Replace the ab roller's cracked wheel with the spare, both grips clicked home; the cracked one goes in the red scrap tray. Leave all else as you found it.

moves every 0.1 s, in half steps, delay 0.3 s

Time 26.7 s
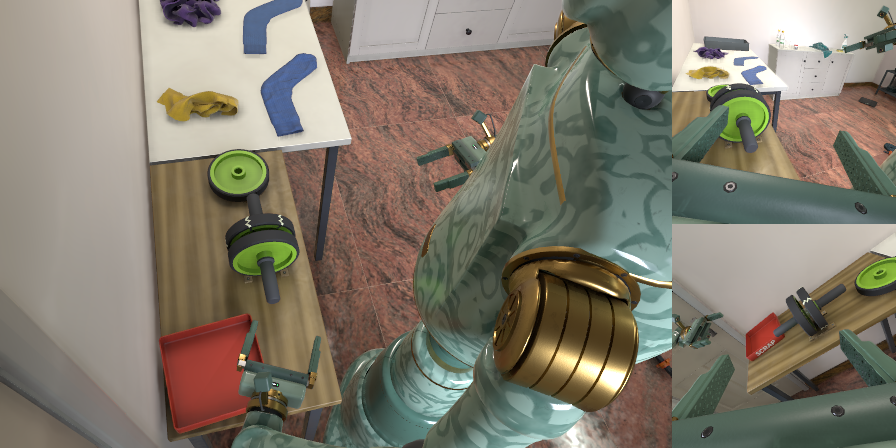C556 R573722431408528473486540591110e642640470 L502735344516514598598510482110e549684274

hold
B500499503
B500496510
B500491520
B501487530
B501483540
B501479549
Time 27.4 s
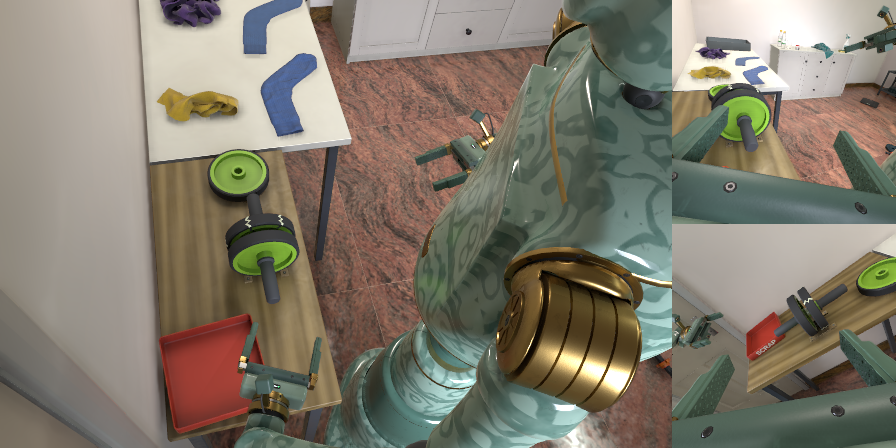C556 R572722432408529472485540590110e641640471 L502735343515514598598510484110e550684274

B502475557
B502472564
B503470570
B503468575
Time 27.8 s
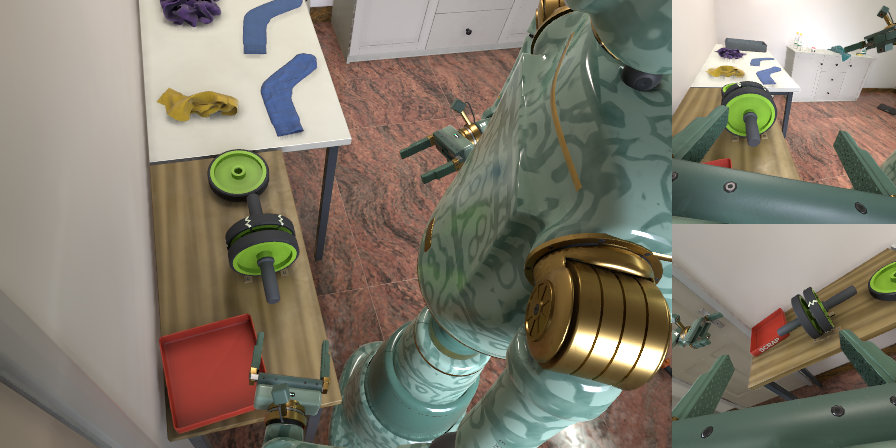C556 R564722436413529461473540588110e629640482 L506735340502514599599510496110e560684277

B503466579
B503465582
B504465583
B504464583
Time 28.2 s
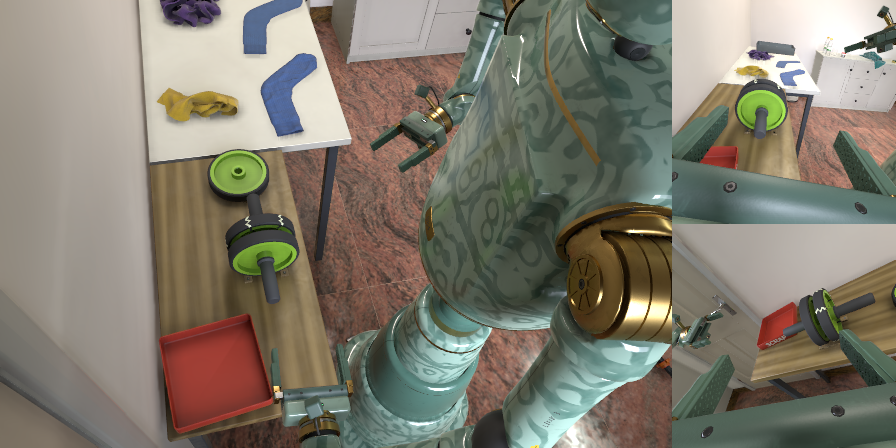C556 R549722442423528443456540580110e604640499 L512735335482514597598510517110e578684284

B503465582
B503466580
B503468576
B503469571
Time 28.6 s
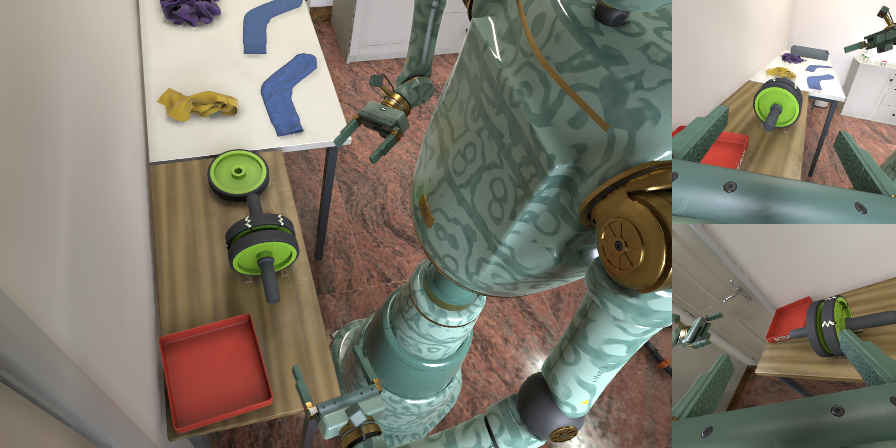C556 R531722444439529426438540567110e571640513 L521735331459514590591510540110e597684298

B502472565
B502475558
B501479550
B501483541
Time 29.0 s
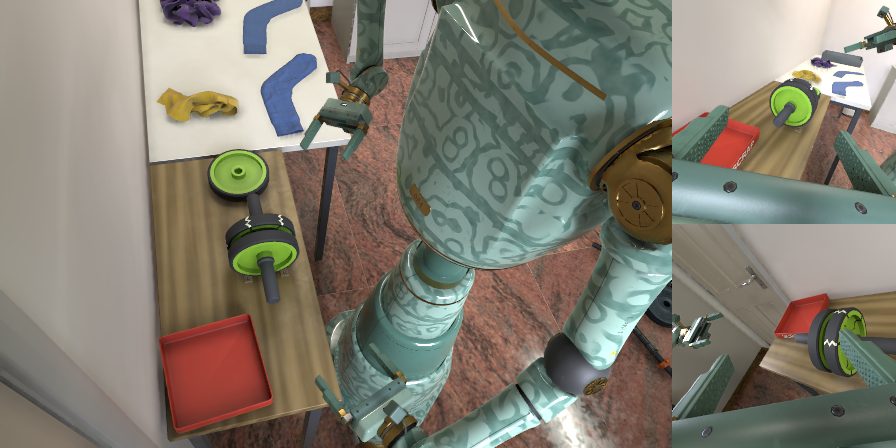C556 R514722442456528415425540552110e538640518 L529735330440514579580510559110e611684314

B501487531
B501491521
B500495511
hold
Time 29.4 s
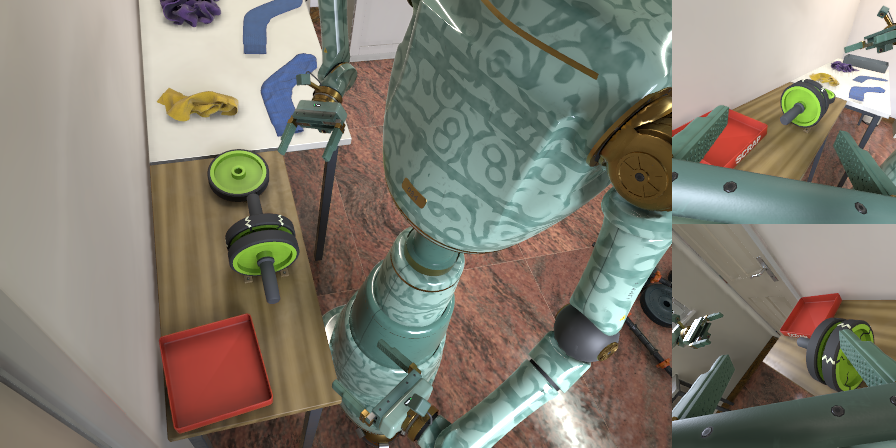C556 R504722438468528410418540541110e515640517 L534735330430514570571510569110e618684327

hold
hold
hold
hold
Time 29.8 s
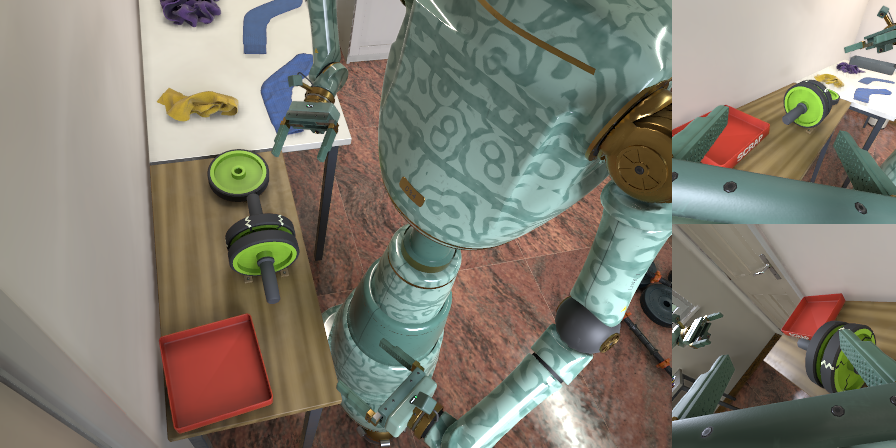C556 R502722437471528409417540539110e509640516 L535735330428514568569510571110e620684330

R497498503496506496500 L495498511498504496500
R494494506493512493500 L488494524494510492500
R492490509490518488500 L480492539491518486500
R488488513485524483500 L472490547488524483500
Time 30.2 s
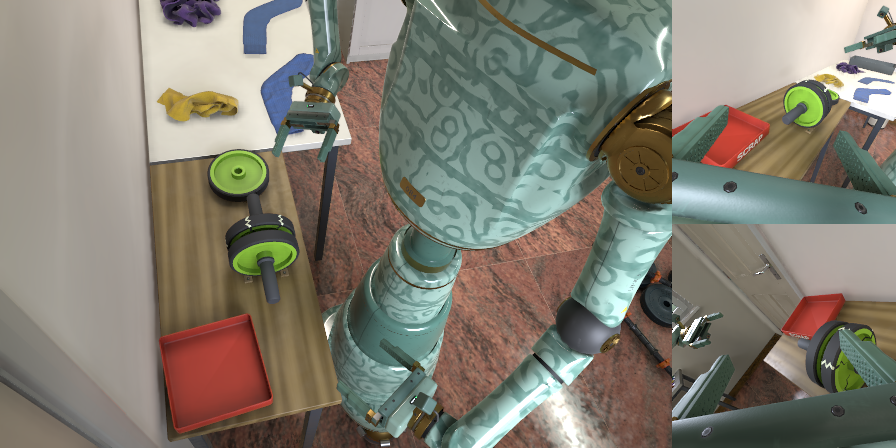C556 R502722437470528409417540539110e509640516 L535735330428514568570510571110e620684330

R485486513483528481500 L466488556485526481500
R483488515481528479500 L465486558484526479460
R485488513481528479500 L466486559483524481460
R486488515481528479500 L467486555480522484473
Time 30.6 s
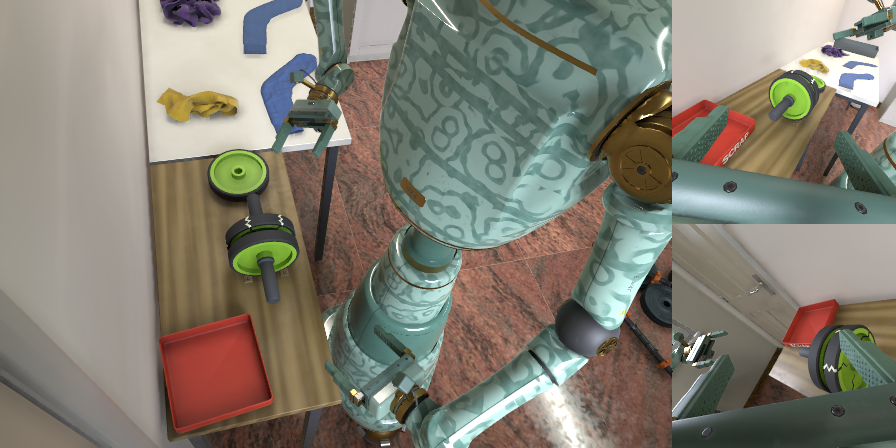C556 R500720440460524412428552546110e511641517 L530733338440526576580507560110e619684329

R486486515481530479500 L471488545484516488500
R485486516481530479500 L478492535487512490500
R485488516483528481500 L481494529487508493500e479502505
R486488515481528482500 L480492530486508495500e479502508
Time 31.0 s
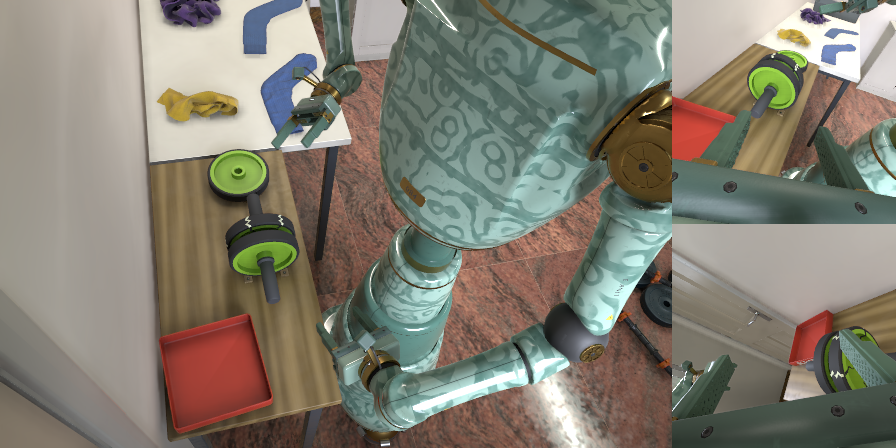C556 R497718443446519418448568551110e514642518 L523730350458543580589503545066e613683326

R486490515480530481500 L470488543480510495500e469500509
R486490515480530481500 L463486553472512495500e459500508
R486490515480528481500 L462486552473510496500e459500511
R486490515480528481500 L469488542477506498500
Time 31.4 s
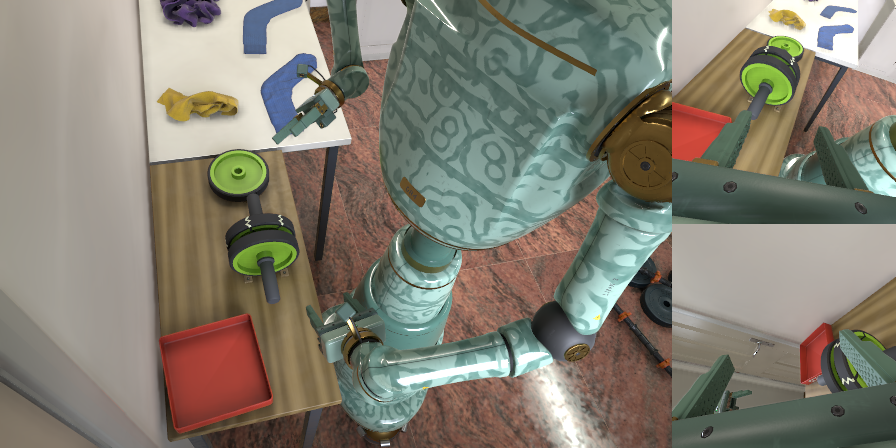C556 R494715446432518428469581549110e518642519 L519729357466553578592502539066e608683327

R488490513480528481500 L475490532483504500500
R490492513480528481460 L478492526484504502500
R490492513478526482460 L473490535480502506500
R489492514478526482463 L463486545475502509500
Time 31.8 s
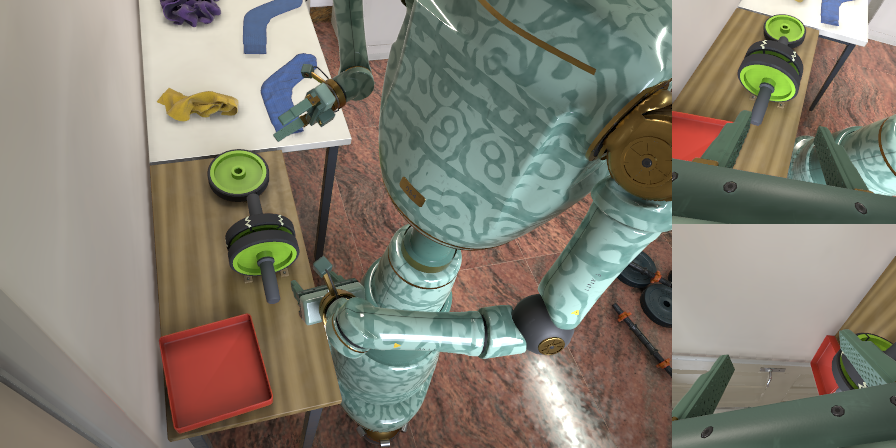C556 R491713449421519441492591540110e521642520 L511726367472567569594507532066e600683329

R488492513478528482500 L453482555471500514500
R489492512477528484500 L449482557469500518500
R490494510477528484500 L452480554471500522500
R492494512475526482500 L459482546474498522500
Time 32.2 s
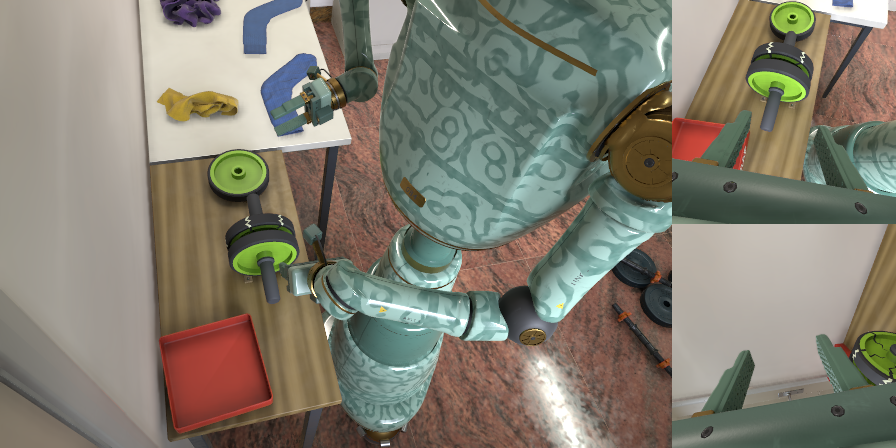C556 R488711452414522454511596525066e525642521 L505724375470576558595516528066e595683332

R493494510475526482500 L468486536481498517500
R492494509477526484500 L479490525486500512500
R492496509476528485500 L489496512
R492496509476528485500
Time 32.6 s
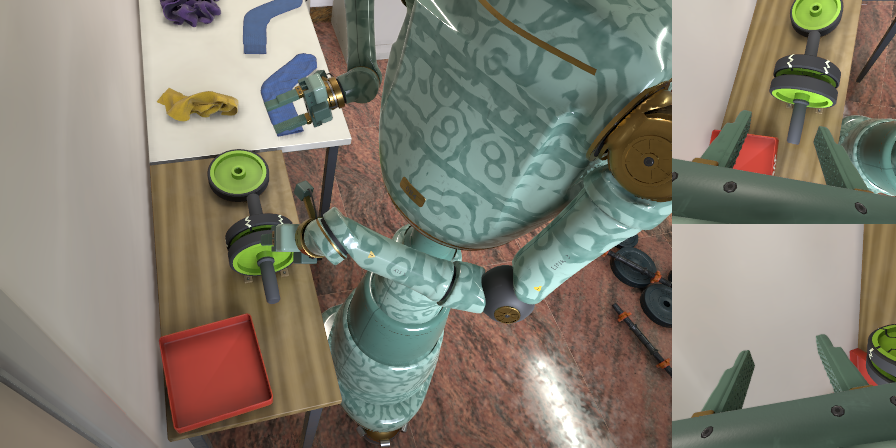C556 R486710454409526467526596504066e529643521 L495720386458580542591535524066e588684341

R493496507476526485500
R493496507476526485500
R493496507474526484500
R494498506474526484500e517506497
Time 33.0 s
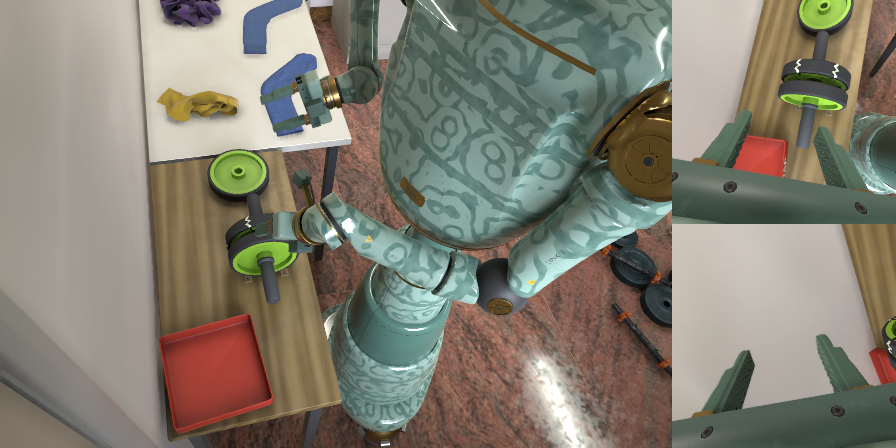C556 R484709456407532480536591481066e533644522 L493719388455581539589539522066e587684344

R494498503476528485500e516508498
R494498503476528485500
R494498503476526485500
R497500503476526485500
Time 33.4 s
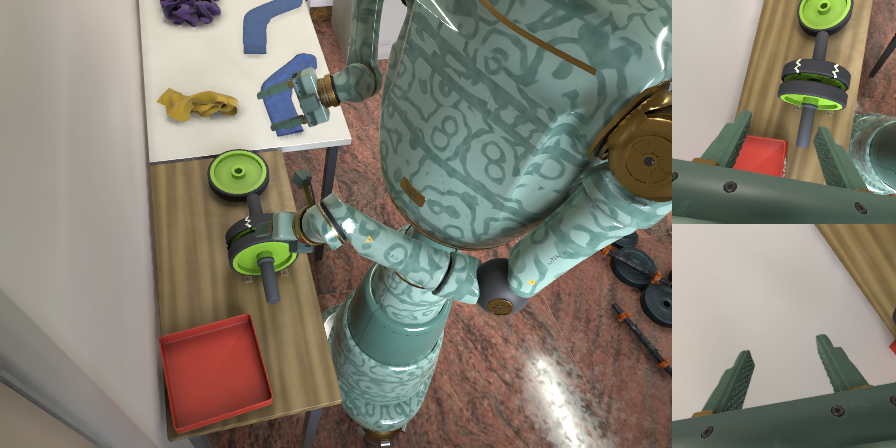C556 R483709458409540491540581458066e537644522 L493719388455581539589539522066e587683344

R496500502476528485500
R496500502474528487500
R496500499474526487500
R496502499476526485500
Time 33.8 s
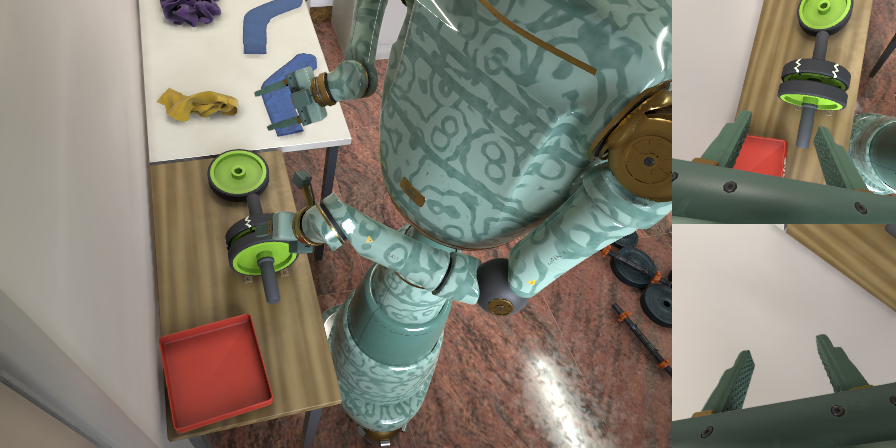C556 R482709458413549500538567436066e542646521 L493719388455581539589539522066e587683344

R497502497476528485500e518520487
R497502497476528488500
R498502496476528488500
R498502496474528487500
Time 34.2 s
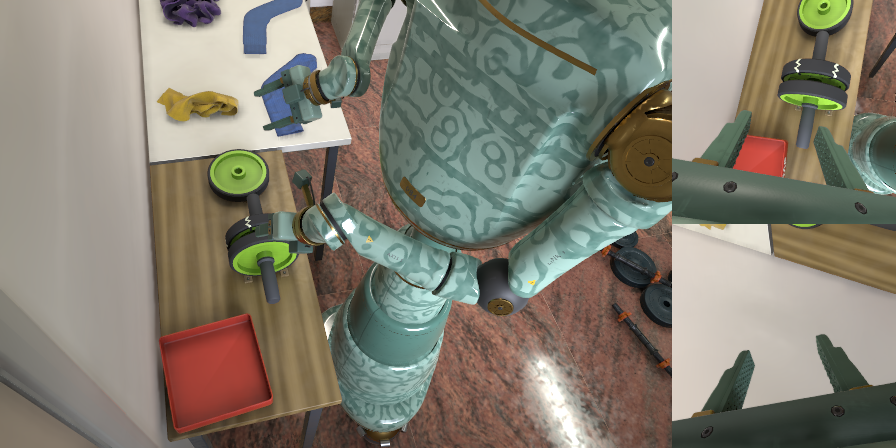C556 R481709458420559507530550419066e547650518 L493719388455581539589539522066e587683344

R498502493474526487500
R498502493476526485500
R498504493476528485500e514526477
R500504492476528485500
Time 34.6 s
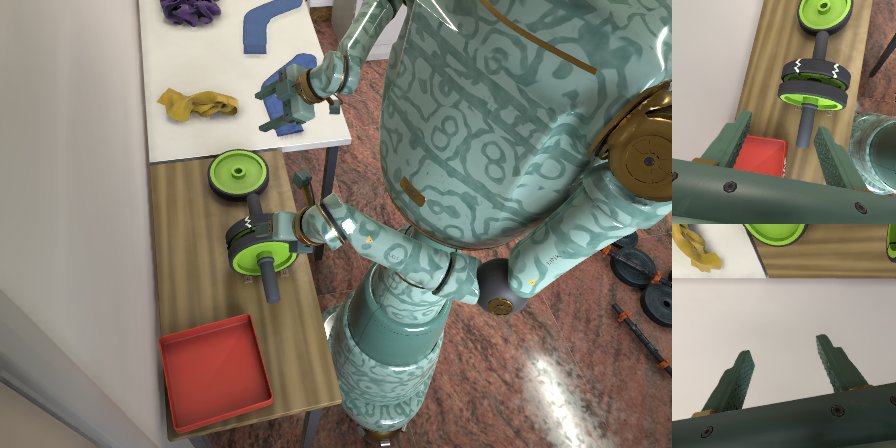C556 R480710457427568511515531406066e552655515 L493719388455581539589539522066e587683344

R500504492476528485500
R500502492476528485500
R500502489477526486500
R500504489477526486500e506530470
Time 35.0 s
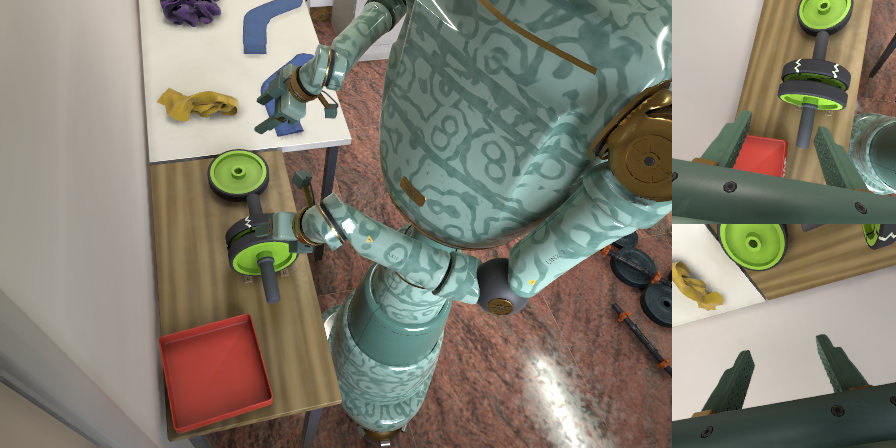C556 R480711456438577511498513401066e555660510 L493719388455581539589539522066e587683344

R500506489476528485500e502530469
R500504489477528484500e502530466 L500498500
R501504487477528484500
R500504486477528484500
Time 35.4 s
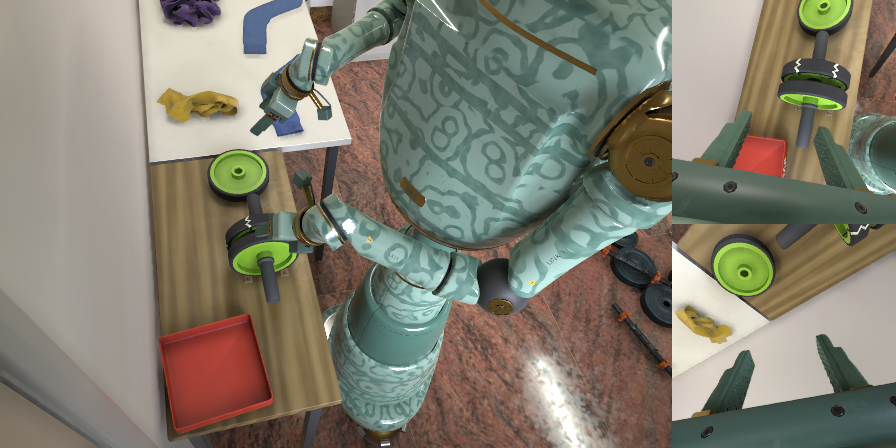C556 R480711454448585508479496402066e558667503 L493720388455581539589539522066e587683344

R500504486475526482500
R501504484475526482500
R501506484477528484500
R501506484477528484500e491518472
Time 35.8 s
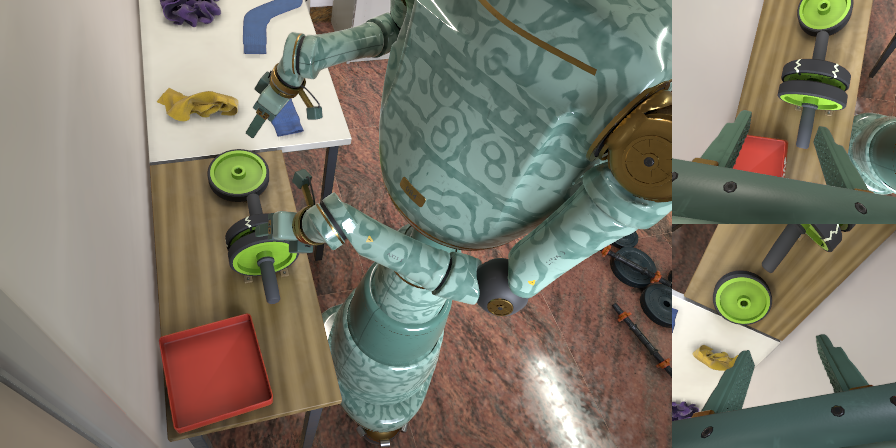C556 R480712451460591502459483410066e558673495 L493719388455581539589539522066e587684344

R501504484478526482500
R501504484477526481500
R501504482475526482500
R501504482475526482500
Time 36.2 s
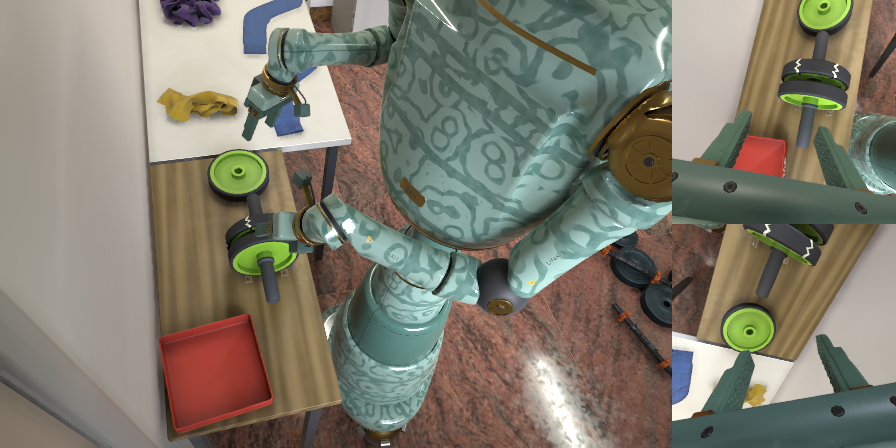C556 R480714447471595492440475424066e557678488 L493719388455581539589539522066e587684344

R501504482478526482500
R500504483478526482500
R500502483478526482500
R500502483477528481500
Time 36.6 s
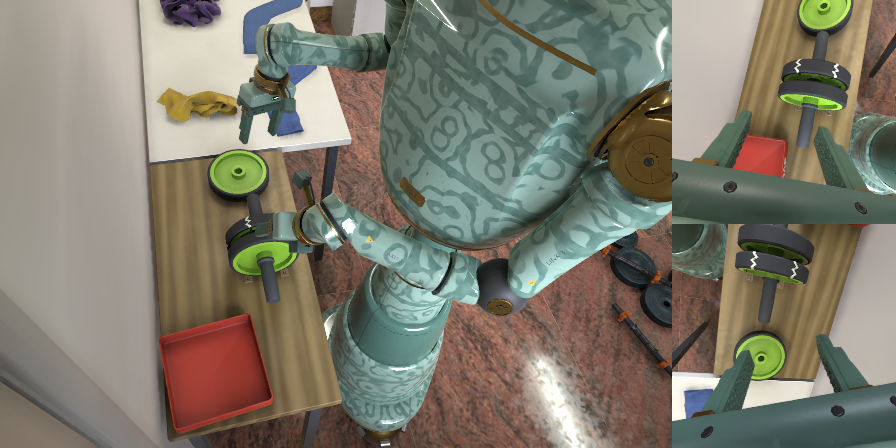C556 R480715444481596479424473442066e555680483 L493719388455581539589539522066e587684344

R500502483477526484500
R501502484478524485500
R501502487484518488500
R500500492488512492500
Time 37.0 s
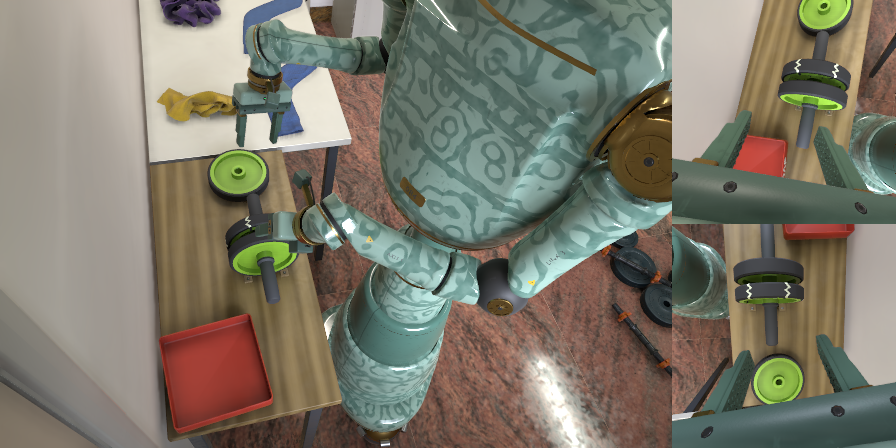C556 R480715440489594467410476462066e552682481 L493719388455581539589539522066e587684344

R500500494
R500500497499502499500
hold
hold
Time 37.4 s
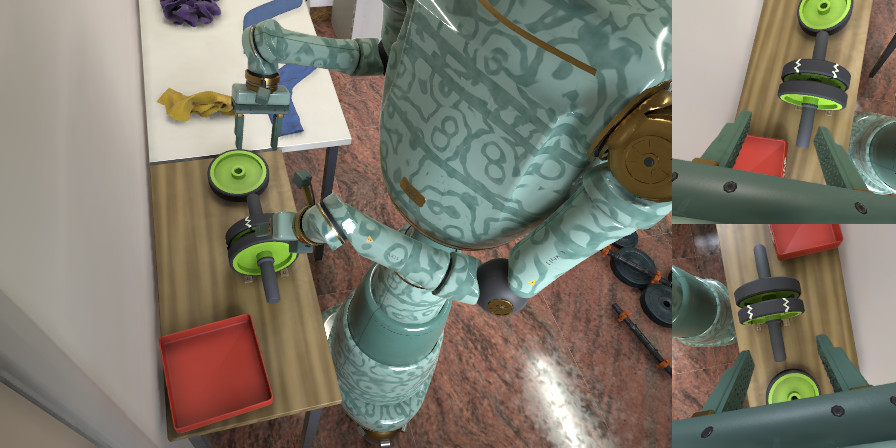C556 R480716438492590458405480476066e552682480 L493719388455581539589539522066e587684344

hold
R500504500e498498517 L500506500
R501514501e491498541 L500516500e503516506
R501528501e486504556 L501526501e503530506
R500538503e483512556 L501536501e501540501
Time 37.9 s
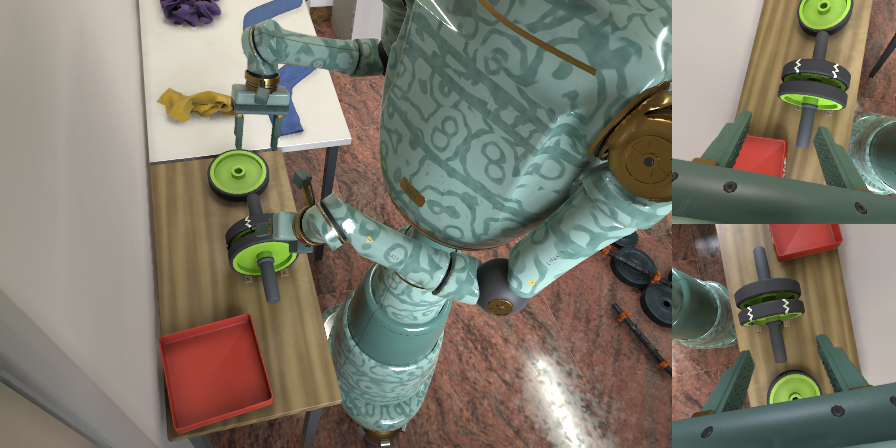C556 R480716438492590458405480476066e552682479 L493719388455581539589539522066e587684344

R500546500e483516550 L500546500e501544499
R501554499e486518544 L499554499e503544500
R501550499e487522534 L500550500e503544500
R501546501e488524527 L500546500e501544499
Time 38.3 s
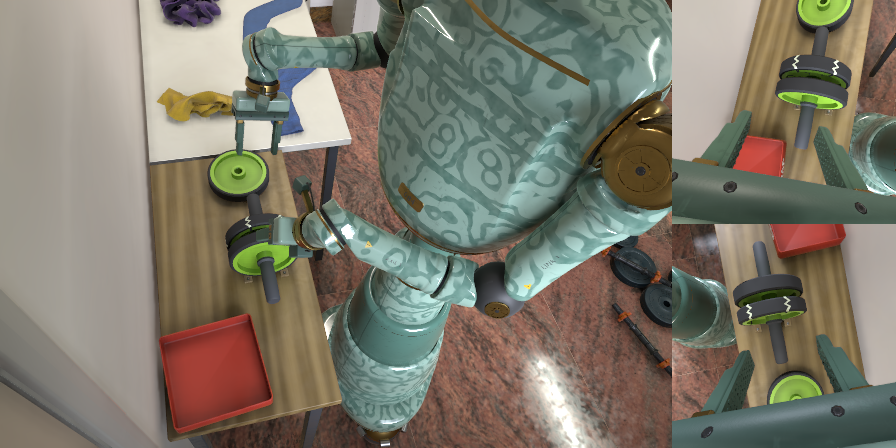C556 R480721438492590458405480476066e550683489 L493725388455581539589539522066e587689345

R501540501e488526524 L500540500e501544499
R500540500e486526523 L500540500e501544499
R500542500e486526520 L500542500e501544499
R500544500e488526519 L501544499e501544499
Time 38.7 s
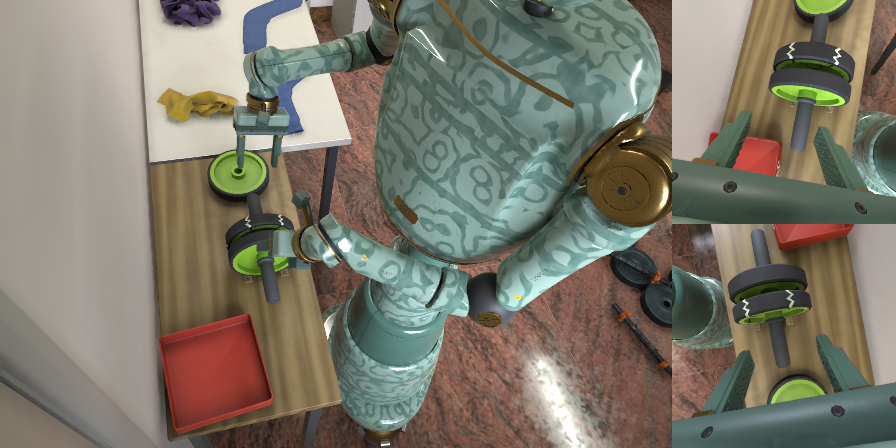C556 R480732438492590458405480476066e547688497 L493736388455581539589539522066e587698345

R500540500e488526519 L501542499e501544499
R501540501e488526519 L500542500e500544500
R501542501e486526517 L500542500e500544500
R500544500e488526516 L500542500e500544500
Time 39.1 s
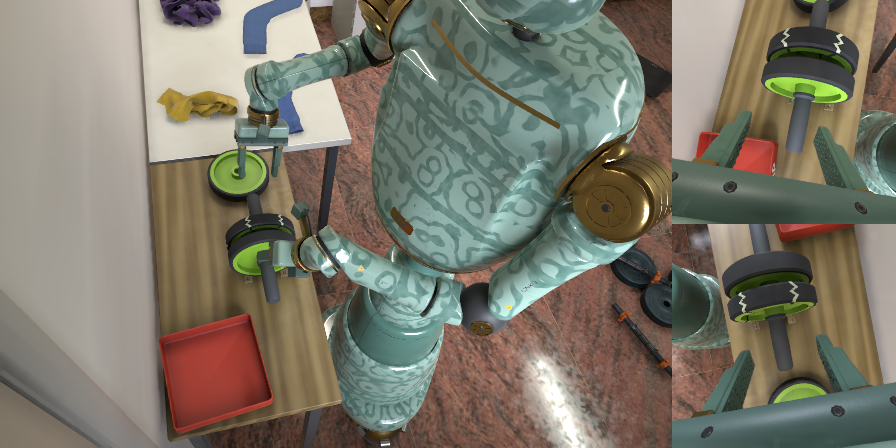C556 R480741438492590458405480476066e544693501 L493745388455581539589539522066e587707345

R500542500e486526515 L500542500e501544499
R500540500e485526516 L500540500e501544499
R501542499e485524516 L500542500e501546499
R500542500e482524516 L500544500e501546499
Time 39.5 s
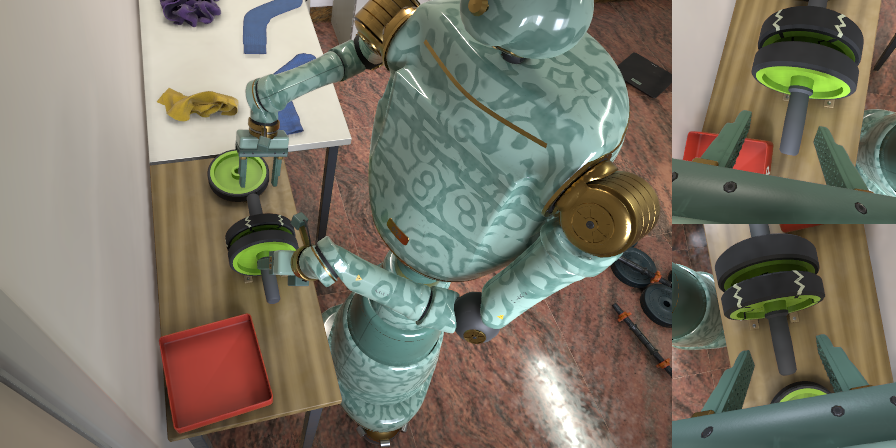C556 R480750438492590457405480476066e542699505 L493754388455581539589539522066e587717345

R500542500e482522516 L500542500e501546499
R500538500e481518517 L500538500e501546499
R501532499e478514520 L500532500e499544499
R503522500e478504520 L500522500e499534499
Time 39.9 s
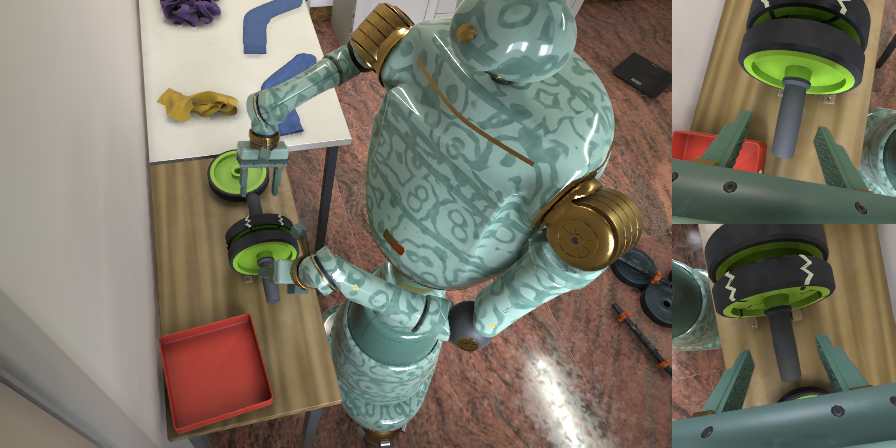C556 R480759438492590458405480476066e539704508 L493763388455581539589539522066e587726345

R501510501e481492515
Re487490507
hold
hold
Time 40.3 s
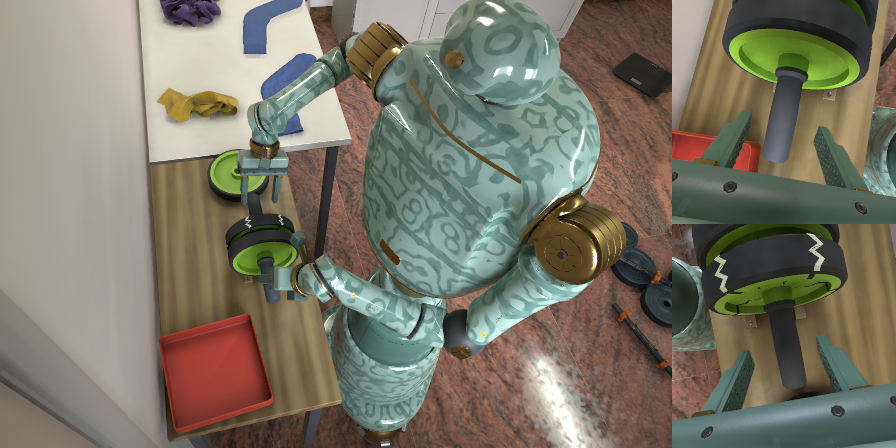C556 R480766438492590458405480476066e534707512 L493770388455581539589539522066e587735344

hold
hold
Le497496477
Le490490461
R500504497 L499504501e486490465
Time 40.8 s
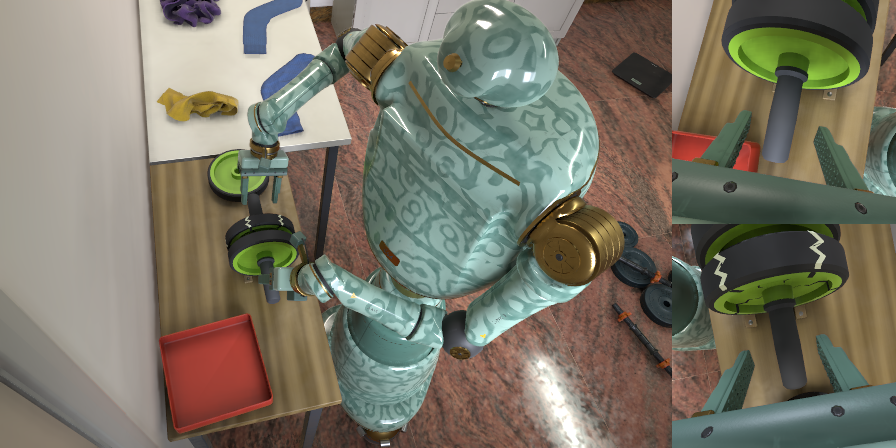C556 R480766438492590457405480476066e533706513 L493770388455581539589539522066e586735344

R498514493 L492516512e486494489
R497524489 L482530522500500500500e483496512
R495536485501502499500 L471544530e477494527
R494542483 L467552535e471492533
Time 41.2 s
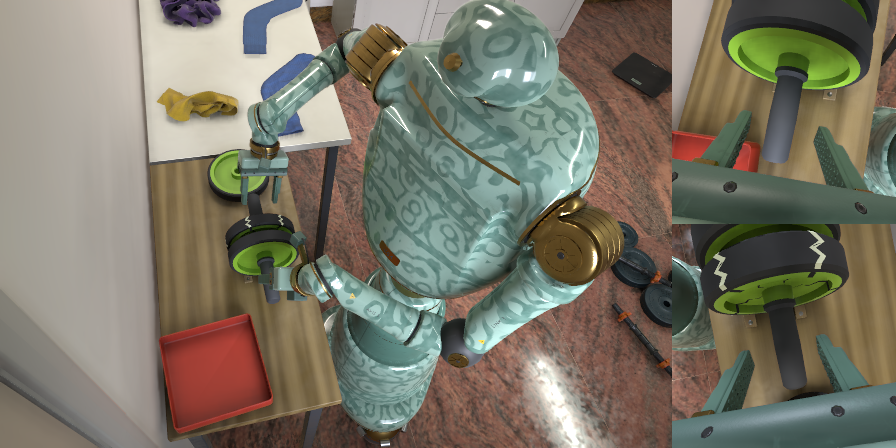C556 R480766437492590457405480476066e533706513 L493770388455581539589539522066e584734339

R495538485500502500500 L470552532501498501500e470490532
R497530486 L475542526e472490526
R500522489 L482532519e475490515
R500516492 L489522512e480490503
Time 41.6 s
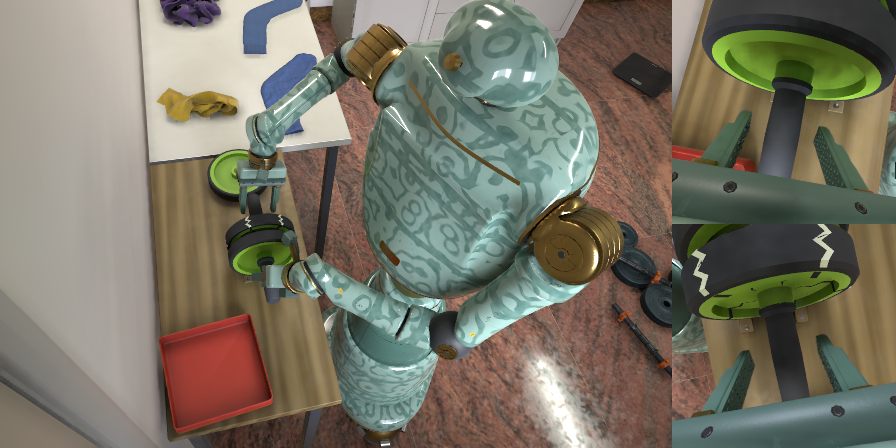C556 R479773434492590458405481476066e532711509 L488779394455581539589539522066e579733344

R498508496 L493510504e486492495
L499504501e491496492
hold
R500500500
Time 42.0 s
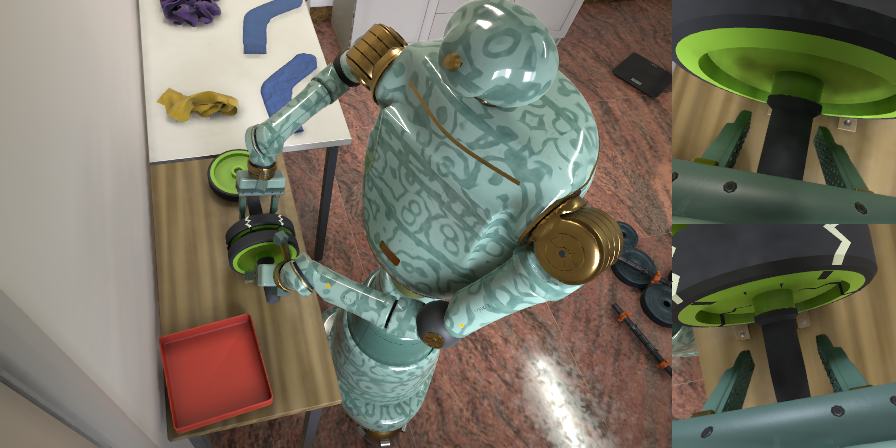C556 R478779432492590458405480477066e532714506 L483786399454580539589540523066e574730347

hold
R500500500500500500460 L500500500500500500460
R501500501500500500460 L500500500500500500460
R501500501500500500460 L499500501500500500460
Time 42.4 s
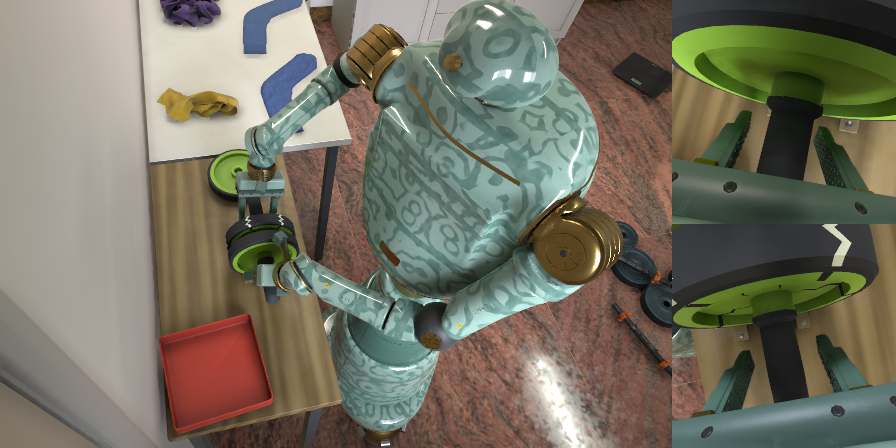C556 R478779432492590458405480477066e532715506 L483786399454580538589540523066e573730346

R500500500500500500468 L500500503500500500490
L500500500500500500490
L500500500500500500490
L500500503e496496493
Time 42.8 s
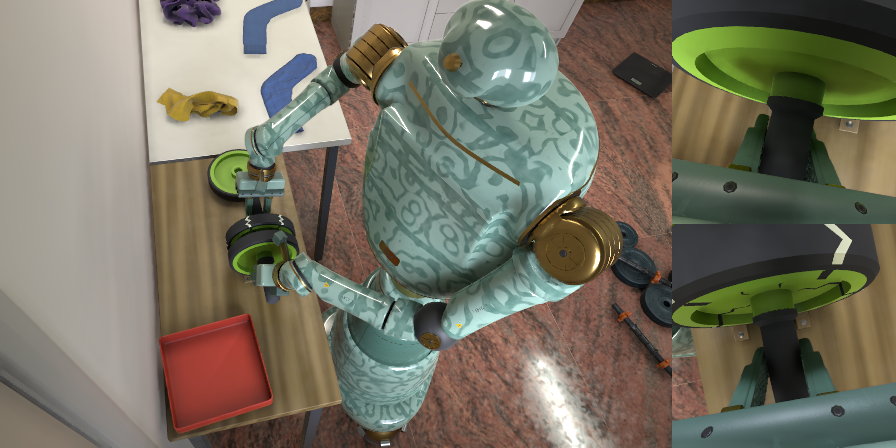C556 R478779432492590458405480477032e532715506 L483786399454580538589540523032e573730346

Le484488476
Le475480462
Le469476460
Le468472461
Le467470468
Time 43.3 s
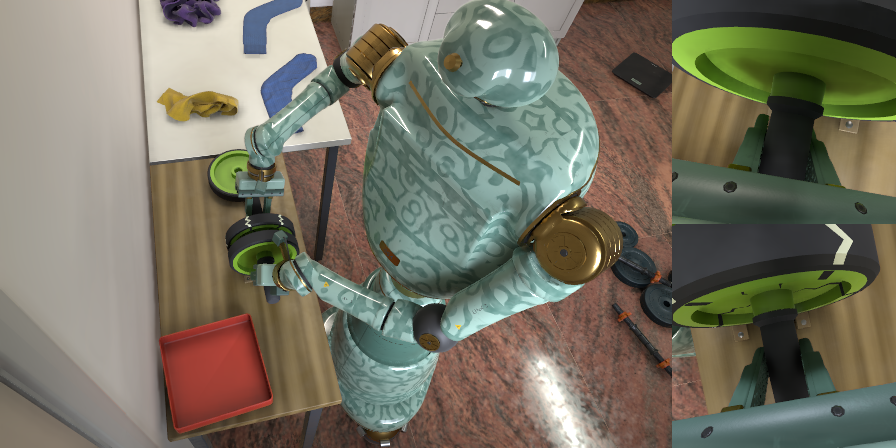C556 R478779432492590458405480477032e532715506 L483786399454580538589540523032e572729344

R501502499493500499500 L499494501494500497500
R501506499484500496500 L500488500484500496500
R501510501474500492500 L500480503476502494500e475486515
R500514503469500492500 L499478504469502492500e468480525
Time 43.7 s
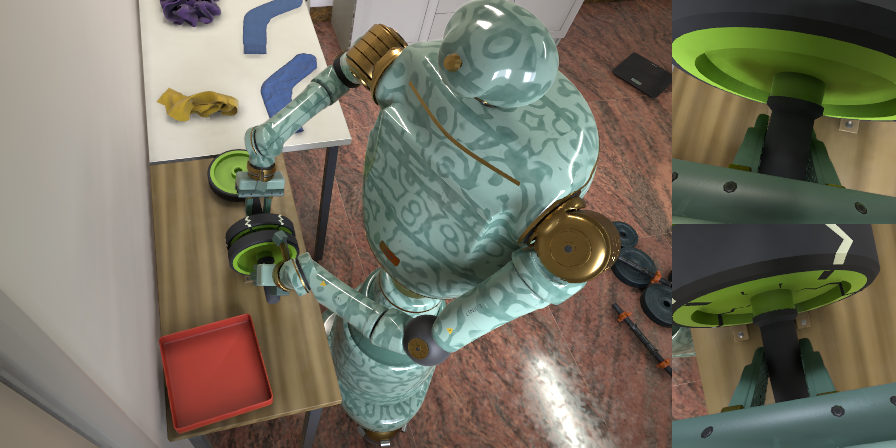C556 R478779432492590458405480477032e532715506 L483786399454580538589540523032e565723336

R499520507467500491500 L497484511469502492500
R496526513472500492500 L496494516470500494500
R496524516480502495500 L496504516480500495500
R495522517 L499510510
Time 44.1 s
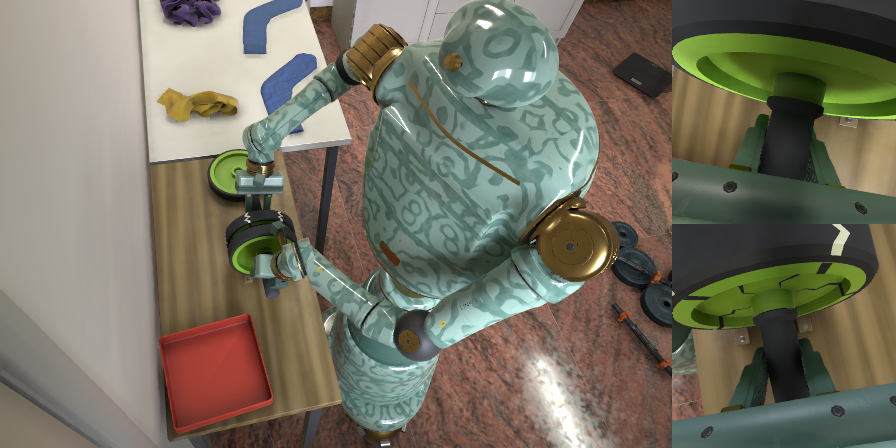C556 R478781433495582444404481480032e534714507 L483783399458587525591539517033e560720338

R495522520 L499516504499502499500
R492524526
R494522524
R493522521504500498500
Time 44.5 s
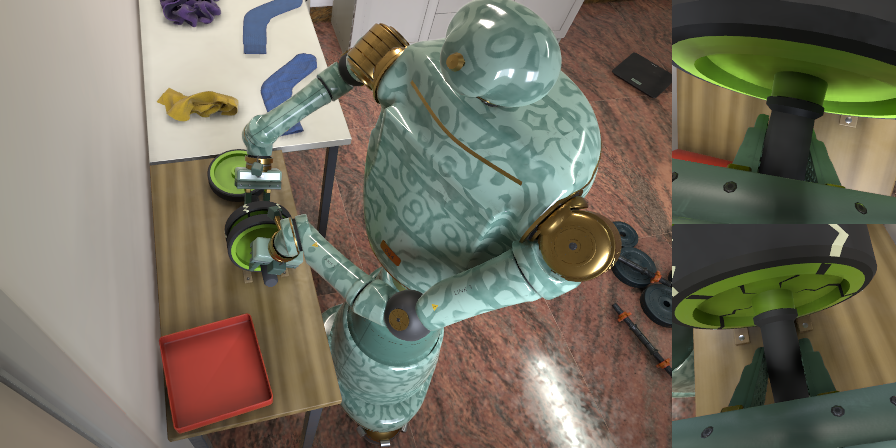C556 R477783436498573431403480483032e535714507 L482781401460591512592538511032e556718346

R495516520510500501500 L501520499506500500500
R496510516517500502500 L503522494514502502500
R497498509528500505500 L504522487523502505500e539528471
R500486500536500506500 L505522480530502506500e551536466
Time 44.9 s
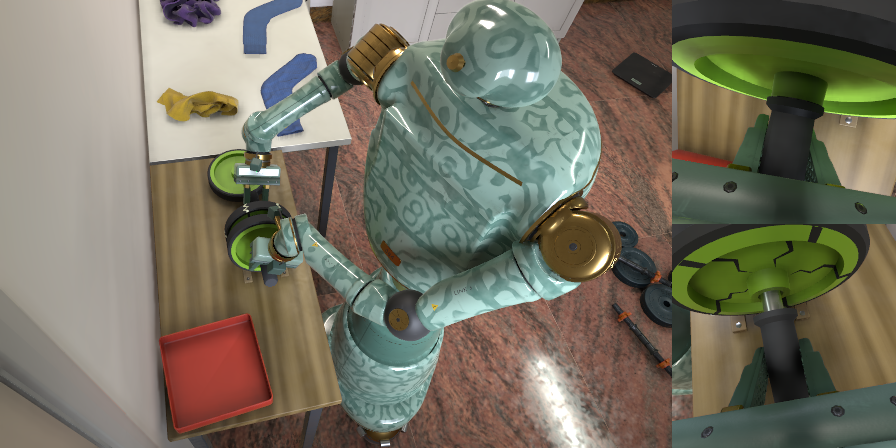C556 R476785440497573431403481483032e535713507 L482781401461591512592538511032e556718346

R503480494537500508500 L506522476533500509500
R504478490533500509500 L506522476530500509500
R503484491521500507500 L502512483520500505500
R500492497509500503500 L500504492509500503500
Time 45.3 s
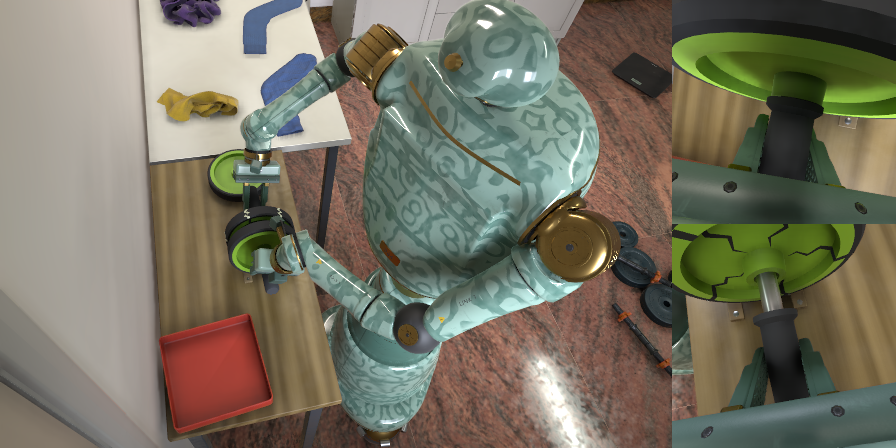C556 R476782442495583444404481480032e533709511 L483783399458587526591539517032e562722340

hold
hold
hold
R495500517
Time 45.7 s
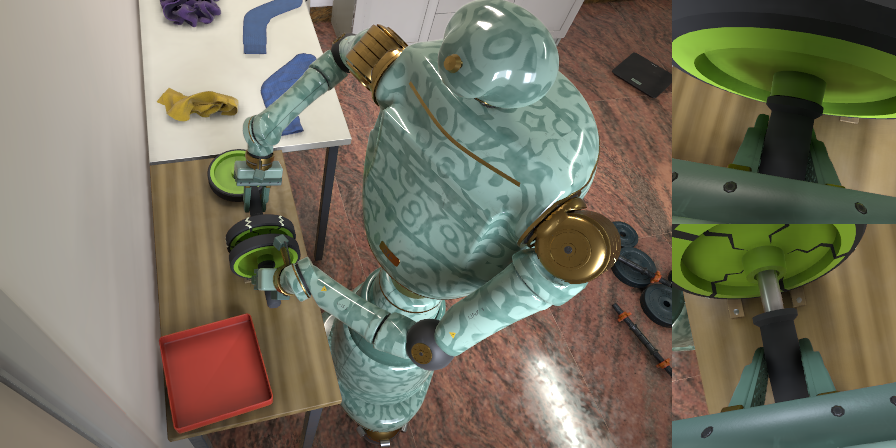C556 R476779440491590458405480477032e530708512 L484786396455580538589540522032e567725335

R490500540
R483500564
R482500574e509470520
R479500563500502500500e505480513
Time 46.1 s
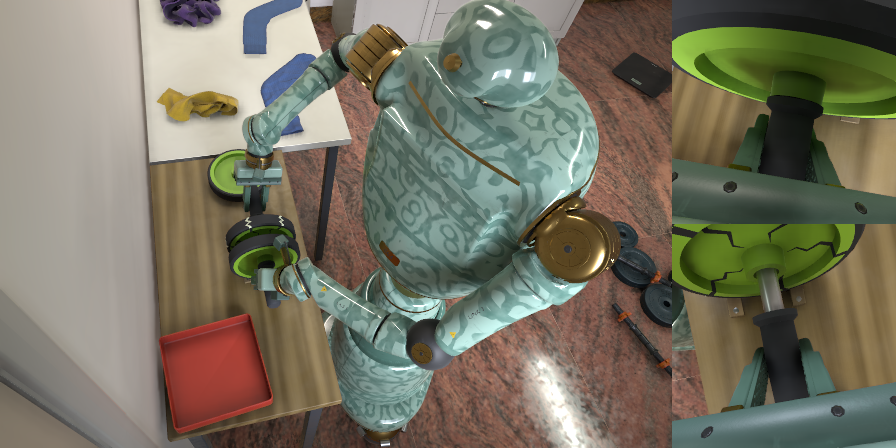C556 R476779441491590458405480477032e530707512 L484786396455580538589540522032e567725335

R473502540500506497500e493492504
R461504507498514493500
R447506475498522490500
R434510454498528487500
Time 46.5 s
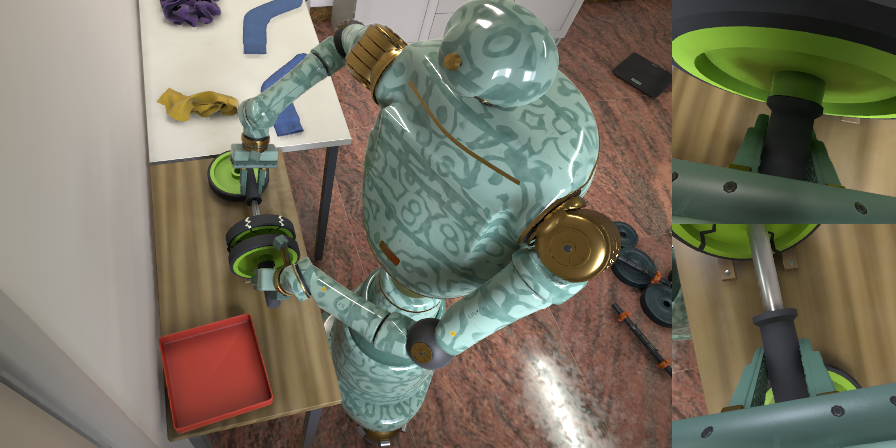C556 R472779455491590457405480478032e532701516 L484786396454580538589540522032e567725335

R425512445497532486500
R422520445497534486500e435542444
R426530447497532486500e443548435
R439544456497528489500e457550432
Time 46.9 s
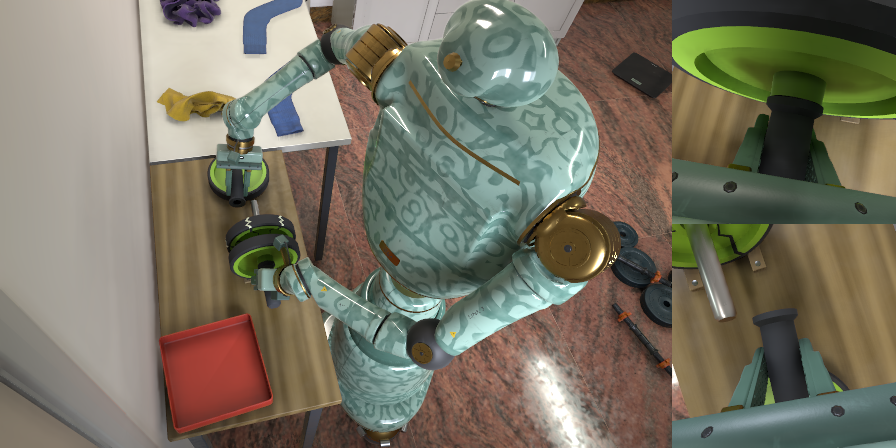C556 R461781452492590457401487492032e522704512 L484786396454580538589540522032e567725335

R454554467500522492500
R475548479498512496500
R493536490
R501520499500502500500
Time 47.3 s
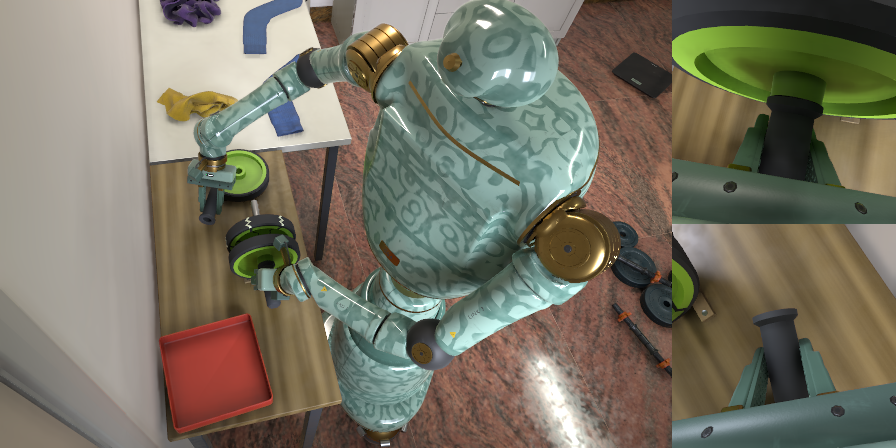C556 R446788441492590457401498514032e509714499 L484786396454580538589540522032e567725335

R501508501501502501534
hold
hold
R501500499
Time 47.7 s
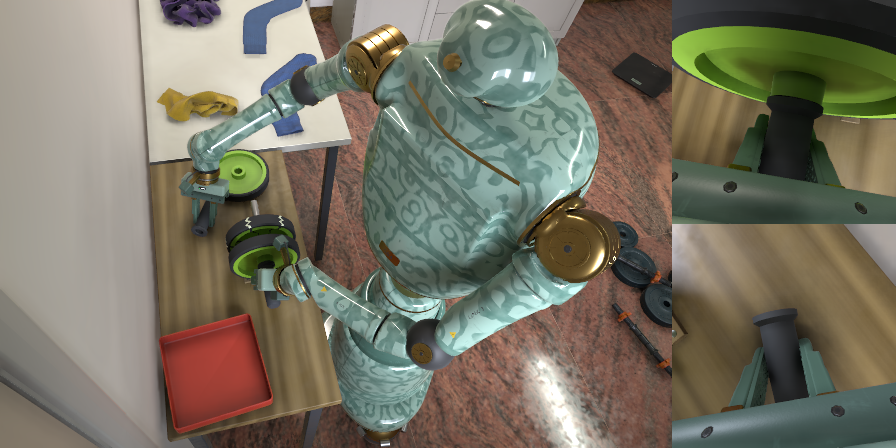C556 R443796438492590457402500519032e507719492 L484786396454580538589540522032e567725335

hold
hold
hold
hold
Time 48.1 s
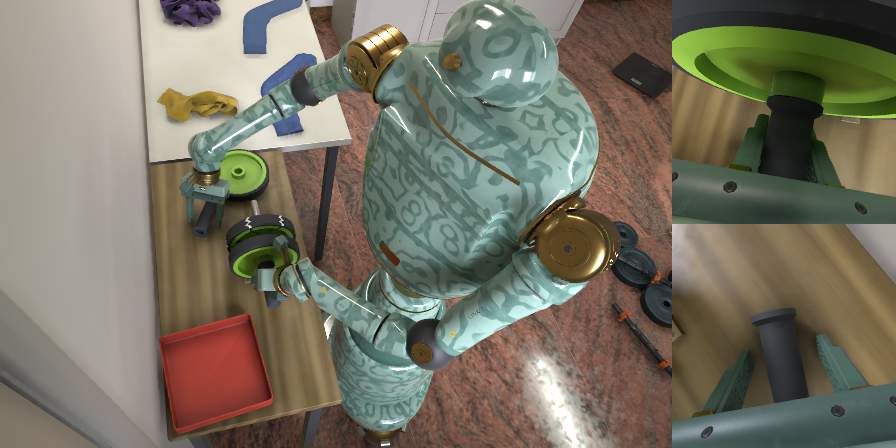C556 R443796438491590457402500520066e508719492 L484786396454580539589540522032e567725335

R502480504 L500482500506498503500
R503460508499498499500 L500464497513496504500
R506438506497498497500 L500450486523496508500
R511426497494498497496 L502448469527494509500
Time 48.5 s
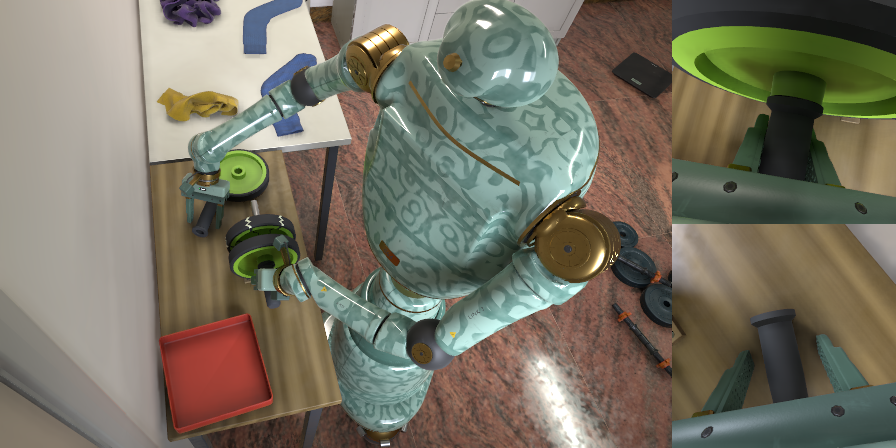C556 R443796438491590457402500520066e508719492 L484786396454580539589540522032e567725335

R522418474483498495500 L504460449529494511500
R530414451473496491500 L503472436531494510500
R535414437466496490500e510490515 L502482431533494512500e534486435
R538416431464494488500e512500508 L502484431533492512500e530484443
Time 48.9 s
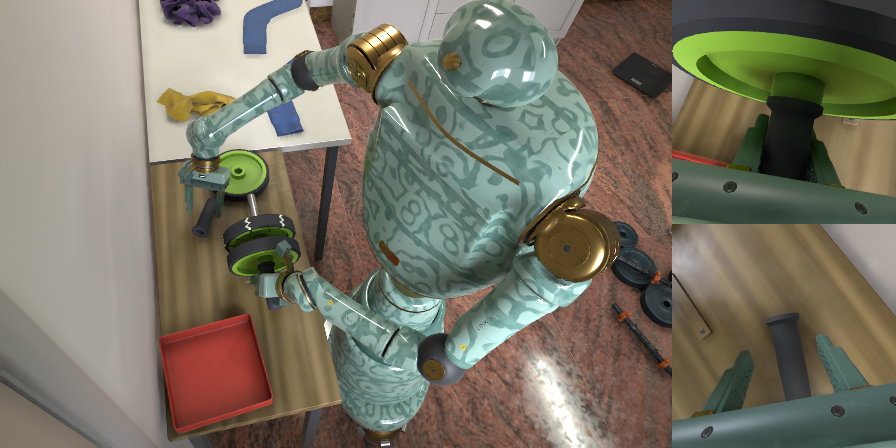C556 R444782439493589454402502519062e507713499 L484777391449572548586540531032e572725328

R542416430463494487500e510502504 L504486432531492510500
R543412428463494487500e509502503 L503486436530492509500
R542410430463494490500e508506500 L501486441529492511500
R541408431463494490500e507510496 L501486443529494511500
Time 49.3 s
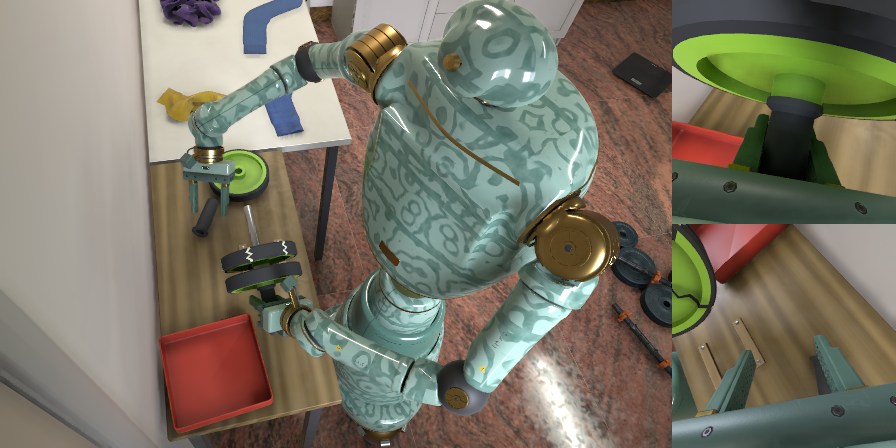C556 R452765426501576435402513514062e509710503 L484774377441555560581538544032e579723315

R542408432464494488500e505512491 L503488445529494511500
R542408432466494490500e504514487 L501488449527492509500
R541406434467496488500e502516486 L502492460523494508500
R539408438467496488500 L502492474516496507500
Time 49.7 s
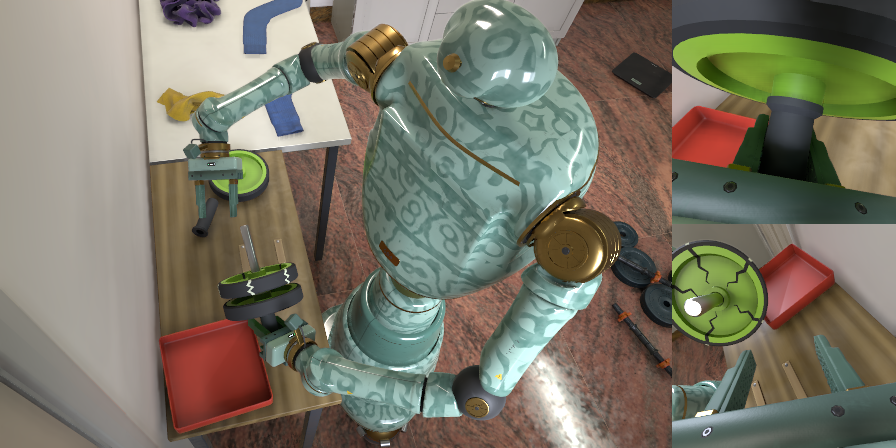C556 R460746412509557418403523505062e511710503 L485772364435538566576534555032e587726314

R537422444470496491500 L501494487509498503500
R531442450476496494500
R524474460486498495500
R516500468
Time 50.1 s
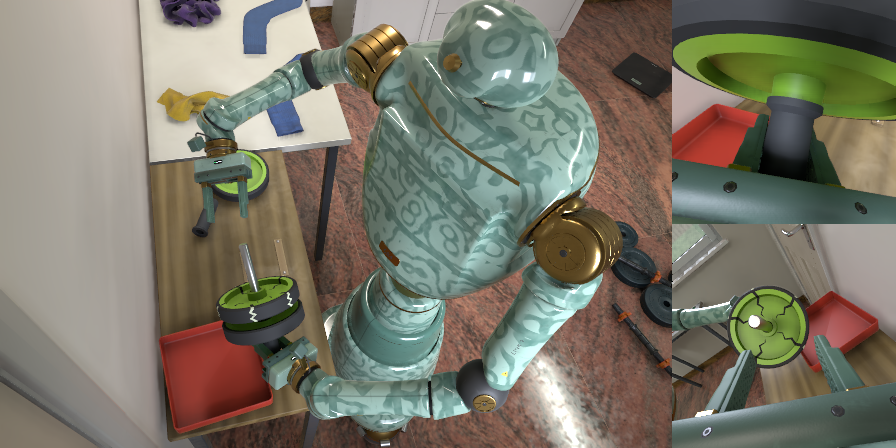C556 R468727398516536408405530496062e511713501 L485771356431525568572529563032e590729318

R511508483497500500500 L501496501
hold
L501496501501500501500
hold
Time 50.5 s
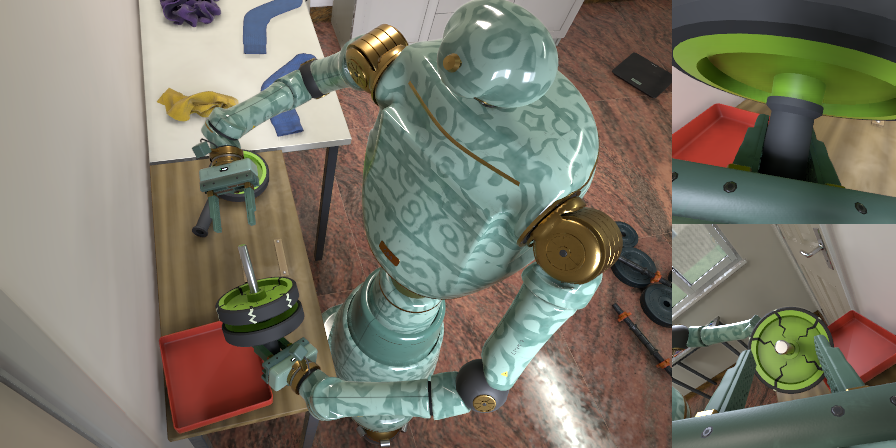C556 R473723390518527405406533492062e511717497 L485771356431525568572529563032e590729318

hold
R509506484e504512487
R518516467501500501500e506522476
R526532450e509530464
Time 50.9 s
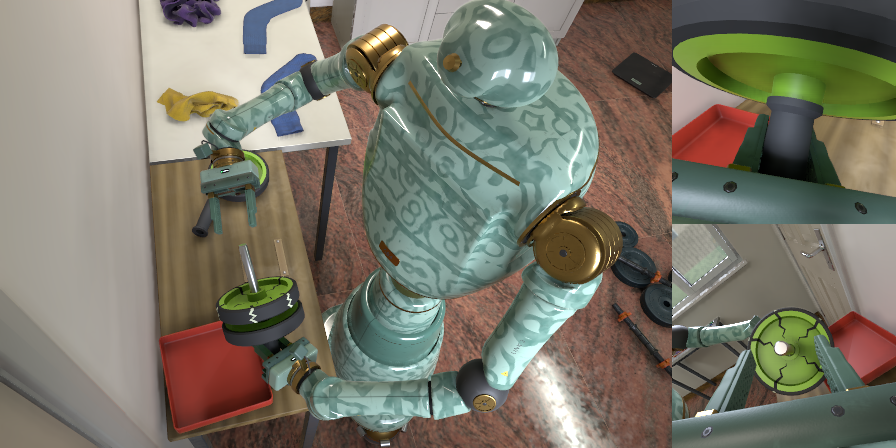C556 R473723390518526405406532491062e511717496 L485771356431525568572529563032e590729318

R530546440501502501500e514536456
R531560436e523542447
R531566436e524542443
R527560443e523534447
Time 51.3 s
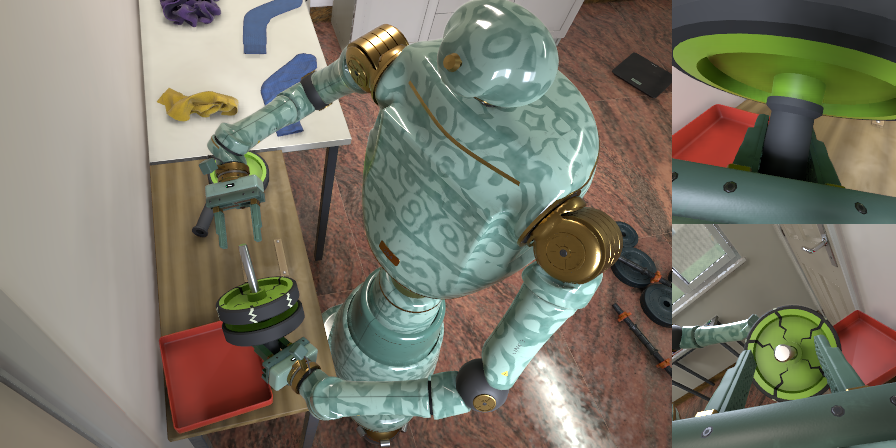C556 R477728382518527405406532492062e512721492 L485771356431525568572529563032e590729318

R523550453e520526456
R518536467e516518466
R512526478
R508514488
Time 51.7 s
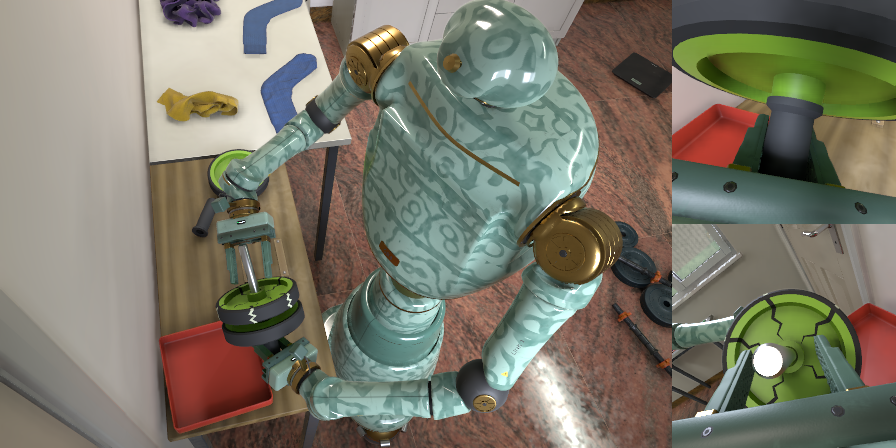C556 R482741369517527405406532492062e517730480 L485771356431525568572529563032e590729318

hold
R500500500
hold
R500500500500500500460
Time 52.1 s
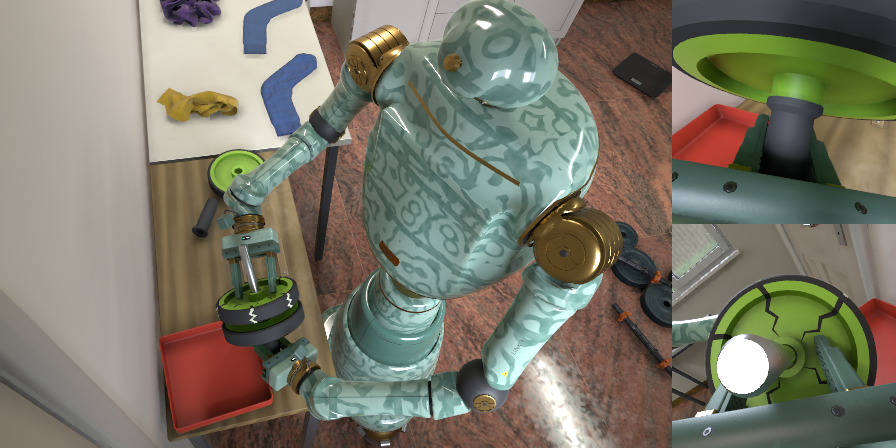C556 R485746365517527405405532493062e519732475 L485771356431525568572529563032e590729318

R501498501500498500460
R501498501500498500460
R501498501500500500490
R499492507500500500490
R493480519500500500490
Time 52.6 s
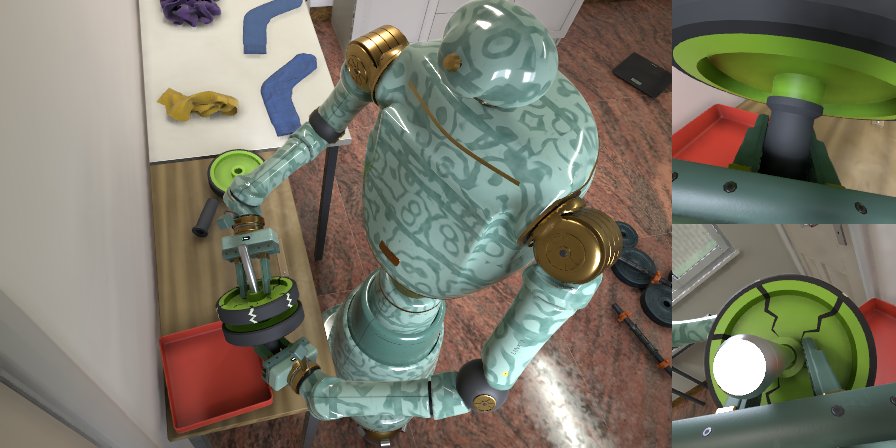C556 R484746365517527405406532492038e519732475 L485771356431525568572529563032e590729318

R485464533
R479448549
R475434562e479466554
R471426569
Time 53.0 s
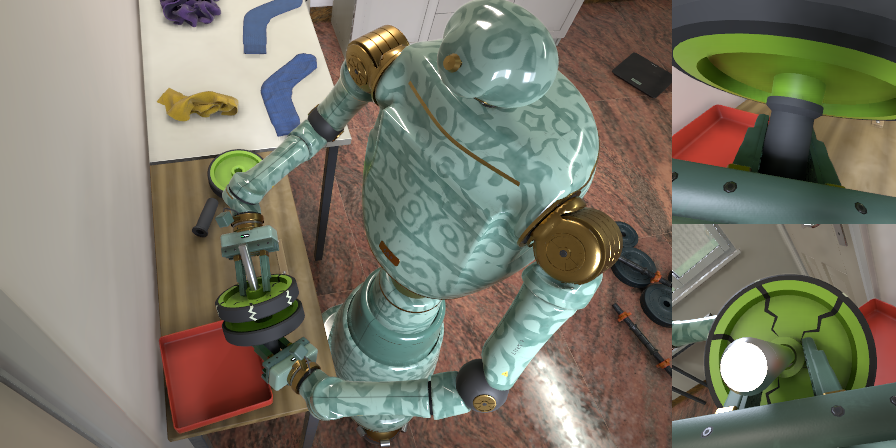C556 R484744366517528405406532492038e518732476 L485771356431524568572529563032e590729318

R471424572
R469424570
R468434560501500501500e477454547 L508492500
R463450542504498504500e470464526 L525486499
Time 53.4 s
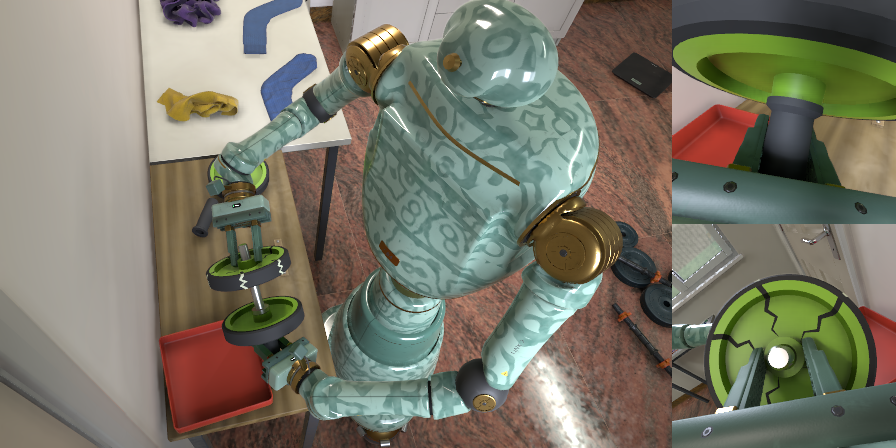C556 R479732378517528405406532492038e514725487 L485771356431525568572529563032e590729318

R454478511510496507500 L544474497500502500500
R440508479514494511500 L559462493
R434536454520492514500 L568448487499502499500
R436554437524492515500e429502418 L567438481499502499500
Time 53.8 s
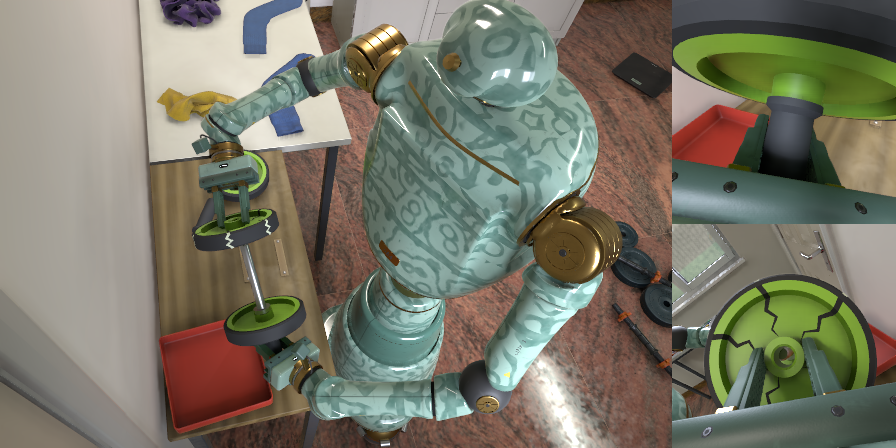C556 R472718391517529406405531492038e508715497 L487769356431525568572529563032e593729317

R447566428527492518500e440510407 L560432477497504497500
R467574422529490519500e452514402 L547430473496504499500
R488580420532490519500e466516402 L535438475
R502584419530490518500 L522452480500502500500
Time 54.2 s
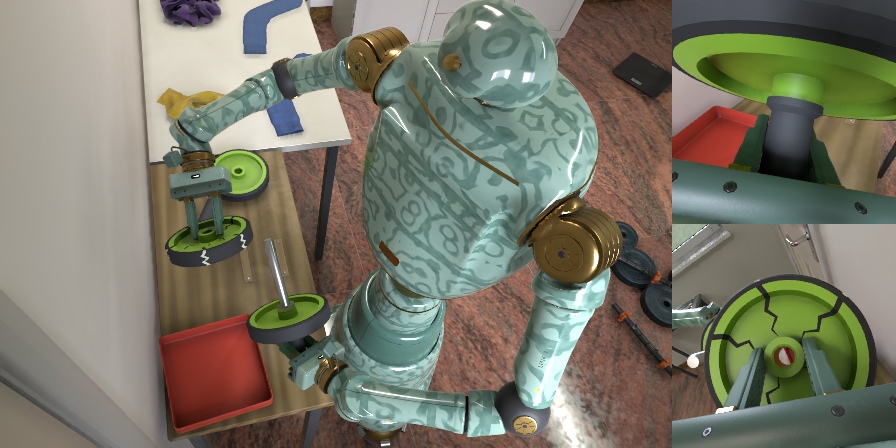C556 R459724383520543412403524490038e493712487 L500760353432527568573529562032e607725306

R512584420527490518500 L512470487500502500500
R522584422527490518500
R526582423527490518500
R526582423527490518500
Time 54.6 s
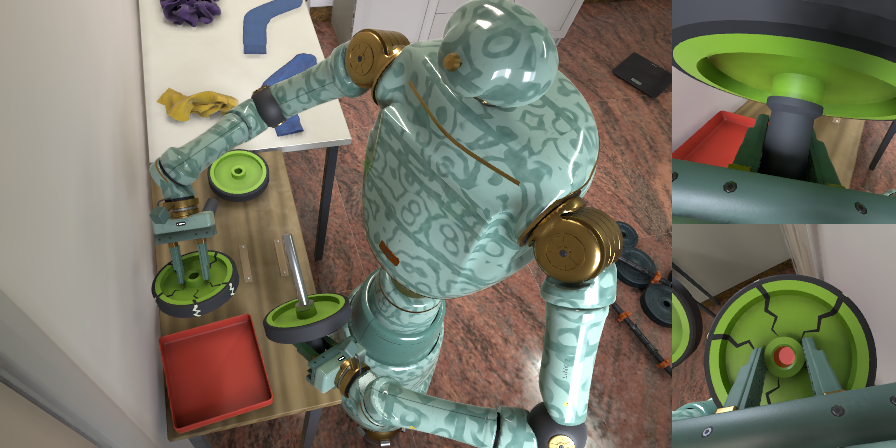C556 R455741366520564425402514486038e485715467 L507748348433529568574530560032e614716296

R526582426525490518500
R525582433522492515500
R520574453516494512500
R512558476 L501496501
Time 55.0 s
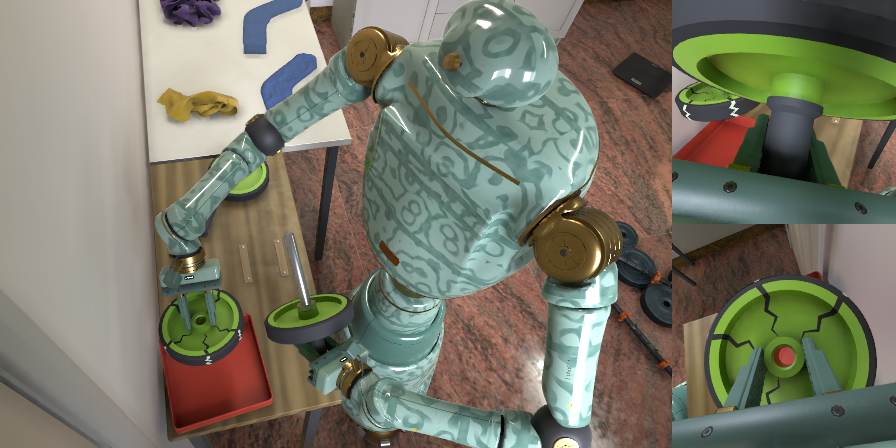C556 R459758350516579441402506481038e484717446 L508747347433529569575530559032e615715296

R507538493503498503500
hold
R504502498
hold
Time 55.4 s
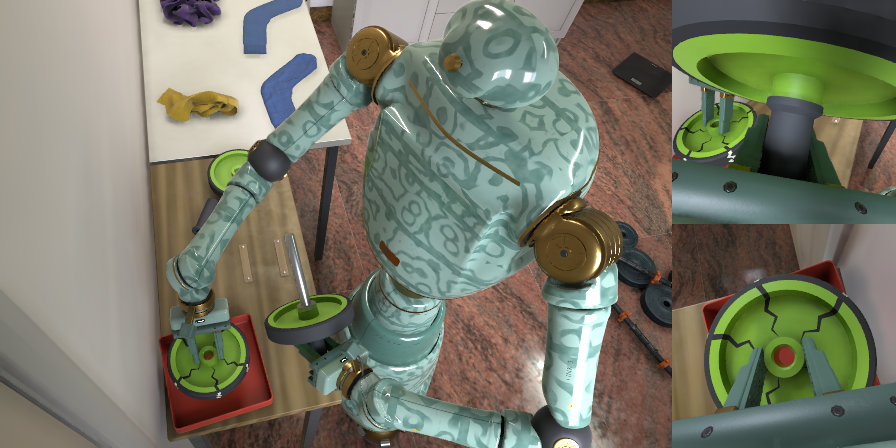C556 R462774339512587451403500477038e488718431 L508747347433529569574530559032e615715295

hold
hold
hold
L501496501
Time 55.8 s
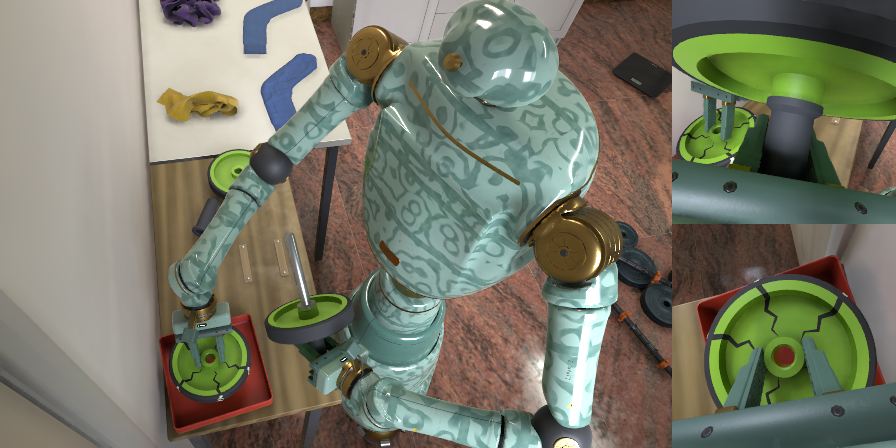C556 R462776339512587452403500477038e489718430 L508746347433529569574530559032e615715295

hold
R501496501
hold
R501498501
R503502500
R508512494
R512528490
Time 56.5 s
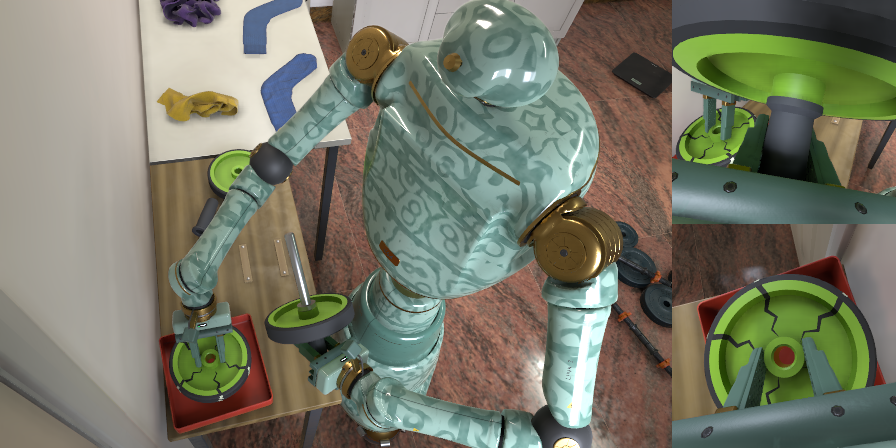C556 R463776339512587452403500477038e489718430 L508746347433529569574530559032e615715295

R510546493
R504554498
R500546503
R501532501
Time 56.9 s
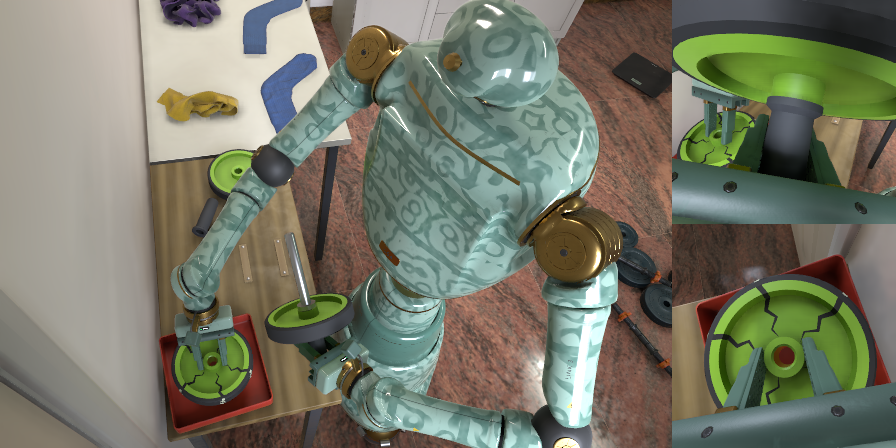C556 R464779338512587452403500477038e490719428 L508746347433529569574530559032e615715295

R501516501
R501506501500500500514
hold
hold
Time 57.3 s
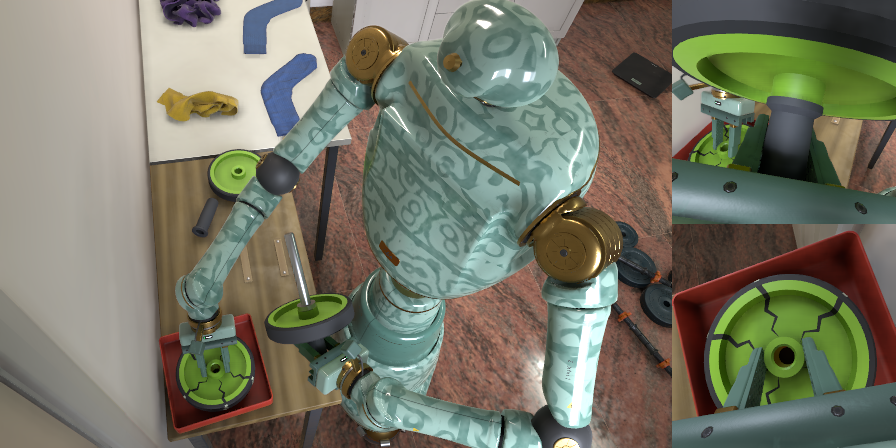C556 R464789338512587452403500477038e493719424 L508746347433529569574530559032e615715295

hold
R500498500
R500482500
R501462501
R502440507
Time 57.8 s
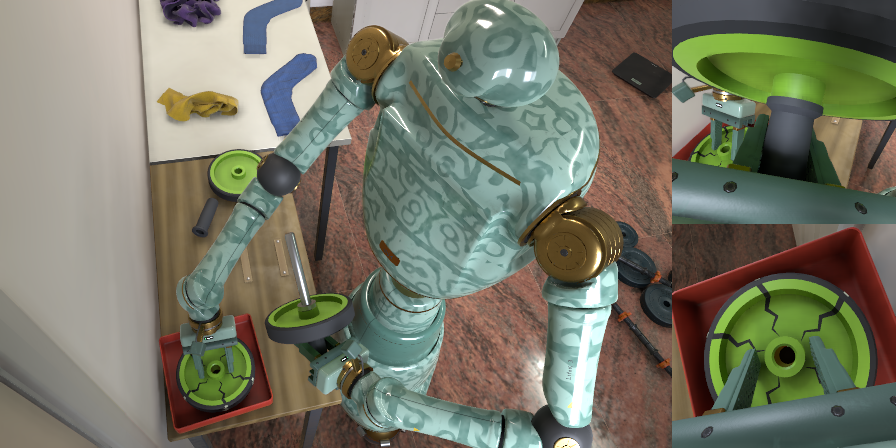C556 R464789338512587452403500477052e493719424 L508746347433529569574530559032e615715295

R500430517500502500510
R498440540500508500500
R498458567500512500500
R498476592500514500500
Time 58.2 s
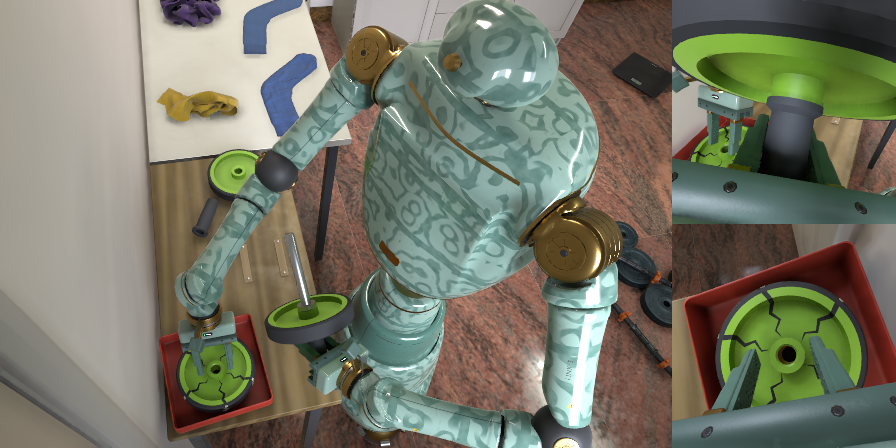C556 R464782338512587452403500477052e491719428 L508746347433529569574530559032e615715295

R500488605500516500500e513518606
R501496609500516497500e549536593
R500498610500518497500e576546577
R499498612500518500500e581538571
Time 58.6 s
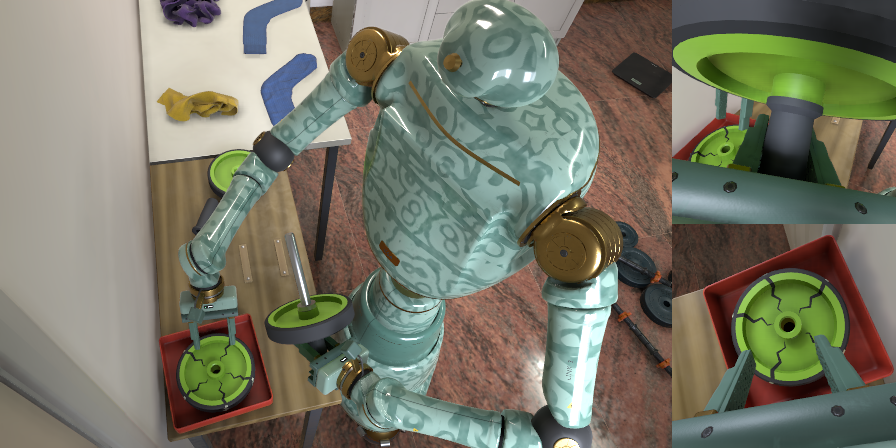C556 R464773350508587451401500484062e489722444 L508746347433529569575530559032e615715295

R497498613501518501500e571522573
R496500615501518501500e559508578
R497502613501518499500e547496584 L497500503
R499502612500518500500 L489510506
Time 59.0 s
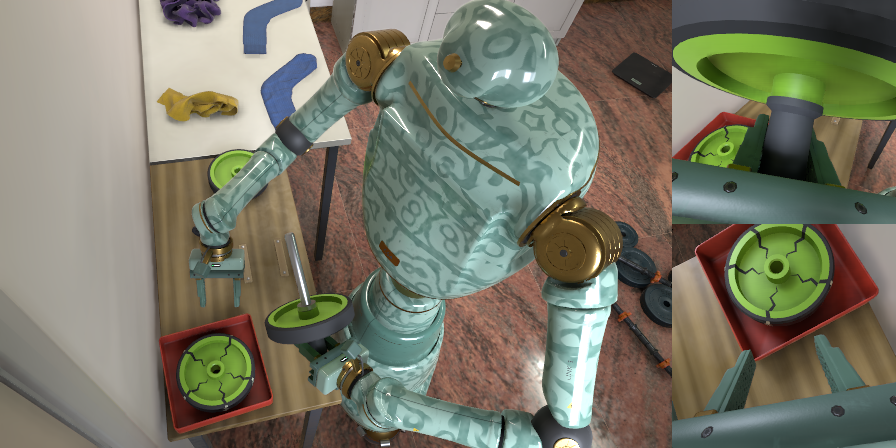C556 R464772373502586450400501497062e502729462 L508746347433529569574530559032e615715295

R499502612500518500500 L476522511503500500500
R497502613500518500500 L464538515504498501500
R497502610500518500500 L452550518
R497504610500518500500e548470565 L445556520504498501500
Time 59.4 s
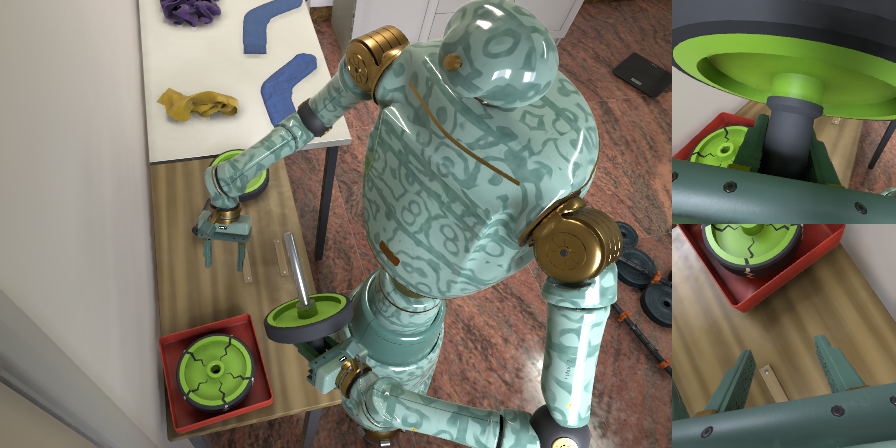C556 R463772397495587450401500510062e513729479 L507747348433529569575530559032e614716296

R497504610501518499500e551470557 L443556520504498501500
R497506610501518499500 L445556520504496501500
R499506609500518500500 L448554520503496503500
R499506609500518500500 L459544517
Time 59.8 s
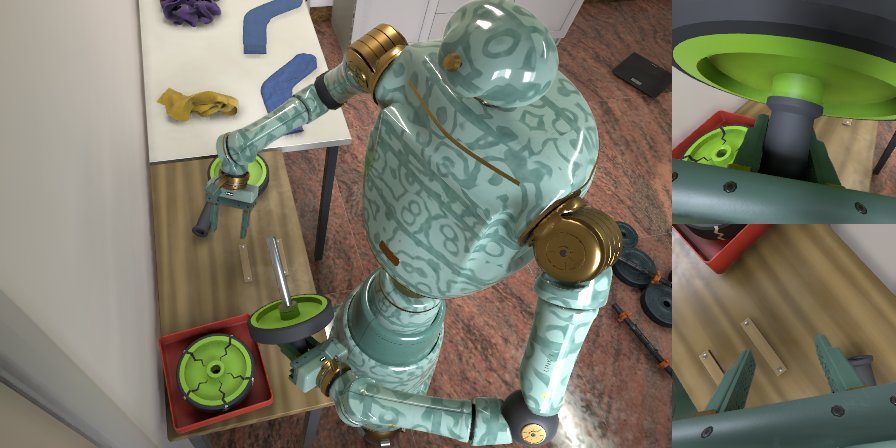C556 R462773420489586451403500523062e523722496 L497757352433527569574529560032e604723304

R499506609501518501500 L472528512501498501500
R497506610501518501500e546476521 L487512505
R499506609500518500500e543480516 L497504500
R500508605500516500500e534482513
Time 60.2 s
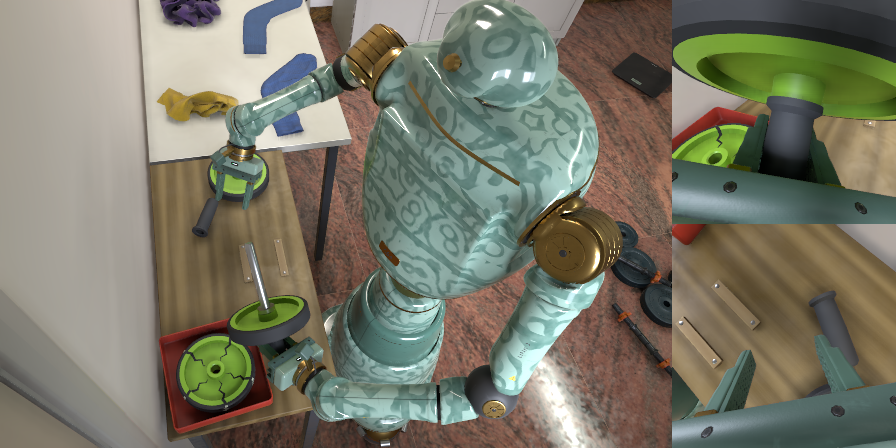C556 R462774444483587453407501536062e533715506 L487768356432524569573529562032e593729316

R500508596500516500500e526486511
R498504575500512500500
R499502551500508500500
R499502524
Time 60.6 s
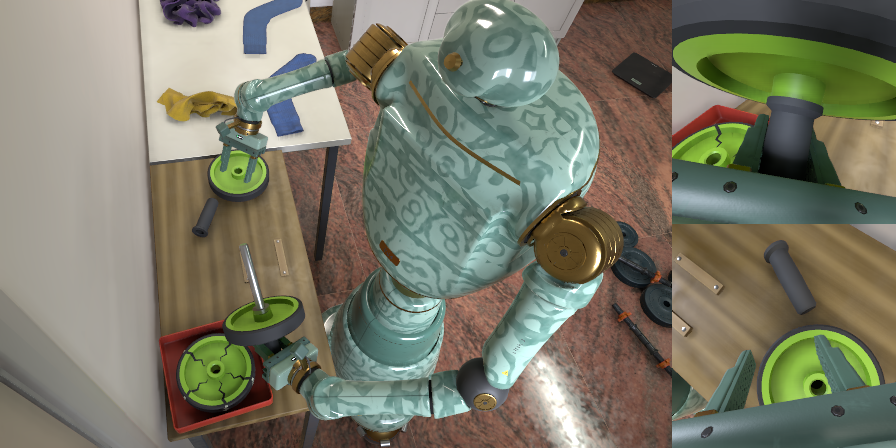C556 R461775467477587456412500547062e542710510 L485771356431524568572529563032e590729319

hold
R500498500
hold
hold
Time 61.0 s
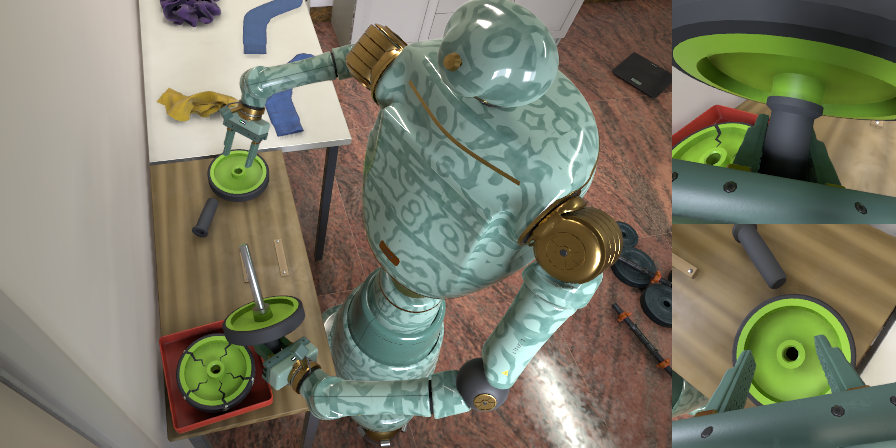C556 R461776479474587457415501553062e544708511 L485771356431524568572529563032e590729319

hold
hold
L500498497
hold
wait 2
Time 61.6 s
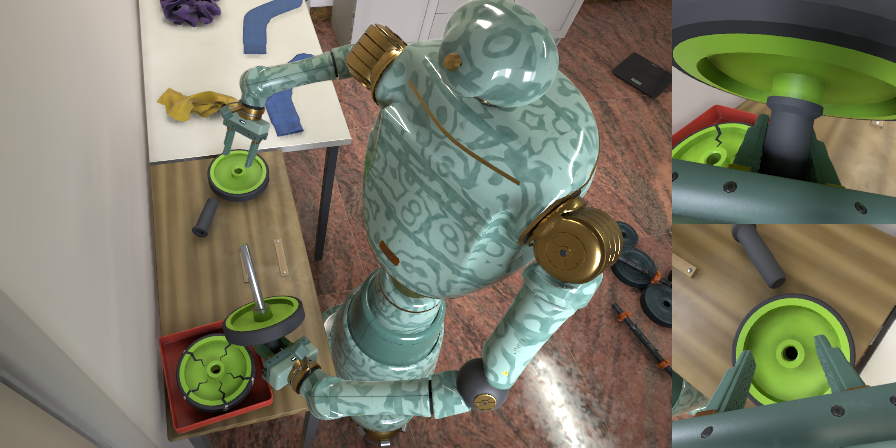C556 R461776479474587457415501553062e544708511 L485771356431524568572529563032e590729318

R500518500
R500536500
R500552500500502503500
R499556501
R500548500499500501500
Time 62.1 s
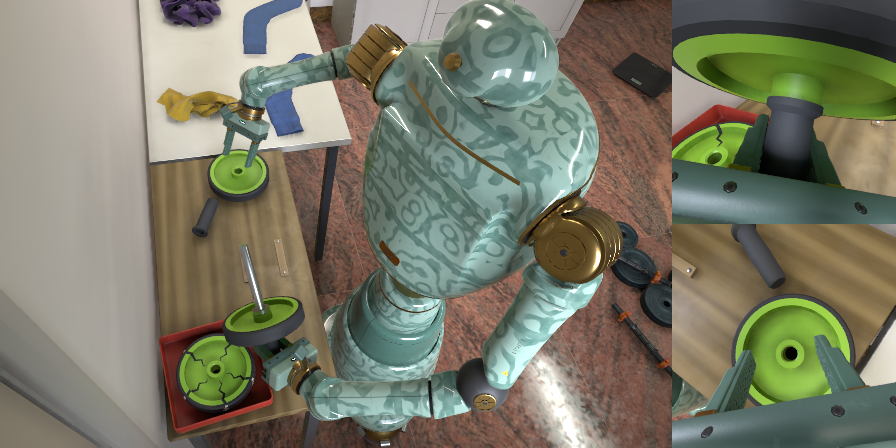C556 R461777479474587457415500553062e544709511 L485771356431524568572529563032e590729318

R500532500
R503518500
R501508501
hold
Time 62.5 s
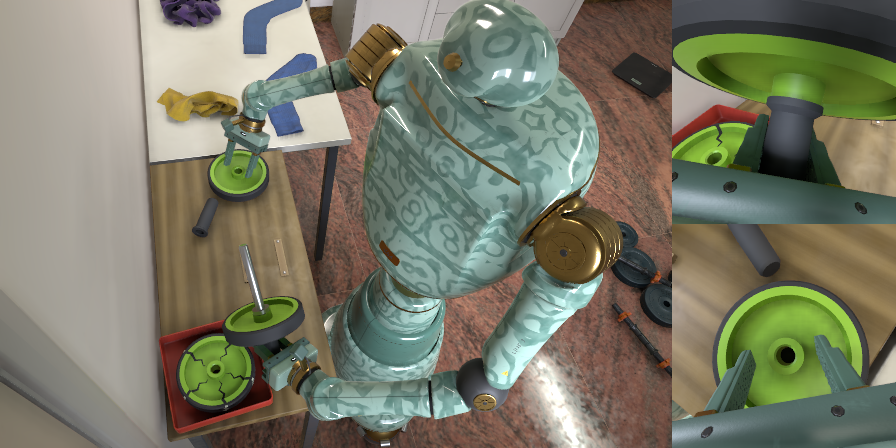C556 R461788478473586457415500553062e543715506 L485771356431524568572529563032e590729318

hold
R500498500500500500460
R500498500500500500460
R501498501500500500460
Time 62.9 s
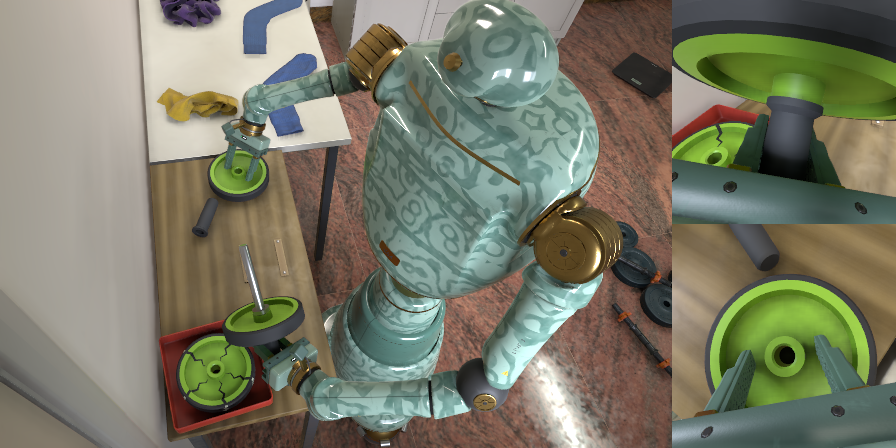C556 R461791478473586457415500553062e542716505 L485771356431524568572529563032e590729318

R501500501500500500463
R500496500
R500478500
R501456499e510484515
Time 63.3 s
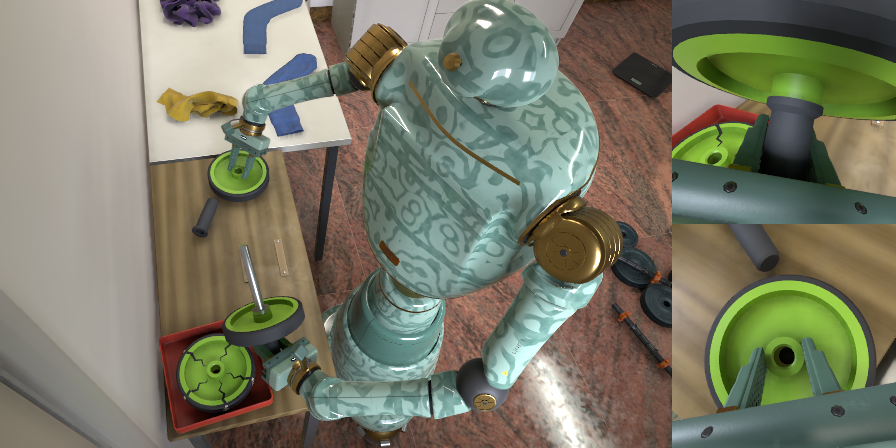C556 R461791478473586457415500553037e542716505 L485771356431524568572529563032e590729318

R501428493e512472525
R502408486496498499500e508462532
R502400466489492497500
R503400448482488496500
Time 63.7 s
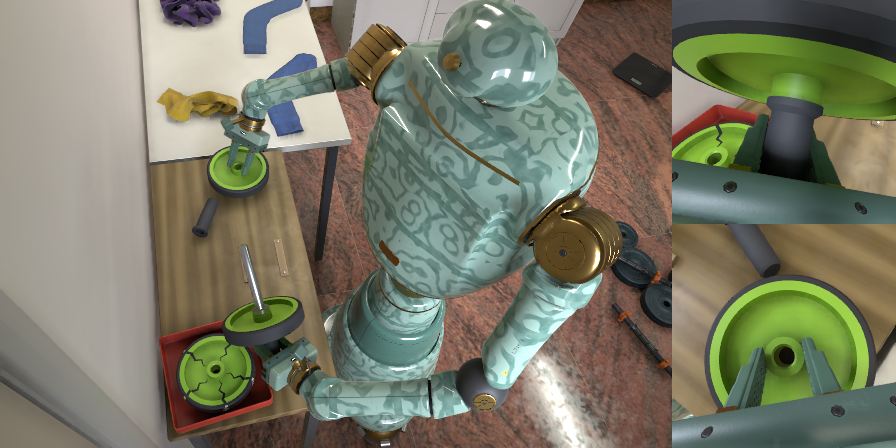C556 R461785478473586457415500553038e543714507 L485771356431524568572529563032e590729318

R504402432476486496500
R507404426473484496500
R506404423473484496500e476480513
R508406422473484496500
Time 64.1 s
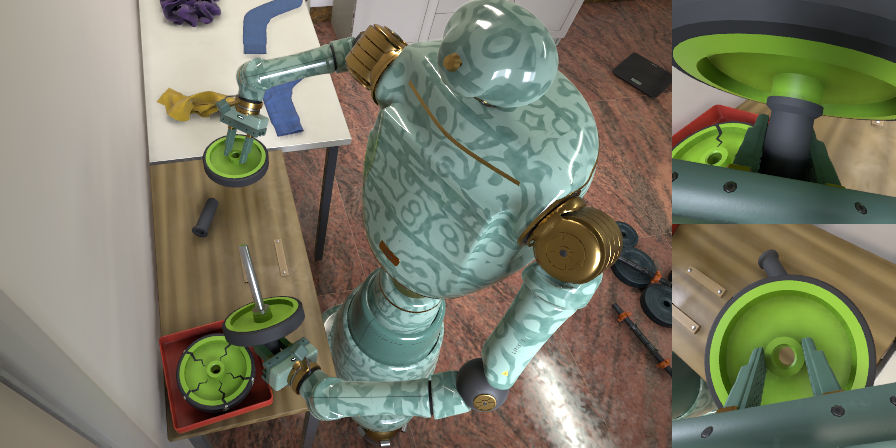C556 R461764470477582448413506548038e544705513 L485771356431524568572529563032e590729318

R506410418473484496500
R508414414473484496500
R510418408472484495500
R513424405472484495500e453506491
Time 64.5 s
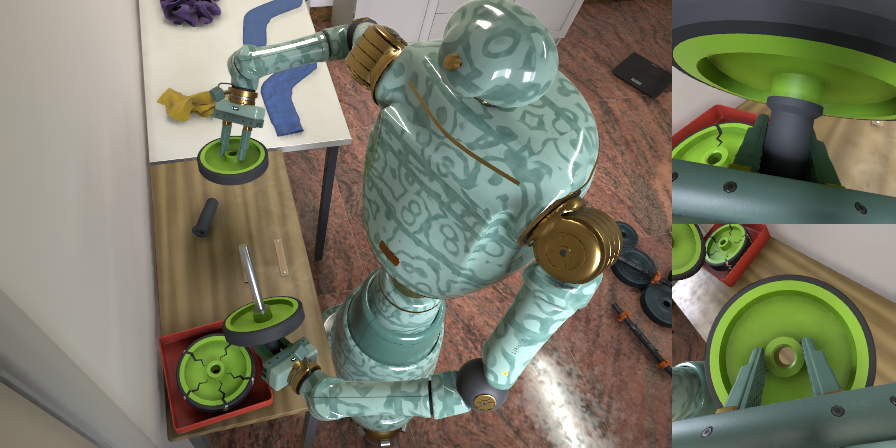C556 R463745455485572432408516536038e539700517 L485771356431524568572529563032e590729318

R514432401472482495500e450514486
R514438398473482496500e444516480
R514444395473484496500
R514448392472486495500
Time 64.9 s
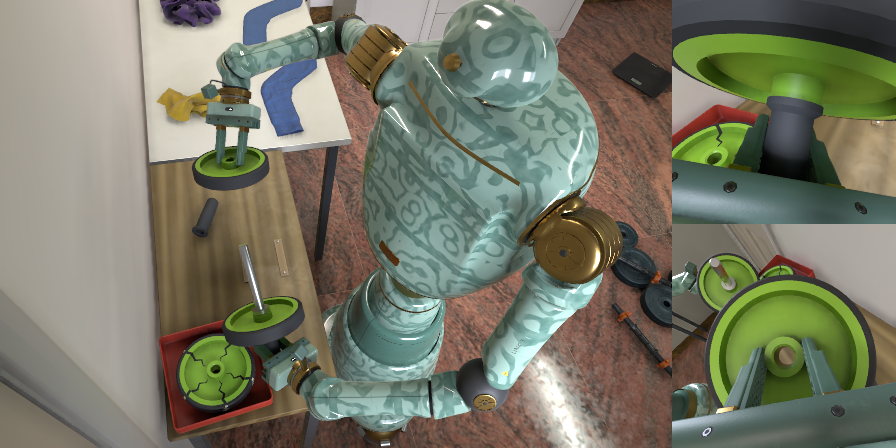C556 R465729435496558418405524521038e530699517 L485771356431524568572529563032e590729318

R514452392472486495500
R514458395473486496500e441532452
R517480406479488499500e455540449
R519502422484492499500e472542451
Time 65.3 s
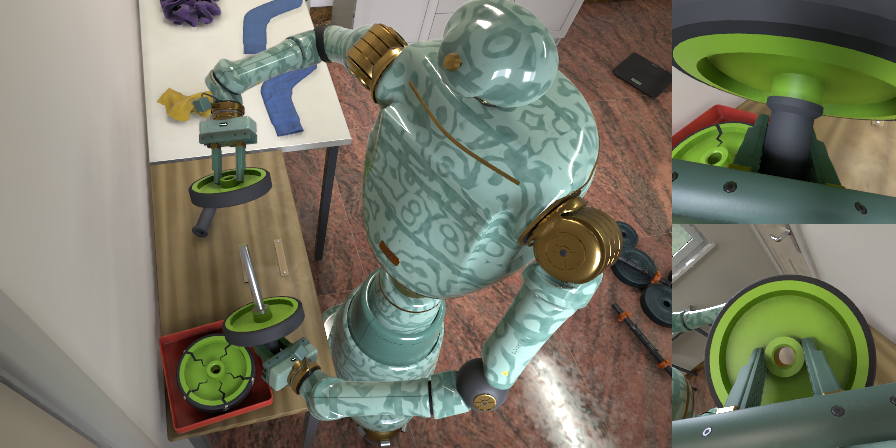C556 R468717413509541409405530504038e517702513 L485771356431524568572529563032e590729318

R518518443e489536462
R513524463 L501496501
R508518483
hold
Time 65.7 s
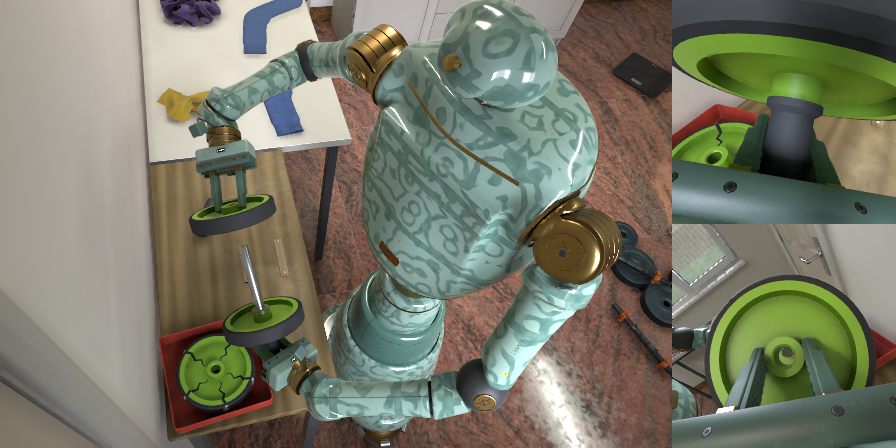C556 R471715394517528406405531492038e508709503 L485771356431524568572529563032e590729318

hold
hold
R507508490
R514516483
R515520478499500499500
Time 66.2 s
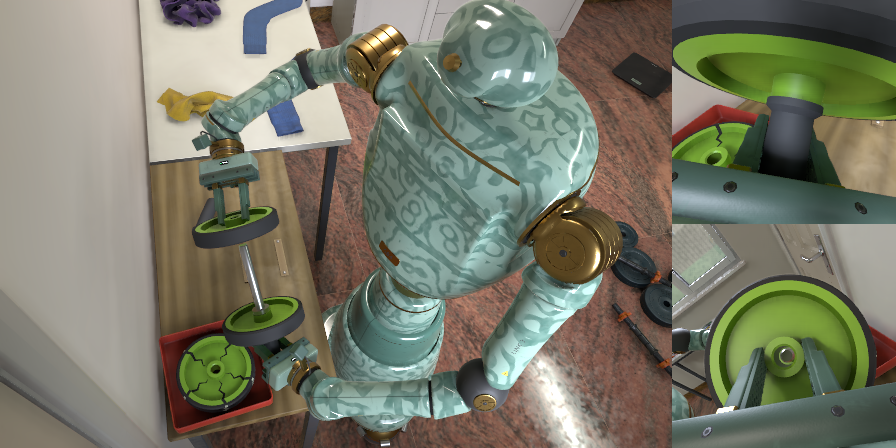C556 R473718391516528405405531493038e508712500 L485771356431524568572529563032e590729318

R512522478
R512524476
R513530471
R519542460e513534463
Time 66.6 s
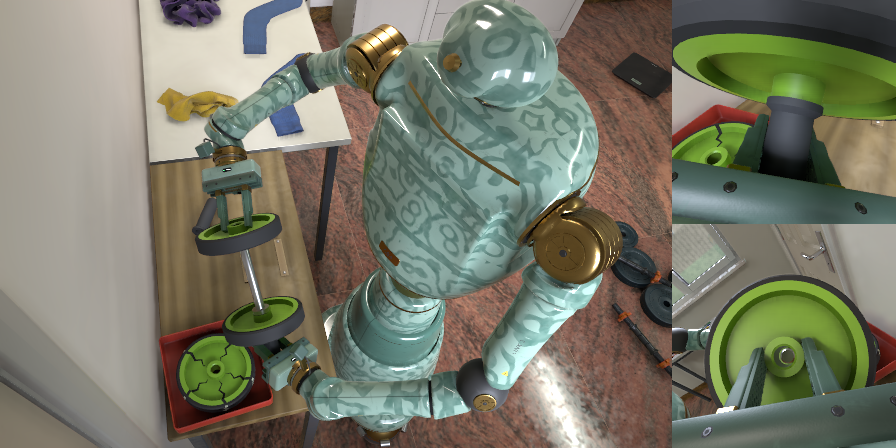C556 R475721388517528405405532493038e508714498 L485771356431524568572529563032e590729318

R524554448e519542451
R527560443e521544449
R525560444e521538449
R524552451e520532453
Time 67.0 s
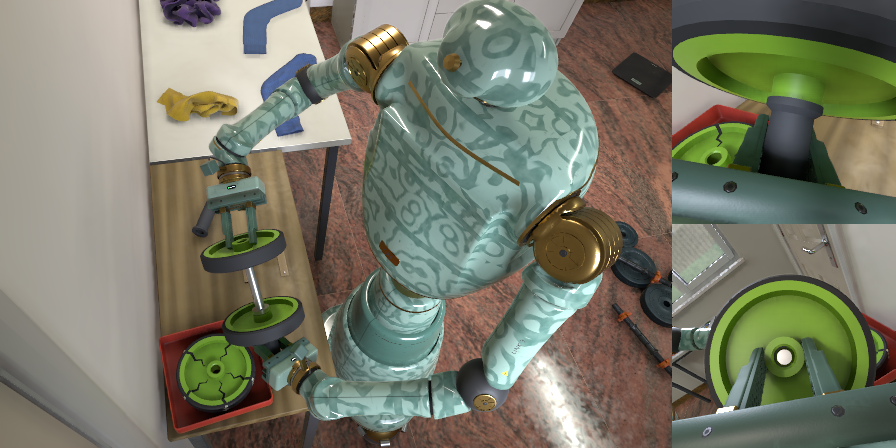C556 R477728381517527405406532492038e510720492 L485771356431524568572529563032e590729318

R520544458
R515532470
R511520480
R507510490
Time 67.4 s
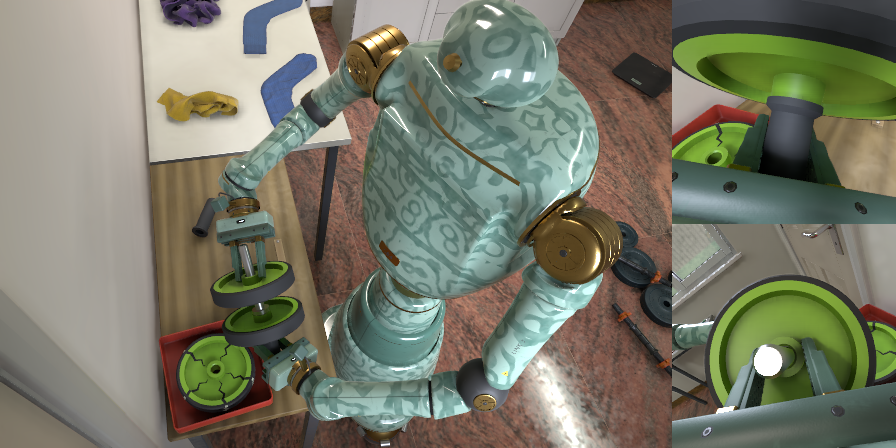C556 R482740369517527405406532492038e514728481 L485771356431524568572529563032e590729318

R503504497500500500525
hold
hold
hold
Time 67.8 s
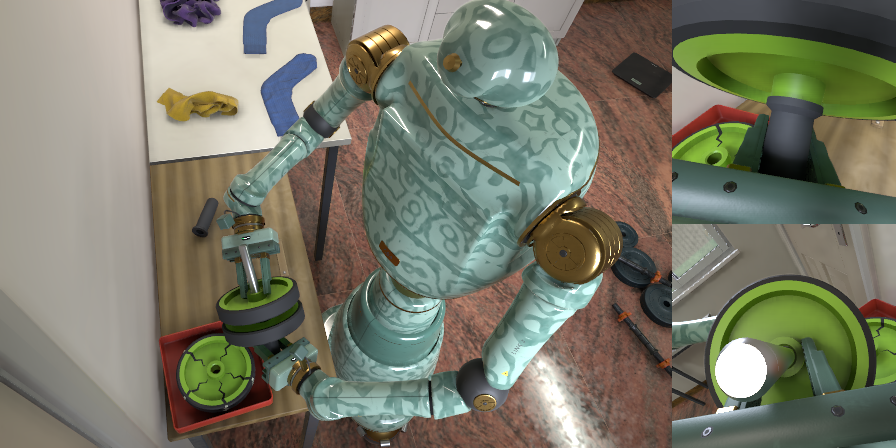C556 R485745364517527405405532493038e516731477 L485771356431524568572529563032e590729318

hold
hold
R496488513
R491476527
R487472548501500501500
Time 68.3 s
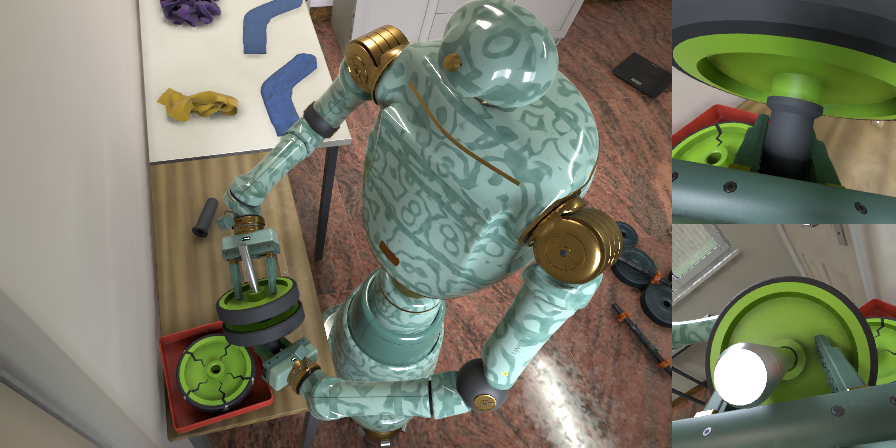C556 R485745364517527405405532493063e516731477 L485771356431524568572529563032e590729318

R488478568506500503504e496470557
R484496587513502504500e500462569
R478514595517502505500e502454571 L500496503
R469530597523502508500e496450565 L500498514496502499500
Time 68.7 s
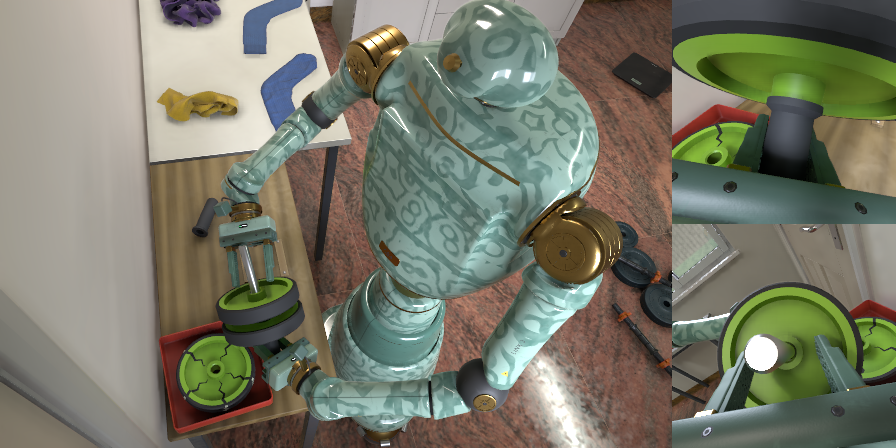C556 R482741372516529406405531493063e514728482 L485771356431524568572529563032e590729318

R459540593527504509500e490450554 L499500527489502495500
R452546592531504508500e486454544 L498504542480504492500
R449546592533504509500e484456537 L499506557476506491500
R447546591533504509500e484458532 L499506562473508491500
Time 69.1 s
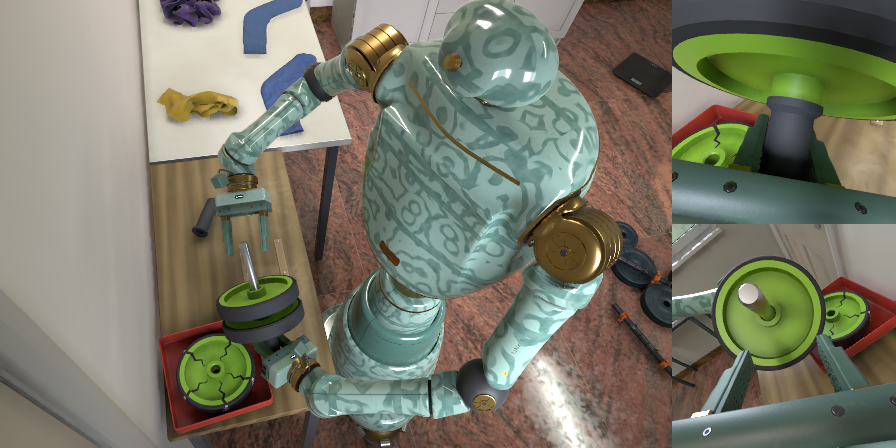C556 R477745391513542410404527499067e515719496 L485771358432527568573530561032e590729318

R447546591531504510500 L500504564471508489500
R447546591533504512500 L502504562471508489500
R447546591534506510500 L502506562474508489500
R447546591533506509500e488474513 L500508561474508489500
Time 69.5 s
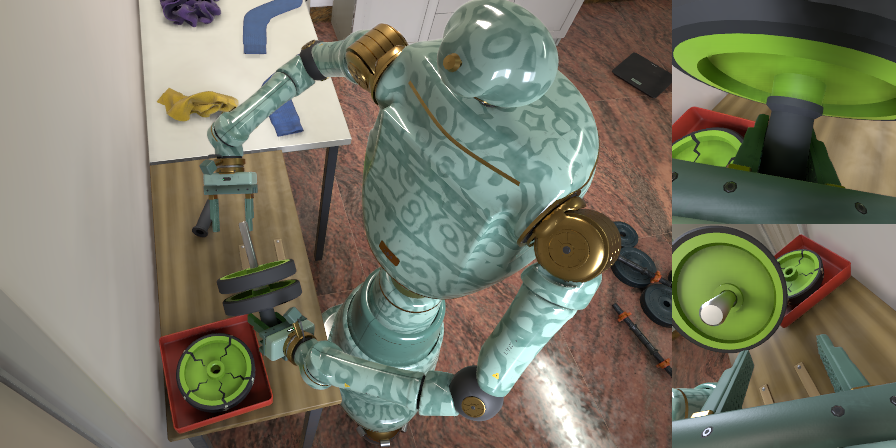C556 R466755410507562422402521508067e512709505 L484773369437545563578536552032e585725313

R449546592531506510500e489480509 L500508558473506491500
R450544590531504510500e487484505 L500508558473506491500
R450546585531504510500 L499510557476506491500
R456554561526504508500 L499510554477506492500
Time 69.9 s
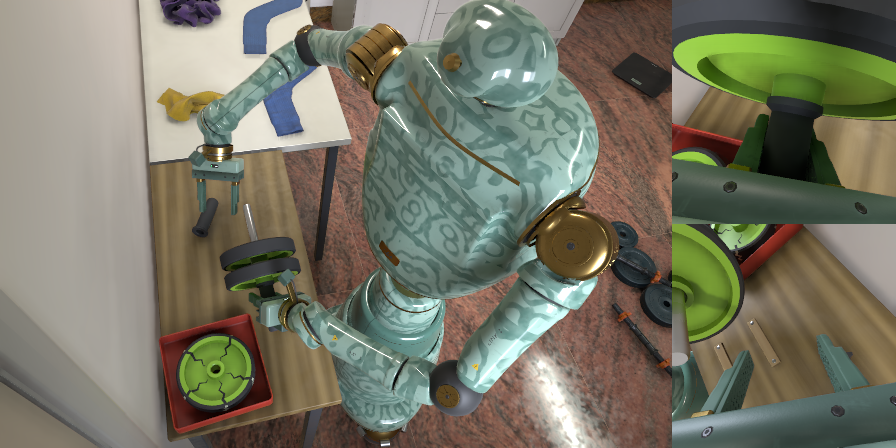C556 R455765429500579438402511515067e508702509 L484776382445563555583539539032e575720314

R468560533519504507500 L500512550477506492500
R483552506510502504500 L501520537484504493500
R494538492 L502530524493502496500
R498520490 L503532511499502499500
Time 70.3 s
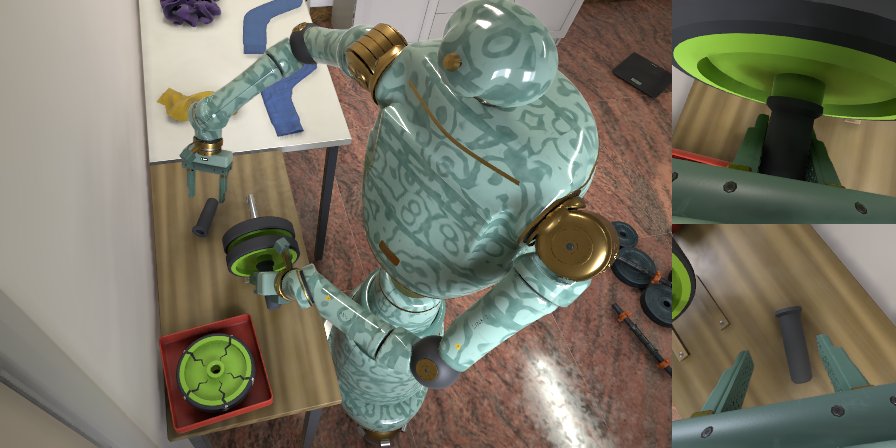C556 R445776444493589455402502519067e506701508 L483779394451576542587541527032e568722325

R501506496 L503526503
L503514500
L501504499
hold
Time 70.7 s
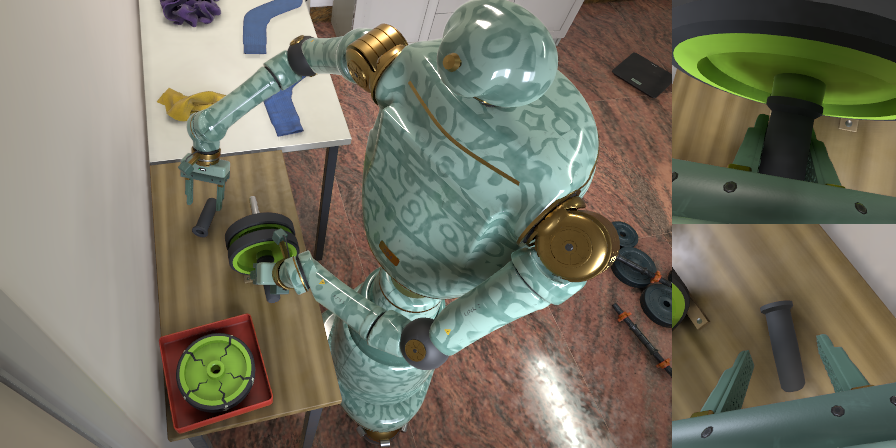C556 R444783443492590457402500519067e505706504 L483785398455581537589540522032e564722334

hold
hold
R500516492
R500534483
R498546476497500500500
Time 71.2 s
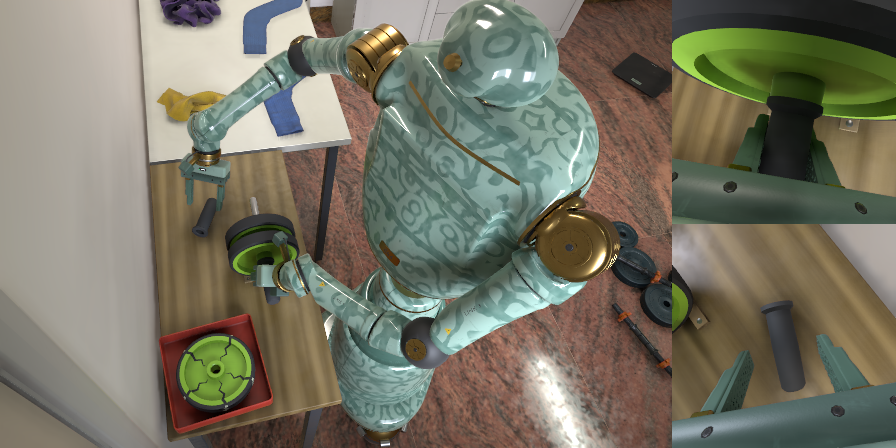C556 R444783443492590457402500520067e505706504 L483786398454580538589540523032e564723335

R496550475
R498544479
R500530486
R500516492
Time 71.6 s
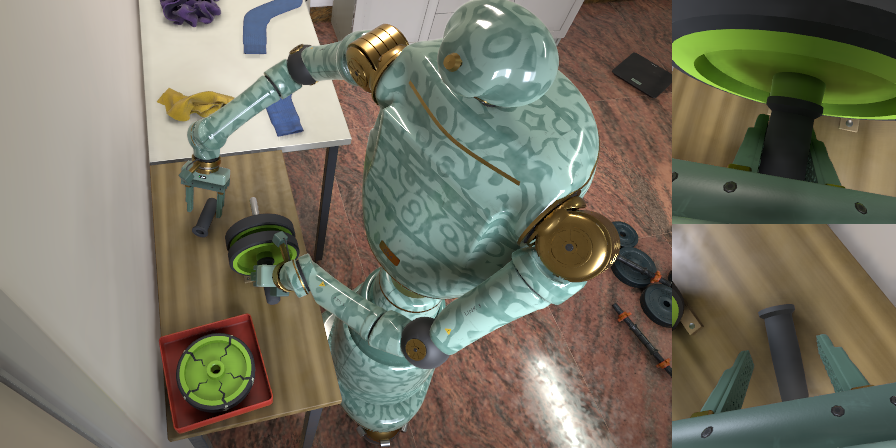C556 R443789440492590457402500519067e505711499 L483786398454580538589540523032e565723335

hold
hold
hold
R500500500500500500460
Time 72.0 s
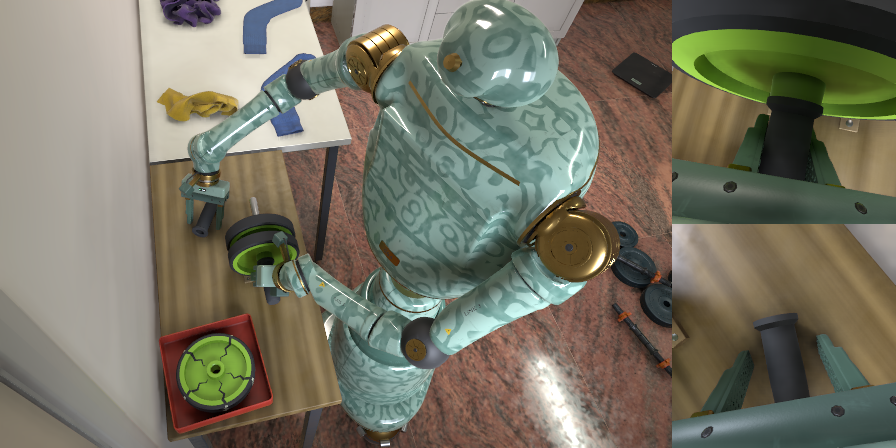C556 R443796437492590456402500519067e505716494 L483786398454580538589540523032e565723335

R500500500500500500460
R500500500500500500460
R500498500500500500490
R501488501500500500490
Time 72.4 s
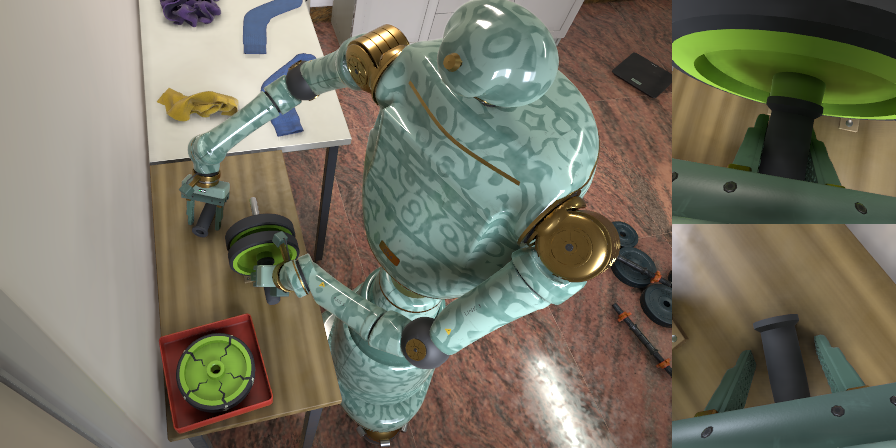C556 R443796437492590456402500519047e505716494 L483786398454580538589540523032e565723335

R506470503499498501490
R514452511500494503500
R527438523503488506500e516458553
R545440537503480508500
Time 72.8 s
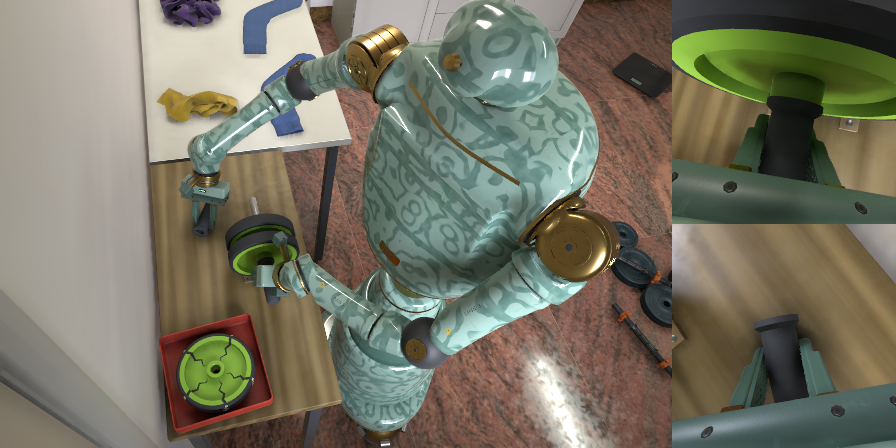C556 R443796437492590456402500519032e505716494 L483786398454580538589540523032e565723335

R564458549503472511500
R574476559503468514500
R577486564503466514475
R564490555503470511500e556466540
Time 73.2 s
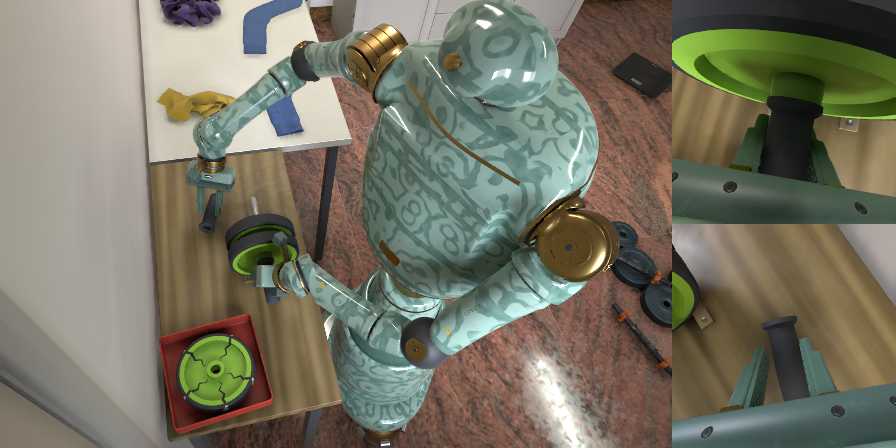C556 R448784442491590457401496512033e508707504 L483786398454580539589540523032e565723335

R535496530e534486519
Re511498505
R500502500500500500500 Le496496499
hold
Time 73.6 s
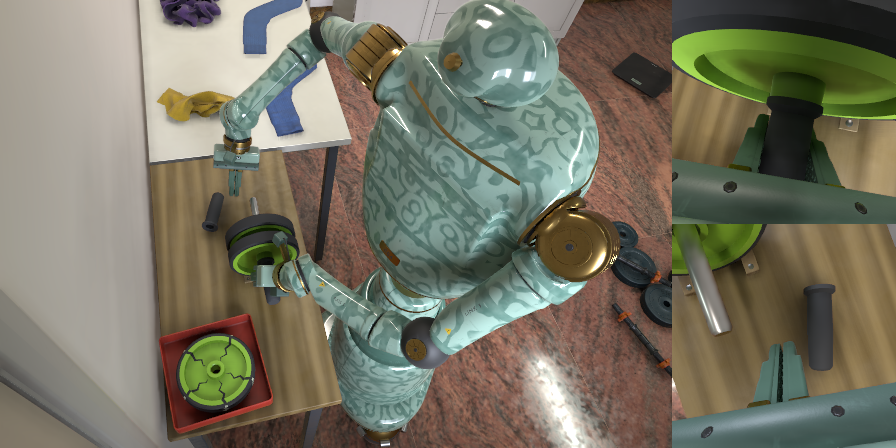C556 R463780454491590457402486489000e518697516 L483786398454580538589540523032e565723335

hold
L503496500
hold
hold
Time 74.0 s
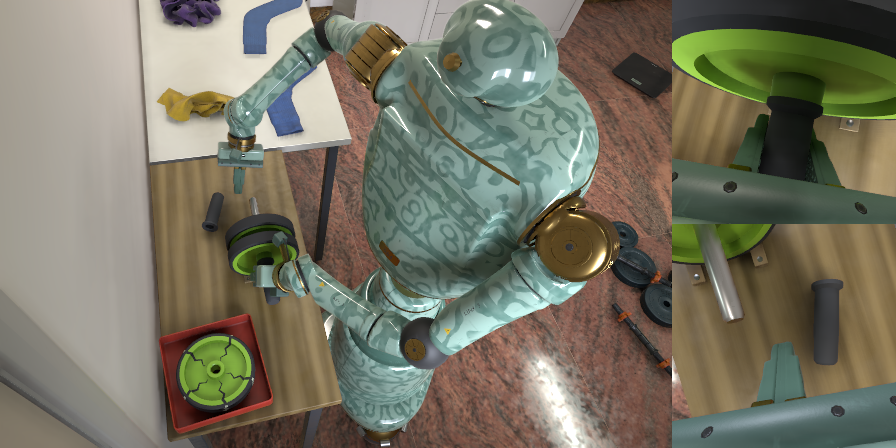C556 R464780455491590457402485487000e520697516 L483786398454580538589540523032e564722334

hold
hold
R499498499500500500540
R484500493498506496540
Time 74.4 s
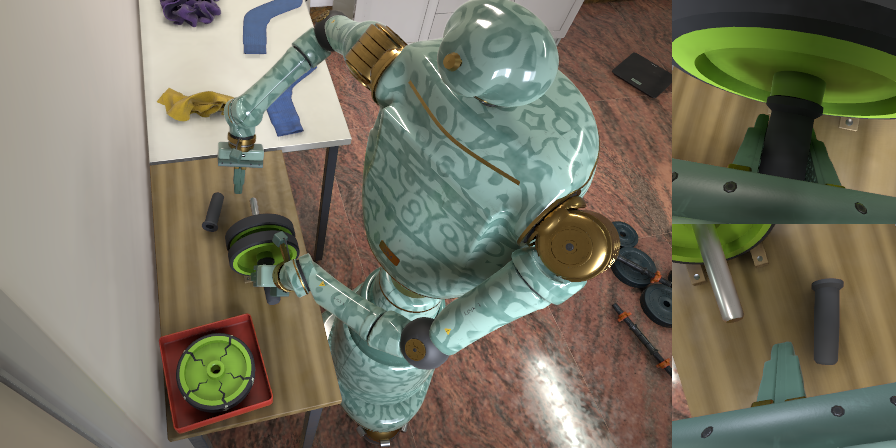C556 R464780455492590457402485487000e520697516 L483786398454581538589540523032e564722334

R469504487497512492540
R453508480498520487533
R444510475498522484500 L500498500
R444518472497522486500
R452528469495520487500
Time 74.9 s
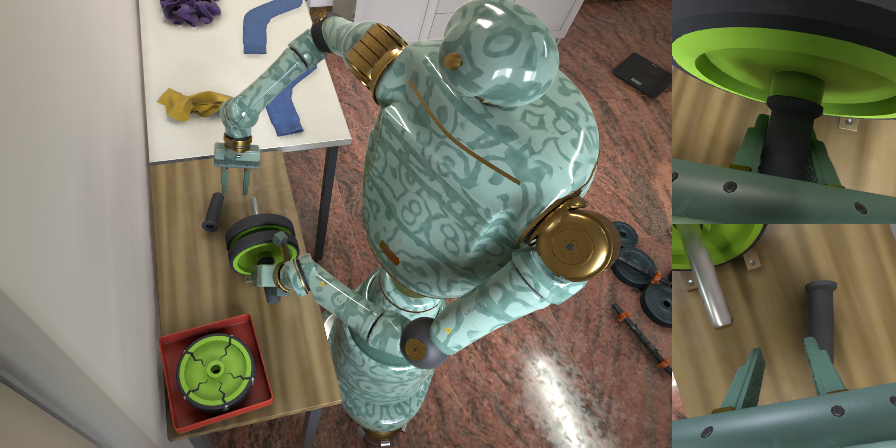C556 R461781453492590457401488492042e517698515 L483786398454580538589540523032e564722334

R471542467497512492500
R486552471500506497500
R498548476
R500534483
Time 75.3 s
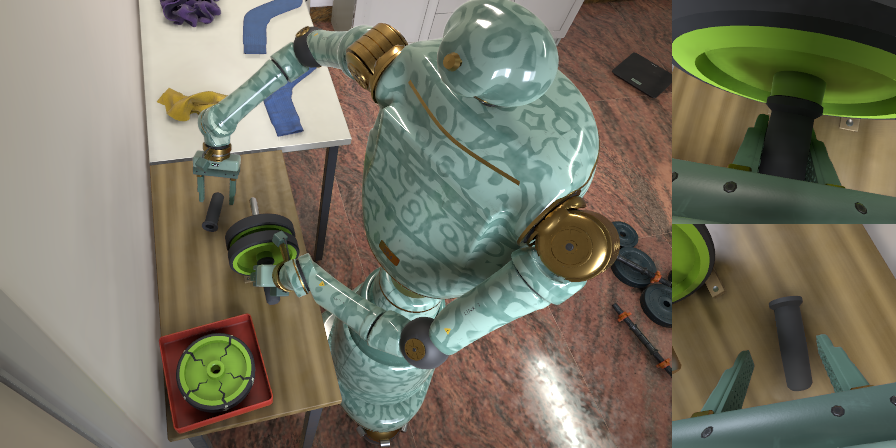C556 R450785448496589455400499507066e507704507 L483786398454581538589540523032e564722334

R500518492
R501506496
hold
R501500501
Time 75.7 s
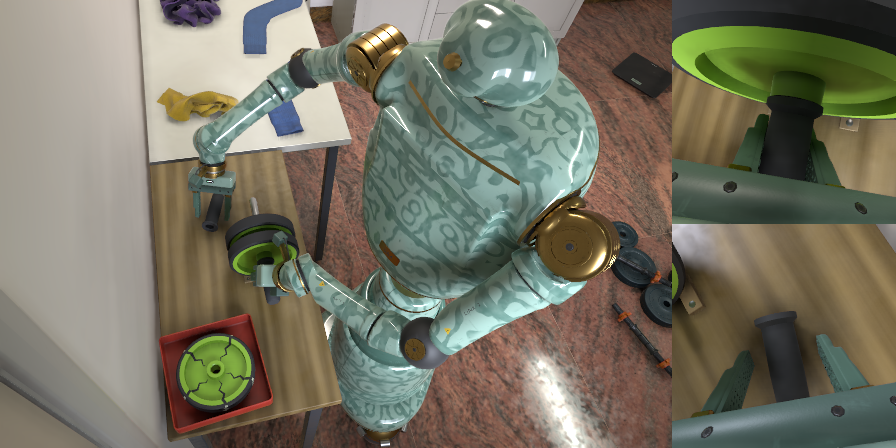C556 R448795442496589455400500509066e506712499 L483786398454580538589540523032e564722334

hold
R500500500500500500460
R500498500500500500460
R503498500500500500460
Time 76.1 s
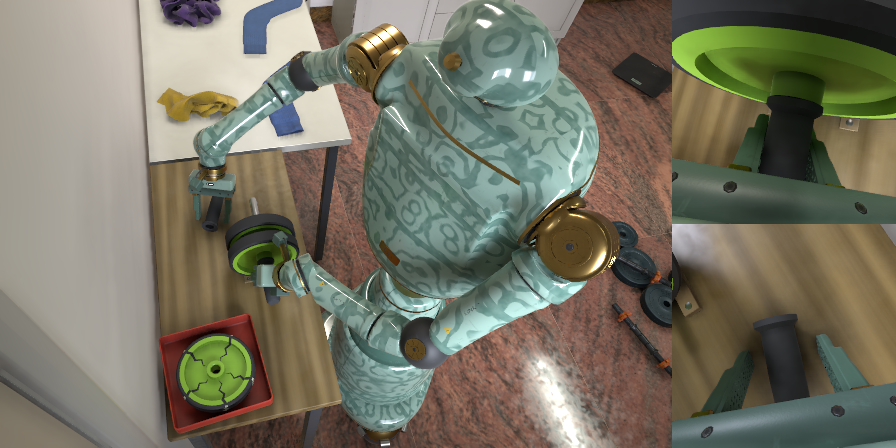C556 R448796442496589455400500509066e506713498 L483786398454580538589540523032e564722334

hold
R500500500
R500500500500500500460
R500500500500500500490
R500500500500500500490
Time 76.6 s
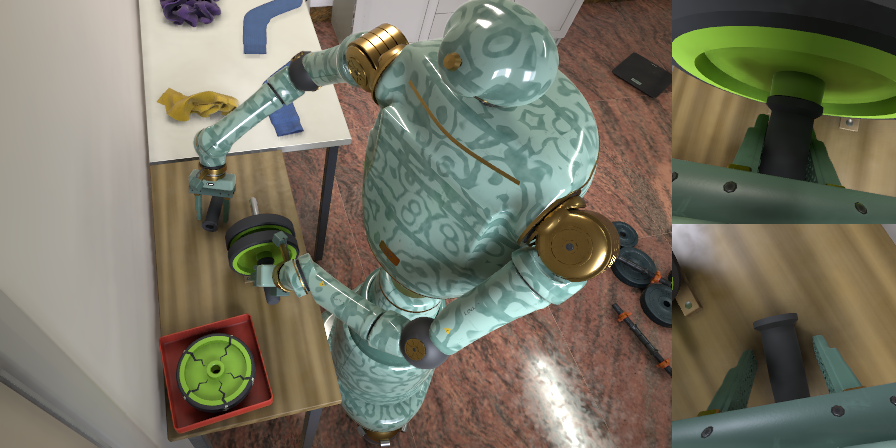C556 R448796442496589455400500510043e506713498 L483786398454580538589540523032e564722334

R501492501500498500490
R503476506
R508460521500496503500
R515450542500492506500e515458548
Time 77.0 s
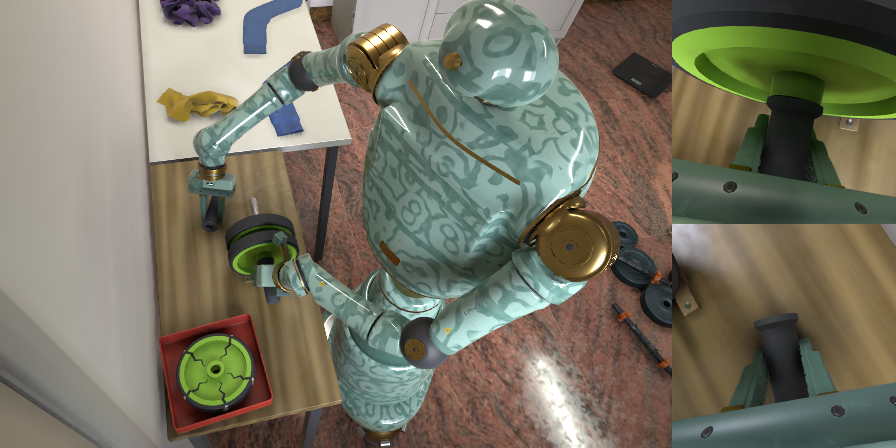C556 R448796442496589455400500510032e506713498 L483786398454580538589540523032e564722334

R527446559502486510500e527446559
R539446567503482511500e536434564
R555456564503476514500e548438560
R571472556503470517500e565456548
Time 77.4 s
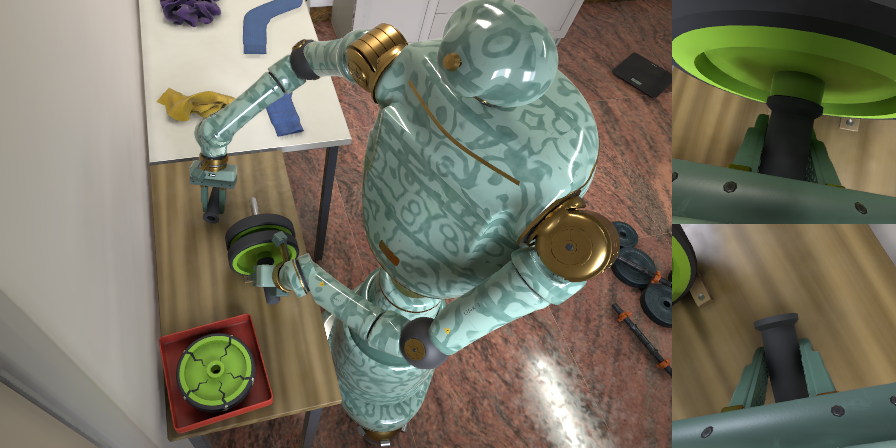C556 R449789446495589456400498506032e507707504 L483786398454580538589540523032e564722334

R575488540503472517500
R567496522503476514500
R550500500502484510500
R531500479502492504500
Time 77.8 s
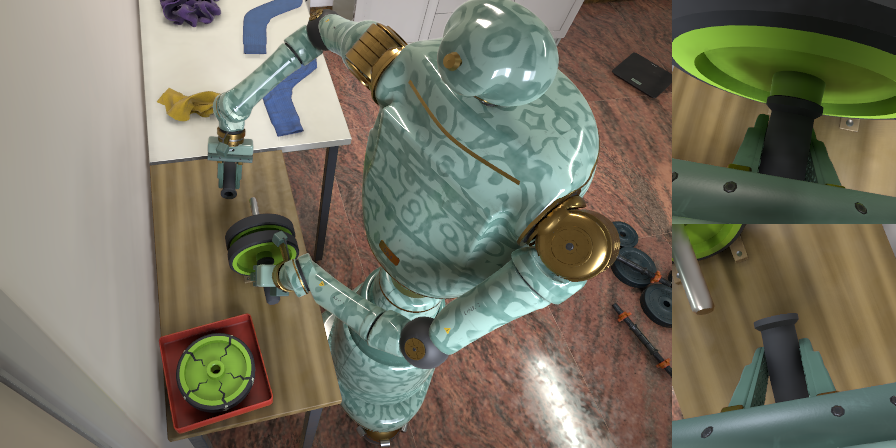C556 R460780460493590457401487490032e518695517 L483786398454581538589540523032e564722334

R518500475501496501500
R508498486500498500500
hold
hold
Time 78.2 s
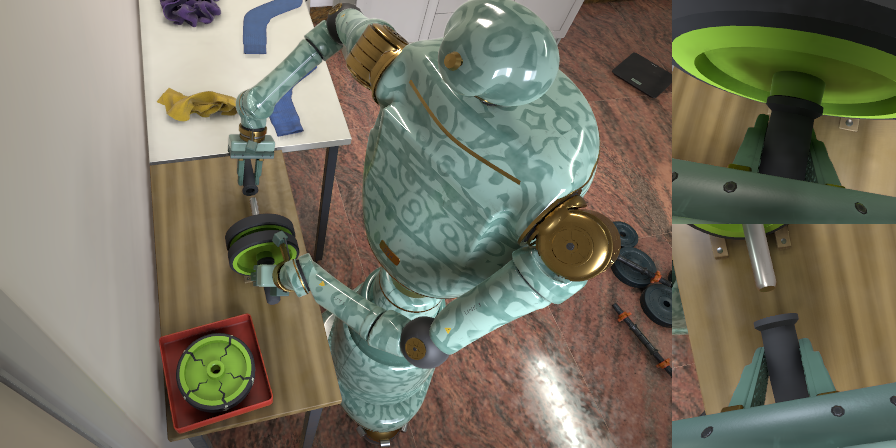C556 R471780461491590458405480478032e527693519 L483786398454580538589540523032e564722334

hold
R500498489
R501496479
R504496476
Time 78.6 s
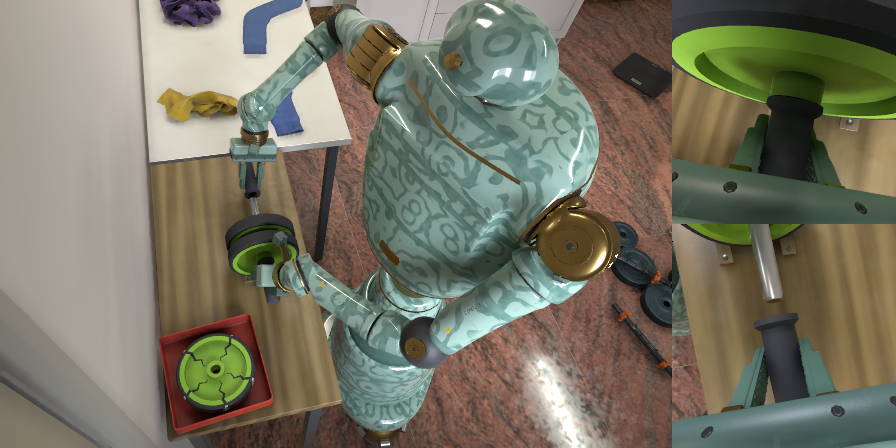C556 R471779459491590458405480477032e527694519 L483786398454580538589540523032e564722334

R506496476497500500500
R508498472
R509498464
R513498449
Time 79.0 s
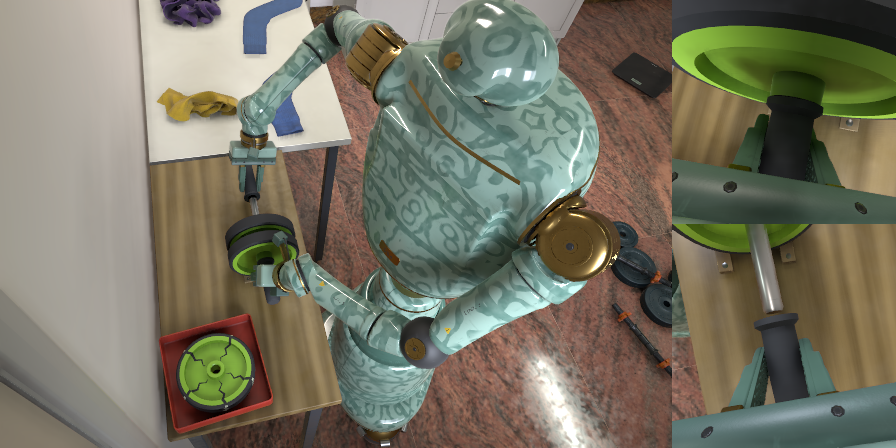C556 R472779456491590458405480477032e526694519 L483786398454580538589540523032e564722334

R519498433e495536479
R521498426
R518498429
R513498446
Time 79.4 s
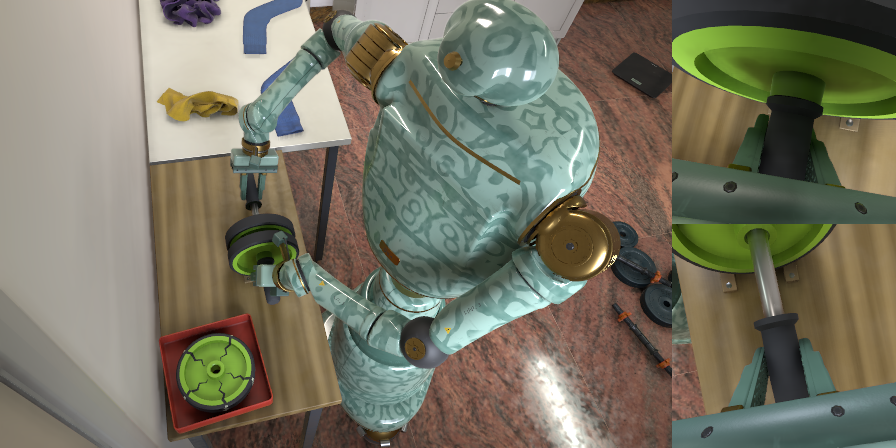C556 R473779448492590457405480477032e525697517 L483786398454581538589540523032e564722334

R509498462500500500500
R508498474 L500498506
R507498481 L500498508
R504498487 L497498511
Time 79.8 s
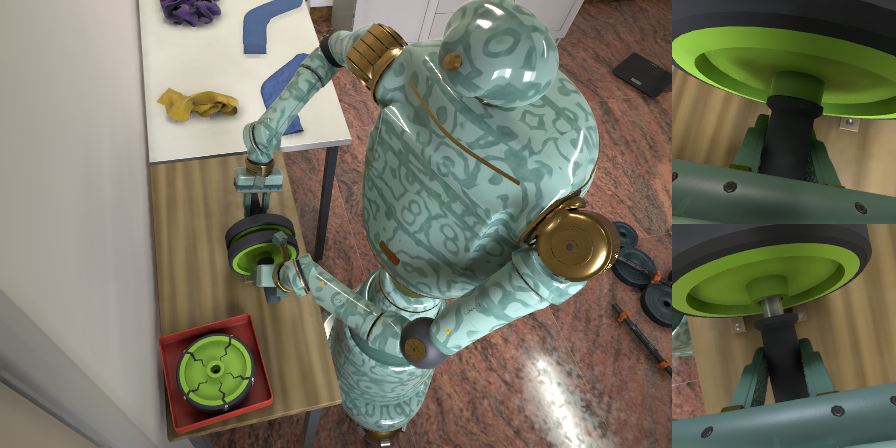C556 R477779434492590457405480477032e523706512 L483786398454580538589540523032e564722334

R505498483 L496498518
R505500480 L498496523
R508500477 L496496527
R508500477
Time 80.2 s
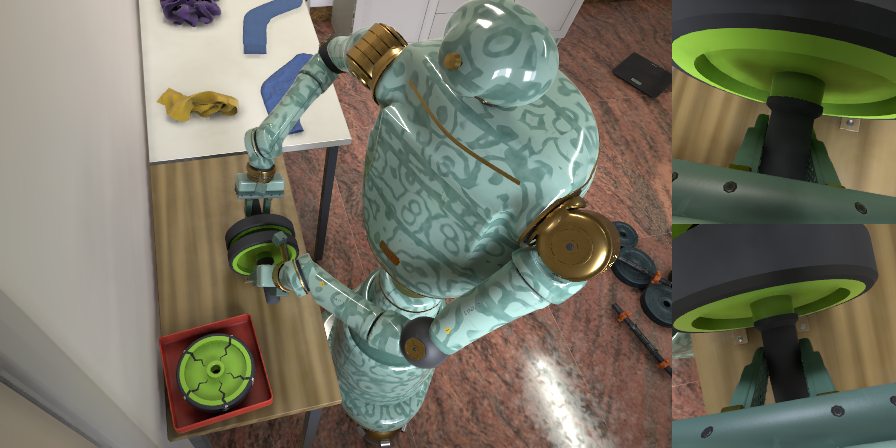C556 R478779430492590458405480476032e523708510 L483786398454580538589540523032e564722335

hold
hold
R505498483 L498496523
R505498489 L499496516
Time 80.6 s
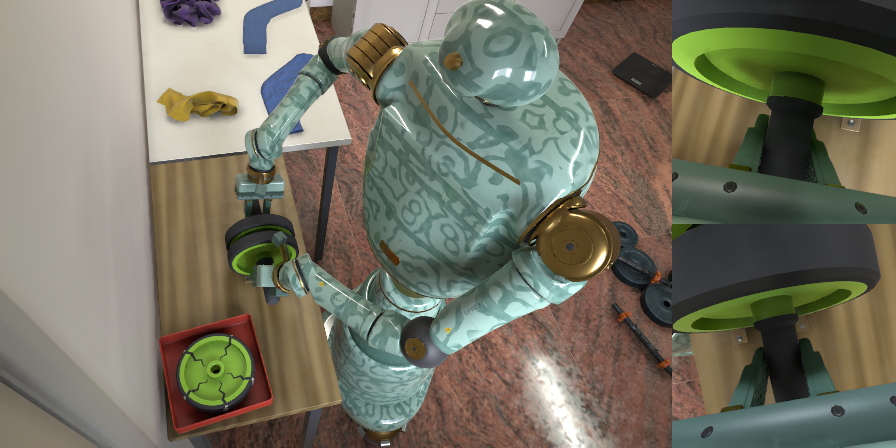C556 R478779430491591459405480476032e523708509 L483786398454580538589540523032e564722335

R503498494 L502496510
R501498501 L503496503
R500498503 L503498500
R499498504 L503498497
hold
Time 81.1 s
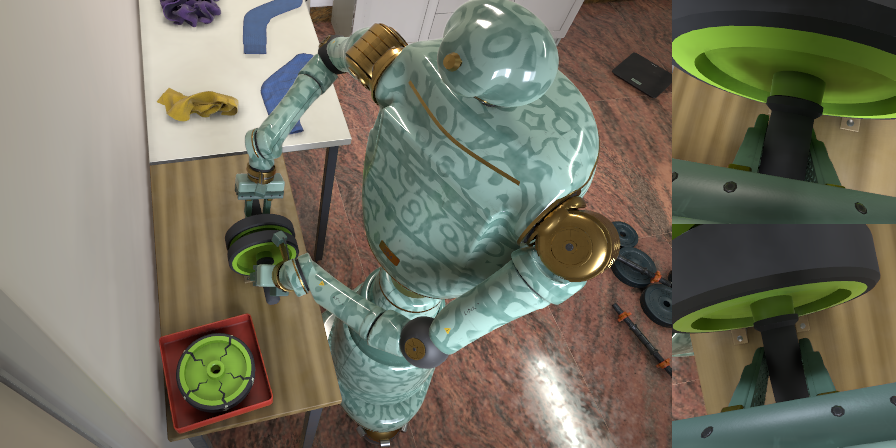C556 R478779430491591458405480476032e523708510 L483786398454581537589540523032e564722335

L503498494
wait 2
R499498501 L501500499
R500498500499500501540 L500502500503500500540
R501498499497500500540 L500500500503500500540
R501500499499500499534 L500500500501500501540
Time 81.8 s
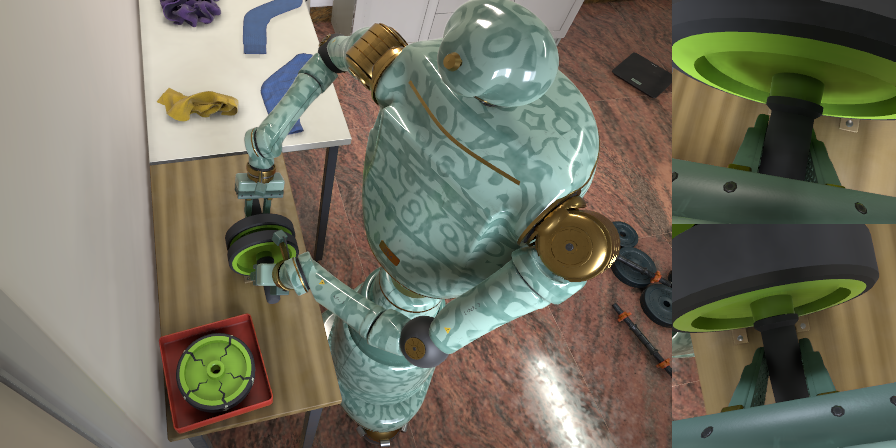C556 R478779430492590457405480476032e523708510 L483786398454581537589540523032e564722335

R500500500
hold
hold
R501496501 L503498500
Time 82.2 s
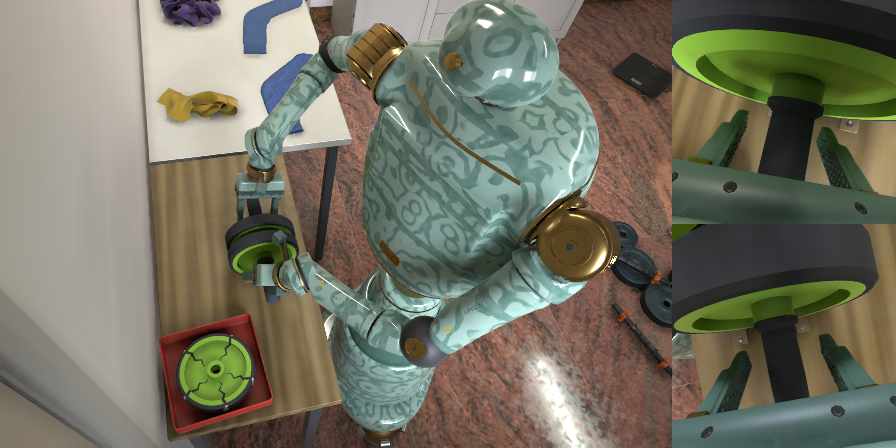C556 R478779430492590457405480476080e523708510 L483786398454581538589540523072e564722335

R502486507 L510486493
R503472514 L518468484
R503452523 L528446474e534512464
R502436530 L534430467e549520466
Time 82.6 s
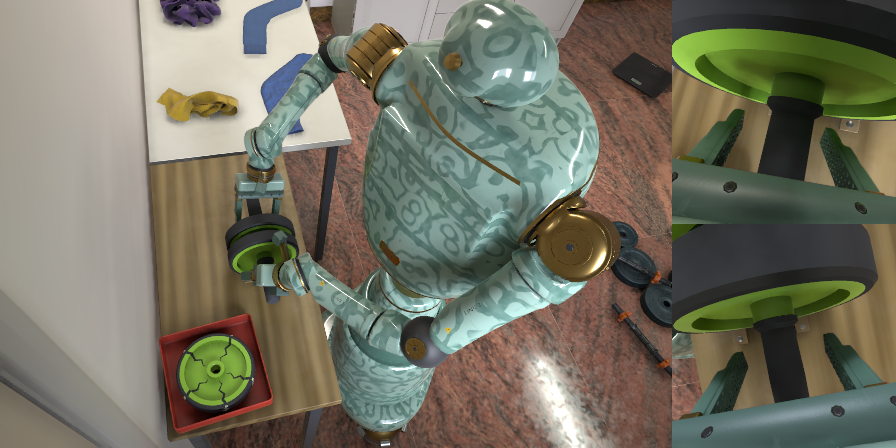C556 R478779430492590457405480476080e523707510 L483786398454580538589540523080e564722335

R502432532 L536424462e547516465
R504436531 L533426462e545512473
R502450524 L526440470500502500500e532508481
R500464517e521488509 L519460480
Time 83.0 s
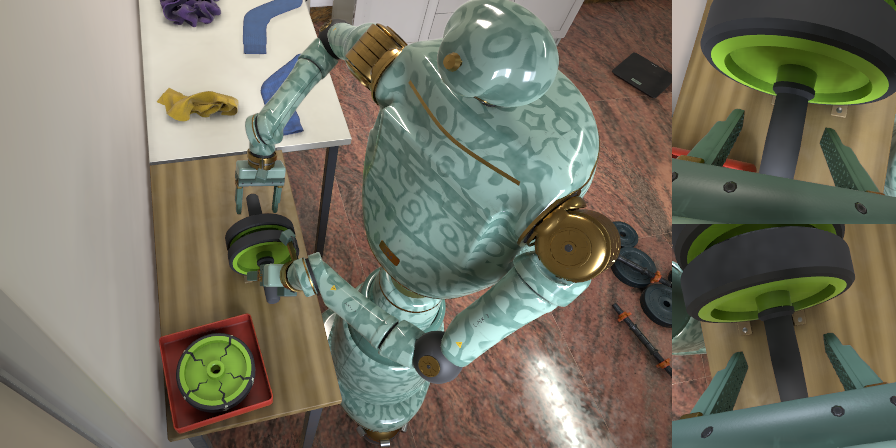C556 R478770435492590457405480477080e522699516 L488776393454580538589540523080e571725328

R500482508e518506501 L508480491
Re508504500 L503494497
hold
hold
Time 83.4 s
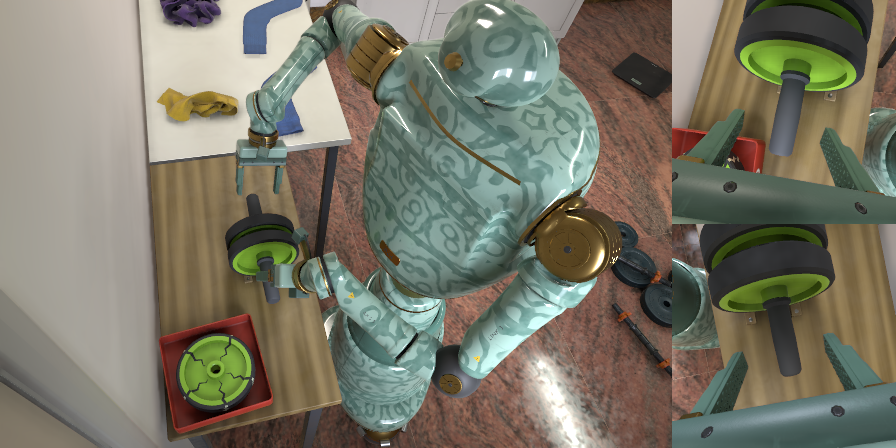C556 R479759440492590457405480476080e525691520 L494764387454580538589540523080e578726323

hold
hold
hold
hold
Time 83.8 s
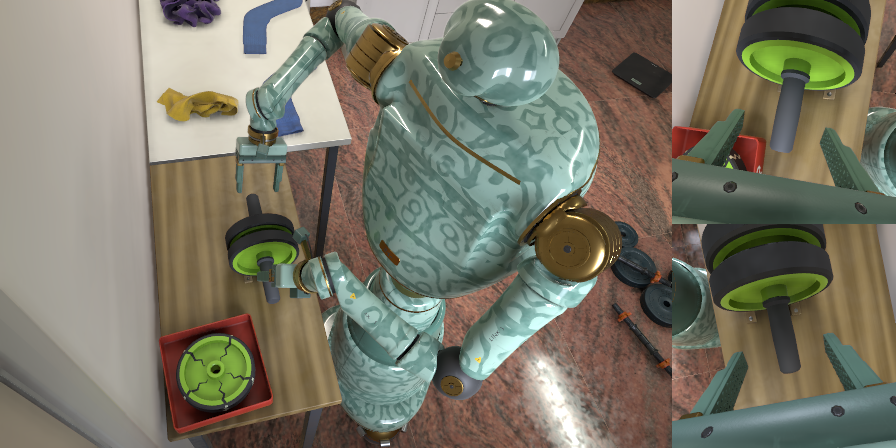C556 R479758441492590457405480477080e526692520 L494763387454580538589540523080e578726322

hold
hold
hold
hold
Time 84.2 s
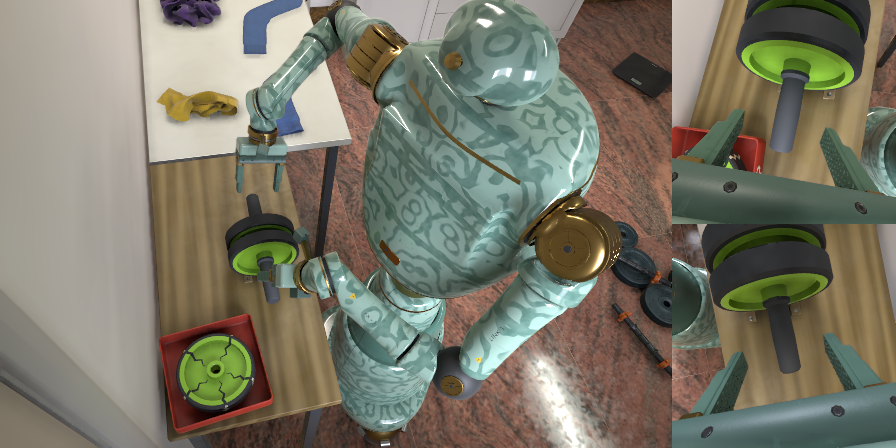C556 R479758441492590457405480476080e526692520 L494763387454580538589540523080e578726322

hold
hold
hold
hold
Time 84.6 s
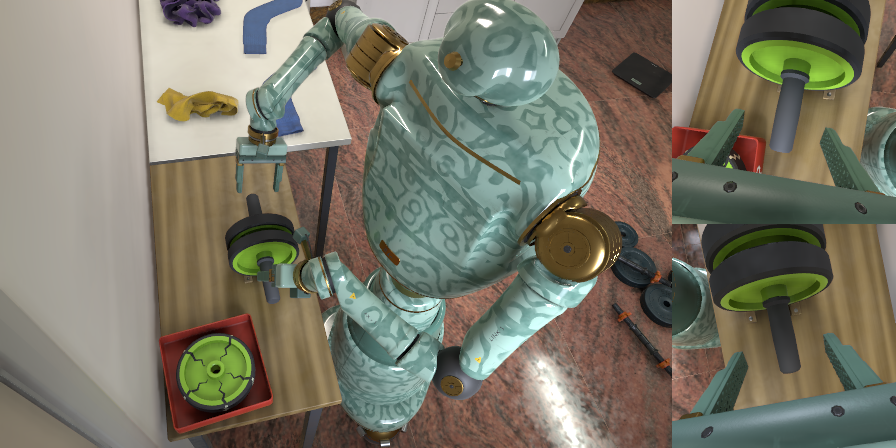C556 R479758441492590457405480476080e526692520 L494763387454580538589540523080e578726322

done
